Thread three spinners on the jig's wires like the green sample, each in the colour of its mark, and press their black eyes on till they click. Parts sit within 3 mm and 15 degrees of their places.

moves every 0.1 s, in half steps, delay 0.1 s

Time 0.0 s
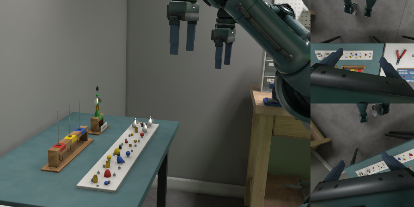C514 R560545571500600499458499409110e620502614 L519526502499600501458500409110e527484428

hold
B504500502
B514501508
B528503516
B541505523
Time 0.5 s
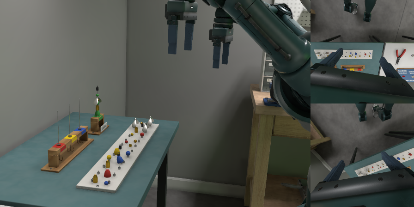C514 R556544571499600499459499409110e617502614 L516525501499600501459500409110e526484428

B552506528
B559507533
B562507535
B562507535
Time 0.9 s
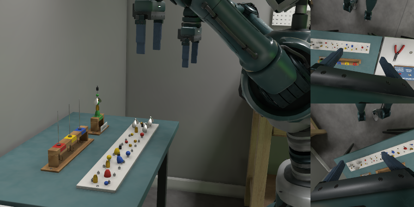C514 R527545572500600499467499406110e587502620 L493526499499600501467500406110e511484427

B559507533
B553506530
B543505524
B530503517
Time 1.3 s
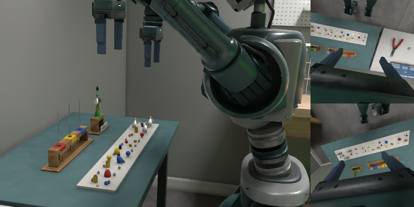C514 R496545569500600499476499403110e550502623 L469526494499600501476500403110e493484424

B516502509
hold
hold
hold
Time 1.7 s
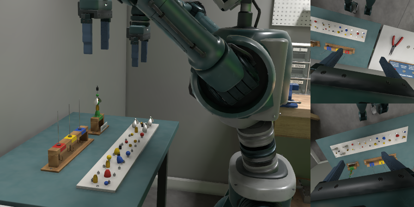C514 R488545568500600499478499402110e537502623 L463526492499600501479500402110e487484422

hold
hold
hold
hold
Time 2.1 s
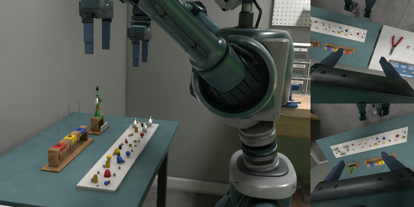C514 R488545568500600499478499402110e538502623 L463526492499600500478500402110e488484422

R493516493499520496500 L495496478
R484532486497540490500 L490492455
R481538480494550487500 L486488437
R481538478494552489500 L485486431
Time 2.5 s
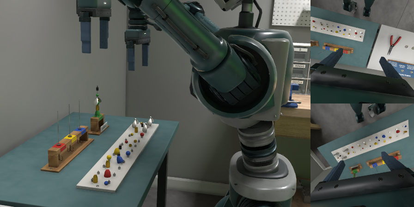C514 R486550566506600496456499410110e534503622 L462524484499600501479500402110e489486416

R481538480495552491500e479502491 L484486429e520512453
R479540481493550491460e483504492 L484486429
R479538483491550491460e485510496 L484486429
R479540483489552491460e488514500 L484484427
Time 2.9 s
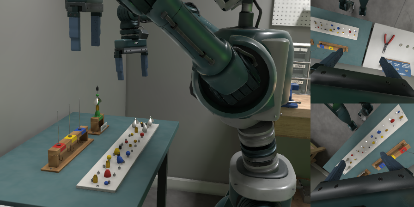C514 R482557562510599490429500429100e530503620 L459522471499600501478501402110e492489409

R479538483489552493460 L484486427
R479538483487550494500 L484486427
R479540483487550496500 L484486427e526506470
R479540483487552496500 L485486431e529500474
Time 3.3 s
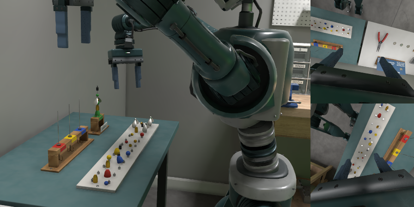C514 R477566558509597476406500465060e528508621 L455518454499600501479501402110e497493399

R481538482488550498500 L488486439e519504479
R480536485488550500500 L489490449
R480538485486550500500 L494494469
R480538485486552500500e507512509
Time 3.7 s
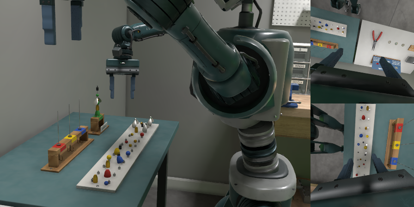C514 R473574554499594465400500502056e528511623 L453516443499600501479501402110e500494395

R480538485486552502500e507508507 L500500500
R478538485486552504500e505506505
R482540486487550506500e504506503
R482540488489550508500
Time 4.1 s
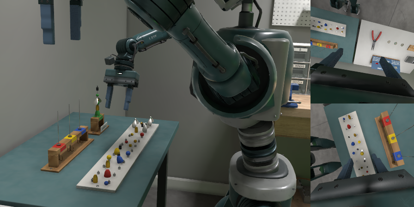C514 R469582552485590460406500535056e529513623 L453516443499600500479500402110e500494395

R485542492489552508500
R487542494489552508500e497522504 L500498500
R491544495489552508500e497544510
R494544497489550510500e497554510
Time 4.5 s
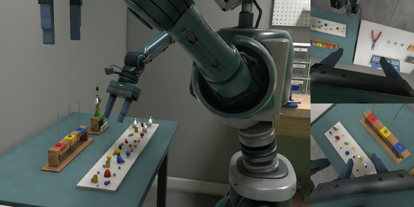C514 R466591550466586462425500567056e529515624 L453516443499600500479500402110e500494395

R496544499493540509500
R496538501495528507500
R498524500497516504500
hold
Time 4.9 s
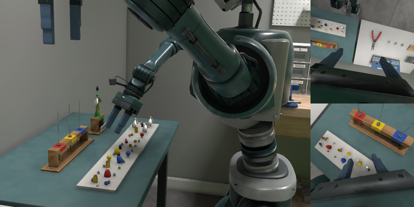C514 R465600550453582468445500583056e528525625 L453516443499600500479500402110e500494395

hold
hold
hold
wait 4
R505516493500500500477
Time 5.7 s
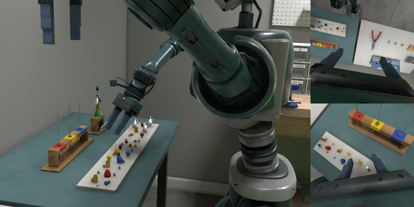C514 R465600550452582469446500584056e528526626 L453516443499600500479500402110e500494395

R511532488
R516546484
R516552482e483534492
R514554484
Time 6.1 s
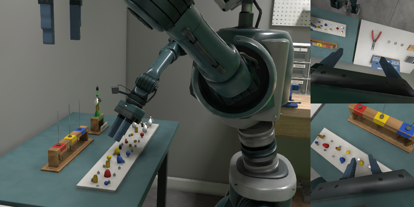C514 R467608547452582469446500584033e526531625 L453516443499600500479500402110e500494395

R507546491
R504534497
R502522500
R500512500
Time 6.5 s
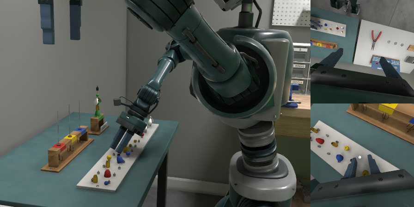C514 R469616546452582469446500584033e524538623 L453516443499600500479500402110e500494395

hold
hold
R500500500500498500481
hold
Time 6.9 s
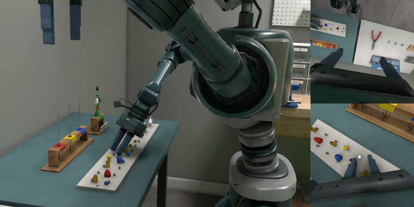C514 R469617546452582469445500584031e524539623 L453516443499600500479500402110e500494395

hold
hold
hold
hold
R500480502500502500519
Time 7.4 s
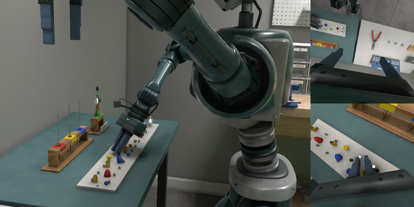C514 R469617546452582469445500584014e524539623 L453516443499600500479500402110e500494395

R502462502500506500500
R502464502500518500500e503486504
R504478503500530500500e496500499
R505484507500534500500
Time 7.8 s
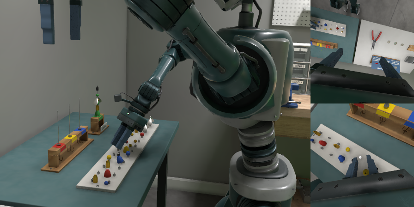C514 R469612546450582471450500587032e525536624 L453516443499600500479500402110e500494395

R507488509500534500500
R510492511500534500500
R512496511500536500500
R512498513500536500500
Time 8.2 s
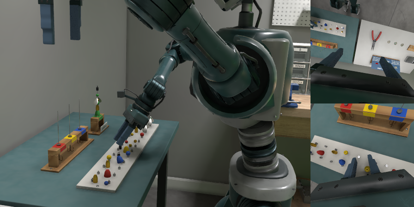C514 R471609548445582485474500596033e524539623 L453516443499600500479500402110e500494395

R514500512500534500500e484512486
R512500513500534500500
R514500512500534500500
R514502512500534500500
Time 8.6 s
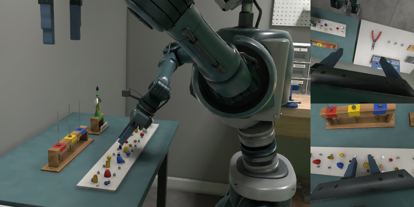C514 R473609551443582500499500600033e521542621 L453516443499600500479500402110e500494395

R512502513500532500500
R507500507500520500500
hold
hold
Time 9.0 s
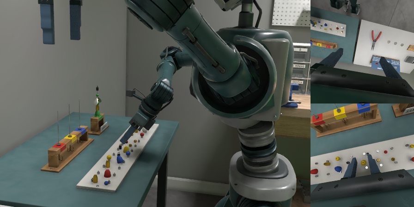C514 R476609553444582512521500598033e518546618 L453516443499600500479500402110e500494395

R500500500500500500500
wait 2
R502520498
R503538496e495518491
R503540496e492516489
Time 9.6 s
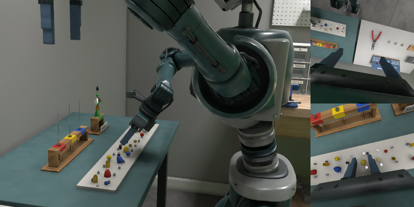C514 R476612553444582512521500598033e518547618 L453516443499600500479500402110e500494395

R502530498e497514494
R502520500
R500512500
hold
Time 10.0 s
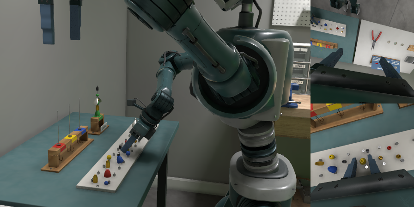C514 R476617552444582512521500598033e517550616 L453516443499600500479500402110e500494395

hold
hold
R500500500500500500481
hold
hold
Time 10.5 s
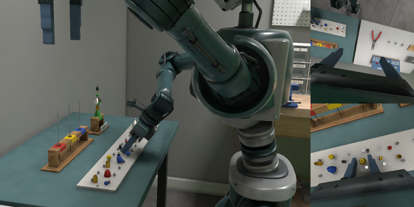C514 R476618552444582512521500598030e517550616 L453516443499600500479500402110e500494395

hold
hold
hold
R500500500500500500492
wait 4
R498476500
R496452499
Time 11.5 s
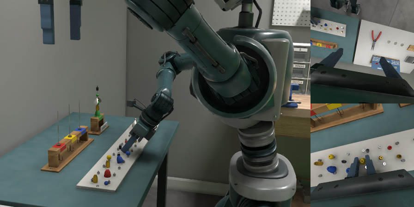C514 R476618552444582512521500598020e517550616 L453516443499600500479500402110e500494395

R482430498
R466422501e490446501
R451420498
R439424496
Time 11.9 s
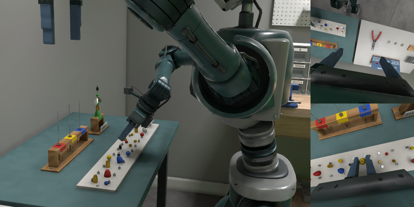C514 R471602552444582512521500598020e516540617 L453516443499600500479500402110e500494395

R435430497
R431430497
R431430497
R431430495
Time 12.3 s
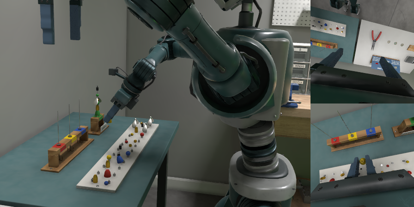C514 R459589552444582512521500598020e513534615 L453516443499600500479500402110e500494395

R429434495
R427438496e478464473
R421456497
R417474495
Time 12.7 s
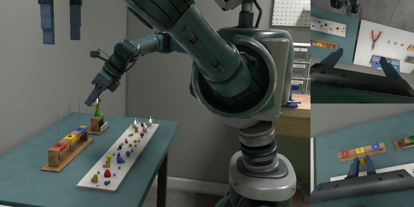C514 R444575551444582511521500598020e509527610 L453516443499600500479500402110e500494395

R429496495
R445510497
R472512500
R490506501
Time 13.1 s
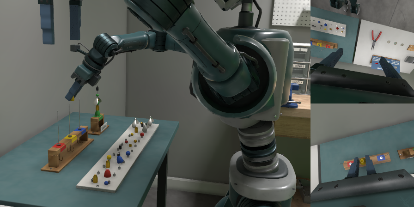C514 R428573550444582511521501598020e503526603 L453516443499600500479500402110e500494395

hold
hold
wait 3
R502502500
R502506500502500500500
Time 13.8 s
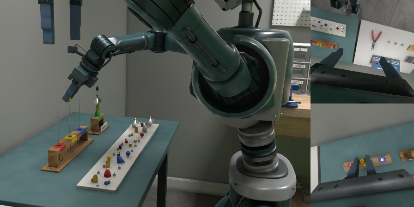C514 R428573550443582511521501598020e503527603 L453516443499600500479500402110e500494395

R502510500
R500512500
R500512500
R500512500
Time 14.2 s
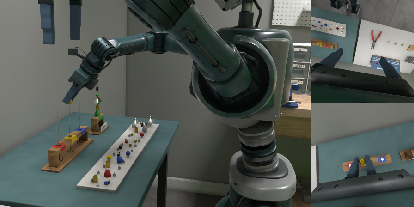C514 R428575550444582512521500598020e503527603 L453516443499600500479500402110e500494395

R500510500
hold
hold
hold
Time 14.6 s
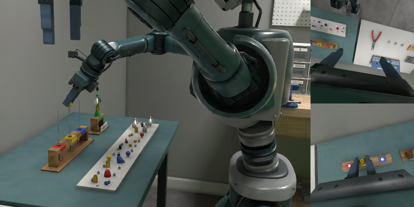C514 R428577550444582512521499598020e503528603 L453516443499600500479500402110e500494395

hold
hold
R500524500
R500550500
R500574500
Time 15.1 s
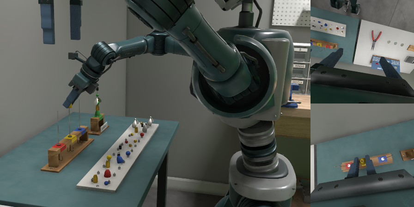C514 R428580550444582512521500598020e503529603 L453516443499600500479500402110e500494395

R500582498
R500580498e497534494
R500572498
R500554498
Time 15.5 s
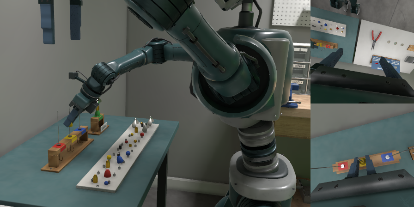C514 R428598550444582512521500598020e502539602 L453516443499600500479500402110e500494395

R502538498500500500512
R502518498
hold
hold
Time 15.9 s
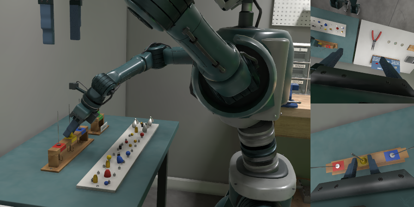C514 R428603550444582512521500598032e502541601 L453516443499600500479500402110e500494395

hold
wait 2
R520496497
R545494490
R568494481
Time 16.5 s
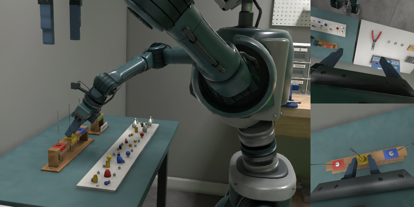C514 R433603549444582512521500598032e503541603 L453516443499600500479500402110e500494395

R579496473e508496511
R584500464e503498506
R585502458498500498500e497504496
R585506454
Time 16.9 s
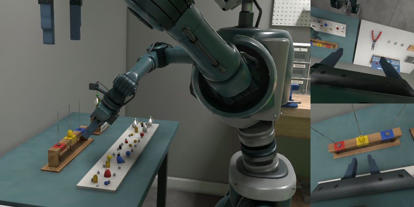C514 R448602543443582512521500598032e504541605 L453516443499600500479500402110e500494395

R583506455
R582510453
R577516455
R560528466e486526468
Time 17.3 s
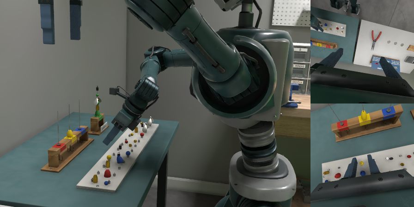C514 R468605532444582512521500598032e502546599 L453516443499600500479500402110e500494395

R541534476e490524473
R520524487e496518484
Re497504494
hold
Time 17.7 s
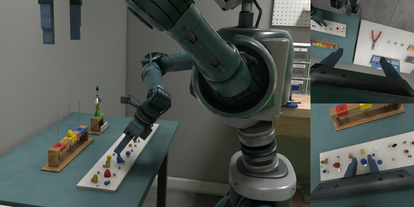C514 R473609529444582512521500598032e500550595 L453516443499600500479500402110e500494395

hold
hold
R500500500
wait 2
R500506500502500486500
R498510500504500471500
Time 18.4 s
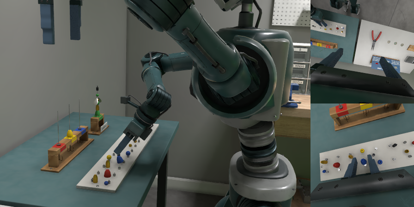C514 R473610529445583512521499598032e500549595 L453516443499600500479500402110e500494395

R498512500503500463500
R500512498501500466500
R500520500502500473500
R500528500502500482500
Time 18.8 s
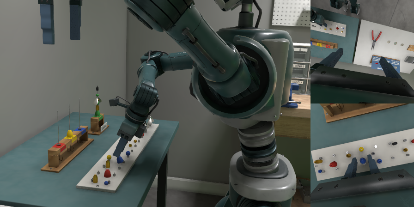C514 R473612529464592514520493598032e499548594 L453516443499600500479500402110e500494395

R500528500
R500522500
R500512500
hold
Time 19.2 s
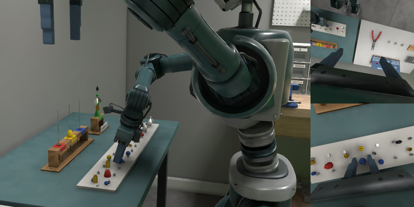C514 R473617529472595514519491598032e499551593 L453516443499600500479500402110e500494395

hold
R500500500500500500482
hold
hold
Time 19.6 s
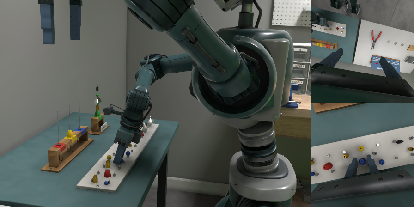C514 R473618529472595514519491598020e499551593 L453516443499600500479500402110e500494395

hold
hold
R500500500500500500493
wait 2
R498474500
R495448505
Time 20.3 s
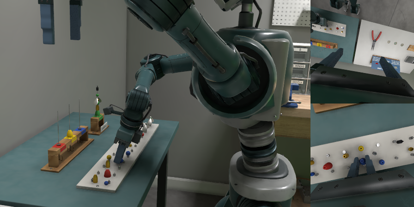C514 R473617529472595514519491598020e499551593 L453516443499600500479500402110e500494395

R482426519499500506500
R468420535500500512500
R454422549500500514500e518446542
R447430558500500514500
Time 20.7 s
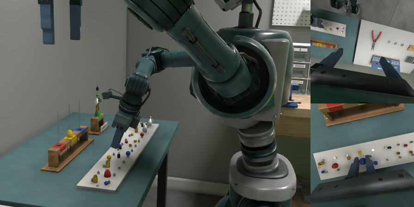C514 R468602534467593514520493598020e501541600 L453516443499600500479500402110e500494395

R442434560500500516500
R442436560500500516500
R442436560500500516500
R442436560498500514500
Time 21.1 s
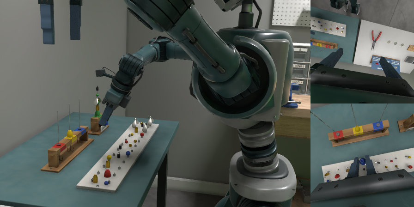C514 R458589545458590513520495598020e506535607 L453516443499600500479500402110e500494395

R442438560500500514500
R440442563500500516500
R438458565500500516500
R436474567500500514500e525492523
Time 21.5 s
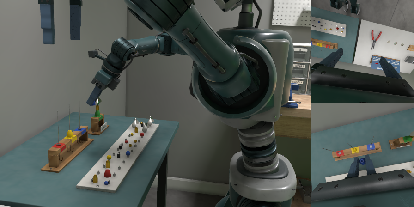C514 R445576558448585513520498598020e512530614 L453516443499600500479500402110e500494395

R443496560499500510500
R457510544
R477510523
R493504507
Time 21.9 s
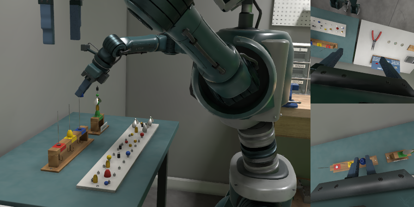C514 R434574570442581512520500598020e516530618 L453516443499600500479500402110e500494395

hold
hold
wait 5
R500502500
R500506500
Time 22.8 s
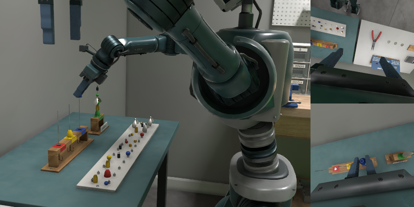C514 R433574571442581512520500598020e516531618 L453516443499600500479500402110e500494395

R500510500
R500510500
R500510500
R502508500
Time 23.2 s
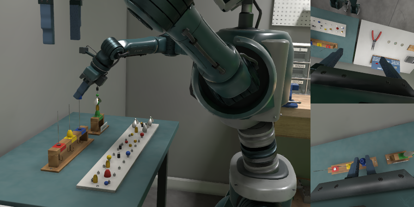C514 R433576571442581512521500598020e516531618 L453516443499600500479500402110e500494395

hold
hold
hold
R500524500
R500550500
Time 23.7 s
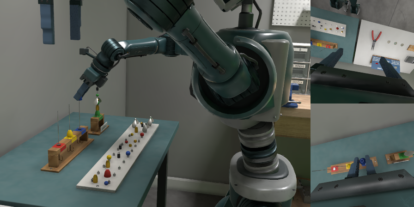C514 R433577571442581512520500598019e516533618 L453516443499600500479500402110e500494395

R500574500
R500580500
R500580498
R502572498e497526494
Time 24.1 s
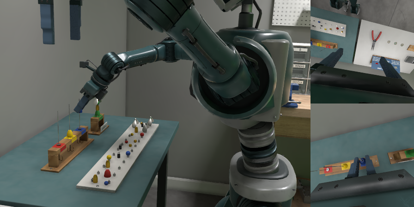C514 R433590571442581512521500598019e516538617 L453516443499600500479500402110e500494395

R502554500
R500536500500500500513
R500518500
R500506500
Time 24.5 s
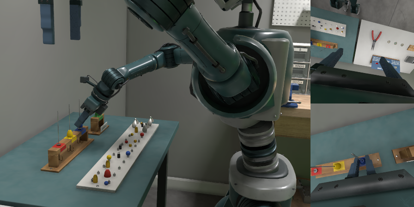C514 R433603571442581512521500598026e515544616 L453516443499600500479500402110e500494395

hold
hold
hold
R526496495
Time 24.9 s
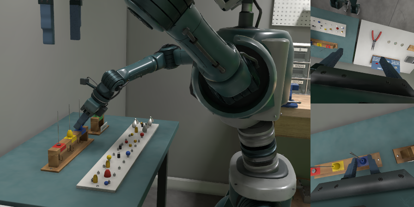C514 R433603571442581512521500598032e515544616 L453516443499600500479500402110e500494395

R550492485
R566492463
R567496441
R556500418500500498500e472508475
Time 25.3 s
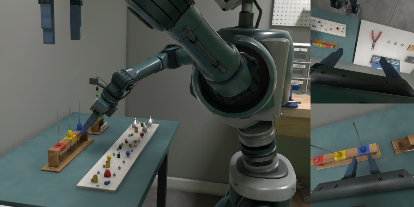C514 R445602564442581513521500598032e517545618 L453516443499600500479500402110e500494395

R542502406e454508456
R533502401e446510445
R533504401
R533504399498500498500
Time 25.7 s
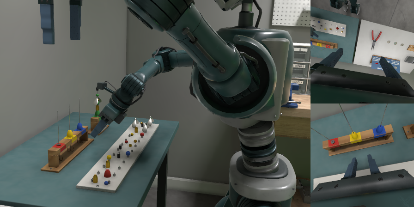C514 R452602546443581513521499598032e510546610 L453516443499600500479500402110e500494395

R533504401
R533504399
R533504401e460518413
R533506401e464512410
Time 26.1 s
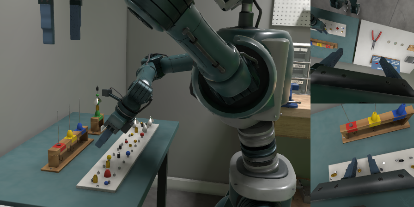C514 R460604522443582512521500598032e498552589 L453516443499600500479500402110e500494395

R532512405500500498500e472516409
R526526424
R519534447e491514447
R508524473e496506470
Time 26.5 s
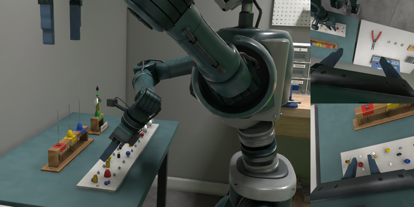C514 R465607507444582512521499598032e494555575 L453516443499600500479500402110e500494395

Re497496492
hold
hold
R500500500
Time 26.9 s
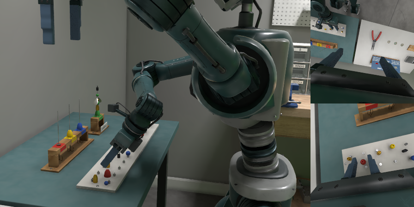C514 R466609505444582512521500598032e493555572 L453516443499600500479500402110e500494395

hold
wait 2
R500518498
R499534496
R499538496
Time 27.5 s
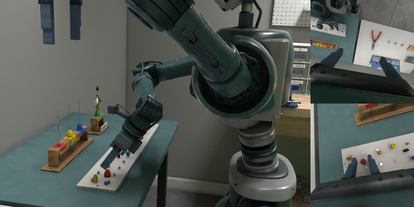C514 R466612504444582512521499598032e493556571 L453516443499600500479500402110e500494395

R499530496
R500520498
R500510500
R500504500
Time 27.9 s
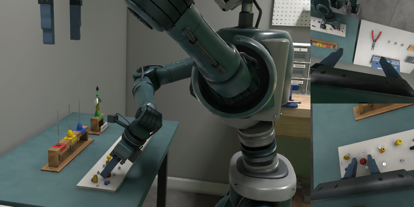C514 R466618504444582512521499598032e494559570 L453516443499600500479500402110e500494395

hold
R500500500498500500482
hold
hold
hold
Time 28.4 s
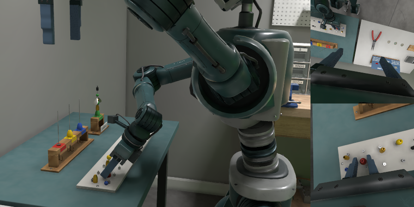C514 R466618504444582512521500598023e494559571 L453516443499600500479500402110e500494395

hold
hold
R500500500500500500493
hold
R500500500500500500504
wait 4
R500478500
R496452503
R483432510
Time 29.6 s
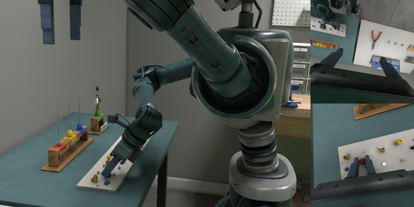C514 R466616504444582512521500598020e494559571 L453516443499600500479500402110e500494395

R470422520502500500500
R457422526
R448426531
R440430536
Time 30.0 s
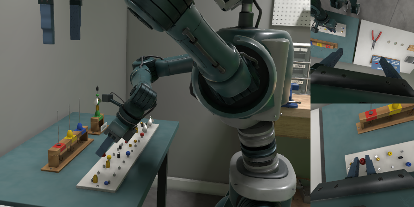C514 R459599508444582512521500598020e492548577 L453516443499600500479500402110e500494395

R439432539
R440434536
R440434536
R439436539
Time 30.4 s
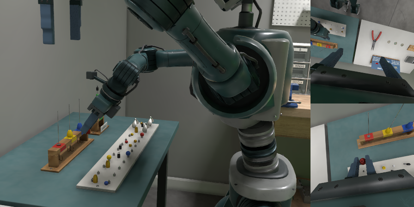C514 R448586515444582512521500598020e493541581 L453516443499600500479500402110e500494395

R437442539
R431456542
R427474542
R438498537
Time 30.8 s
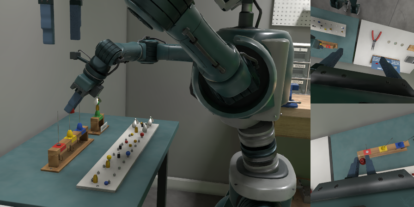C514 R432573524444582511520500598020e494535585 L453516443499600500479500402110e500494395

R453510528
R474510518
hold
R500502500
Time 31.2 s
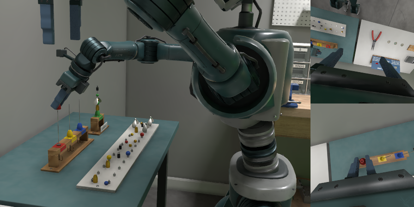C514 R424574529444582511521501598020e494535586 L453516443499600500479500402110e500494395

hold
hold
hold
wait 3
R500502500
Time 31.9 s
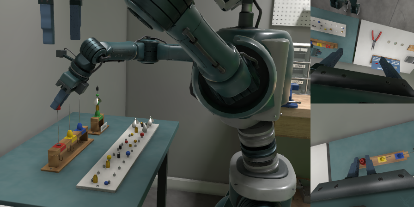C514 R424574529444582511521500598020e494535586 L453516443499600500479500402110e500494395

R500504500
R500508502
R500510502
R500512500
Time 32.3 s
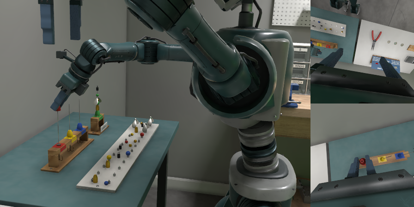C514 R424575529444582511521500598020e494536586 L453516443499600500479500402110e500494395

hold
hold
hold
R500524500
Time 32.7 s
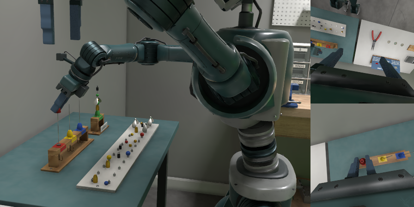C514 R424577529444582512521500598020e494537586 L453516443499600500479500402110e500494395

R500550500
R500574500e502528500
R500580500
R502580500
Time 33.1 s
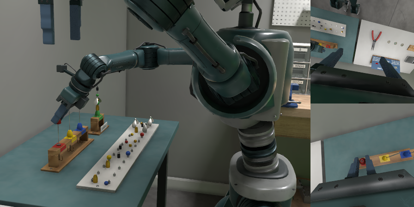C514 R424588529444582512521500598019e494541586 L453516443499600500479500402110e500494395

R502572500
R500554500
R500536500500500500513
R500518500
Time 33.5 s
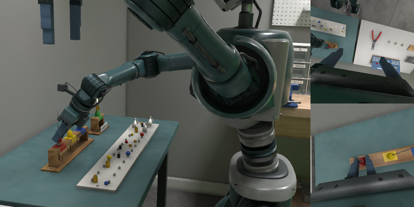C514 R424602529444582512521500598019e495548585 L453516443499600500479500402110e500494395

hold
hold
hold
hold
R524496495
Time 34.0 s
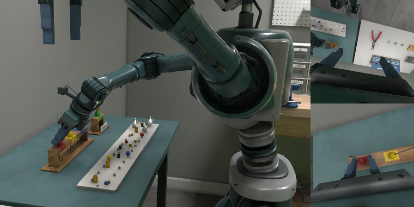C514 R424603529444582512521500598032e495549585 L453516443499600500479500402110e500494395

R547494488
R567494473500504500500
R575496456500510500494
R572500438500514498500
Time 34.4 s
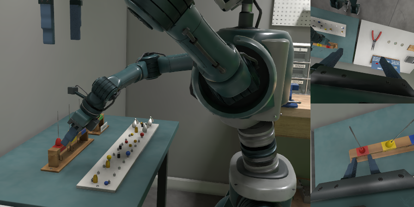C514 R437602524444582513524500597027e496550585 L453516443499600500479500402110e500494395

R565504427500516498500
R558508422500518500500
R556508420500518500500e487512415
R556512420500518500500e486492411
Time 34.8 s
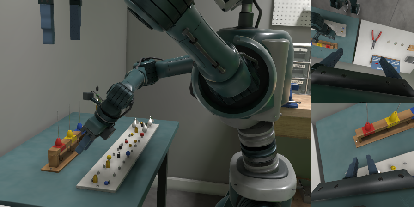C514 R448603510446582519534500594026e493553574 L453516443499600500479500402110e500494395

R553516426500516500500e493496414
R543528442500512500500e501512429
R529536460500508498500
R513524480500504500500
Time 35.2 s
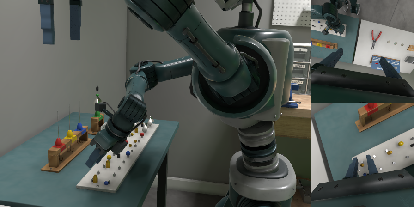C514 R458608496448582525544500590026e492553557 L453516443499600500479500402110e500494395

R505508493500502500500
hold
R500500500
hold
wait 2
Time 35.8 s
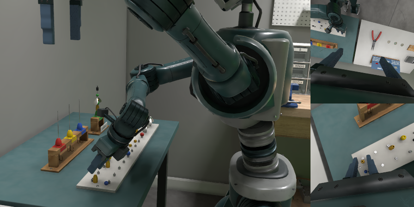C514 R459610494449582526545500589026e492555554 L453516443499600500479500402110e500494395

R498516498
R497532496
R497534496
R500526498
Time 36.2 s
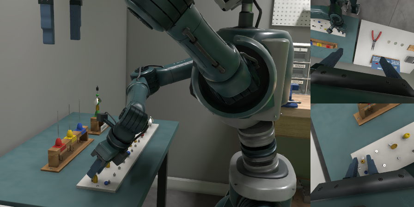C514 R459615494449582526545500589026e493558553 L453516443499600500479500402110e500494395

R500518498
R500510498
hold
hold
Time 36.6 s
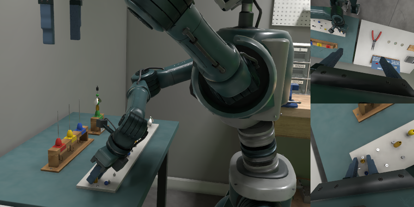C514 R459617493449582526545500589026e494559552 L453516443499600500479500402110e500494395

R500500500500498500482
hold
R500500500500500500500
R500500500
hold
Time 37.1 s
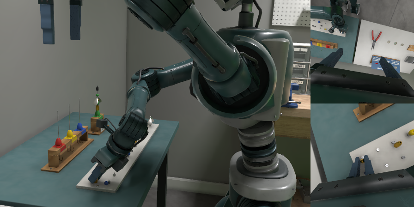C514 R459618493449582526545500589013e494559552 L453516443499600500479500402110e500494395

hold
R500500500500500500495
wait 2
R498476502
R497452504
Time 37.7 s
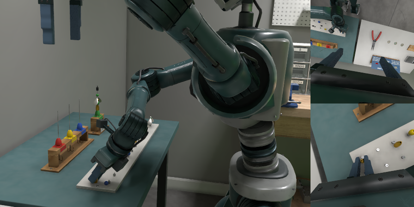C514 R459617493449582526545500589013e494559552 L453516443499600500479500402110e500494395

R486430514500496500500
R475422526500490500500
R463422539500488500500
R456428546500488500500
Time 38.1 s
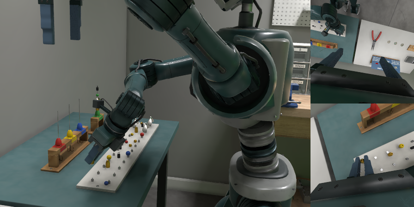C514 R454600498447582522539500592013e491549560 L453516443499600500479500402110e500494395

R452432549502490500500
R450432549502490500500
R450434551500488500500
R451434553500488500500
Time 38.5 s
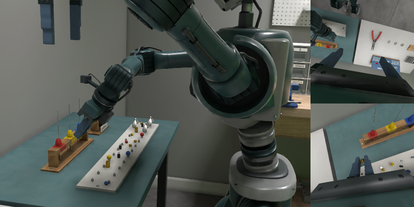C514 R444586509446582518532500595013e490541572 L453516443499600500479500402110e500494395

R449436553500488500500
R447440554500488500500
R445458558500488500500
R442476560500490500500
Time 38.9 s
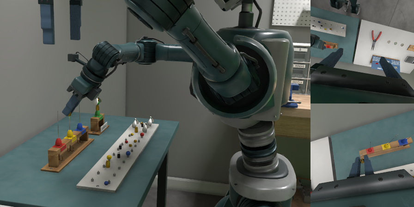C514 R433574520445582513523500597013e492534582 L453516443499600500479500402110e500494395

R449496553
R461510542
R479512521
R493504507
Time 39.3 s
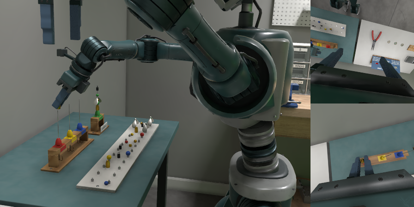C514 R424574529445582512521500598013e494534586 L453516443499600500479500402110e500494395

hold
R502500500
hold
hold
hold
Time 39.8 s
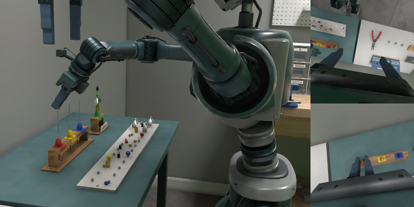C514 R424574529444582512521500598013e494535586 L453516443499600500479500402110e500494395

R500502500
R500504500
R500506500
R500508500
R500510500
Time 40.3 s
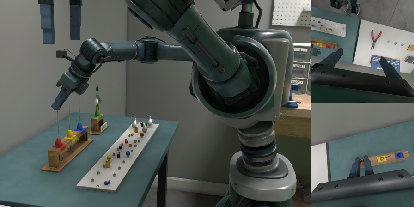C514 R424575529444582512521500598013e494535586 L453516443499600500479500402110e500494395

R500510500
hold
hold
hold
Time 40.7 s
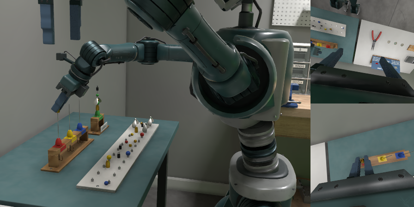C514 R424577529444582512521500598013e494536586 L453516443499600500479500402110e500494395

R500530500
R500560500
R500582500
R500584498500498500500
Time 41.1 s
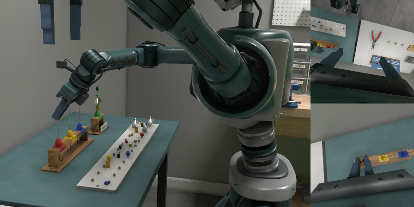C514 R424587529444582512521500598013e494541586 L453516443499600500479500402110e500494395

R502570498
R500546500500500502512
R500522500
hold
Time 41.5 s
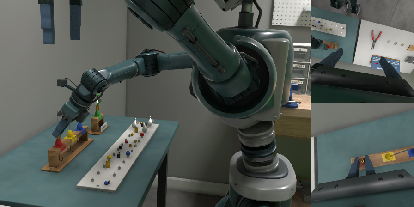C514 R424598529444582512520500598025e495547585 L453516443499600500479500402110e500494395

R500500500
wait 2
R524496495
R551494489500498500500
R575498484500492500500
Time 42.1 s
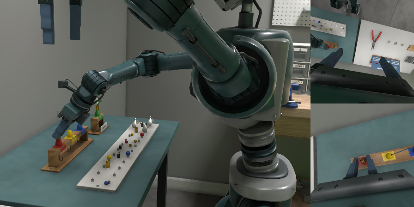C514 R426598529444582512521500598025e495547586 L453516443499600500479500402110e500494395

R588506480500486500500e512500527
R594516479500482500500
R594524477500480498500
R594532477500480498500
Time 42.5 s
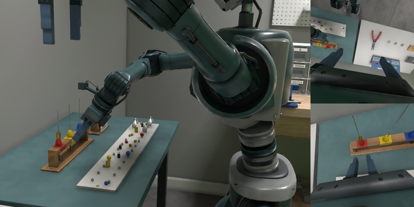C514 R443599525442581507512500599025e498548592 L453516443499600500479500402110e500494395

R588536478500480500500
R570542482500482500500
R547542488500488500500
R523528493500494498500
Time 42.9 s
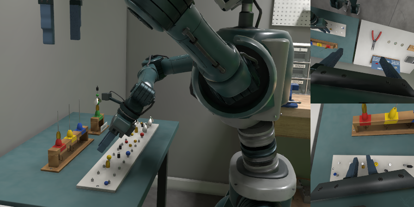C514 R461606521442582499497500600025e501553595 L453516443499600500479500402110e500494395

hold
R500500500
hold
hold
hold
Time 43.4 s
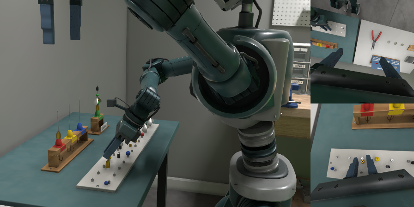C514 R464610520443582497495500600025e502555595 L453516443499600500479500402110e500494395

hold
R500516498e499504496
R501532496e499510494
R501536496
R500528498
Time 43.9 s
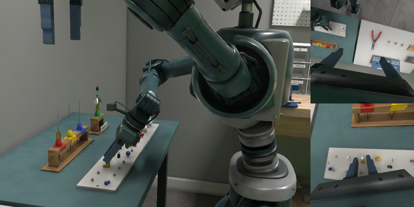C514 R464615519443582497495500600025e502557594 L453516443499600500479500402110e500494395

R500518500
R500510500
hold
hold
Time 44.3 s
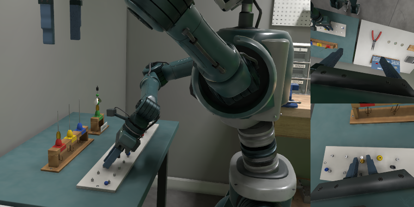C514 R464617519443582497495500600025e502559594 L453516443499600500479500402110e500494395

R500500500500500502484
hold
hold
hold
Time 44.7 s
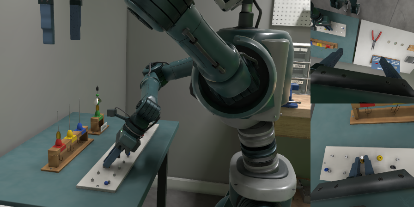C514 R464618519442582497495500600013e502559594 L453516443499600500479500402110e500494395

hold
R500500500500500500495
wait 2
R500478500
R496454503
R485432512500504500500
R477422521500508498500
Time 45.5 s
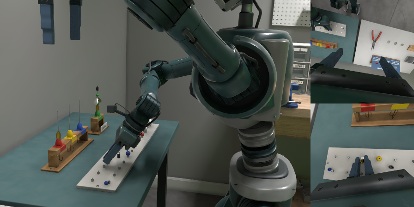C514 R464611520442582497495500600013e501555595 L453516443499600500479500402110e500494395

R464422531500512500500e496448517
R455426538500512500500
R449430543500512500500
R450434545502512500500
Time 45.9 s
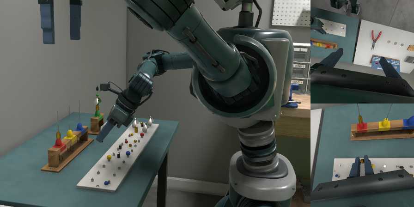C514 R457597525442582501502500600013e501547598 L453516443499600500479500402110e500494395

R450434545502512502500
R448432545500512500500
R446434546500514500500
R446440548500512500500
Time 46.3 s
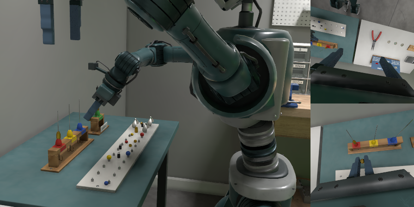C514 R446582535443582506511500599013e502539602 L453516443499600500479500402110e500494395

R440458550500512502500
R438476553500510502500
R446498548
R460510536500502500500
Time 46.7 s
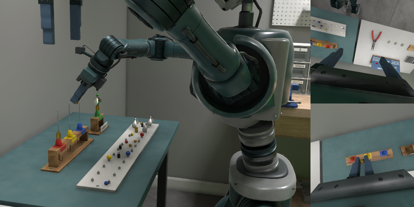C514 R434573545443582511519500598013e503534603 L453516443499600500479500402110e500494395

R478510519
hold
R500500500
hold
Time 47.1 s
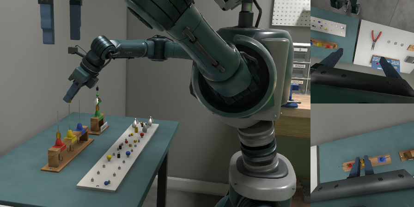C514 R428574550444582512520500598013e503535604 L453516443499600500479500402110e500494395

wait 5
R500502498
R500506498
R500510500
R500510500
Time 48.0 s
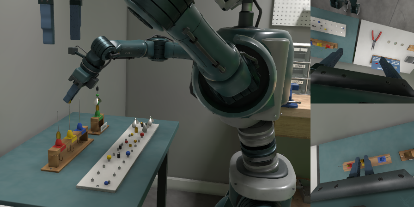C514 R428575550444582512520500598013e503536604 L453516443499600500479500402110e500494395

R500510500
hold
R500502500
hold
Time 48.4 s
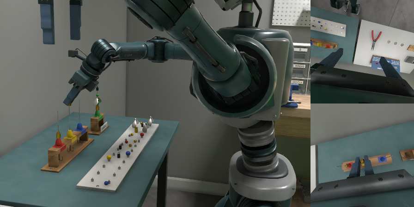C514 R428577550444582512520500598013e503536604 L453516443499600500479500402110e500494395

hold
R500530500
R500562500e500520498
R500584500e502534498
R500582498e501538496
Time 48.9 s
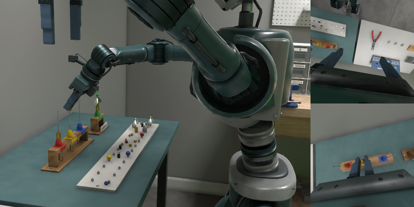C514 R428585550444582512520500598013e504541604 L453516443499600500479500402110e500494395

R502568498
R500546498500500500512
R500522498
R500508500
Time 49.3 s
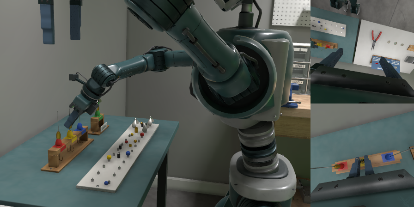C514 R428597550444582512520500598018e504545603 L453516443499600500479500402110e500494395

hold
hold
hold
hold
R524496497
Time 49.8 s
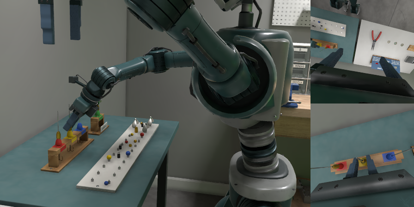C514 R428598550444582512520500598025e504546603 L453516443499600500479500402110e500494395

R548494496
R570494507
R580498526
R577504550
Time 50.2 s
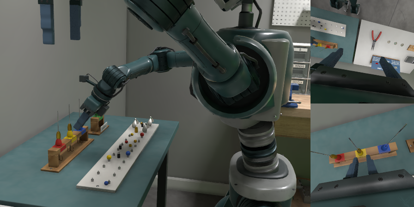C514 R442597552443582512520500598025e510546610 L453516443499600500479500402110e500494395

R566510568e565496562
R559512579e575490565
R557512579e581490560
R557512581e591492558
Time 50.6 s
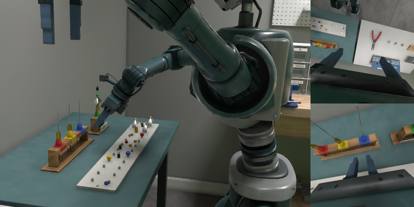C514 R453599565444582512520500598025e521545620 L453516443499600500479500402110e500494395

R557512579e592488550
R557512579
R555510581
R557512581
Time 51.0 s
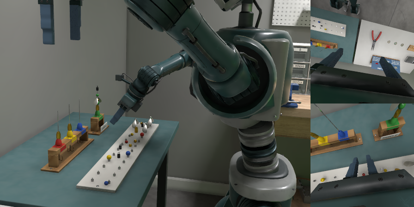C514 R465601582443582512520500598025e540543631 L453516443499600500479500402110e500494395

R557512581
R557516579
R555520575
R542530559
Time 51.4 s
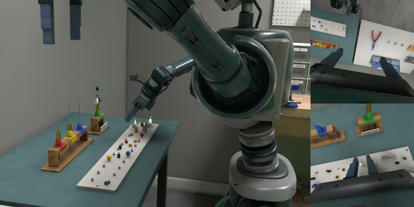C514 R478604599443582512520500598025e563540636 L453516443499600500479500402110e500494395

R530536540
R515526520
hold
R500500500
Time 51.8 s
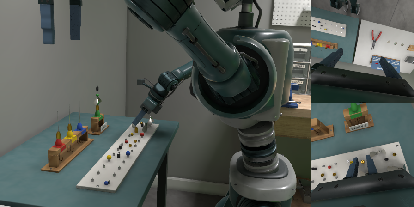C514 R483610606444582512520500598025e573538636 L453516443499600500479500402110e500494395

hold
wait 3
R500516498
R499532494
R499536494
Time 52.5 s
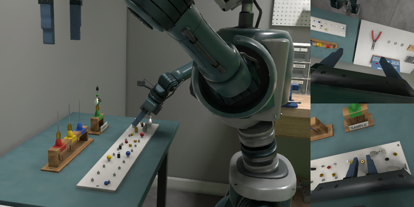C514 R483612606444582512521500598025e573538636 L453516443499600500479500402110e500494395

R500528498
R500518500
R500510500
hold
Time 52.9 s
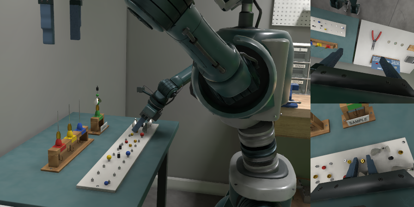C514 R483617605444582512521500598025e570540636 L453516443499600500479500402110e500494395

hold
R500500500500500500484
hold
hold
hold
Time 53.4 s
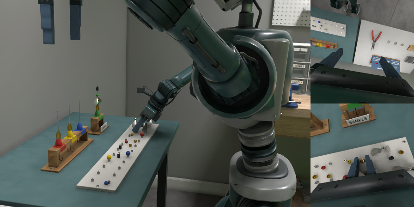C514 R483617605444582512521500598015e570540636 L453516443499600500479500402110e500494395

hold
hold
R498474498500500500495
R493446495
R478424483
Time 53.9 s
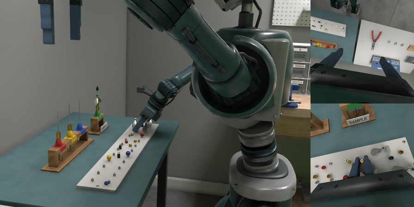C514 R482614605444582512521500598013e571539636 L453516443499600500479500402110e500494395

R458418471
R442420459e437496500
R433430454e419494497
R431436451
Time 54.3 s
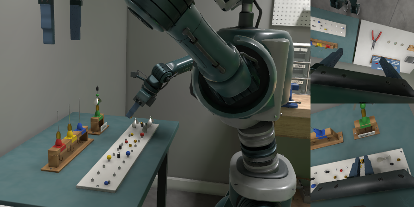C514 R475599599444582512520500598013e565538636 L453516443499600500479500402110e500494395

R431436449
R429436449
R429436449
R429438449
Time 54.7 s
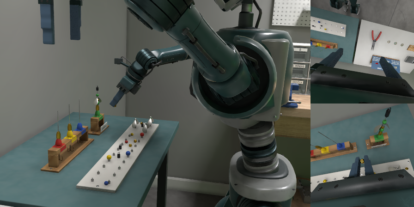C514 R460586589444582512520500598013e546537633 L453516443499600500479500402110e500494395

R429442449
R422456446e415478455
R420474446
R430496457
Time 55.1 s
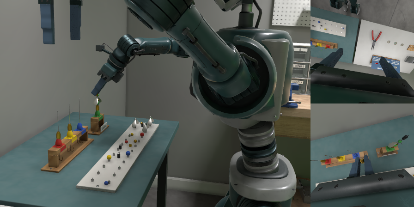C514 R442573576444582512520500598013e522532622 L453516443499600500479500402110e500494395

R445510469500500502500
R470510486
R491504495
hold
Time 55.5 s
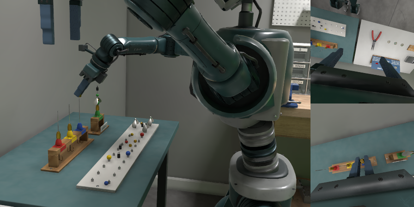C514 R433574571444582512520500598013e516533617 L453516443499600500479500402110e500494395

hold
hold
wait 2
R500502502
R500504502
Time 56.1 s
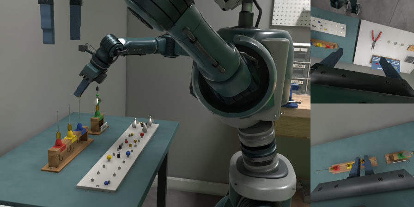C514 R433574571443582512520500598013e516533617 L453516443499600500479500402110e500494395

R500506500
R500510500
R500512500
R500510500
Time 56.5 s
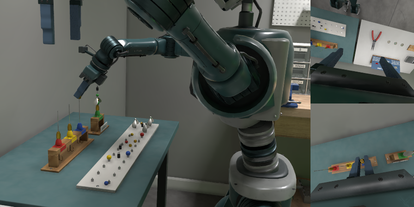C514 R433576571444582512520500598013e516534618 L453516443499600500479500402110e500494395

hold
hold
hold
R500530500
R500560500
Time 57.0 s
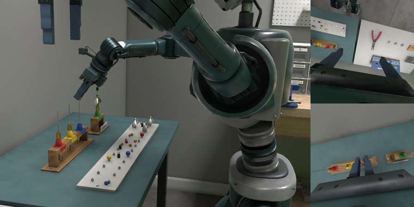C514 R433577571443582512520500598013e516534618 L453516443499600500479500402110e500494395

R500582500
R500582500
R500570500e499528496
R500546500500500500512e500514498
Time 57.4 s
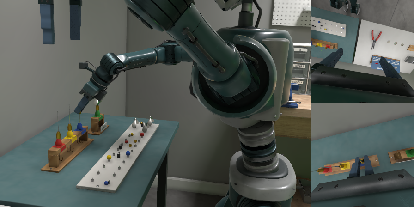C514 R433594571444582512520500598013e516543617 L453516443499600500479500402110e500494395

R500522498
hold
R500500500
hold
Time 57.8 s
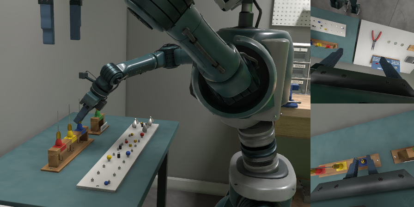C514 R433598571444582512520500598025e516543617 L453516443499600500479500402110e500494395

hold
R524496495
R548494494
R572496498
R586500507500500500503
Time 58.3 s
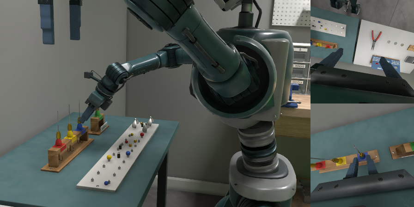C514 R439597570443582512520500598025e518543618 L453516443499600500479500402110e500494395

R591508520
R589512534e572496543
R588516541e578492540
R586516543
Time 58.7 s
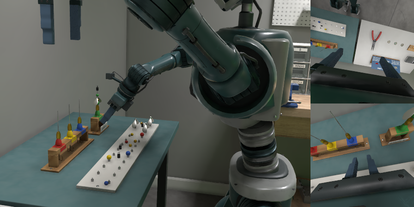C514 R461599576443582512520500598028e535543629 L453516443499600500479500402110e500494395

R586516543
R586518543
R585522543
R580526540
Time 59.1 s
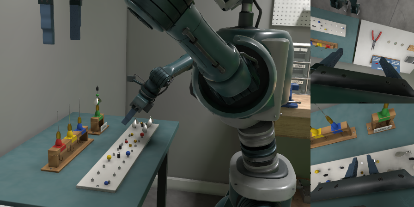C514 R477603584443582512520500598028e550542634 L453516443499600500479500402110e500494395

R563532532
R543536522
R522526511
hold
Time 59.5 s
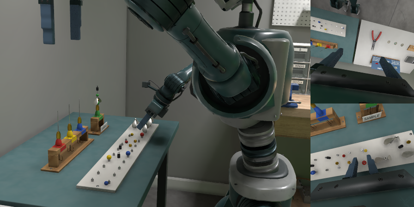C514 R489610590444582512520500598028e567541636 L453516443499600500479500402110e500494395

hold
hold
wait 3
R500514500
R502526498
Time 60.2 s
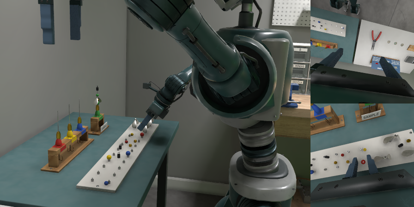C514 R489610590444582512521500598028e567541636 L453516443499600500479500402110e500494395

R502530498
R500522498
R500514498
R500508500
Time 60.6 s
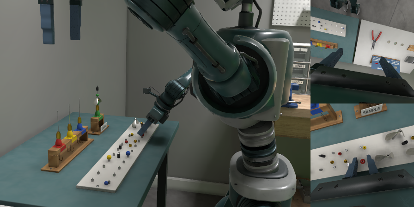C514 R489615590444582512520500598028e565543636 L453516443499600500479500402110e500494395

hold
R500502500
R500500500500500500482
R500500500
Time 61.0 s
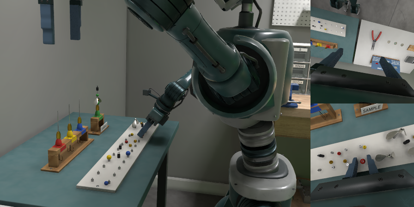C514 R489616590444582512521500598028e565543636 L453516443499600500479500402110e500494395

hold
hold
hold
hold
R500500500500500500494
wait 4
R500476498
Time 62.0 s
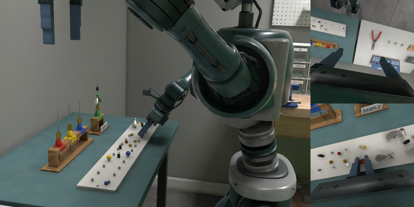C514 R489616590444582512521500598015e565543636 L453516443499600500479500402110e500494395

R495452495
R479434483
R463432465e449492499
R449440450
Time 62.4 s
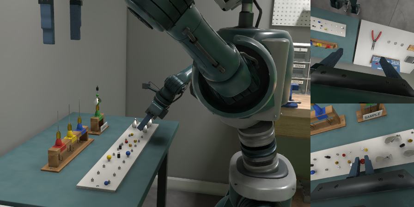C514 R487608588444582512521500598015e565541636 L453516443499600500479500402110e500494395

R442450441
R437456436
R435458436
R437460436
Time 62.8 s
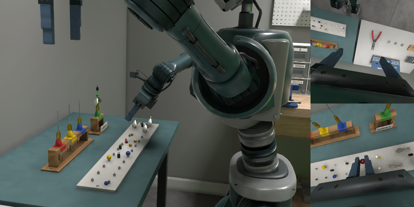C514 R476596576444582512520500598015e545542633 L453516443499600500479500402110e500494395

R437460436e406486458
R437460436
R437460438
R437460436
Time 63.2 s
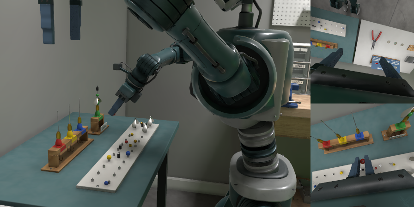C514 R462588563444582512521500598015e525539624 L453516443499600500479500402110e500494395

R435460436
R437460436
R437460438e441474435
R435462436
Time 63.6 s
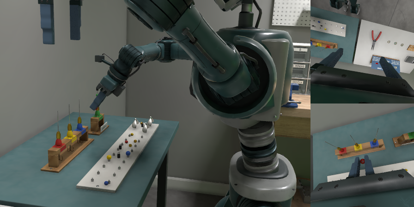C514 R449579549444582512520499598015e509537611 L453516443499600500479500402110e500494395

R433466436
R429480439
R428494445
R438508458
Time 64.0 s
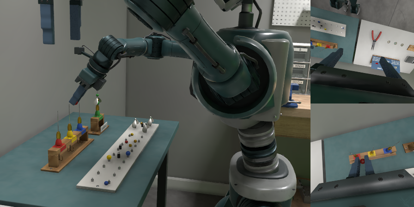C514 R432572535444582512521499598015e497532592 L453516443499600500479500402110e500494395

R454514472
R474512487
hold
hold
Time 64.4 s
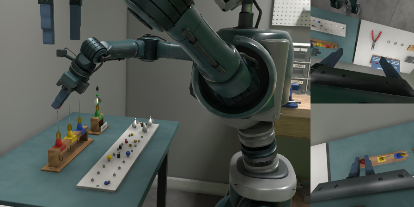C514 R424574529444582512520500598015e494533586 L453516443499600500479500402110e500494395

hold
hold
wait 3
R500504500
R500506500
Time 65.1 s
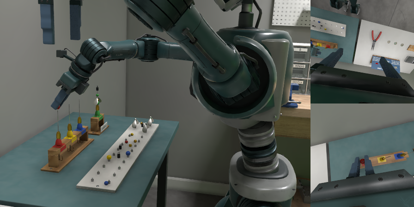C514 R424574529444582512520500598015e494534586 L453516443499600500479500402110e500494395

R500510500
R500510500
R500510500
hold
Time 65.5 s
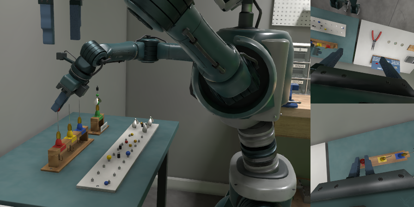C514 R424576529444582512520500598015e494534586 L453516443499600500479500402110e500494395

hold
hold
R500522500
R500546500
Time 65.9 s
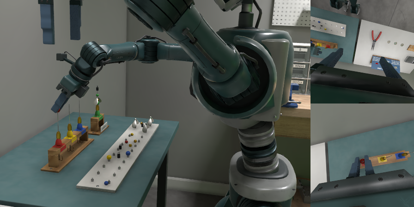C514 R424577529444582512520500598015e494535586 L453516443499600500479500402110e500494395

R500562500
R500562498
R502550498
R502532500500500500512
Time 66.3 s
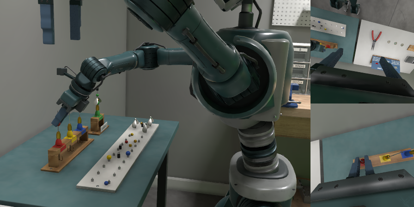C514 R424589529444582512520500598015e494541586 L453516443499600500479500402110e500494395

R500516500
hold
hold
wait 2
R526496497
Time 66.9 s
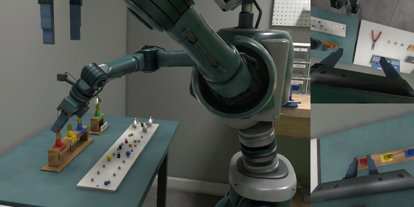C514 R424593529444582512520500598027e494543586 L453516443499600500479500402110e500494395

R552496493
R578502492
R590514496e514506530
R594530506e516510530
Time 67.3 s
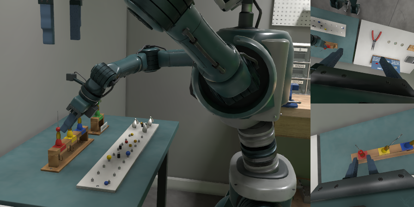C514 R434592528444582512520500598027e496543589 L453516443499600500479500402110e500494395

R593544514
R591550516
R585552515
R566552511
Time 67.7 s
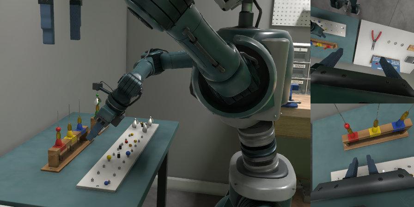C514 R456602530444582512520500598027e501549597 L453516443499600500479500402110e500494395

R548550510500500498500
R525532505
hold
hold
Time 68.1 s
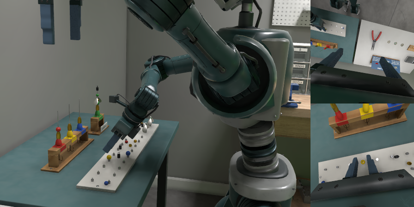C514 R464610532444582512520500598027e503554599 L453516443499600500479500402110e500494395

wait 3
R500500500
hold
hold
R500514498
R499526496
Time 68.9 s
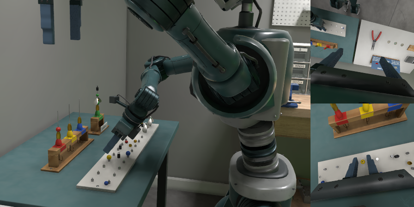C514 R464610532444582512520500598027e503554598 L453516443499600500479500402110e500494395

R499528496498500500500
R500522498
R500514500
R500508500
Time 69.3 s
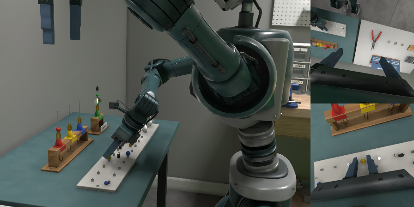C514 R464615532444582512521500598027e504556598 L453516443499600500479500402110e500494395

hold
hold
R500500500500500500483
hold
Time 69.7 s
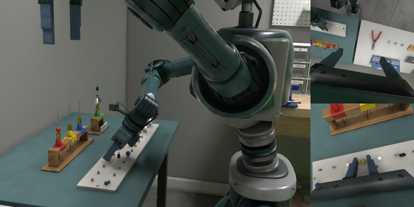C514 R464616531444582511520500598027e504557598 L453516443499600500479500402110e500494395

hold
hold
hold
hold
R500476500500500500494e494482501
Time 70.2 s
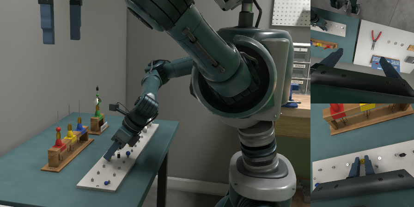C514 R464616531444582511521500598015e504557598 L453516443499600500479500402110e500494395

R496450503
R483426510
R470416516
R457414522
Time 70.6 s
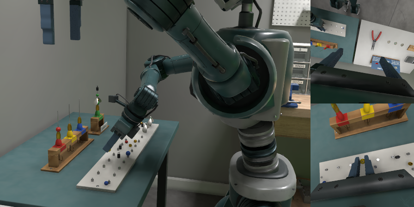C514 R462605533444582511520500598015e503549600 L453516443499600500479500402110e500494395

R449418527
R443420530e504448518
R441422530e504450514
R442424532e503452510
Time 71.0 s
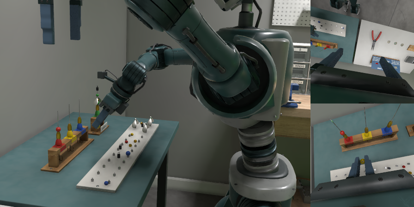C514 R453589537444582511520501598015e503541603 L453516443499600500479500402110e500494395

R440430532e503462508
R430444536
R424464538
R434490535
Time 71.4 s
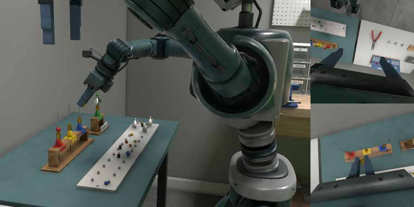C514 R437574545444582511520501598015e504532604 L453516443499600500479500402110e500494395

R451508527
R474512516502500502500
R491506505
hold
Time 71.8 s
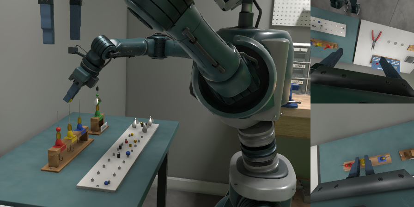C514 R428574550444582511520501598015e504533604 L453516443499600500479500402110e500494395

hold
hold
R500502500
R500504498
R500506500
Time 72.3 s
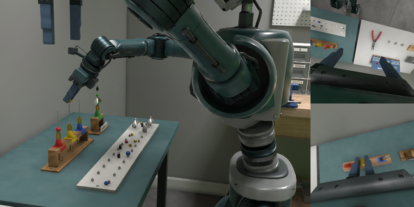C514 R428574550444582512520500598015e503533604 L453516443499600500479500402110e500494395

R500508500
R500510500
R500510500
hold
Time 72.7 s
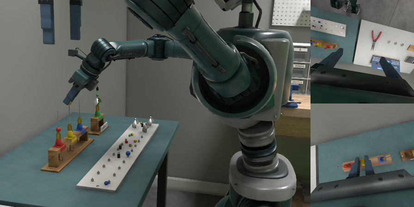C514 R428576550444582512520500598015e503534604 L453516443499600500479500402110e500494395

R500502500500500498500
hold
hold
R500522500
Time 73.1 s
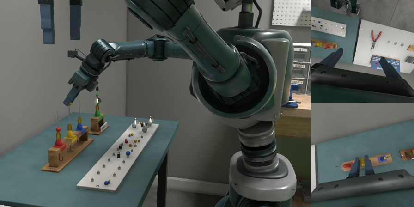C514 R428577550444582512520500598015e503535604 L453516443499600500479500402110e500494395

R500546500
R500562500
R500562500
R500550500
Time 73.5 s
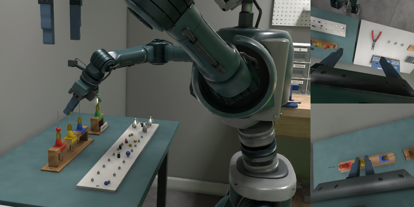C514 R428586550444582512520500598015e503538604 L453516443499600500479500402110e500494395

R500534500500500500512
R500516500
hold
hold
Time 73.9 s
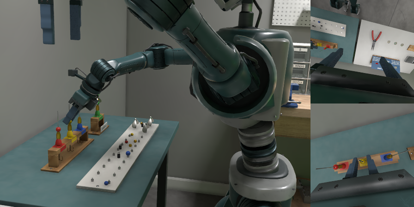C514 R428593550444582512521500598027e504543603 L453516443499600500479500402110e500494395

hold
hold
hold
hold
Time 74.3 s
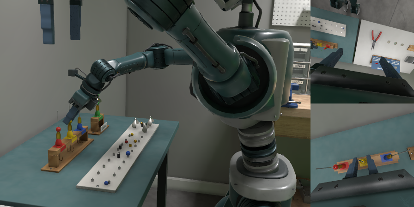C514 R428592550444582512521500598027e504543603 L453516443499600500479500402110e500494395

hold
hold
hold
hold
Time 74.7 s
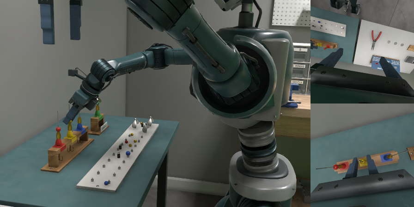C514 R428592550444582512521500598027e504542603 L453516443499600500479500402110e500494395

hold
R504500499
R526498495
R549496489
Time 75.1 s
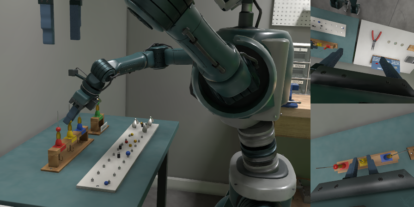C514 R430592550444582512520500598027e504542604 L453516443499600500479500402110e500494395

R573500486e517496524
R589508484e520500526
R595518483e519512522
R597530483500500500500e516518516
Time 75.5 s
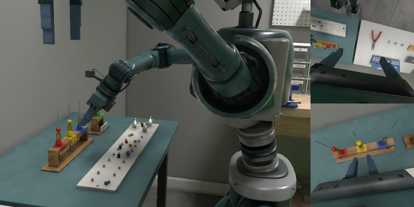C514 R445593547444582512520500598027e507542607 L453516443499600500479500402110e500494395

R595534485
R595538485
R591538486
R587542486
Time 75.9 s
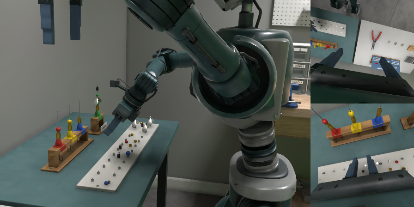C514 R465601544444582512520500598027e510547610 L453516443499600500479500402110e500494395

R571546488
R547544492e503528494
R524530495e502516498
Re500504498
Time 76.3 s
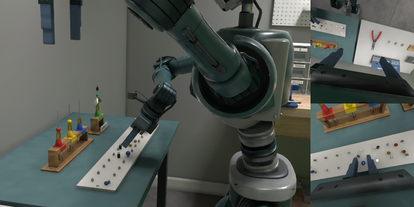C514 R478609542444582512520500598027e512555609 L453516443499600500479500402110e500494395

hold
hold
R500500500
hold
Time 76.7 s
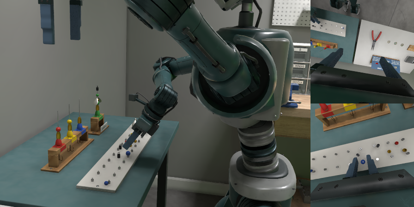C514 R479610542444582512520500598027e512555609 L453516443499600500479500402110e500494395

hold
R500514498
R501526496498500500500
R502528498
R500522500
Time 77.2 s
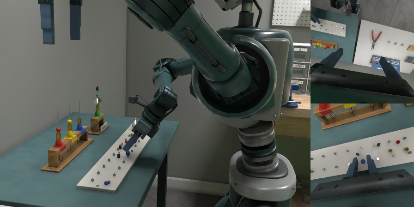C514 R479613541444582512520500598027e512557609 L453516443499600500479500402110e500494395

R500516500
R500508498
hold
R500502500
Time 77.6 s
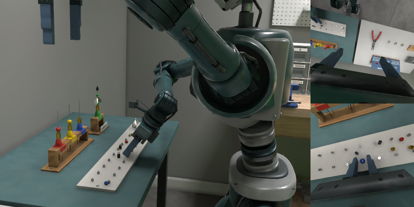C514 R479616541444582511520500598027e513559608 L453516443499600500479500402110e500494395

R500500500500500500483
hold
hold
R500500500
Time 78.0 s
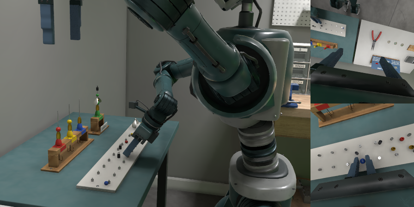C514 R479616541444582511520500598015e513559608 L453516443499600500479500402110e500494395

hold
R500500500500500500494
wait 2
R498476502
R495450505
R482430513e494452513
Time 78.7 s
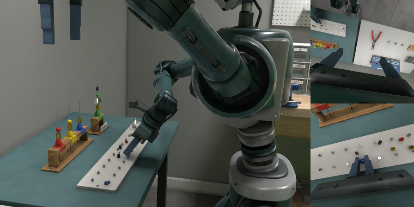C514 R479615541444582511520500598015e513558609 L453516443499600500479500402110e500494395

R465422523
R448422533
R439428541
R435434543
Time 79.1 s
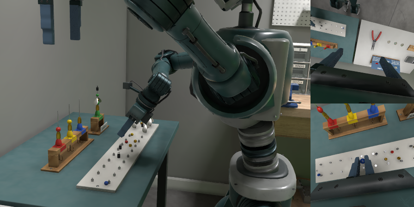C514 R472599546444582511520500598015e513547613 L453516443499600500479500402110e500494395

R433438543
R433438543
R435438543
R431438544e505462505
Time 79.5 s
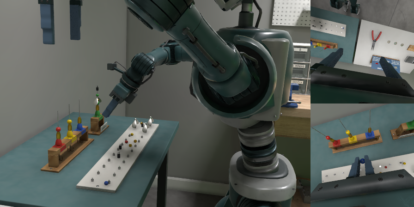C514 R458585554444582511520501598015e517539618 L453516443499600500479500402110e500494395

R431444544
R426458548
R426478550
R435498543
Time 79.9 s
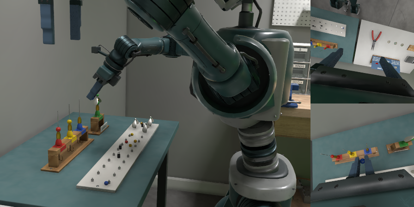C514 R443574564444582511520501598015e517533619 L453516443499600500479500402110e500494395

R452510531
R474510516
hold
R500500500502500500500
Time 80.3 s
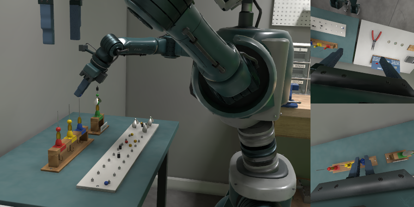C514 R433574571444582511520501598015e516534618 L453516443499600500479500402110e500494395

hold
hold
hold
R500502500
R500504500
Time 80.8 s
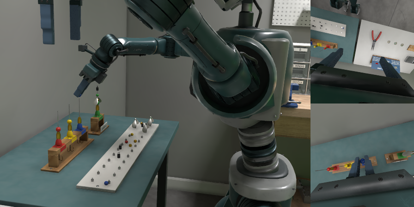C514 R433574571444582511520500598015e516534618 L453516443499600500479500402110e500494395

R500508500
R500510500
R502510500
R502510500
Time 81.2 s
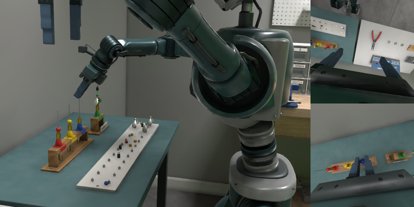C514 R433575571444582511520500598015e516534618 L453516443499600500479500402110e500494395

R500506500
hold
hold
hold
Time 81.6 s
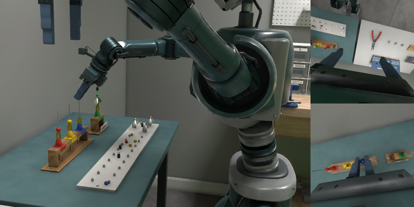C514 R433577571444582511520500598015e516535618 L453516443499600500479500402110e500494395

R500522500
R500546500
R500562500
R500560500e502524500
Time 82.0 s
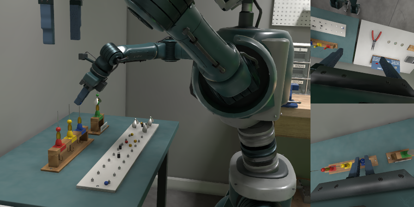C514 R433585571444582511520500598015e516539617 L453516443499600500479500402110e500494395

R500550500e500516498
R500532500500500500512
R502516500
R502506500
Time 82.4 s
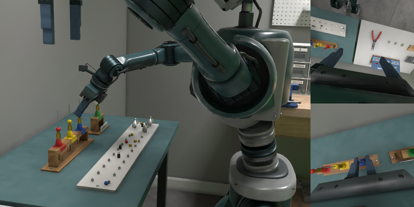C514 R433592571444582511520500598024e516541617 L453516443499600500479500402110e500494395

hold
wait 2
R524496497
R552494495
R572496510500498500500
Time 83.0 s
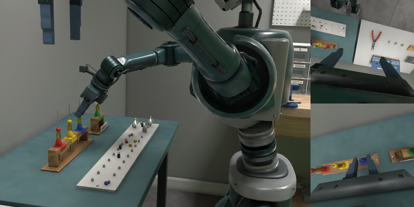C514 R436592570444582511520500598027e519541619 L453516443499600500479500402110e500494395

R581502533500494500497
R574510559500490500500
R565516578500490500500
R558520585500490500500e605490542
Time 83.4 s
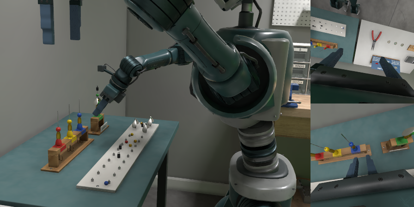C514 R450592577443582509516500599024e531541627 L453516443499600500479500402110e500494395

R556520585500490498500e604482535
R554518586500490498500
R556518585500490500500
R556518585500490500500
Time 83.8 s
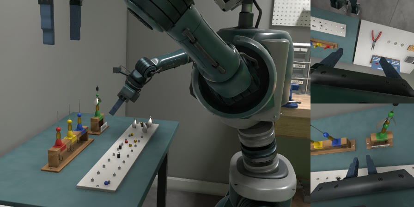C514 R462596595443582505509500600024e554539635 L453516443499600500479500402110e500494395

R556518587500490500500
R556518585500492500500
R558520585500492500500
R556522583502490498500
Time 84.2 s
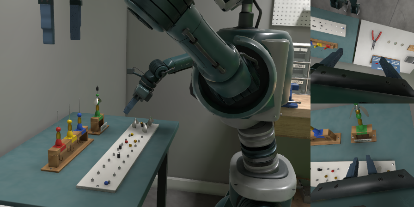C514 R474600613442582501502501600024e574536636 L453516443499600500479500402110e500494395

R553526582502490498500
R541534565500492500500
R530540546500494500500
R515528522
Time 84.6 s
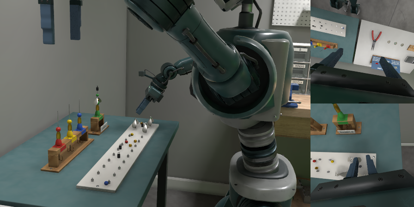C514 R485606629443582497496501600024e586533634 L453516443499600500479500402110e500494395

R505510507
hold
R500500500
hold
hold
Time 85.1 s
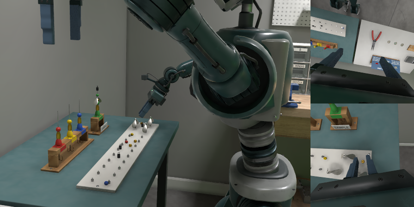C514 R487609633443582497495500600024e587533634 L453516443499600500479500402110e500494395

hold
R499518496
R497534494
R497536496
R500528498
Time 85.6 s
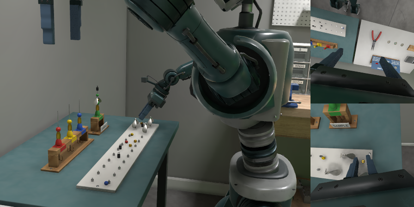C514 R487613632443582497495500600024e585534634 L453516443499600500479500402110e500494395

R502520500
R500510500
R498504500
hold
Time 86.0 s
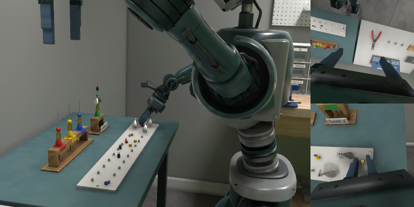C514 R487617632443582497495500600024e583535635 L453516443499600500479500402110e500494395

hold
R500500500500500500484
hold
hold
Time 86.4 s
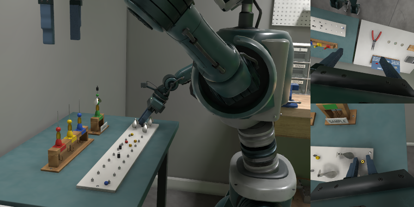C514 R487617632443582497495500600017e583535635 L453516443499600500479500402110e500494395

hold
hold
hold
R500474498500500500496
R495448493500500500504
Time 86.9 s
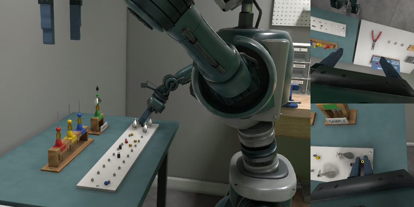C514 R487617632443582497495500600011e583535635 L453516443499600500479500402110e500494395

R481430478500504500500
R466428460500506500500
R452434442500508500500
R445444433500510500500
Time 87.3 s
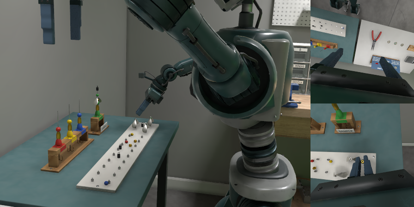C514 R483605627443582498497500600010e584534634 L453516443499600500479500402110e500494395

R442450429500510502500
R442454429500508502500
R442454429500508500500e418504505
R442454427500510500500e411498502
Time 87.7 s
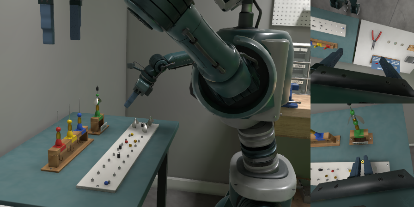C514 R471594613443582502504500600010e572536636 L453516443499600500479500402110e500494395

R442452427500510500500e404494495
R442454429500508500500
R442454429498508500500
R442454427498510500500
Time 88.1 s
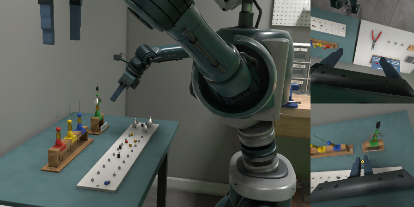C514 R459584597443582506510500599010e553535635 L453516443499600500479500402110e500494395

R442456429500510500500
R440458429500508502500
R434472430500508502500
R429488435500508500500e410488446
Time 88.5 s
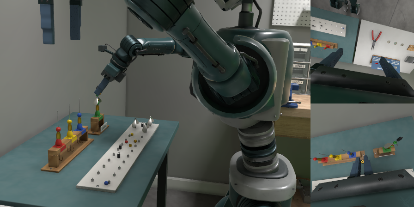C514 R447574582444582509517500599010e532534628 L453516443499600500479500402110e500494395

R437504450
R451512468
R474514485
hold
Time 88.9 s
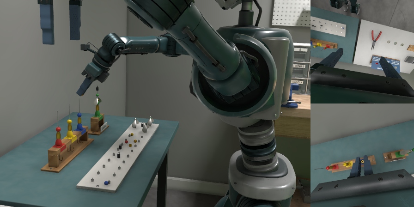C514 R434574571444582512521500598010e517532618 L453516443499600500479500402110e500494395

hold
hold
hold
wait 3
R498502500
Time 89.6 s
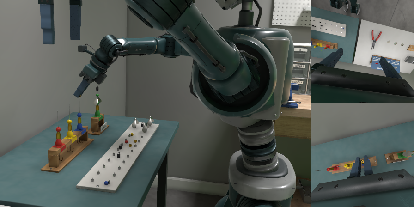C514 R433575571444582511520500598010e516533617 L453516443499600500479500402110e500494395

R498506500
R500510500
R500512500
R500510500
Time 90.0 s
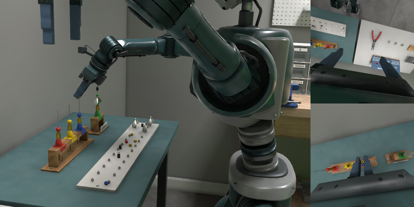C514 R432576571444582511520500598010e516533617 L453516443499600500479500402110e500494395

hold
hold
hold
R500530500
R500558500
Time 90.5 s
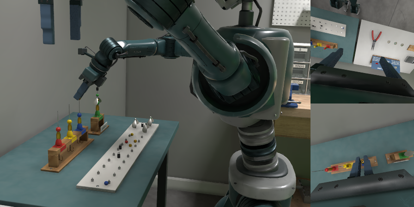C514 R432577571444582511520500598010e516534617 L453516443499600500479500402110e500494395

R500562500
R500546500500500500513
R502524500
R500508500
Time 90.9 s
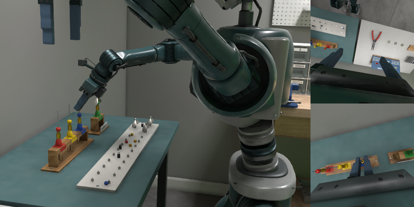C514 R432588571444582511520500598015e516539617 L453516443499600500479500402110e500494395

hold
hold
hold
R526498495
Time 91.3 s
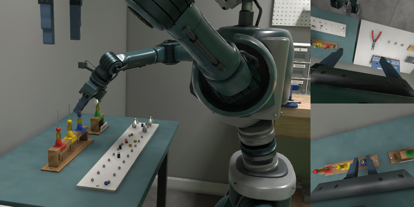C514 R432589571444582512520500598023e516540617 L453516443499600500479500402110e500494395

R553496491500498500500e525492523
R578502494500490500500e543492535
R591510498500480500500
R596524507500472500500
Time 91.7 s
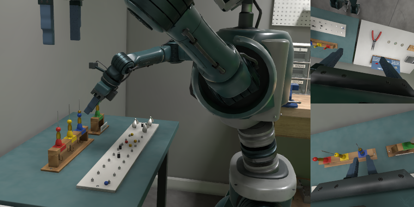C514 R447589570443582507513500599023e525539624 L453516443499600500479500402110e500494395

R595538515500468500500
R593542518500466500500
R593544518500466500500
R591546518500466498500
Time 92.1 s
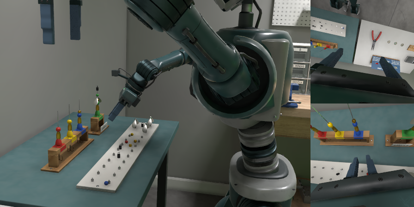C514 R465597572442582495492500600023e540541631 L453516443499600500479500402110e500494395

R587548519500468498500
R569550515500474500500
R550548509500482500500
R525530505500490500500
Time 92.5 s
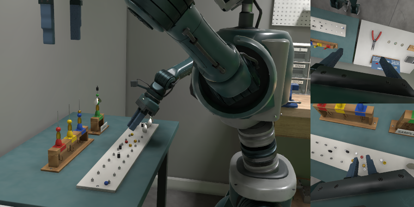C514 R482608576445582483471500596023e563541636 L453516443499600500479500402110e500494395

R508512501
hold
hold
hold
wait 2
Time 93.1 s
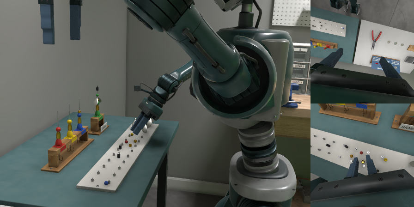C514 R483609576445582482469500595023e563541636 L453516443499600500479500402110e500494395

R500516498
R501534496e484506498
R501538496
R500528498
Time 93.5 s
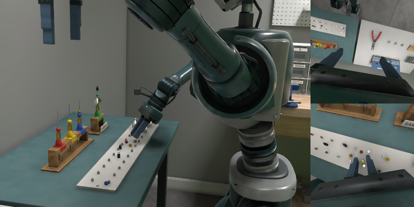C514 R483614576445582482469500595023e562542636 L453516443499600500479500402110e500494395

R502520498500500498500
R500512500
hold
hold
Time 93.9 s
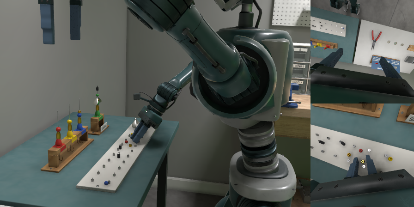C514 R483618576446582482469500595023e560543635 L453516443499600500479500402110e500494395

R502500500500500500484
hold
R500500500
hold
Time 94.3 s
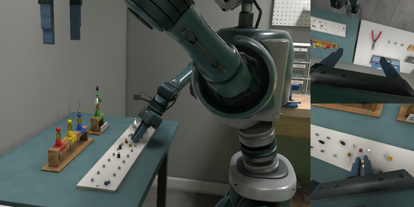C514 R483618576446582482469500595011e560543635 L453516443499600500479500402110e500494395

hold
R500500500500500500496
R500500500500500500504
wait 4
R500476498
R495452495
R480434485500506500500
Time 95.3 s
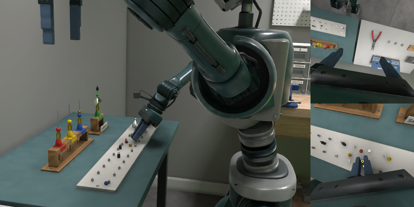C514 R483614575446582482469500595010e560543636 L453516443499600500479500402110e500494395

R464428473500512500500
R448434459500518500500
R439444452500518500500
R435450448500518502500e393496468
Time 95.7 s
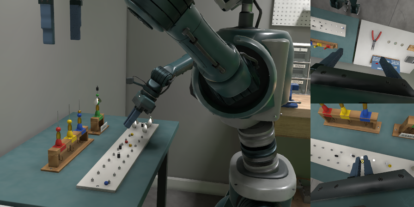C514 R475600568445582487478500598010e552542635 L453516443499600500479500402110e500494395

R434450446500518502500e394490462
R436450444500520500500e395488454
R436452446500520500500e405490450
R434452446500518500500e409486442
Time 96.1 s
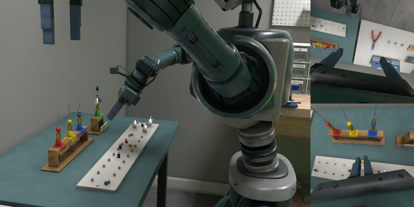C514 R461590557443582495492500600010e530540627 L453516443499600500479500402110e500494395

R434452446500518500500e417478440
R436452446500518502500
R434452446500518502500
R434454444498518500500
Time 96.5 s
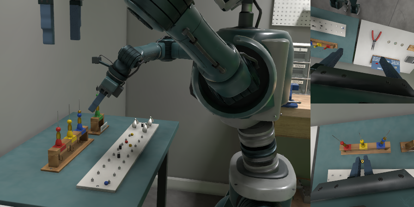C514 R447580546443582503505500600010e512536614 L453516443499600500479500402110e500494395

R432460447498518500500
R428474447500516502500
R427490449500514502500
R438506460500508500500
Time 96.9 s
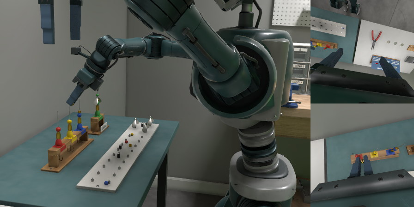C514 R430573533444582511519500598010e497532593 L453516443499600500479500402110e500494395

R454512474
R474512489
hold
hold
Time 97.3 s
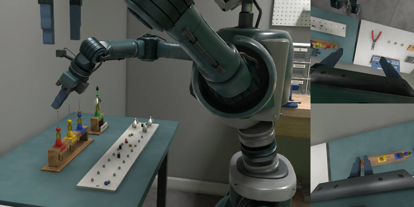C514 R424574529444582511520501598010e494533586 L453516443499600500479500402110e500494395

hold
R500500500
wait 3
R500502500
R500506500
R500510500
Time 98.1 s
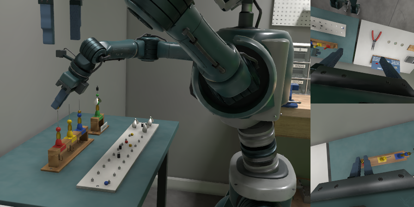C514 R424574529444582511520501598010e494533586 L453516443499600500479500402110e500494395

R500512500
R500510500
R500506500
hold
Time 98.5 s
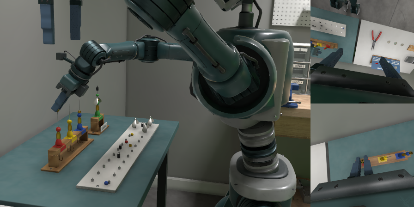C514 R424577529444582511520500598010e494534586 L453516443499600500479500402110e500494395

hold
R500530500
R500558500
R500562500
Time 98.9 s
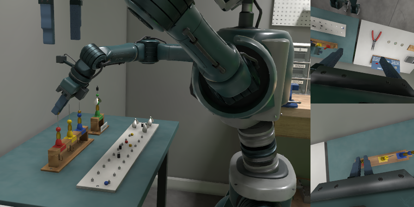C514 R424581529444582511520500598010e494535586 L453516443499600500479500402110e500494395

R500544498500500500513
R500524500
R500508500
hold
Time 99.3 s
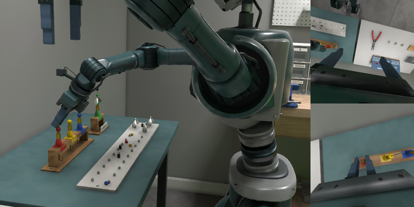C514 R424589529444582511520500598023e494541586 L453516443499600500479500402110e500494395

hold
hold
R524498497
R548496494e506492517
R571498503e512492531
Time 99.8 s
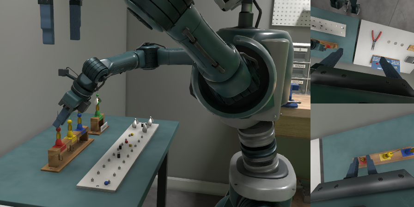C514 R427589529444582511520500598023e495541587 L453516443499600500479500402110e500494395

R583504515
R583516535
R576522552
R571528563
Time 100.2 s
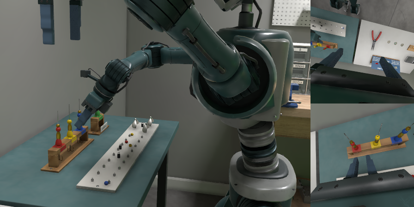C514 R445591535444582511520500598023e501541599 L453516443499600500479500402110e500494395

R569530563
R569530563
R569528563e559506563
R569526563e562502558
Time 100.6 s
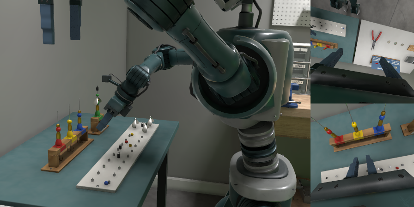C514 R458596547444582511520500598023e509544610 L453516443499600500479500402110e500494395

R569528563e568504555
R567532562500502500500e574510553
R564536558e575510546
R553540545
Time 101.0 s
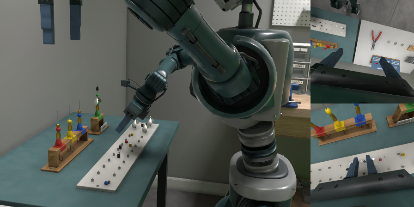C514 R473603560444582512521501598023e524545623 L453516443499600500479500402110e500494395

R535540532
R516528516
hold
hold
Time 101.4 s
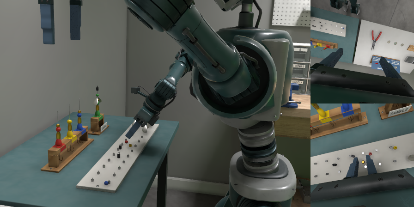C514 R479609566444582512521501598023e534547628 L453516443499600500479500402110e500494395

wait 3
R500500500
hold
hold
R500518498
R499534496500498500500
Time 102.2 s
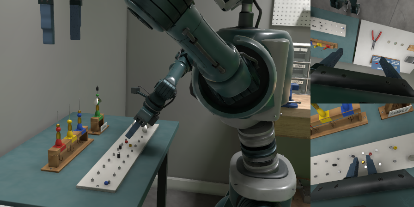C514 R479610566444582512521500598023e534547628 L453516443499600500479500402110e500494395

R501538496
R502530498
R500520498
R498510500
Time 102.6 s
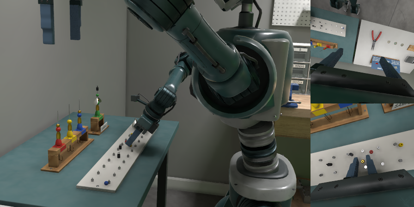C514 R479617565444582511520500598023e534551627 L453516443499600500479500402110e500494395

R500504500
hold
hold
R500500500500500500484
hold
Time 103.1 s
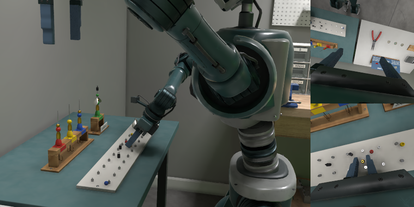C514 R479618565444582511520500598023e534552627 L453516443499600500479500402110e500494395

hold
hold
hold
R500500500500500500496
hold
R500500500500500500504
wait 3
R498476500
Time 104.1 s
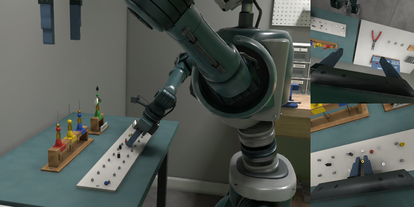C514 R479618565444582511520500598011e534552627 L453516443499600500479500402110e500494395

R494450499e494472503
R479430495e481460496
R462422489
R443420483
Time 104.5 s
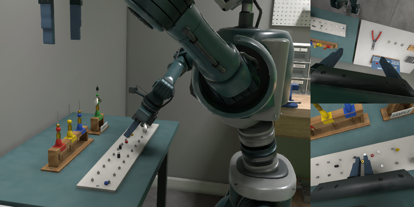C514 R475604564444582511520500598011e531545627 L453516443499600500479500402110e500494395

R433426481
R429432479
R429434479
R429434479e453464466
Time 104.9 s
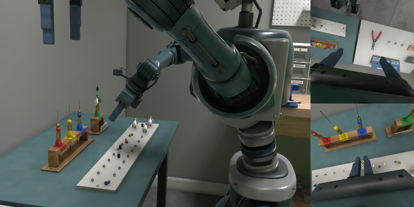C514 R460589560444582511520500598011e521538622 L453516443499600500479500402110e500494395

R426434478e453462466
R424436478
R424440478
R418456477
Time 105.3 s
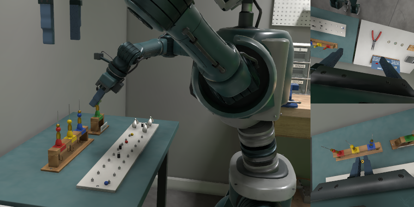C514 R447577556444582511520500598011e514532616 L453516443499600500479500402110e500494395

R416476475
R427498480
R446510485
R471510492
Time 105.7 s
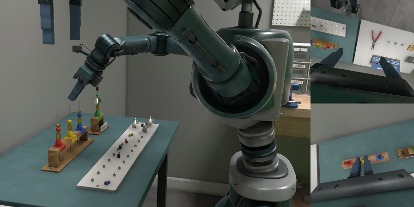C514 R429574551444582511520501598011e504531605 L453516443499600500479500402110e500494395

hold
hold
hold
hold
hold
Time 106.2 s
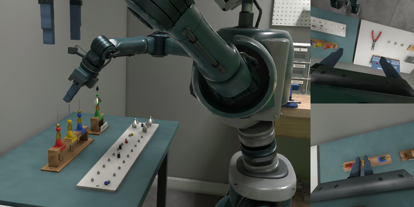C514 R428574550444582511520501598011e504531604 L453516443499600500479500402110e500494395

hold
R500502500
R500504500502500500500
R500508500
R500510500
R500510500
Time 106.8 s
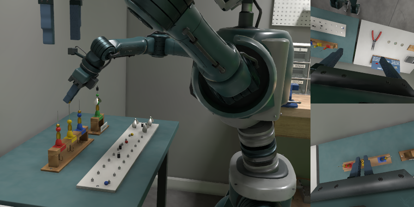C514 R428575550444582512520500598011e503532604 L453516443499600500479500402110e500494395

R500508500
R500506500
hold
hold
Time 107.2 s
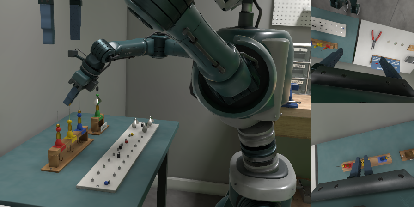C514 R428577550444582512520500598011e503532604 L453516443499600500479500402110e500494395

R500530500
R500558500
R500562500e497524496
R500544500500500500512
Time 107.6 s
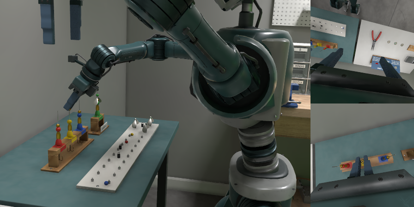C514 R428583550444582512520500598011e503535604 L453516443499600500479500402110e500494395

R500522500
R500508500
hold
hold
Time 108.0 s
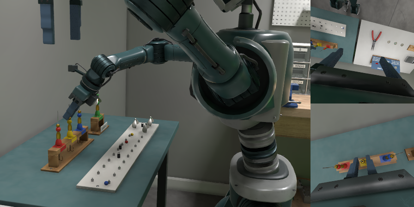C514 R428589550444582512520500598023e503537603 L453516443499600500479500402110e500494395

R500500500
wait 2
R524498495500496500500
R546494494500490500500
R561494500500478498500
R562498514501470496500
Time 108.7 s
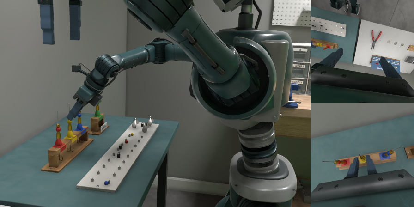C514 R434588549443582509515500599023e507537608 L453516443499600500479500402110e500494395

R555506531503466496500
R547510546503464496500
R540512555503464496500e573494561
R536512558501464496500e571492551
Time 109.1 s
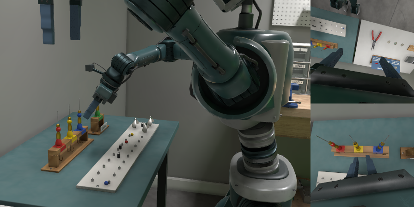C514 R444589555445583498493498600023e516537618 L453516443499600500479500402110e500495395

R534512560501464496500
R534514560503464496500
R534514558503464496500
R534514558503464496500
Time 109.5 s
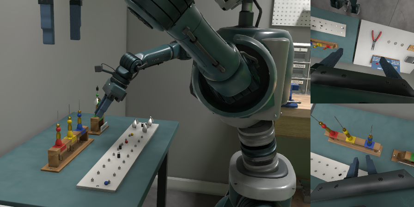C514 R452591568449585485467497594023e532536628 L453516443499600500479500402110e500494395

R534512560503464496500
R534512560503462496500
R534512560503462496500
R534514560503464496500
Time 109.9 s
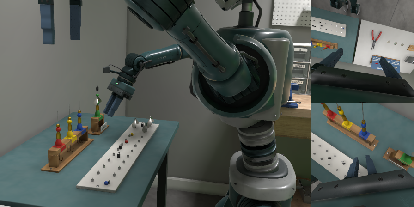C514 R460594582458587473441496580023e548536634 L453516443499600500479500402110e500494395

R534514558503464496500
R536514558501462496500
R536512560501462496500
R536512560503464496500
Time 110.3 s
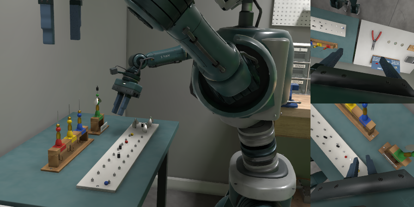C514 R467597593468588466424497565023e554536635 L453516443499600500479500402110e500494395

R534512560503464496500
R536514560503462496500
R536516560503462496500
R534516558504464497500
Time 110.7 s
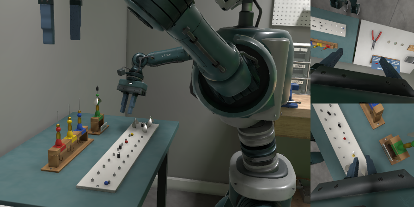C514 R474599605480590460409499542023e558537636 L453516443499600500479500402110e500494395

R531520552502472498500
R528524545502480498500
R516518526502490498500
hold
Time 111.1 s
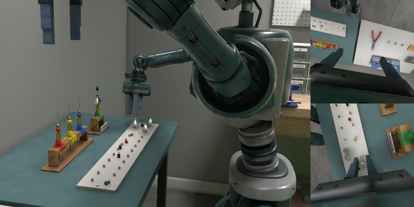C514 R481604616490590458403500522023e559538636 L453516443499600500479500402110e500494395

hold
R500500500
hold
hold
hold
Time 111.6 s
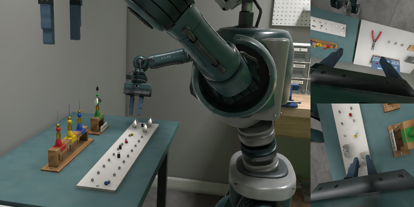C514 R482604618491591459402500521023e559538636 L453516443499600500479500402110e500494395

R502512498
R504524497
R502526498
R500520500
R500514500
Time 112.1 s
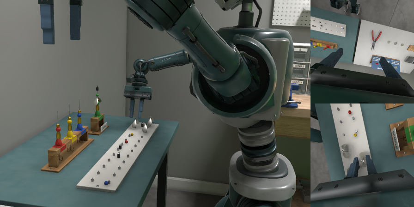C514 R482608617491591459402500521023e559539636 L453516443499600500479500402110e500494395

R502508500
R500504500
hold
R500500500
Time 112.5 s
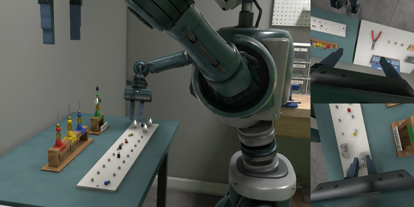C514 R482610617491591459402500521023e558539636 L453516443499600500479500402110e500494395

R500500500500500500477
hold
hold
hold
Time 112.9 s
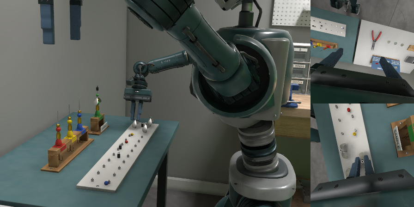C514 R482610617491591459402500521009e558539636 L453516443499600500479500402110e500494395

hold
hold
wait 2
R500474500
R497446496e508480503
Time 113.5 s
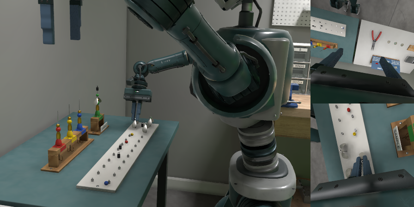C514 R482609617491591459402500521007e559539636 L453516443499600500479500402110e500494395

R488426483
R475420467
R461430447
R450444432
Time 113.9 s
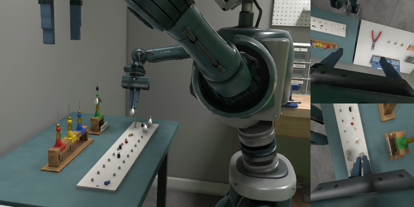C514 R479595613491591459402500521007e558536636 L453516443499600500479500402110e500494395

R445456425
R443460425
R441462423e435484482 Le502500500
R441462423
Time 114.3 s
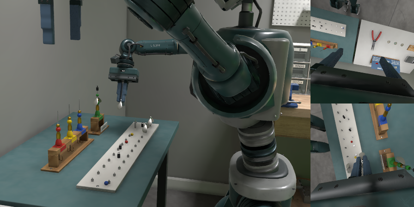C514 R467585597492591459402500521007e547534634 L453516443499600500479500402110e500494395

R443462421
R443462421
R441462423500500502500
R440466427
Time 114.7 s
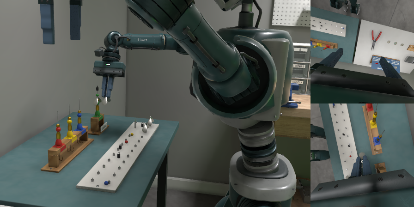C514 R455577580492591459402500521007e532530628 L453516443499600500479500402110e500494395

R429478437
R421490454
R428506477
R443514498
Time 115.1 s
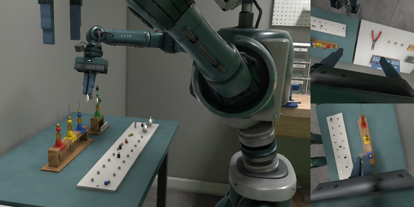C514 R440573568492591459402500521007e516528618 L453516443499600500479500402110e500494395

R469512506
R490506503
hold
hold
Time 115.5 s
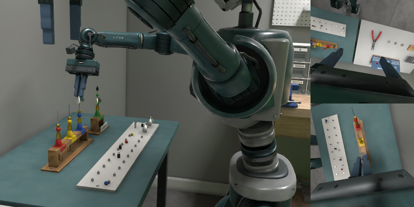C514 R434575569491591459402500521007e511530612 L453516443499600500479500402110e500494395

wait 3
R498500500
R498502500
R498506500
R500510500
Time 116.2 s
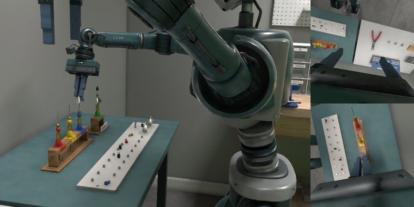C514 R434575569491591459402500521007e510530612 L453516443499600500479500402110e500494395

R500512500
R500510500
R500506500
hold
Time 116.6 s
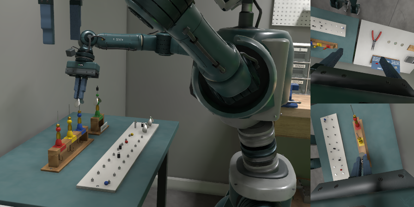C514 R434577569491591459402500521007e510531612 L453516443499600500479500402110e500494395

hold
hold
R500524500e500502500
R500546500
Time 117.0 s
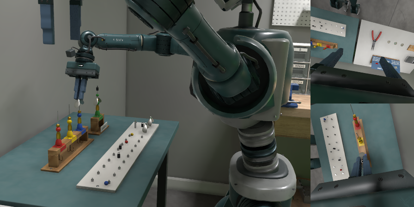C514 R434578569491591459402500521007e510531612 L453516443499600500479500402110e500494395

R500550500
R500536500500498500512
R500518500
R500506500500500500500
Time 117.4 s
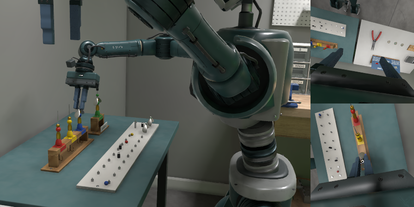C514 R434587569491591459402500520016e510534612 L453516443499600500479500402110e500494395

hold
hold
hold
R500476500
R502450500
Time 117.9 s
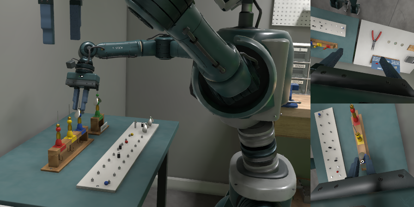C514 R434587569491591459402500520019e510534612 L453516443499600500479500402110e500494395

R514428496
R532426496
R561454500
R582492511500500500503
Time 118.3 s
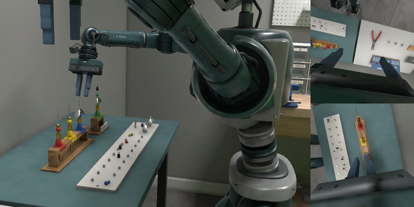C514 R438573568491591459402499520019e513529614 L453516443499600500479500402110e500494395

R581520535
R572532557
R564536568
R562538570e572514537
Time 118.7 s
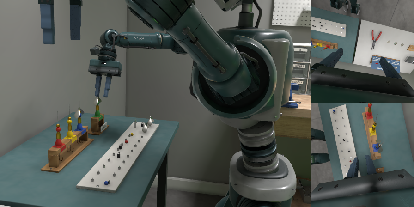C514 R457578579491591459402499521022e531531628 L453516443499600500479500402110e500494395

R562538570e571510531
R562538570e572510527
R562538570e572512523
R562536572e571510519
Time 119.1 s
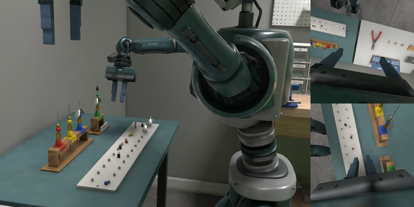C514 R468585592491591459402499520022e543533633 L453516443499600500479500402110e500494395

R560536573
R562536570500500498500
R562538570
R562538570
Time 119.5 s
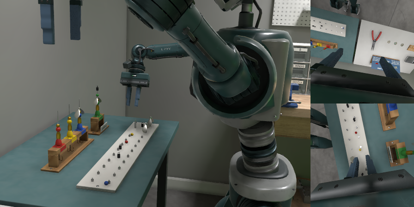C514 R481593607491591459402500521022e558535636 L453516443499600500479500402110e500494395

R560538571
R558538569
R550536558
R538532541
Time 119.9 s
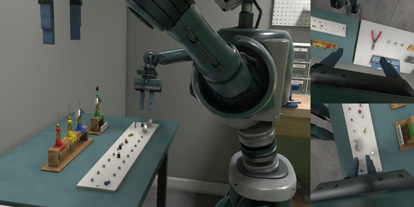C514 R494601621491591459402500521022e570535636 L453516443499600500479500402110e500494395

R521520523
R505508507
hold
hold
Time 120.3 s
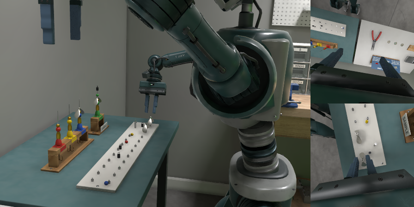C514 R497604626491591459402500521022e574536636 L453516443499600500479500402110e500494395

R500500500
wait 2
R502512500
R504524497500498500500
R504526497
R502520500
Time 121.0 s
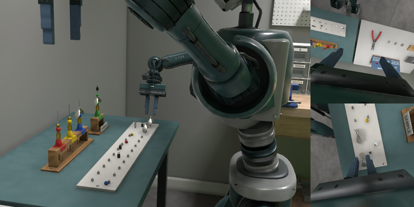C514 R498607625492591459402500520022e573536636 L453516443499600500479500402110e500494395

R500514500
R500508500
hold
hold
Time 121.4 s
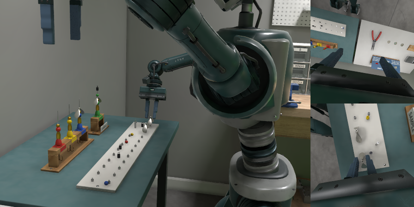C514 R498610625492591459402500520022e572536636 L453516443499600500479500402110e500494395

R500500500500500500478
hold
hold
hold
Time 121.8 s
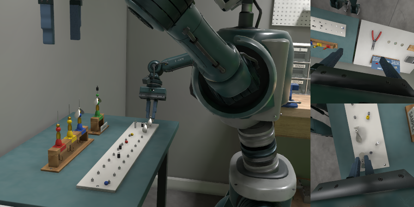C514 R498610625492591459402500520009e572536636 L453516443499600500479500402110e500494395

hold
hold
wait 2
R500474500
R497448496
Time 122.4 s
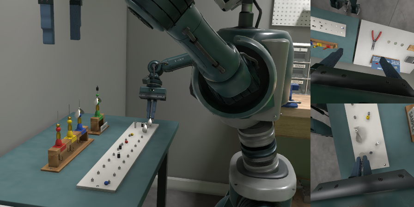C514 R498608625492591459402500520007e573536636 L453516443499600500479500402110e500494395

R485428482
R473424463
R458436443
R448454426
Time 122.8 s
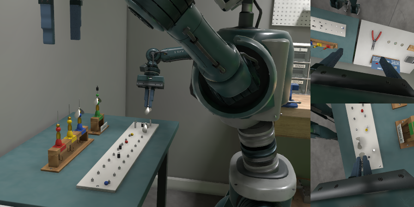C514 R494595620491591459402500520007e573535636 L453516443499600500479500402110e500494395

R443470419e446494501
R441474419e439492500
R441474419e433492499
R440476417e432496493
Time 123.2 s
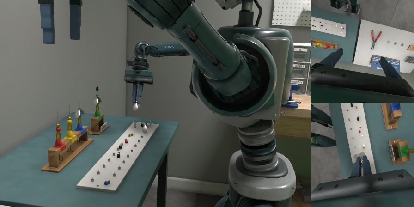C514 R482588603492591459402500520007e562534636 L453516443499600500479500402110e500493395

R440474417e430494487
R443474419e427490484
R441474419500502502500
R440474417
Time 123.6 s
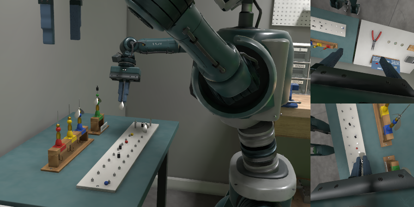C514 R470583586492591459402500520007e546533634 L453516443499600500479500402110e500494395

R441474419
R441474419
R441476419
R440476417
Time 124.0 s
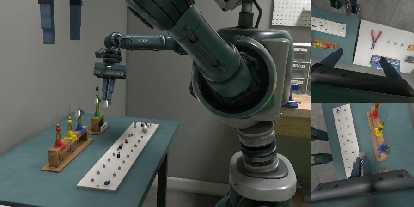C514 R457577569492591459402500520007e530531627 L453516443499600500479500402110e500494395

R441476419e430482447
R439478423e431480441
R429486435
R421498452
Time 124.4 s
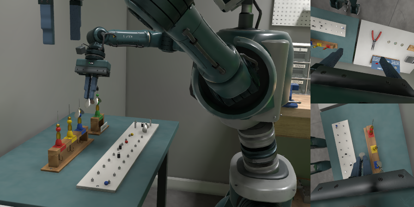C514 R444572552492591459402500520007e514527615 L453516443499600500479500402110e500494395

R428512477
R443518498
R469512506
R488504504
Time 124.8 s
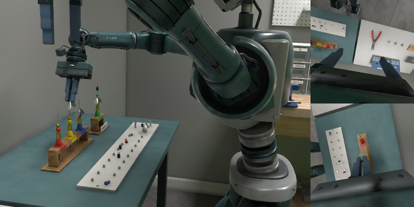C514 R430575548491591459402500520007e502529602 L453516443499600500479500402110e500494395

hold
hold
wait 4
R500504500
R500506500
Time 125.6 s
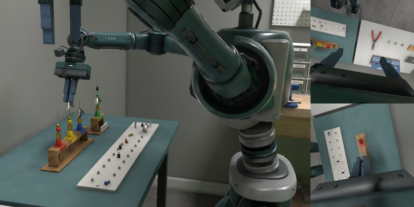C514 R430575548491591459402500520007e502529602 L453516443499600500479500402110e500494395

R500510500
R500512500
R500510500
hold
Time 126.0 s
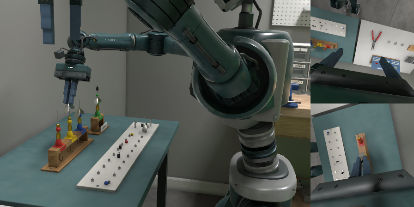C514 R429577548491591459402500520007e502530602 L453516443499600500479500402110e500494395

hold
hold
R500524500
R500546500
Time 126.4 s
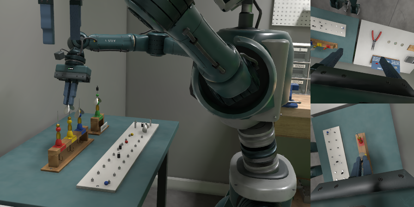C514 R429577548491591459402499520007e502530602 L453516443499600500479500402110e500494395

R500550500
R500536500500500500512
R500520500
hold
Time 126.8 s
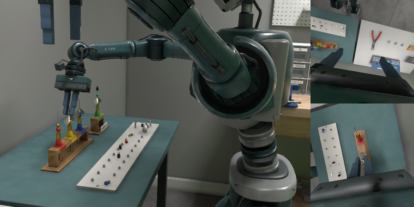C514 R429586548491591459402500520016e502534602 L453516443499600500479500402110e500494395

hold
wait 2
R500476500
R502450500
R514428496
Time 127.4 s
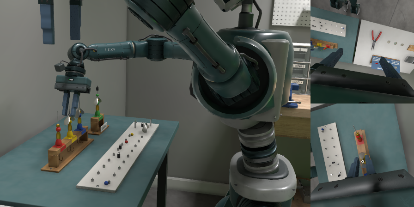C514 R429585548491591459402500520019e502534602 L453516443499600500479500402110e500494395

R534428495
R559454502
R580492511500500500503
R581518533e561500566
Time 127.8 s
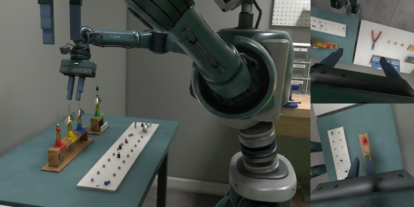C514 R439572548491591459402499520019e509528610 L453516443499600500479500402110e500494395

R572532555
R565538566498500498500
R564540570
R562538570
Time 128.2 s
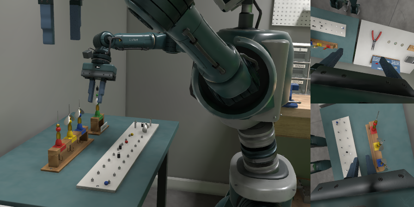C514 R454579559491591459402499521022e524531623 L453516443499600500479500402110e500494395

R560538571
R560536571
R562538570
R562538570
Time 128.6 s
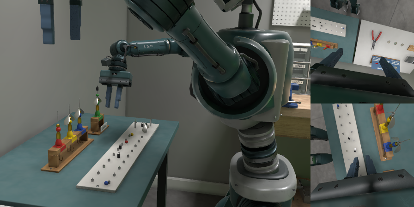C514 R467586574491591459402500521022e540534632 L453516443499600500479500402110e500494395

R562538570e578506522
R560536569e577500518
R562538568
R562538568
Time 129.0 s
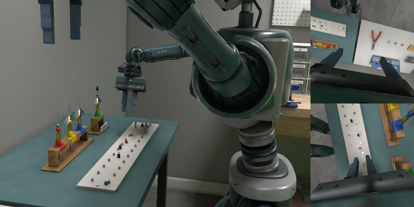C514 R478593587491590458402499521022e553535635 L453516443499600500479500402110e500494395

R559538567
R548538556
R536534544
R521520523
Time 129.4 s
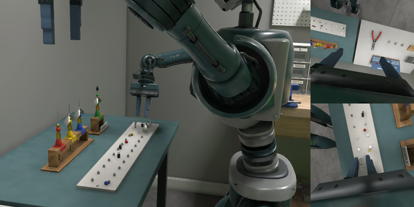C514 R490602600491590458402499521022e567536636 L453516443499600500479500402110e500494395

R507506507
R500500500
hold
hold
hold
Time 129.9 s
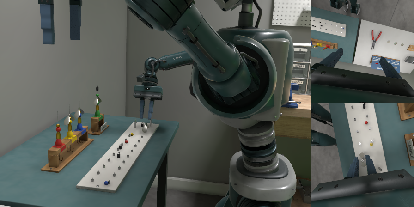C514 R493604604491591459402500521022e570536636 L453516443499600500479500402110e500494395

hold
R502512500
R504524499500502500500
R504528499
R502522498
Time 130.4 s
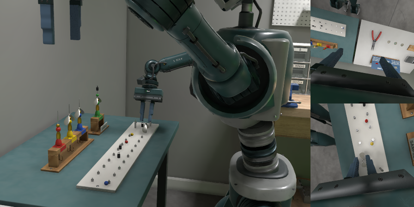C514 R493608604491591459402500522022e569537636 L453516443499600500479500402110e500494395

R500514498
R500508500
R500504500
hold
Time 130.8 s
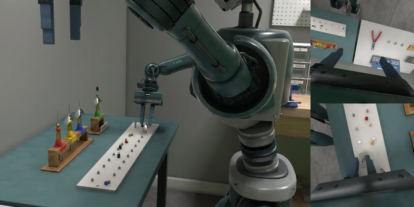C514 R493610603491591459402500522022e569537636 L453516443499600500479500402110e500494395

hold
R500500500500500500478
hold
hold
hold
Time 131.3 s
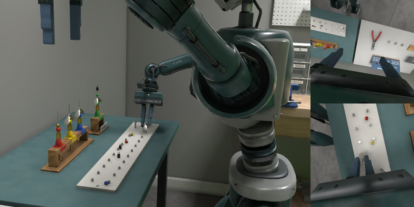C514 R493610603491591459402500522008e569537636 L453516443499600500479500402110e500494395

hold
hold
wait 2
R500474500
R497448496
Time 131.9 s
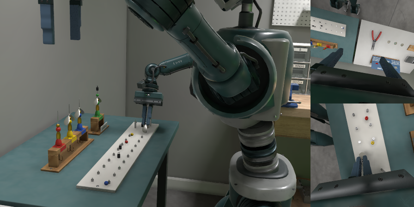C514 R493608603490591459402500522007e569537636 L453516443499600500479500402110e500494395

R485428482
R473424465
R458438443
R448454428e433494499
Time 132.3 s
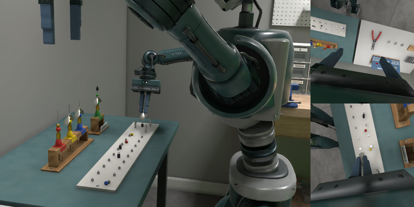C514 R490595598490591459402500522007e568536636 L453516443499600500479500402110e500494395

R443468421e421492495
R441474421e418492489
R441474419e415496483
R441474419e412494479
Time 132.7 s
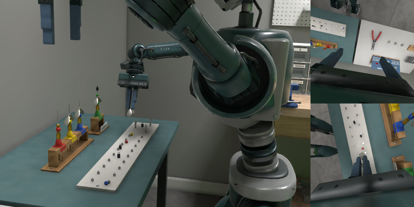C514 R476588580491591459402500521007e548534634 L453516443499600500479500402110e500494395

R441474419e416492473
R441474419e417486467
R441476419
R441474419
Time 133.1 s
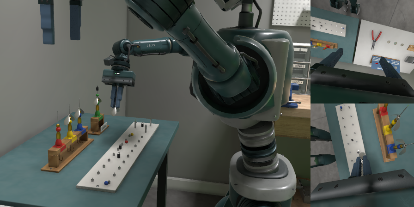C514 R463582562491591459402500521007e530532627 L453516443499600500479500402110e500494395

R443474419
R443474419
R443476421500498502500
R441474419
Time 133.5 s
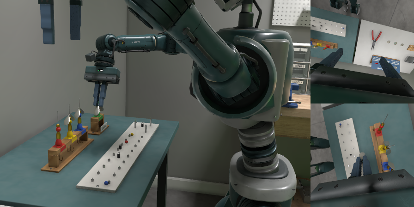C514 R451577545492591459402500521007e513529615 L453516443499600500479500402110e500494395

R441476421
R437478424
R427488437
R421498452
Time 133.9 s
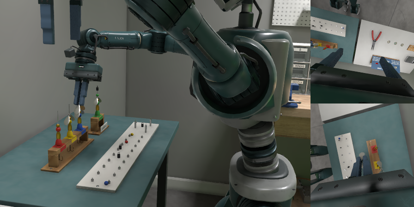C514 R437572530492591459402500520007e500528598 L453516443499600500479500402110e500494395

R428512477
R443516498
R469512506
R489506506
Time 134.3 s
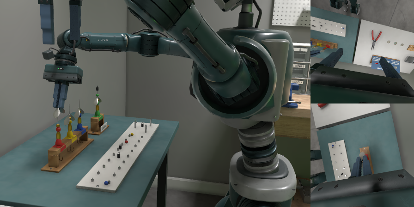C514 R426574527491591459402500520007e495529588 L453516443499600500479500402110e500494395

hold
R500500502
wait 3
R500502500
R500504500
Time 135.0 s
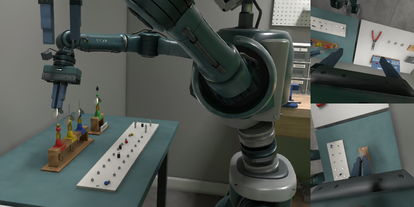C514 R425575527491591459402499520007e495530587 L453516443499600500479500402110e500494395

R500506500
R500508500
R500512500
R500510500
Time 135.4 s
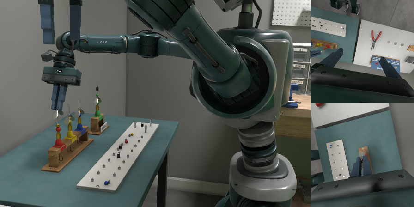C514 R425576527491591459402499520007e495530587 L453516443499600500479500402110e500494395

R500506500
hold
hold
hold
R500524500
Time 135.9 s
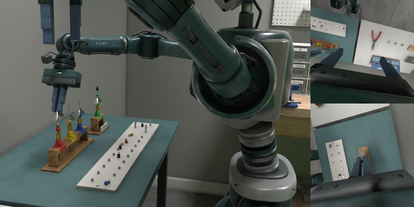C514 R425577527491591459402499520007e495531587 L453516443499600500479500402110e500494395

R500546500
R500548500
R500534500500500500512
R500520500e500500500
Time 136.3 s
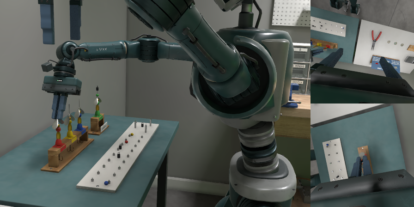C514 R425584527491591459402500520007e495534587 L453516443499600500479500402110e500494395

Re500498498
hold
hold
hold
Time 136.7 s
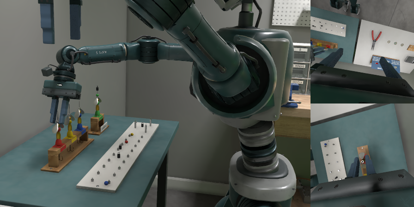C514 R425587527491591459402500520019e495535587 L453516443499600500479500402110e500494395

hold
R500476500
R502450500
R514430498
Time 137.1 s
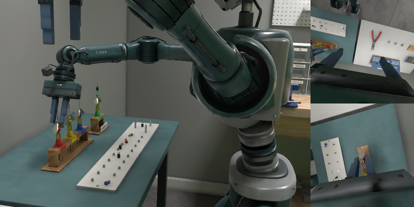C514 R425584527491591459402500520019e495533588 L453516443499600500479500402110e500494395

R531428494
R554456483496508501500
R573494470494514503505
R573528458494518503500
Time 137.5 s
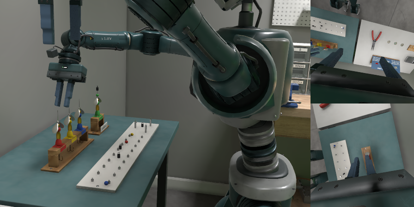C514 R431572525490590458403499523019e497528593 L453516443499600500479500402110e500494395

R562546447492522503500e513500522
R554556438492524501500e503508506
R550556439492522503500e497508496
R550558439492522503500e492514489
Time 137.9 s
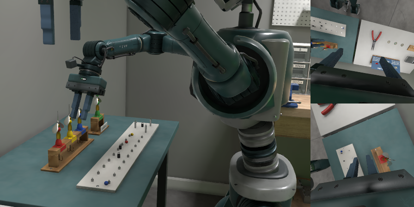C514 R446582513480588456408499539024e500529598 L453516443499600500479500402110e500494395

R549558441492524503500e487514478
R550556437492524503500e484518474
R550558439492524503500
R549558441492524503500
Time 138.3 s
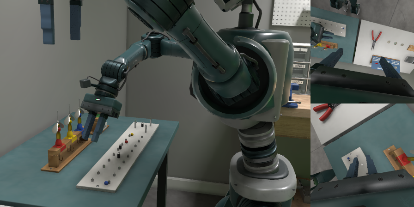C514 R456593502472585456415498552024e498531594 L453516443499600500479500402110e500494395

R545560444492522503500
R534556455492518503500
R524548469494512501500
R512528486498506500500
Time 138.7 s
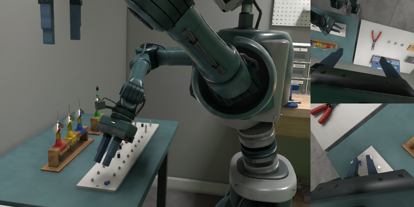C514 R466607490463582457424500565024e494545585 L453516443499600500479500402110e500494395

hold
R500500500
hold
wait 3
R502516498
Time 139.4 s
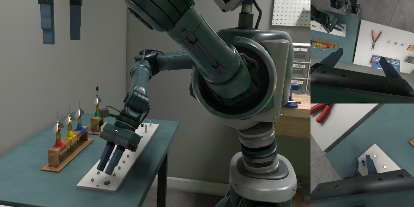C514 R467610489462582457425500567024e494546584 L453516443499600500479500402110e500494395

R504534497
R504538497
R502530498
R500520498
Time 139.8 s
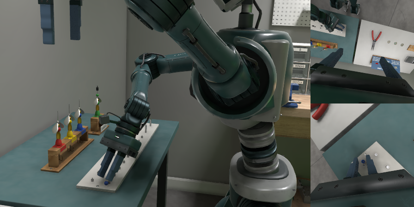C514 R467616488462582457425500566024e495551583 L453516443499600500479500402110e500494395

R500510500
R500504500
hold
hold
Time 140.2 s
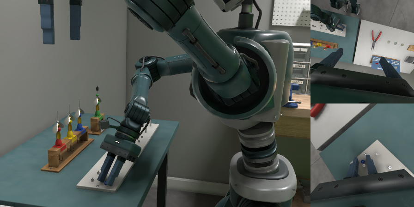C514 R467618488462582457425500566024e495552583 L453516443499600500479500402110e500494395

R500500500500500500484
hold
hold
hold
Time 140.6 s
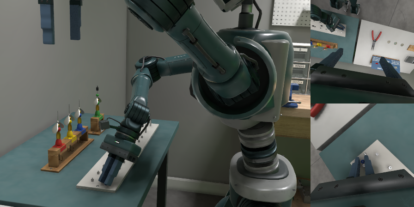C514 R467618488462582457425500566011e495552583 L453516443499600500479500402110e500494395

hold
hold
R500500500500500500496
R500500500500500500504
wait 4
R500476502e496476503
R499448504
R494424513500504500500
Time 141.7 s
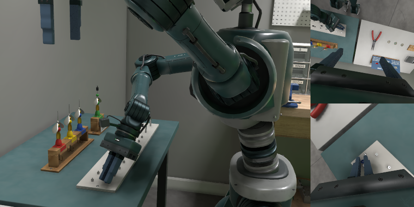C514 R467614488462582457425500566010e495550583 L453516443499600500479500402110e500494395

R489418526500510500500
R480422549500520500500e509450537
R473436570500530500500e517456548
R467452583500534500500e523468553
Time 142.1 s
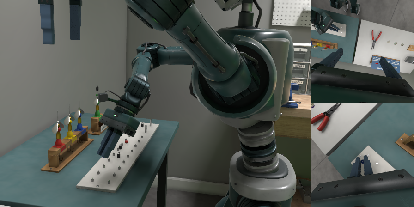C514 R464598496457582461433500574010e495540589 L453516443499600500479500402110e500494395

R465460587500536500500e525472549
R466464589502536500500
R466464591502536500500
R464462592500536500500
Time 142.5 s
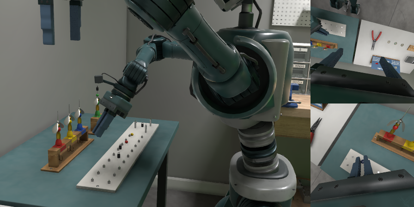C514 R457589514449582474454500589010e501534600 L453516443499600500479500402110e500494395

R464464590500536500500
R466464589500536500500
R466464589500536500500e528474530
R466464591500536500500
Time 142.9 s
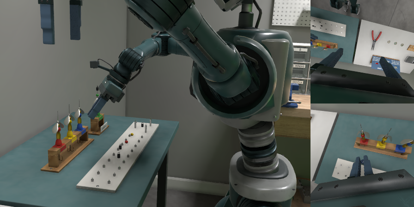C514 R449580536443582489482501598010e509529610 L453516443499600500479500402110e500494395

R466464591502536500500
R466466591502536500500
R464470590500534500500
R459482588500530500500
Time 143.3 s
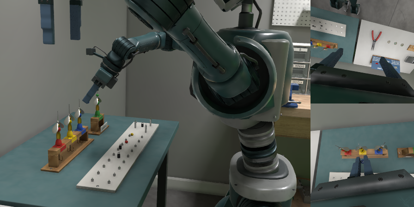C514 R443574553443582503505500600010e513526614 L453516443499600500479500402110e500494395

R455494585500526500500
R459508568502516500500e507500507
R468514549
R483512524
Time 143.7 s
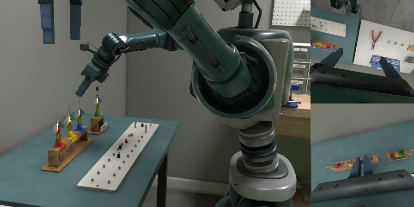C514 R434573569444582512521500598010e516526617 L453516443499600500479500402110e500494395

R493506509
hold
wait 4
R502502498
R502504498
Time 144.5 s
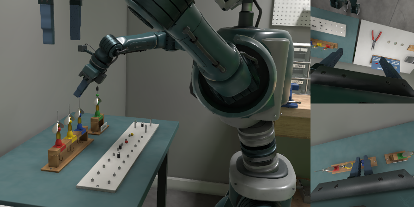C514 R432574571444582512520500598010e516526617 L453516443499600500479500402110e500494395

R500508500
R500510500
R500510500
R500508500
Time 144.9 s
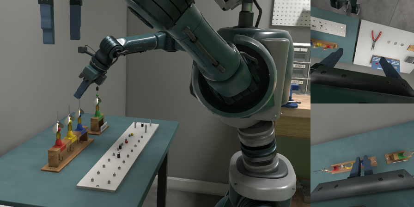C514 R433576571444582512520500598010e516527617 L453516443499600500479500402110e500494395

hold
hold
hold
R500516500
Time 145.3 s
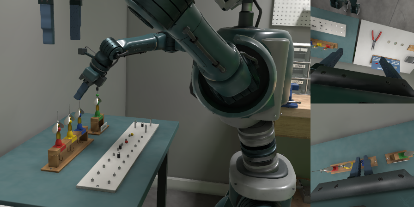C514 R432577571444582512520500598010e516527617 L453516443499600500479500402110e500494395

R500534500
R500536500
R500526500500500500513
hold
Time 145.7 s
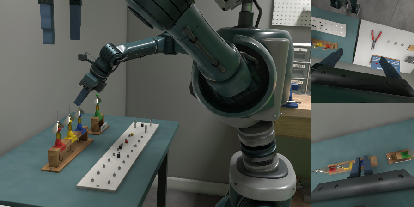C514 R432582571444582512520500598011e516530617 L453516443499600500479500402110e500494395

R500504500
hold
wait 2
R522498495500496500500
R545496492500490500500
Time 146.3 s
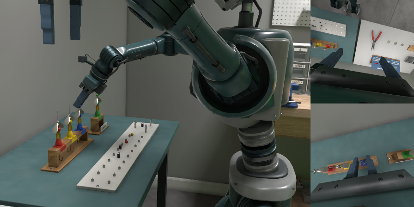C514 R433584571444582512520500598023e516531618 L453516443499600500479500402110e500494395

R560498494498478502500
R565504501498468500500
R562516514500464500500e568500541
R558524525502464500500
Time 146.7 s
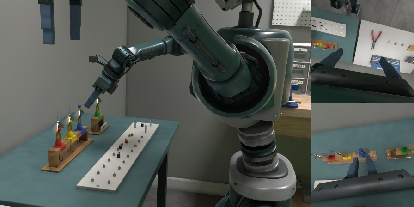C514 R444584570442582503506501600023e525531624 L453516443499600500479500402110e500494395

R551528532500464500500
R549532534500464498500
R547534536500464498500
R545532536500464498500
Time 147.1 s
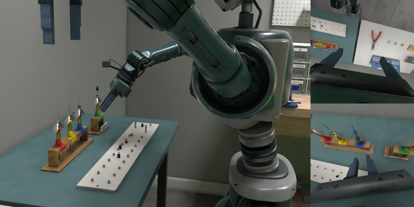C514 R455589576444582488480500598023e541533632 L453516443499600500479500402110e500494395

R547532536500464500500
R547534536500464500500
R549534536500464500500
R547534536502464500500
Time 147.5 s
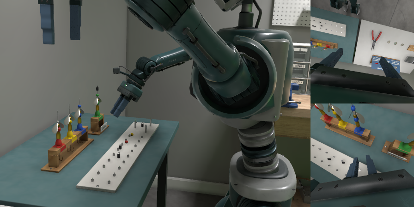C514 R465596584449582474455500589023e556535636 L453516443499600500479500402110e500494395

R547536536502462500500
R545538532500464500500
R538542527500470500500
R529542522500476500500
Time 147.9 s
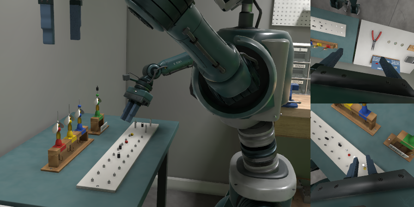C514 R476605592458581460432500573023e567536636 L453516443499600500479500402110e500494395

R516526512502486500500
R507510505502494500500
hold
hold
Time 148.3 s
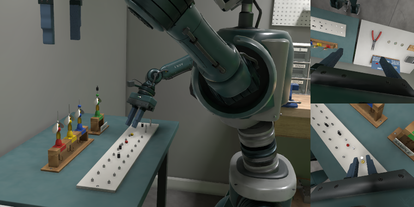C514 R479609594461582457426500567023e567537636 L453516443499600500479500402110e500494395

hold
R502516498
R503532496500498498500
R503538496
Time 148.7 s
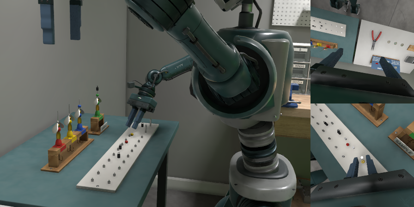C514 R479611594462582457426500567023e567537636 L453516443499600500479500402110e500494395

R502530498
R502520500
R500510500
hold
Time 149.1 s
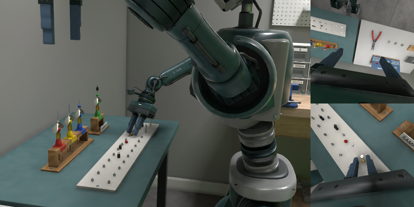C514 R480617593462582457425500566023e564539636 L453516443499600500479500402110e500494395

hold
R500500500500500500484
hold
hold
hold
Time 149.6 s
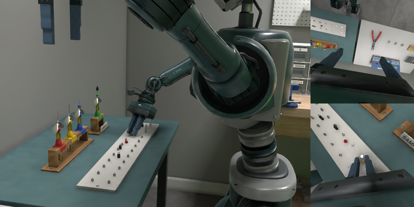C514 R479617593462582457425500566013e564539636 L453516443499600500479500402110e500494395

hold
hold
R498476498500500500496
R496450497500502500500
R482432486500514502500
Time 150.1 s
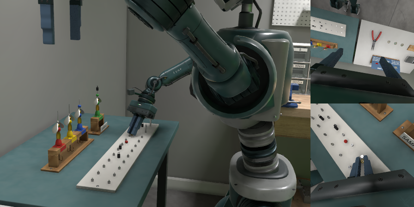C514 R479614593462582457425500566011e566538636 L453516443499600500479500402110e500494395

R470430474500528500504
R456436461500534500500e474484501
R449444454500536500500e453484498
R445448451500538500500e441486496
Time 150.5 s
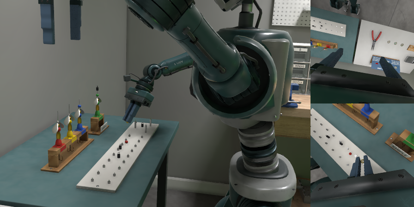C514 R472600587455582465439500579011e561535636 L453516443499600500479500402110e500494395

R445452449498538500500e430488491
R445452449498538502500
R445452449498538502500
R445452451500538500500
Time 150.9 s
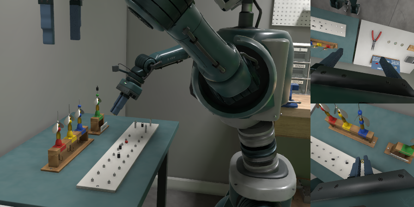C514 R461590576447582478462500593011e546532633 L453516443499600500479500402110e500494395

R445452451500538500500
R445452451498538500500
R447452449498536500500e410470449
R445454449500536500500
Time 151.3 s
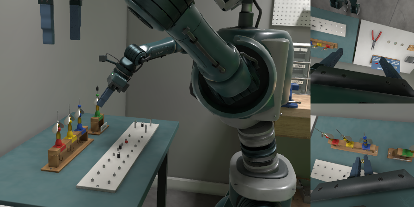C514 R451581567443582492486500599011e531529628 L453516443499600500479500402110e500494395

R443460449500536500500
R437474450500536500500
R435488452500532500500
R440504460500520502500
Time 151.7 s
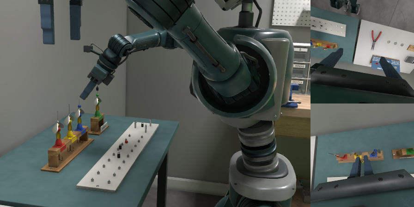C514 R436573555444582508515500599011e509523609 L453516443499600500479500402110e500494395

R454512470
R474510485
R492504497
hold
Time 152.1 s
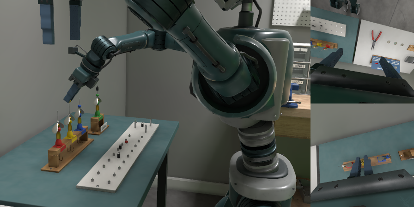C514 R428574550444582512521500598011e504524603 L453516443499600500479500402110e500494395

hold
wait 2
R500502500
R500504500500500498500
R500508500
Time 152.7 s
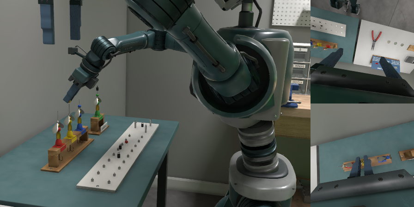C514 R428574550444582512520500598011e504525603 L453516443499600500479500402110e500494395

R500510500
R500512500
R500508500
hold
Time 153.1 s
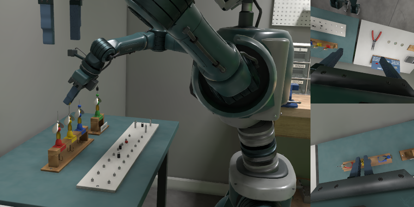C514 R428577550444582512520500598011e503526603 L453516443499600500479500402110e500494395

hold
R500518500e500502500
R500534500e498510498
R500534500e498512498
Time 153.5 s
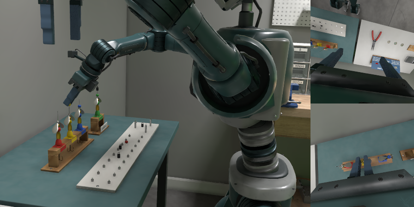C514 R428579550444582512521500598011e503527603 L453516443499600500479500402110e500494395

R500524500500500500512
R500514500
hold
hold
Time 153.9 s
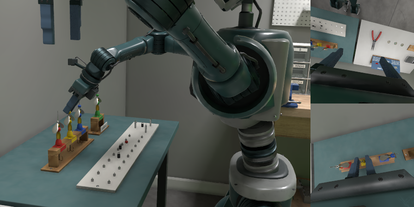C514 R428584550444582512521500598023e503528603 L453516443499600500479500402110e500494395

hold
hold
R524496495500494500500
R545496492500488500500
R560498494498480500500
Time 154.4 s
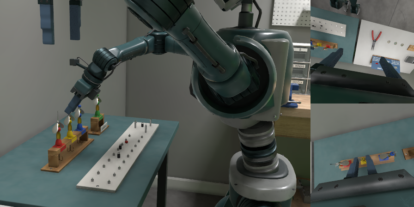C514 R431583549444582510518500598023e504528604 L453516443499600500479500402110e500494395

R563504502500470500500
R562514514500464500500
R558524523500464500500
R552530529500464500500
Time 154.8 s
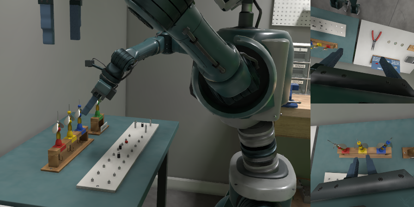C514 R446586551443582496493500600023e515530617 L453516443499600500479500402110e500494395

R549532534500464500500e567510551
R547534536500464500500e571510549
R547534536500464500500e570510541
R549534536500464498500e569510535
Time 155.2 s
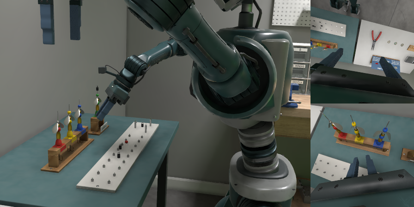C514 R455592558445582483470500595023e526531625 L453516443499600500479500402110e500494395

R547532536500464498500e569506531
R547532536500464500500e566506527
R549534536500464500500e561506522
R549536534502464500500e557506519
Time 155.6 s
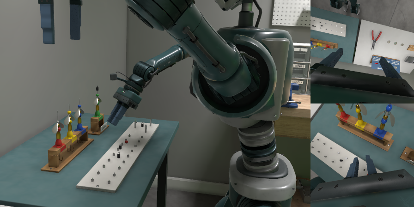C514 R465599565452582469446501584023e541533632 L453516443499600500479500402110e500494395

R545538532502464500500e546506512
R538542527500470500500
R529542522500476500500
R516528514
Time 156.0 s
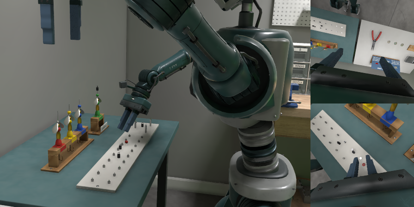C514 R474607572460582459429500570023e552534635 L453516443499600500479500402110e500494395

R505510505500494500500
hold
hold
hold
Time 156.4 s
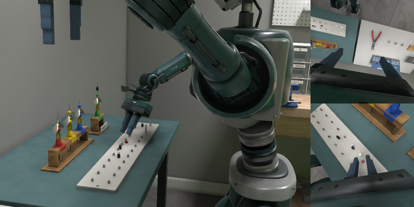C514 R475609573462582457425500567023e553536635 L453516443499600500479500402110e500494395

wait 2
R501516496
R503532494502500500500
R501536496
R502530498
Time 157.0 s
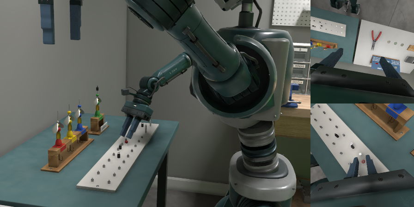C514 R475614572462582457425500567023e552537635 L453516443499600500479500402110e500494395

R500518500
R500510500
hold
R500502500
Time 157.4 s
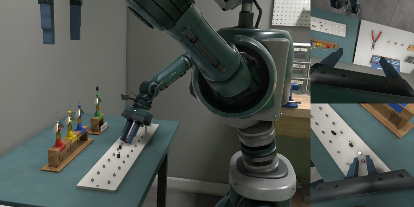C514 R475617572462582458425500567023e550538634 L453516443499600500479500402110e500494395

R500500500500500500485
hold
hold
hold
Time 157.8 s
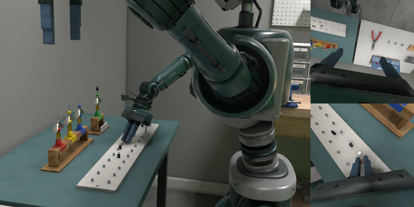C514 R475617572462582458425500567011e550538634 L453516443499600500479500402110e500494395

hold
R500500500500500500496
R500500500500500500504
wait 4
R498476498
R495450495500504500500
R484434486500514500500
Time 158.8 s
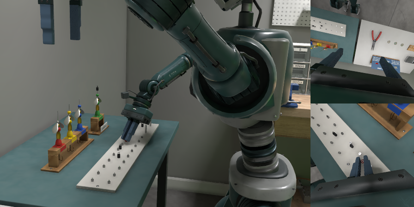C514 R475614572462582458426500567010e550538635 L453516443499600500479500402110e500494395

R471432476500526500500e479478497
R457436463500534500500
R449444454500536500500
R445448451500538500500
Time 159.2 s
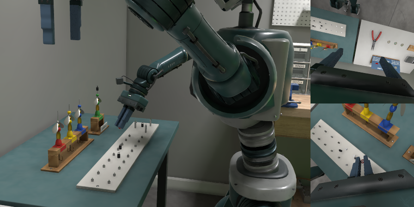C514 R468600566455582466440500580010e547533634 L453516443499600500479500402110e500494395

R443450451498538500500
R443452449498538500500
R445452451500536500500e417476455
R445452451500536500500e416472445
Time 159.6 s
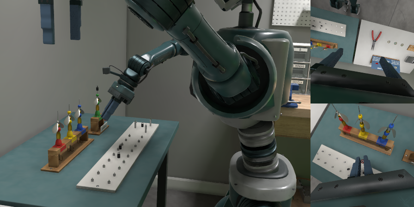C514 R457590555447582479463500593010e531531627 L453516443499600500479500402110e500494395

R445452451500538502500e422474442
R447452451500538502500e424474433
R447454451500536500500e430474429
R445454451498536500500e435474422
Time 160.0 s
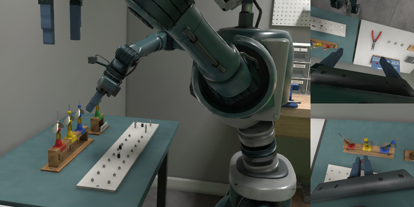C514 R445580545443582494489500599010e514525615 L453516443499600500479500402110e500494395

R441460449500536500500
R437474450500534500500
R435488452500530500500
R442504461500518502500
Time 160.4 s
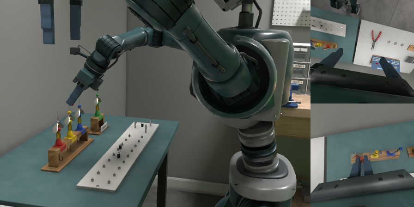C514 R432573534444583509515500599010e500521597 L453516443499600500479500402110e500494395

R454512472500506502500
R472512488
hold
hold
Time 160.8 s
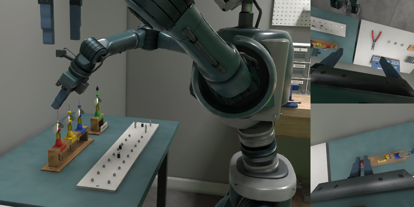C514 R424574529444582512521500598010e495522585 L453516443499600500479500402110e500494395

hold
R500500500
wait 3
R500502500
R500506500
R500510500
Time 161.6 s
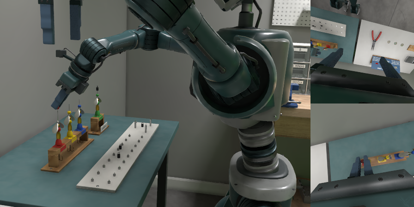C514 R424575529444582512520500598010e495523586 L453516443499600500479500402110e500494395

R500512500
R500510500
hold
hold
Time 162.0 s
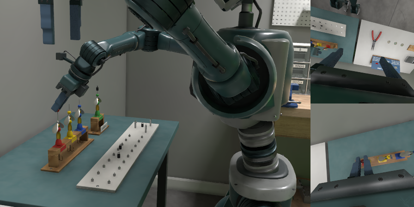C514 R424576529444582512520500598010e494524585 L453516443499600500479500402110e500494395

hold
R500518500
R500534500
R500536500
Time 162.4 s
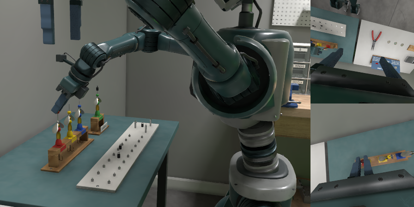C514 R424579529444582512520500598010e494524585 L453516443499600500479500402110e500494395

R500524500500500500513
R500512500
hold
hold
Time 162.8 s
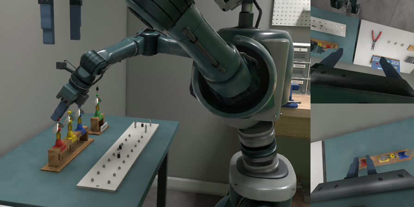C514 R424583529444582512520500598023e494527585 L453516443499600500479500402110e500494395

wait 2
R524498495500496500500
R545496492500490500500
R556498497500478500500e517486538
R559504502500468500500
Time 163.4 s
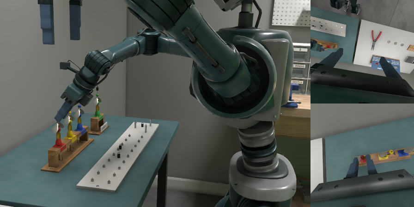C514 R428583528444582510517500599023e495527588 L453516443499600500479500402110e500494395

R558512512500464500500
R552520523500464500500
R547526532500464498500
R543528535500464498500
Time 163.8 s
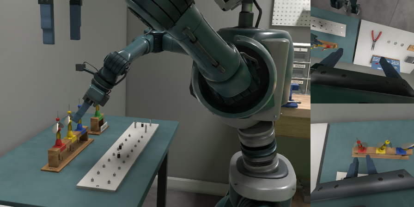C514 R442586532443582494489500599023e504527604 L453516443499600500479500402110e500494395

R543530537500464500500
R541530537500464500500
R542530539500464498500
R541528537500464498500
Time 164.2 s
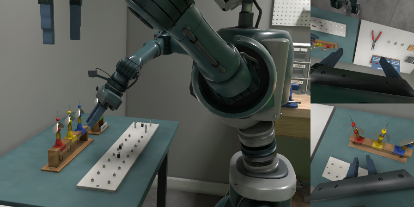C514 R450591538446582481466500594023e512529614 L453516443499600500479500402110e500494395

R544528539500464500500e559500547
R544528539500464500500e556500539
R541528537500464500500e555500537
R541530537500464500500e550498530
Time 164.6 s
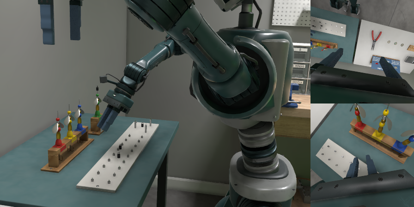C514 R459597546453582467443500582023e524530624 L453516443499600500479500402110e500494395

R541534537500464500500e548500526
R539536535500464500500e543508522
R534540530502470500500
R528540525502476500500
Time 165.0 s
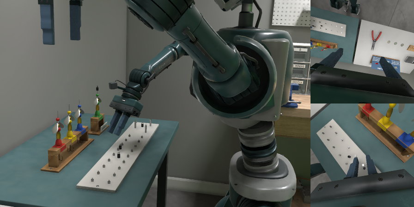C514 R467604554463582456424500565023e534531629 L453516443499600500479500402110e500494395

R516528512500486500500
hold
hold
hold
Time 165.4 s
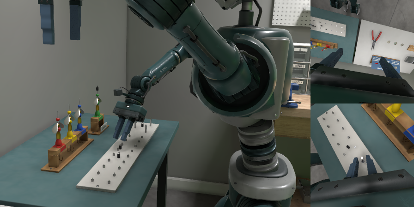C514 R471610557468582452417500556023e537533631 L453516443499600500479500402110e500493394

hold
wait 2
R502516498500490500500
R503530496500482498500
R502534498500486498500
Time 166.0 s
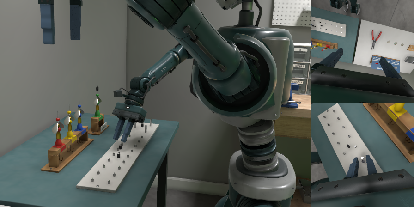C514 R471612557470582451415500552023e537534630 L453516443499600500479500402110e500493395

R502526498
R502518500
R500510500
hold
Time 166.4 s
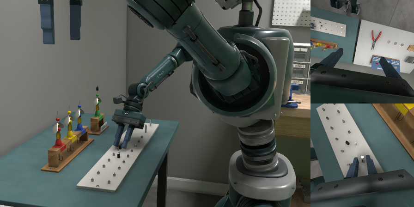C514 R471617557473582450412501548023e535537629 L453516443499600500479500402110e500493395

hold
R500500500500500500477
hold
hold
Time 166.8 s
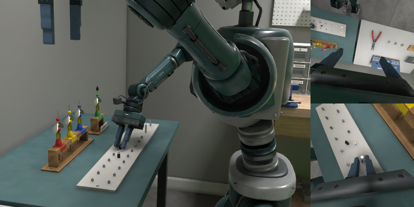C514 R471617556473582450412501548010e534537629 L453516443499600500479500402110e500493395

hold
hold
hold
R498476500
R496448503500498500500
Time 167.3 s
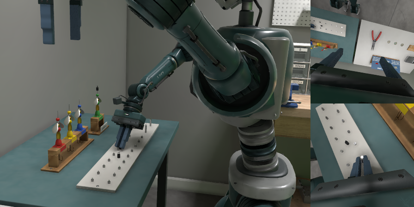C514 R471617556473582450412501548009e534537629 L453516443499600500479500402110e500493395

R485426506502492500500
R471416510502488500500
R455414514500486500500
R446416515500484500500e481474491
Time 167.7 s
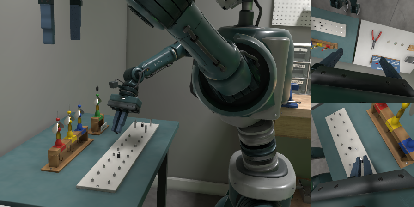C514 R466599559476582448409500542009e536531630 L453516443499600500479500402110e500493395

R442418518500484500500e470474484
R440420518500484498500e465476480
R440422518500484498500e461480477
R436428519500486500500e458482473
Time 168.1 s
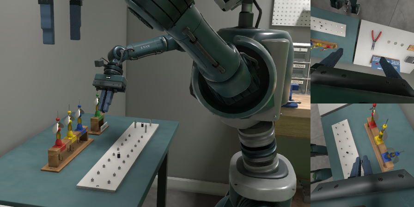C514 R455583562483582446405501532009e530527627 L453516443499600500479500402110e500494395

R429444524500486500500e445488463
R421464525500486500500e437494454
R428490522500490500500
R444508518
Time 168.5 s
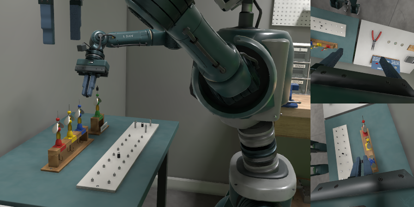C514 R438573567489582444402501521009e516525617 L453516443499600500479500402110e500494395

R471512512
R491506505
hold
hold
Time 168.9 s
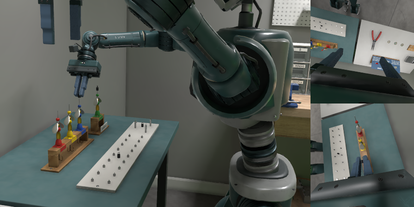C514 R434574568489582444402501521009e513526615 L453516443499600500479500402110e500494395

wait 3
R500500500500498500500
R500502500500496500500
R498506500500494500500
R498510500
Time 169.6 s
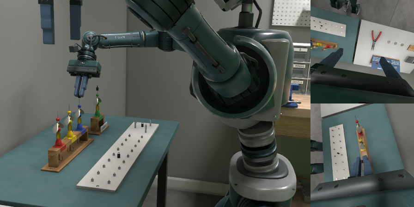C514 R434574568489582444402501519009e513526614 L453516443499600500479500402110e500494395

R500512500
R502512500
R500512500
R500512500
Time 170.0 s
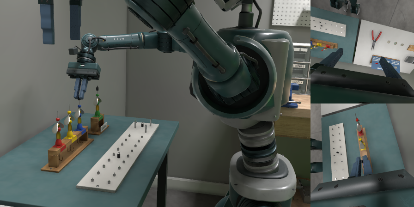C514 R434577568490582444402501518009e512528614 L453516443499600500479500402110e500494395

R500516500
R500520500
R500524500
R500502500
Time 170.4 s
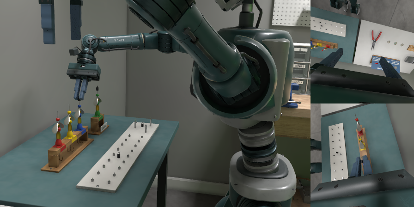C514 R434577569490582443402500518009e512528614 L453516443499600500479500402110e500494395

hold
hold
hold
R500502500500500500500
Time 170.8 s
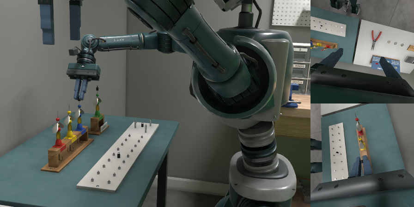C514 R434577569490582444402500518009e512528614 L453516443499600500479500402110e500494395

hold
R500500500
R502498500
R502496500
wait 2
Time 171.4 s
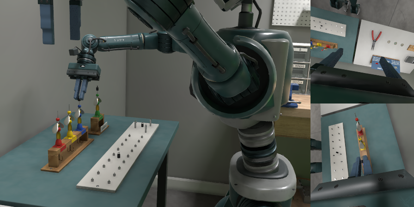C514 R434577569490582444402500518009e513528614 L453516443499600500479500402110e500494395

hold
R502496500500500498512
R502498500
hold
hold
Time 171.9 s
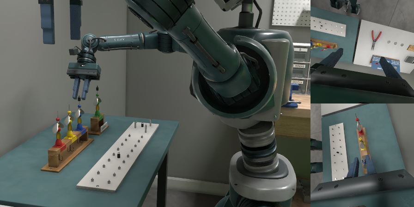C514 R434577569491582444402501518021e512528614 L453516443499600500479500402110e500494395

hold
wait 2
R505478505500502500500
R515458508500504502500
R536460501500516502500
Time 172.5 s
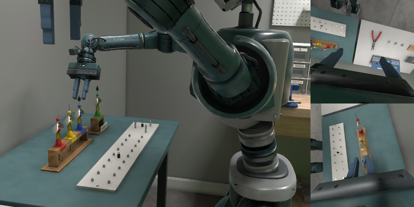C514 R435574569490582444402501519021e514526616 L453516443499600500479500402110e500494395

R559480492500530500500
R567502505500536500500
R564520524500536500500
R554532543500536500500
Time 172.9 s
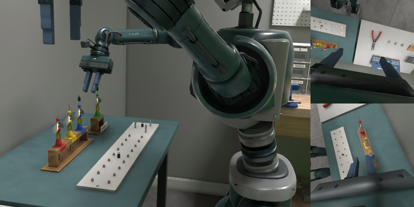C514 R445571569480582447407500536021e526523624 L453516443499600500479500402110e500494395

R545534552500536500500e579504536
R542536557500536500500
R542534557500536500500
R542536561500536500500
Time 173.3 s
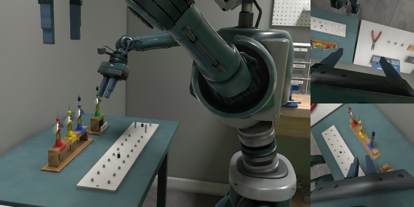C514 R455577579466582454420500559021e543525632 L453516443499600500479500402110e500494395

R542534559500536500500
R542536559500536500500
R542536559500536500500
R542538561500536498500
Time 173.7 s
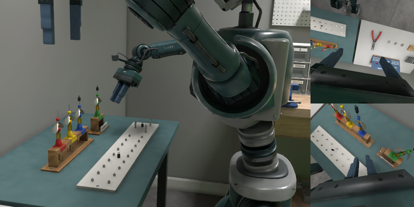C514 R464585592455582464438500579021e559529636 L453516443499600500479500402110e500494395

R542536559500538500500
R542536559500538500500
R544536559500536500500
R542536559502536500500
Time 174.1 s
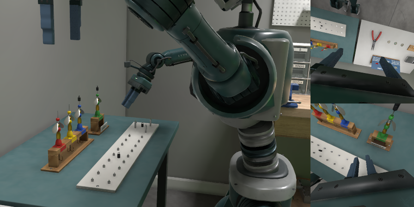C514 R474593604447582478462501593021e573533636 L453516443499600500479500402110e500494395

R542536561502536500500
R542538559500536500500
R540540555500536500500e543514486
R535546548500530500500
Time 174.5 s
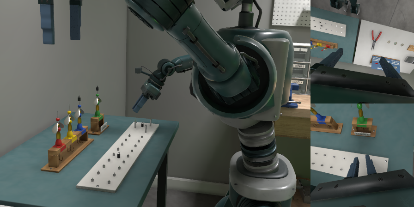C514 R484602618443582495491501600021e587537634 L453516443499600500479500402110e500494395

R525544535500520500500
R515530518
R505510505
hold
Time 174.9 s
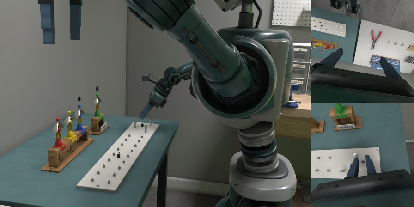C514 R488609624443582502504501600021e589537633 L453516443499600500479500402110e500494395

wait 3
R500500500
hold
hold
R500516498
R499532494
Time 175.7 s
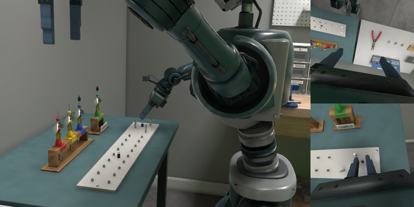C514 R488609625443582502503500600021e589537633 L453516443499600500479500402110e500494395

R501536492
R499528496
R500518498
R500512500
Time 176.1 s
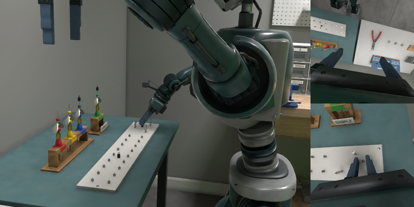C514 R488616623443582502503500600021e586537634 L453516443499600500479500402110e500494395

hold
hold
hold
R500500500500500500479
hold
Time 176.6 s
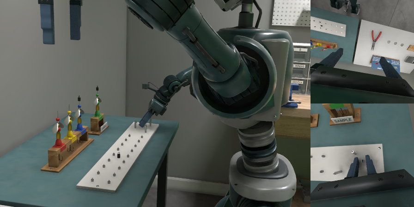C514 R488617623443582502503500600021e585537634 L453516443499600500479500402110e500494395

hold
hold
hold
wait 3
R500476498
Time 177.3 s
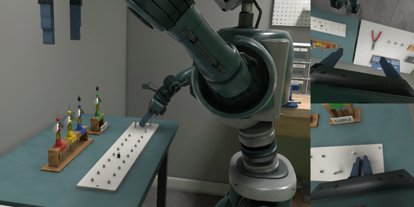C514 R488617623443582502503500600009e585537634 L453516443499600500479500402110e500494395

R495450493500498500500
R485436478500488500500
R473436461500478500500
R463446448500470500500
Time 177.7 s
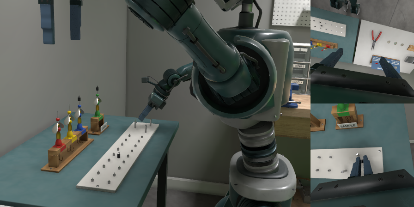C514 R487609621443582500500500600009e587537634 L453516443499600500479500402110e500494395

R458458439500466500500
R455464435500462500500
R453466436500462500500
R453466436498464500500
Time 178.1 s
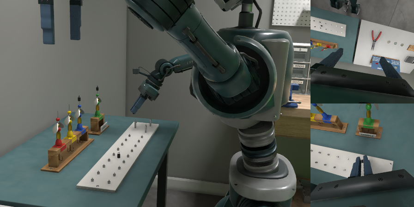C514 R477598608445582484472500596009e576534636 L453516443499600500479500402110e500494395

R455466435498464500500
R455466435500464500500
R455468435500464500500
R455468433500464500500
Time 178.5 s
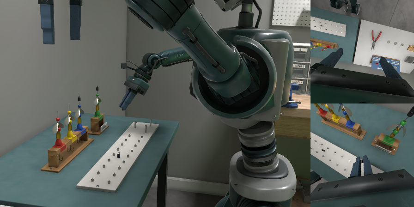C514 R468590594451582470448500585009e561531636 L453516443499600500479500402110e500494395

R455468435500464500500
R457468435500464500500
R457466435498462500500
R457468437498464500500
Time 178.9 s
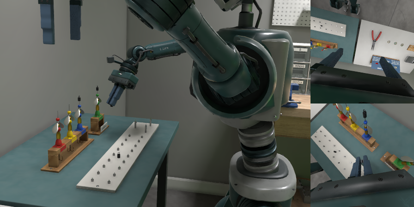C514 R459584582460582459429500571009e549529634 L453516443499600500479500402110e500494395

R455468437500464500500
R455468435500464500500
R455468435500464500500
R455470437500464500500e421488452
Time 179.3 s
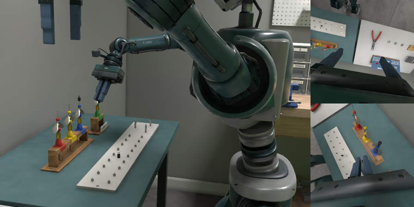C514 R450577568472582450413501549009e532527628 L453516443499600500479500402110e500494395

R451472438500464500500
R446484441500468500500
R440498443500474500500
R444510455500486502500
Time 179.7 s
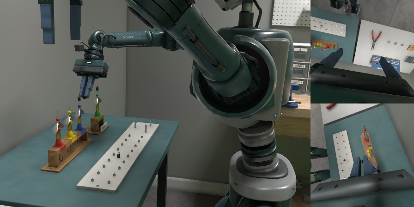C514 R439572555487582444403501525009e515526616 L453516443499600500479500402110e500494395

R453514468
R474510485
hold
hold
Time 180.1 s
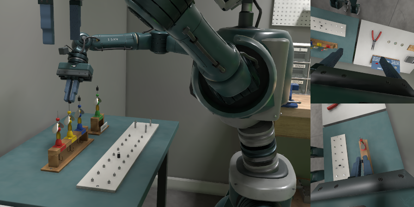C514 R430574548490582444402500519009e505528606 L453516443499600500479500402110e500494395

hold
hold
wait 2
R500502500500498498500
R500504500
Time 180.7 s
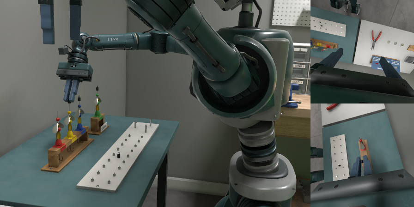C514 R430574548489582444402500519009e505528606 L453516443499600500479500402110e500494395

R500508498500498500500
R500510500
R500512500
R500514500
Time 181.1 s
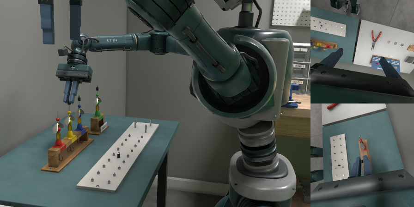C514 R430575548490582443402500518009e505529605 L453516443499600500479500402110e500494395

R500514500
R502512500
R502516500
R502522500
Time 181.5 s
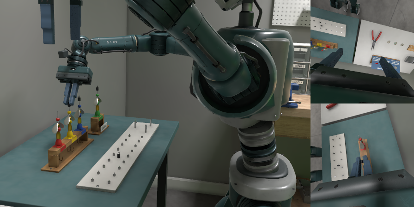C514 R430577548490582443402500518009e505530606 L453516443499600500479500402110e500494395

R502524500
R500502500
hold
hold
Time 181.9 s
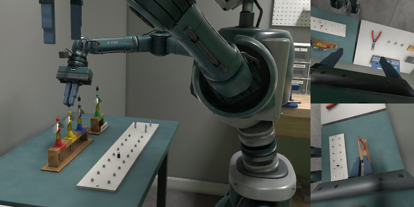C514 R430577548489582443402500518009e505530606 L453516443499600500479500402110e500494395

hold
R500502500500500500500
hold
R502500500
R502498500
R502496500
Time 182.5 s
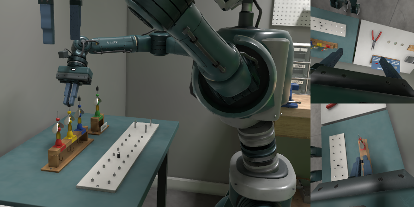C514 R430577548490582443402500518009e505530606 L453516443499600500479500402110e500494395

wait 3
R502496500500500498512
hold
R502498500
hold
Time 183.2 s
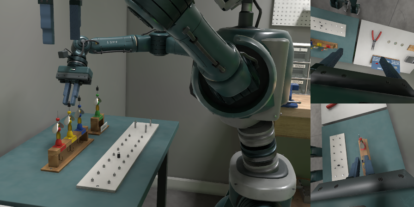C514 R430576548490582443402501518021e505530606 L453516443499600500479500402110e500494395

hold
hold
hold
R505478505
R511458509500504500500
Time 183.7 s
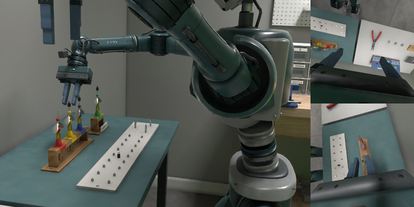C514 R430577548490582443402501518021e505530606 L453516443499600500479500402110e500494395

R523458503500518500500
R532476496500530500500
R537492489500536500500
R539502487500538500500
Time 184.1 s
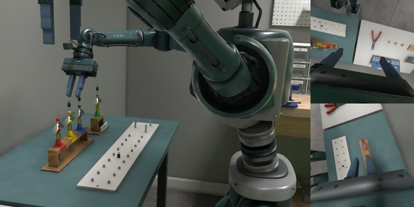C514 R434570548484582445404501529021e510525611 L453516443499600500479500402110e500494395

R538512485500538500500
R537518487500538500500e529476520
R533524490500536500500e524470513
R529530492500538500500e517474508
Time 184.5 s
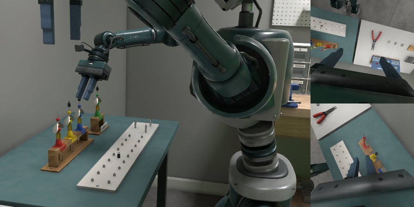C514 R442572545469582452416501554021e518520618 L453516443499600500479500402110e500494395

R527534494500538500500
R527534494500538500500
R527534494500538500500
R527534494500538500500
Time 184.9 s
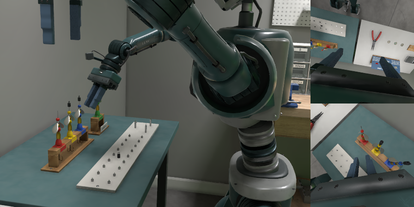C514 R448578544457582462434500575021e520516619 L453516443499600500479500402110e500494395

R526532495500538500500e489498491
R526534495498538498500e485508490
R526534495498538500500e480516489
R526534497500538500500e476520483
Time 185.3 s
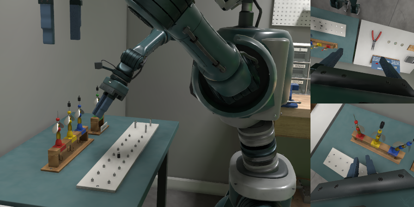C514 R454586543449582475456501590021e518516617 L453516443499600500479500402110e500494395

R527534494500538500500
R527534494500538500500
R527534494498538500500
R527534494498538500500
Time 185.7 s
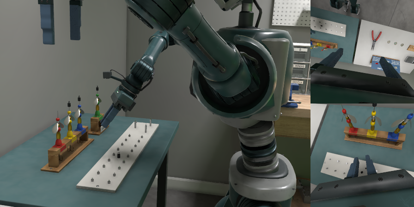C514 R460593542444582490483500598021e513521613 L453516443499600500479500402110e500494395

R526534495500538500500e463526463
R526536495500538500500
R527536494500538500500
R528536496500538500500
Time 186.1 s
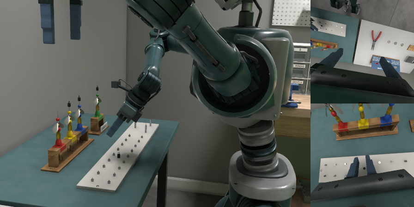C514 R466601541443582505510501599021e506527606 L453516443499600500479500402110e500493395

R524536497500532500500
R522536495500524500500
R514524496500514500500
R506510499
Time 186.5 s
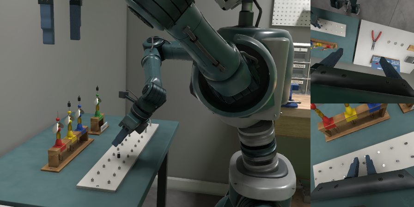C514 R471608540446582519533501594021e500536599 L453516443499600500479500402110e500494395

hold
hold
hold
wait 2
R500516498500498500500e497504496
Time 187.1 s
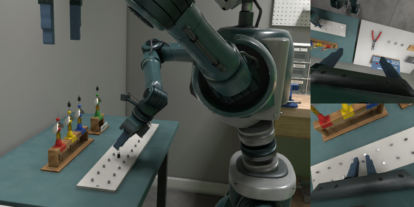C514 R472610540446582520535501594021e500538598 L453516443499600500479500402110e500494395

R499532496e495510495
R499536496
R500528498
R500520500
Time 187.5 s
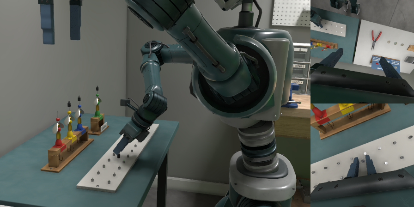C514 R471615539446582519534500594021e499540597 L453516443499600500479500402110e500494395

R500512500
hold
hold
R500500500500500500479
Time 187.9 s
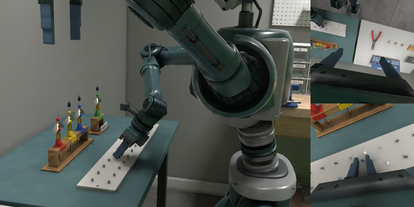C514 R471617539446582519534501594021e499542596 L453516443499600500479500402110e500494395

hold
hold
hold
hold
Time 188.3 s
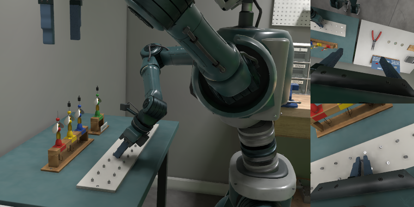C514 R471617539446582519534501594009e499542596 L453516443499600500479500402110e500494395

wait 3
R498476500
R496452501500498500500
R481432496500486500500
R467422492500476500500e513434522
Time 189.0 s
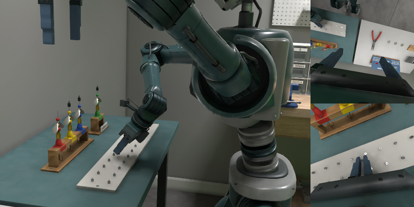C514 R471613539446582519534501594009e500539598 L453516443499600500479500402110e500494395

R452420488500470500500
R442426488500468500500
R436430486500468500500
R433432485500470500500
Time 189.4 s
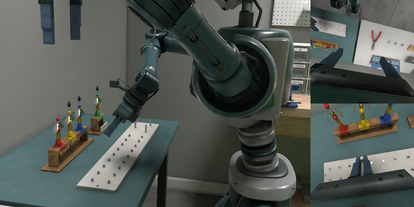C514 R462596537443582508514501599009e503526602 L453516443499600500479500402110e500494395

R433432485500470500500
R433432485500468500500e510464503
R431434485500468500500e505468495
R429442483500468500500e499478490
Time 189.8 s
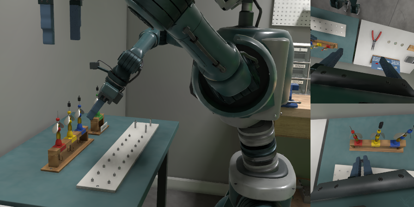C514 R448582534443582494492501600009e505518604 L453516443499600500479500402110e500494395

R423458480500468500500e490492483
R419476481500472502500
R429496485500482502500
R448510489
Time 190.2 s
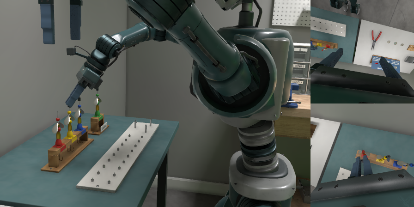C514 R429572529446582481468501595009e502517599 L453516443499600500479500402110e500494395

R473510494
hold
hold
hold
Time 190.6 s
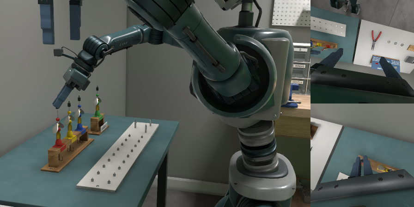C514 R424573528446582480467501594009e500518596 L453516443499600500479500402110e500494395

hold
R500502500
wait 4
R500504500
R500506500
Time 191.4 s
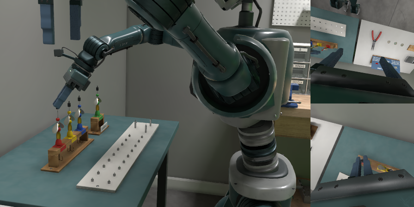C514 R424574528446582480467501594009e501518597 L453516443499600500479500402110e500494395

R500510500
R500512500
R500512500
R500512500
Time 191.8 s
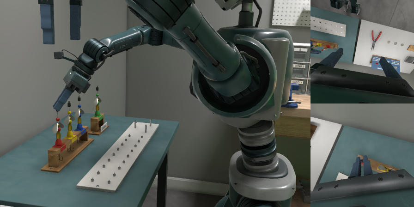C514 R424576528446582480467501594009e500519597 L453516443499600500479500402110e500494395

R500512500
R500512500
R502514500
R502520500
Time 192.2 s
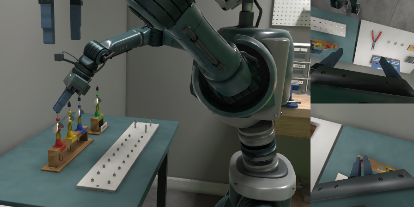C514 R424577528445581480467501594009e500520597 L453516443499600500479500402110e500494395

R502522498
R498502500500500500500
R500502500500500498500
hold
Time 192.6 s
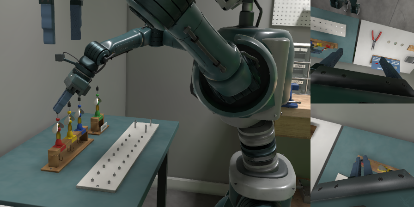C514 R424577528445581480467501594009e500520597 L453516443499600500479500402110e500494395

hold
hold
hold
R500498498502498498500
R500496498
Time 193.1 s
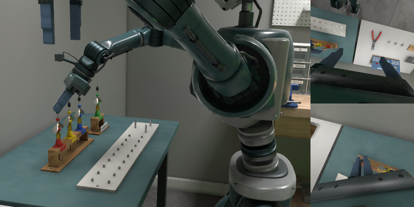C514 R424577528446582480467501594009e500520597 L453516443499600500479500402110e500494395

hold
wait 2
R500498498500500500512
hold
R502500500
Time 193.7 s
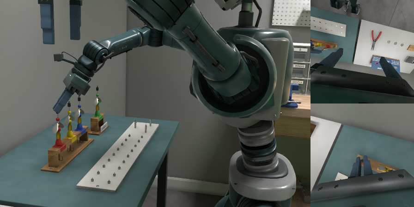C514 R424577528446582480467501594014e500520596 L453516443499600500479500402110e500494395

hold
R500502502
hold
hold
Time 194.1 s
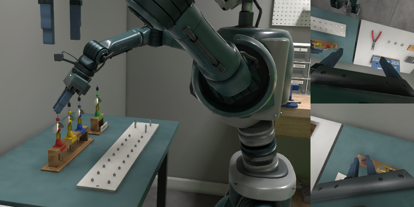C514 R424577528446582480467501594021e500520596 L453516443499600500479500402110e500494395

hold
R508482501
R518464502
R540460495
R563468486500500500539
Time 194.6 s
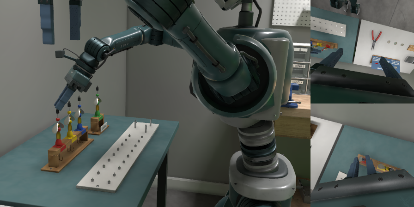C514 R426574528446582480467501594021e501518598 L453516443499600500479500402110e500494395

R578474481
R582476481e521470517
R580476481e517468510
R576474482e517470510
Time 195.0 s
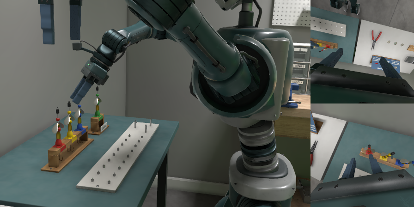C514 R441567525446582480467501594044e505513601 L453516443499600500479500402110e500494395

R565476485
R547482492
R526490495
hold
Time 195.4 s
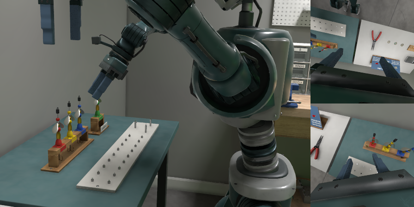C514 R455563522446582480467501594060e508508603 L453516443499600500479500402110e500494395

hold
hold
hold
hold
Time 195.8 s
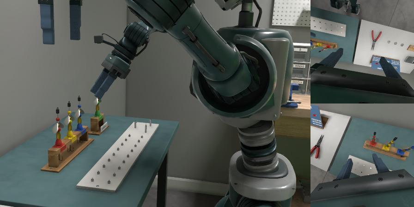C514 R456562522446582480467501594060e508507603 L453516443499600500479500402110e500494395

hold
hold
hold
hold
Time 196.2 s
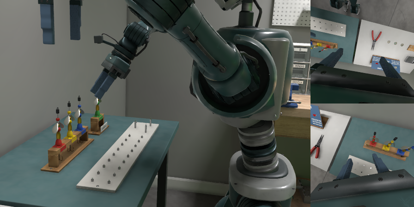C514 R456562522446582480467501594060e508507603 L453516443499600500479500402110e500494395

done
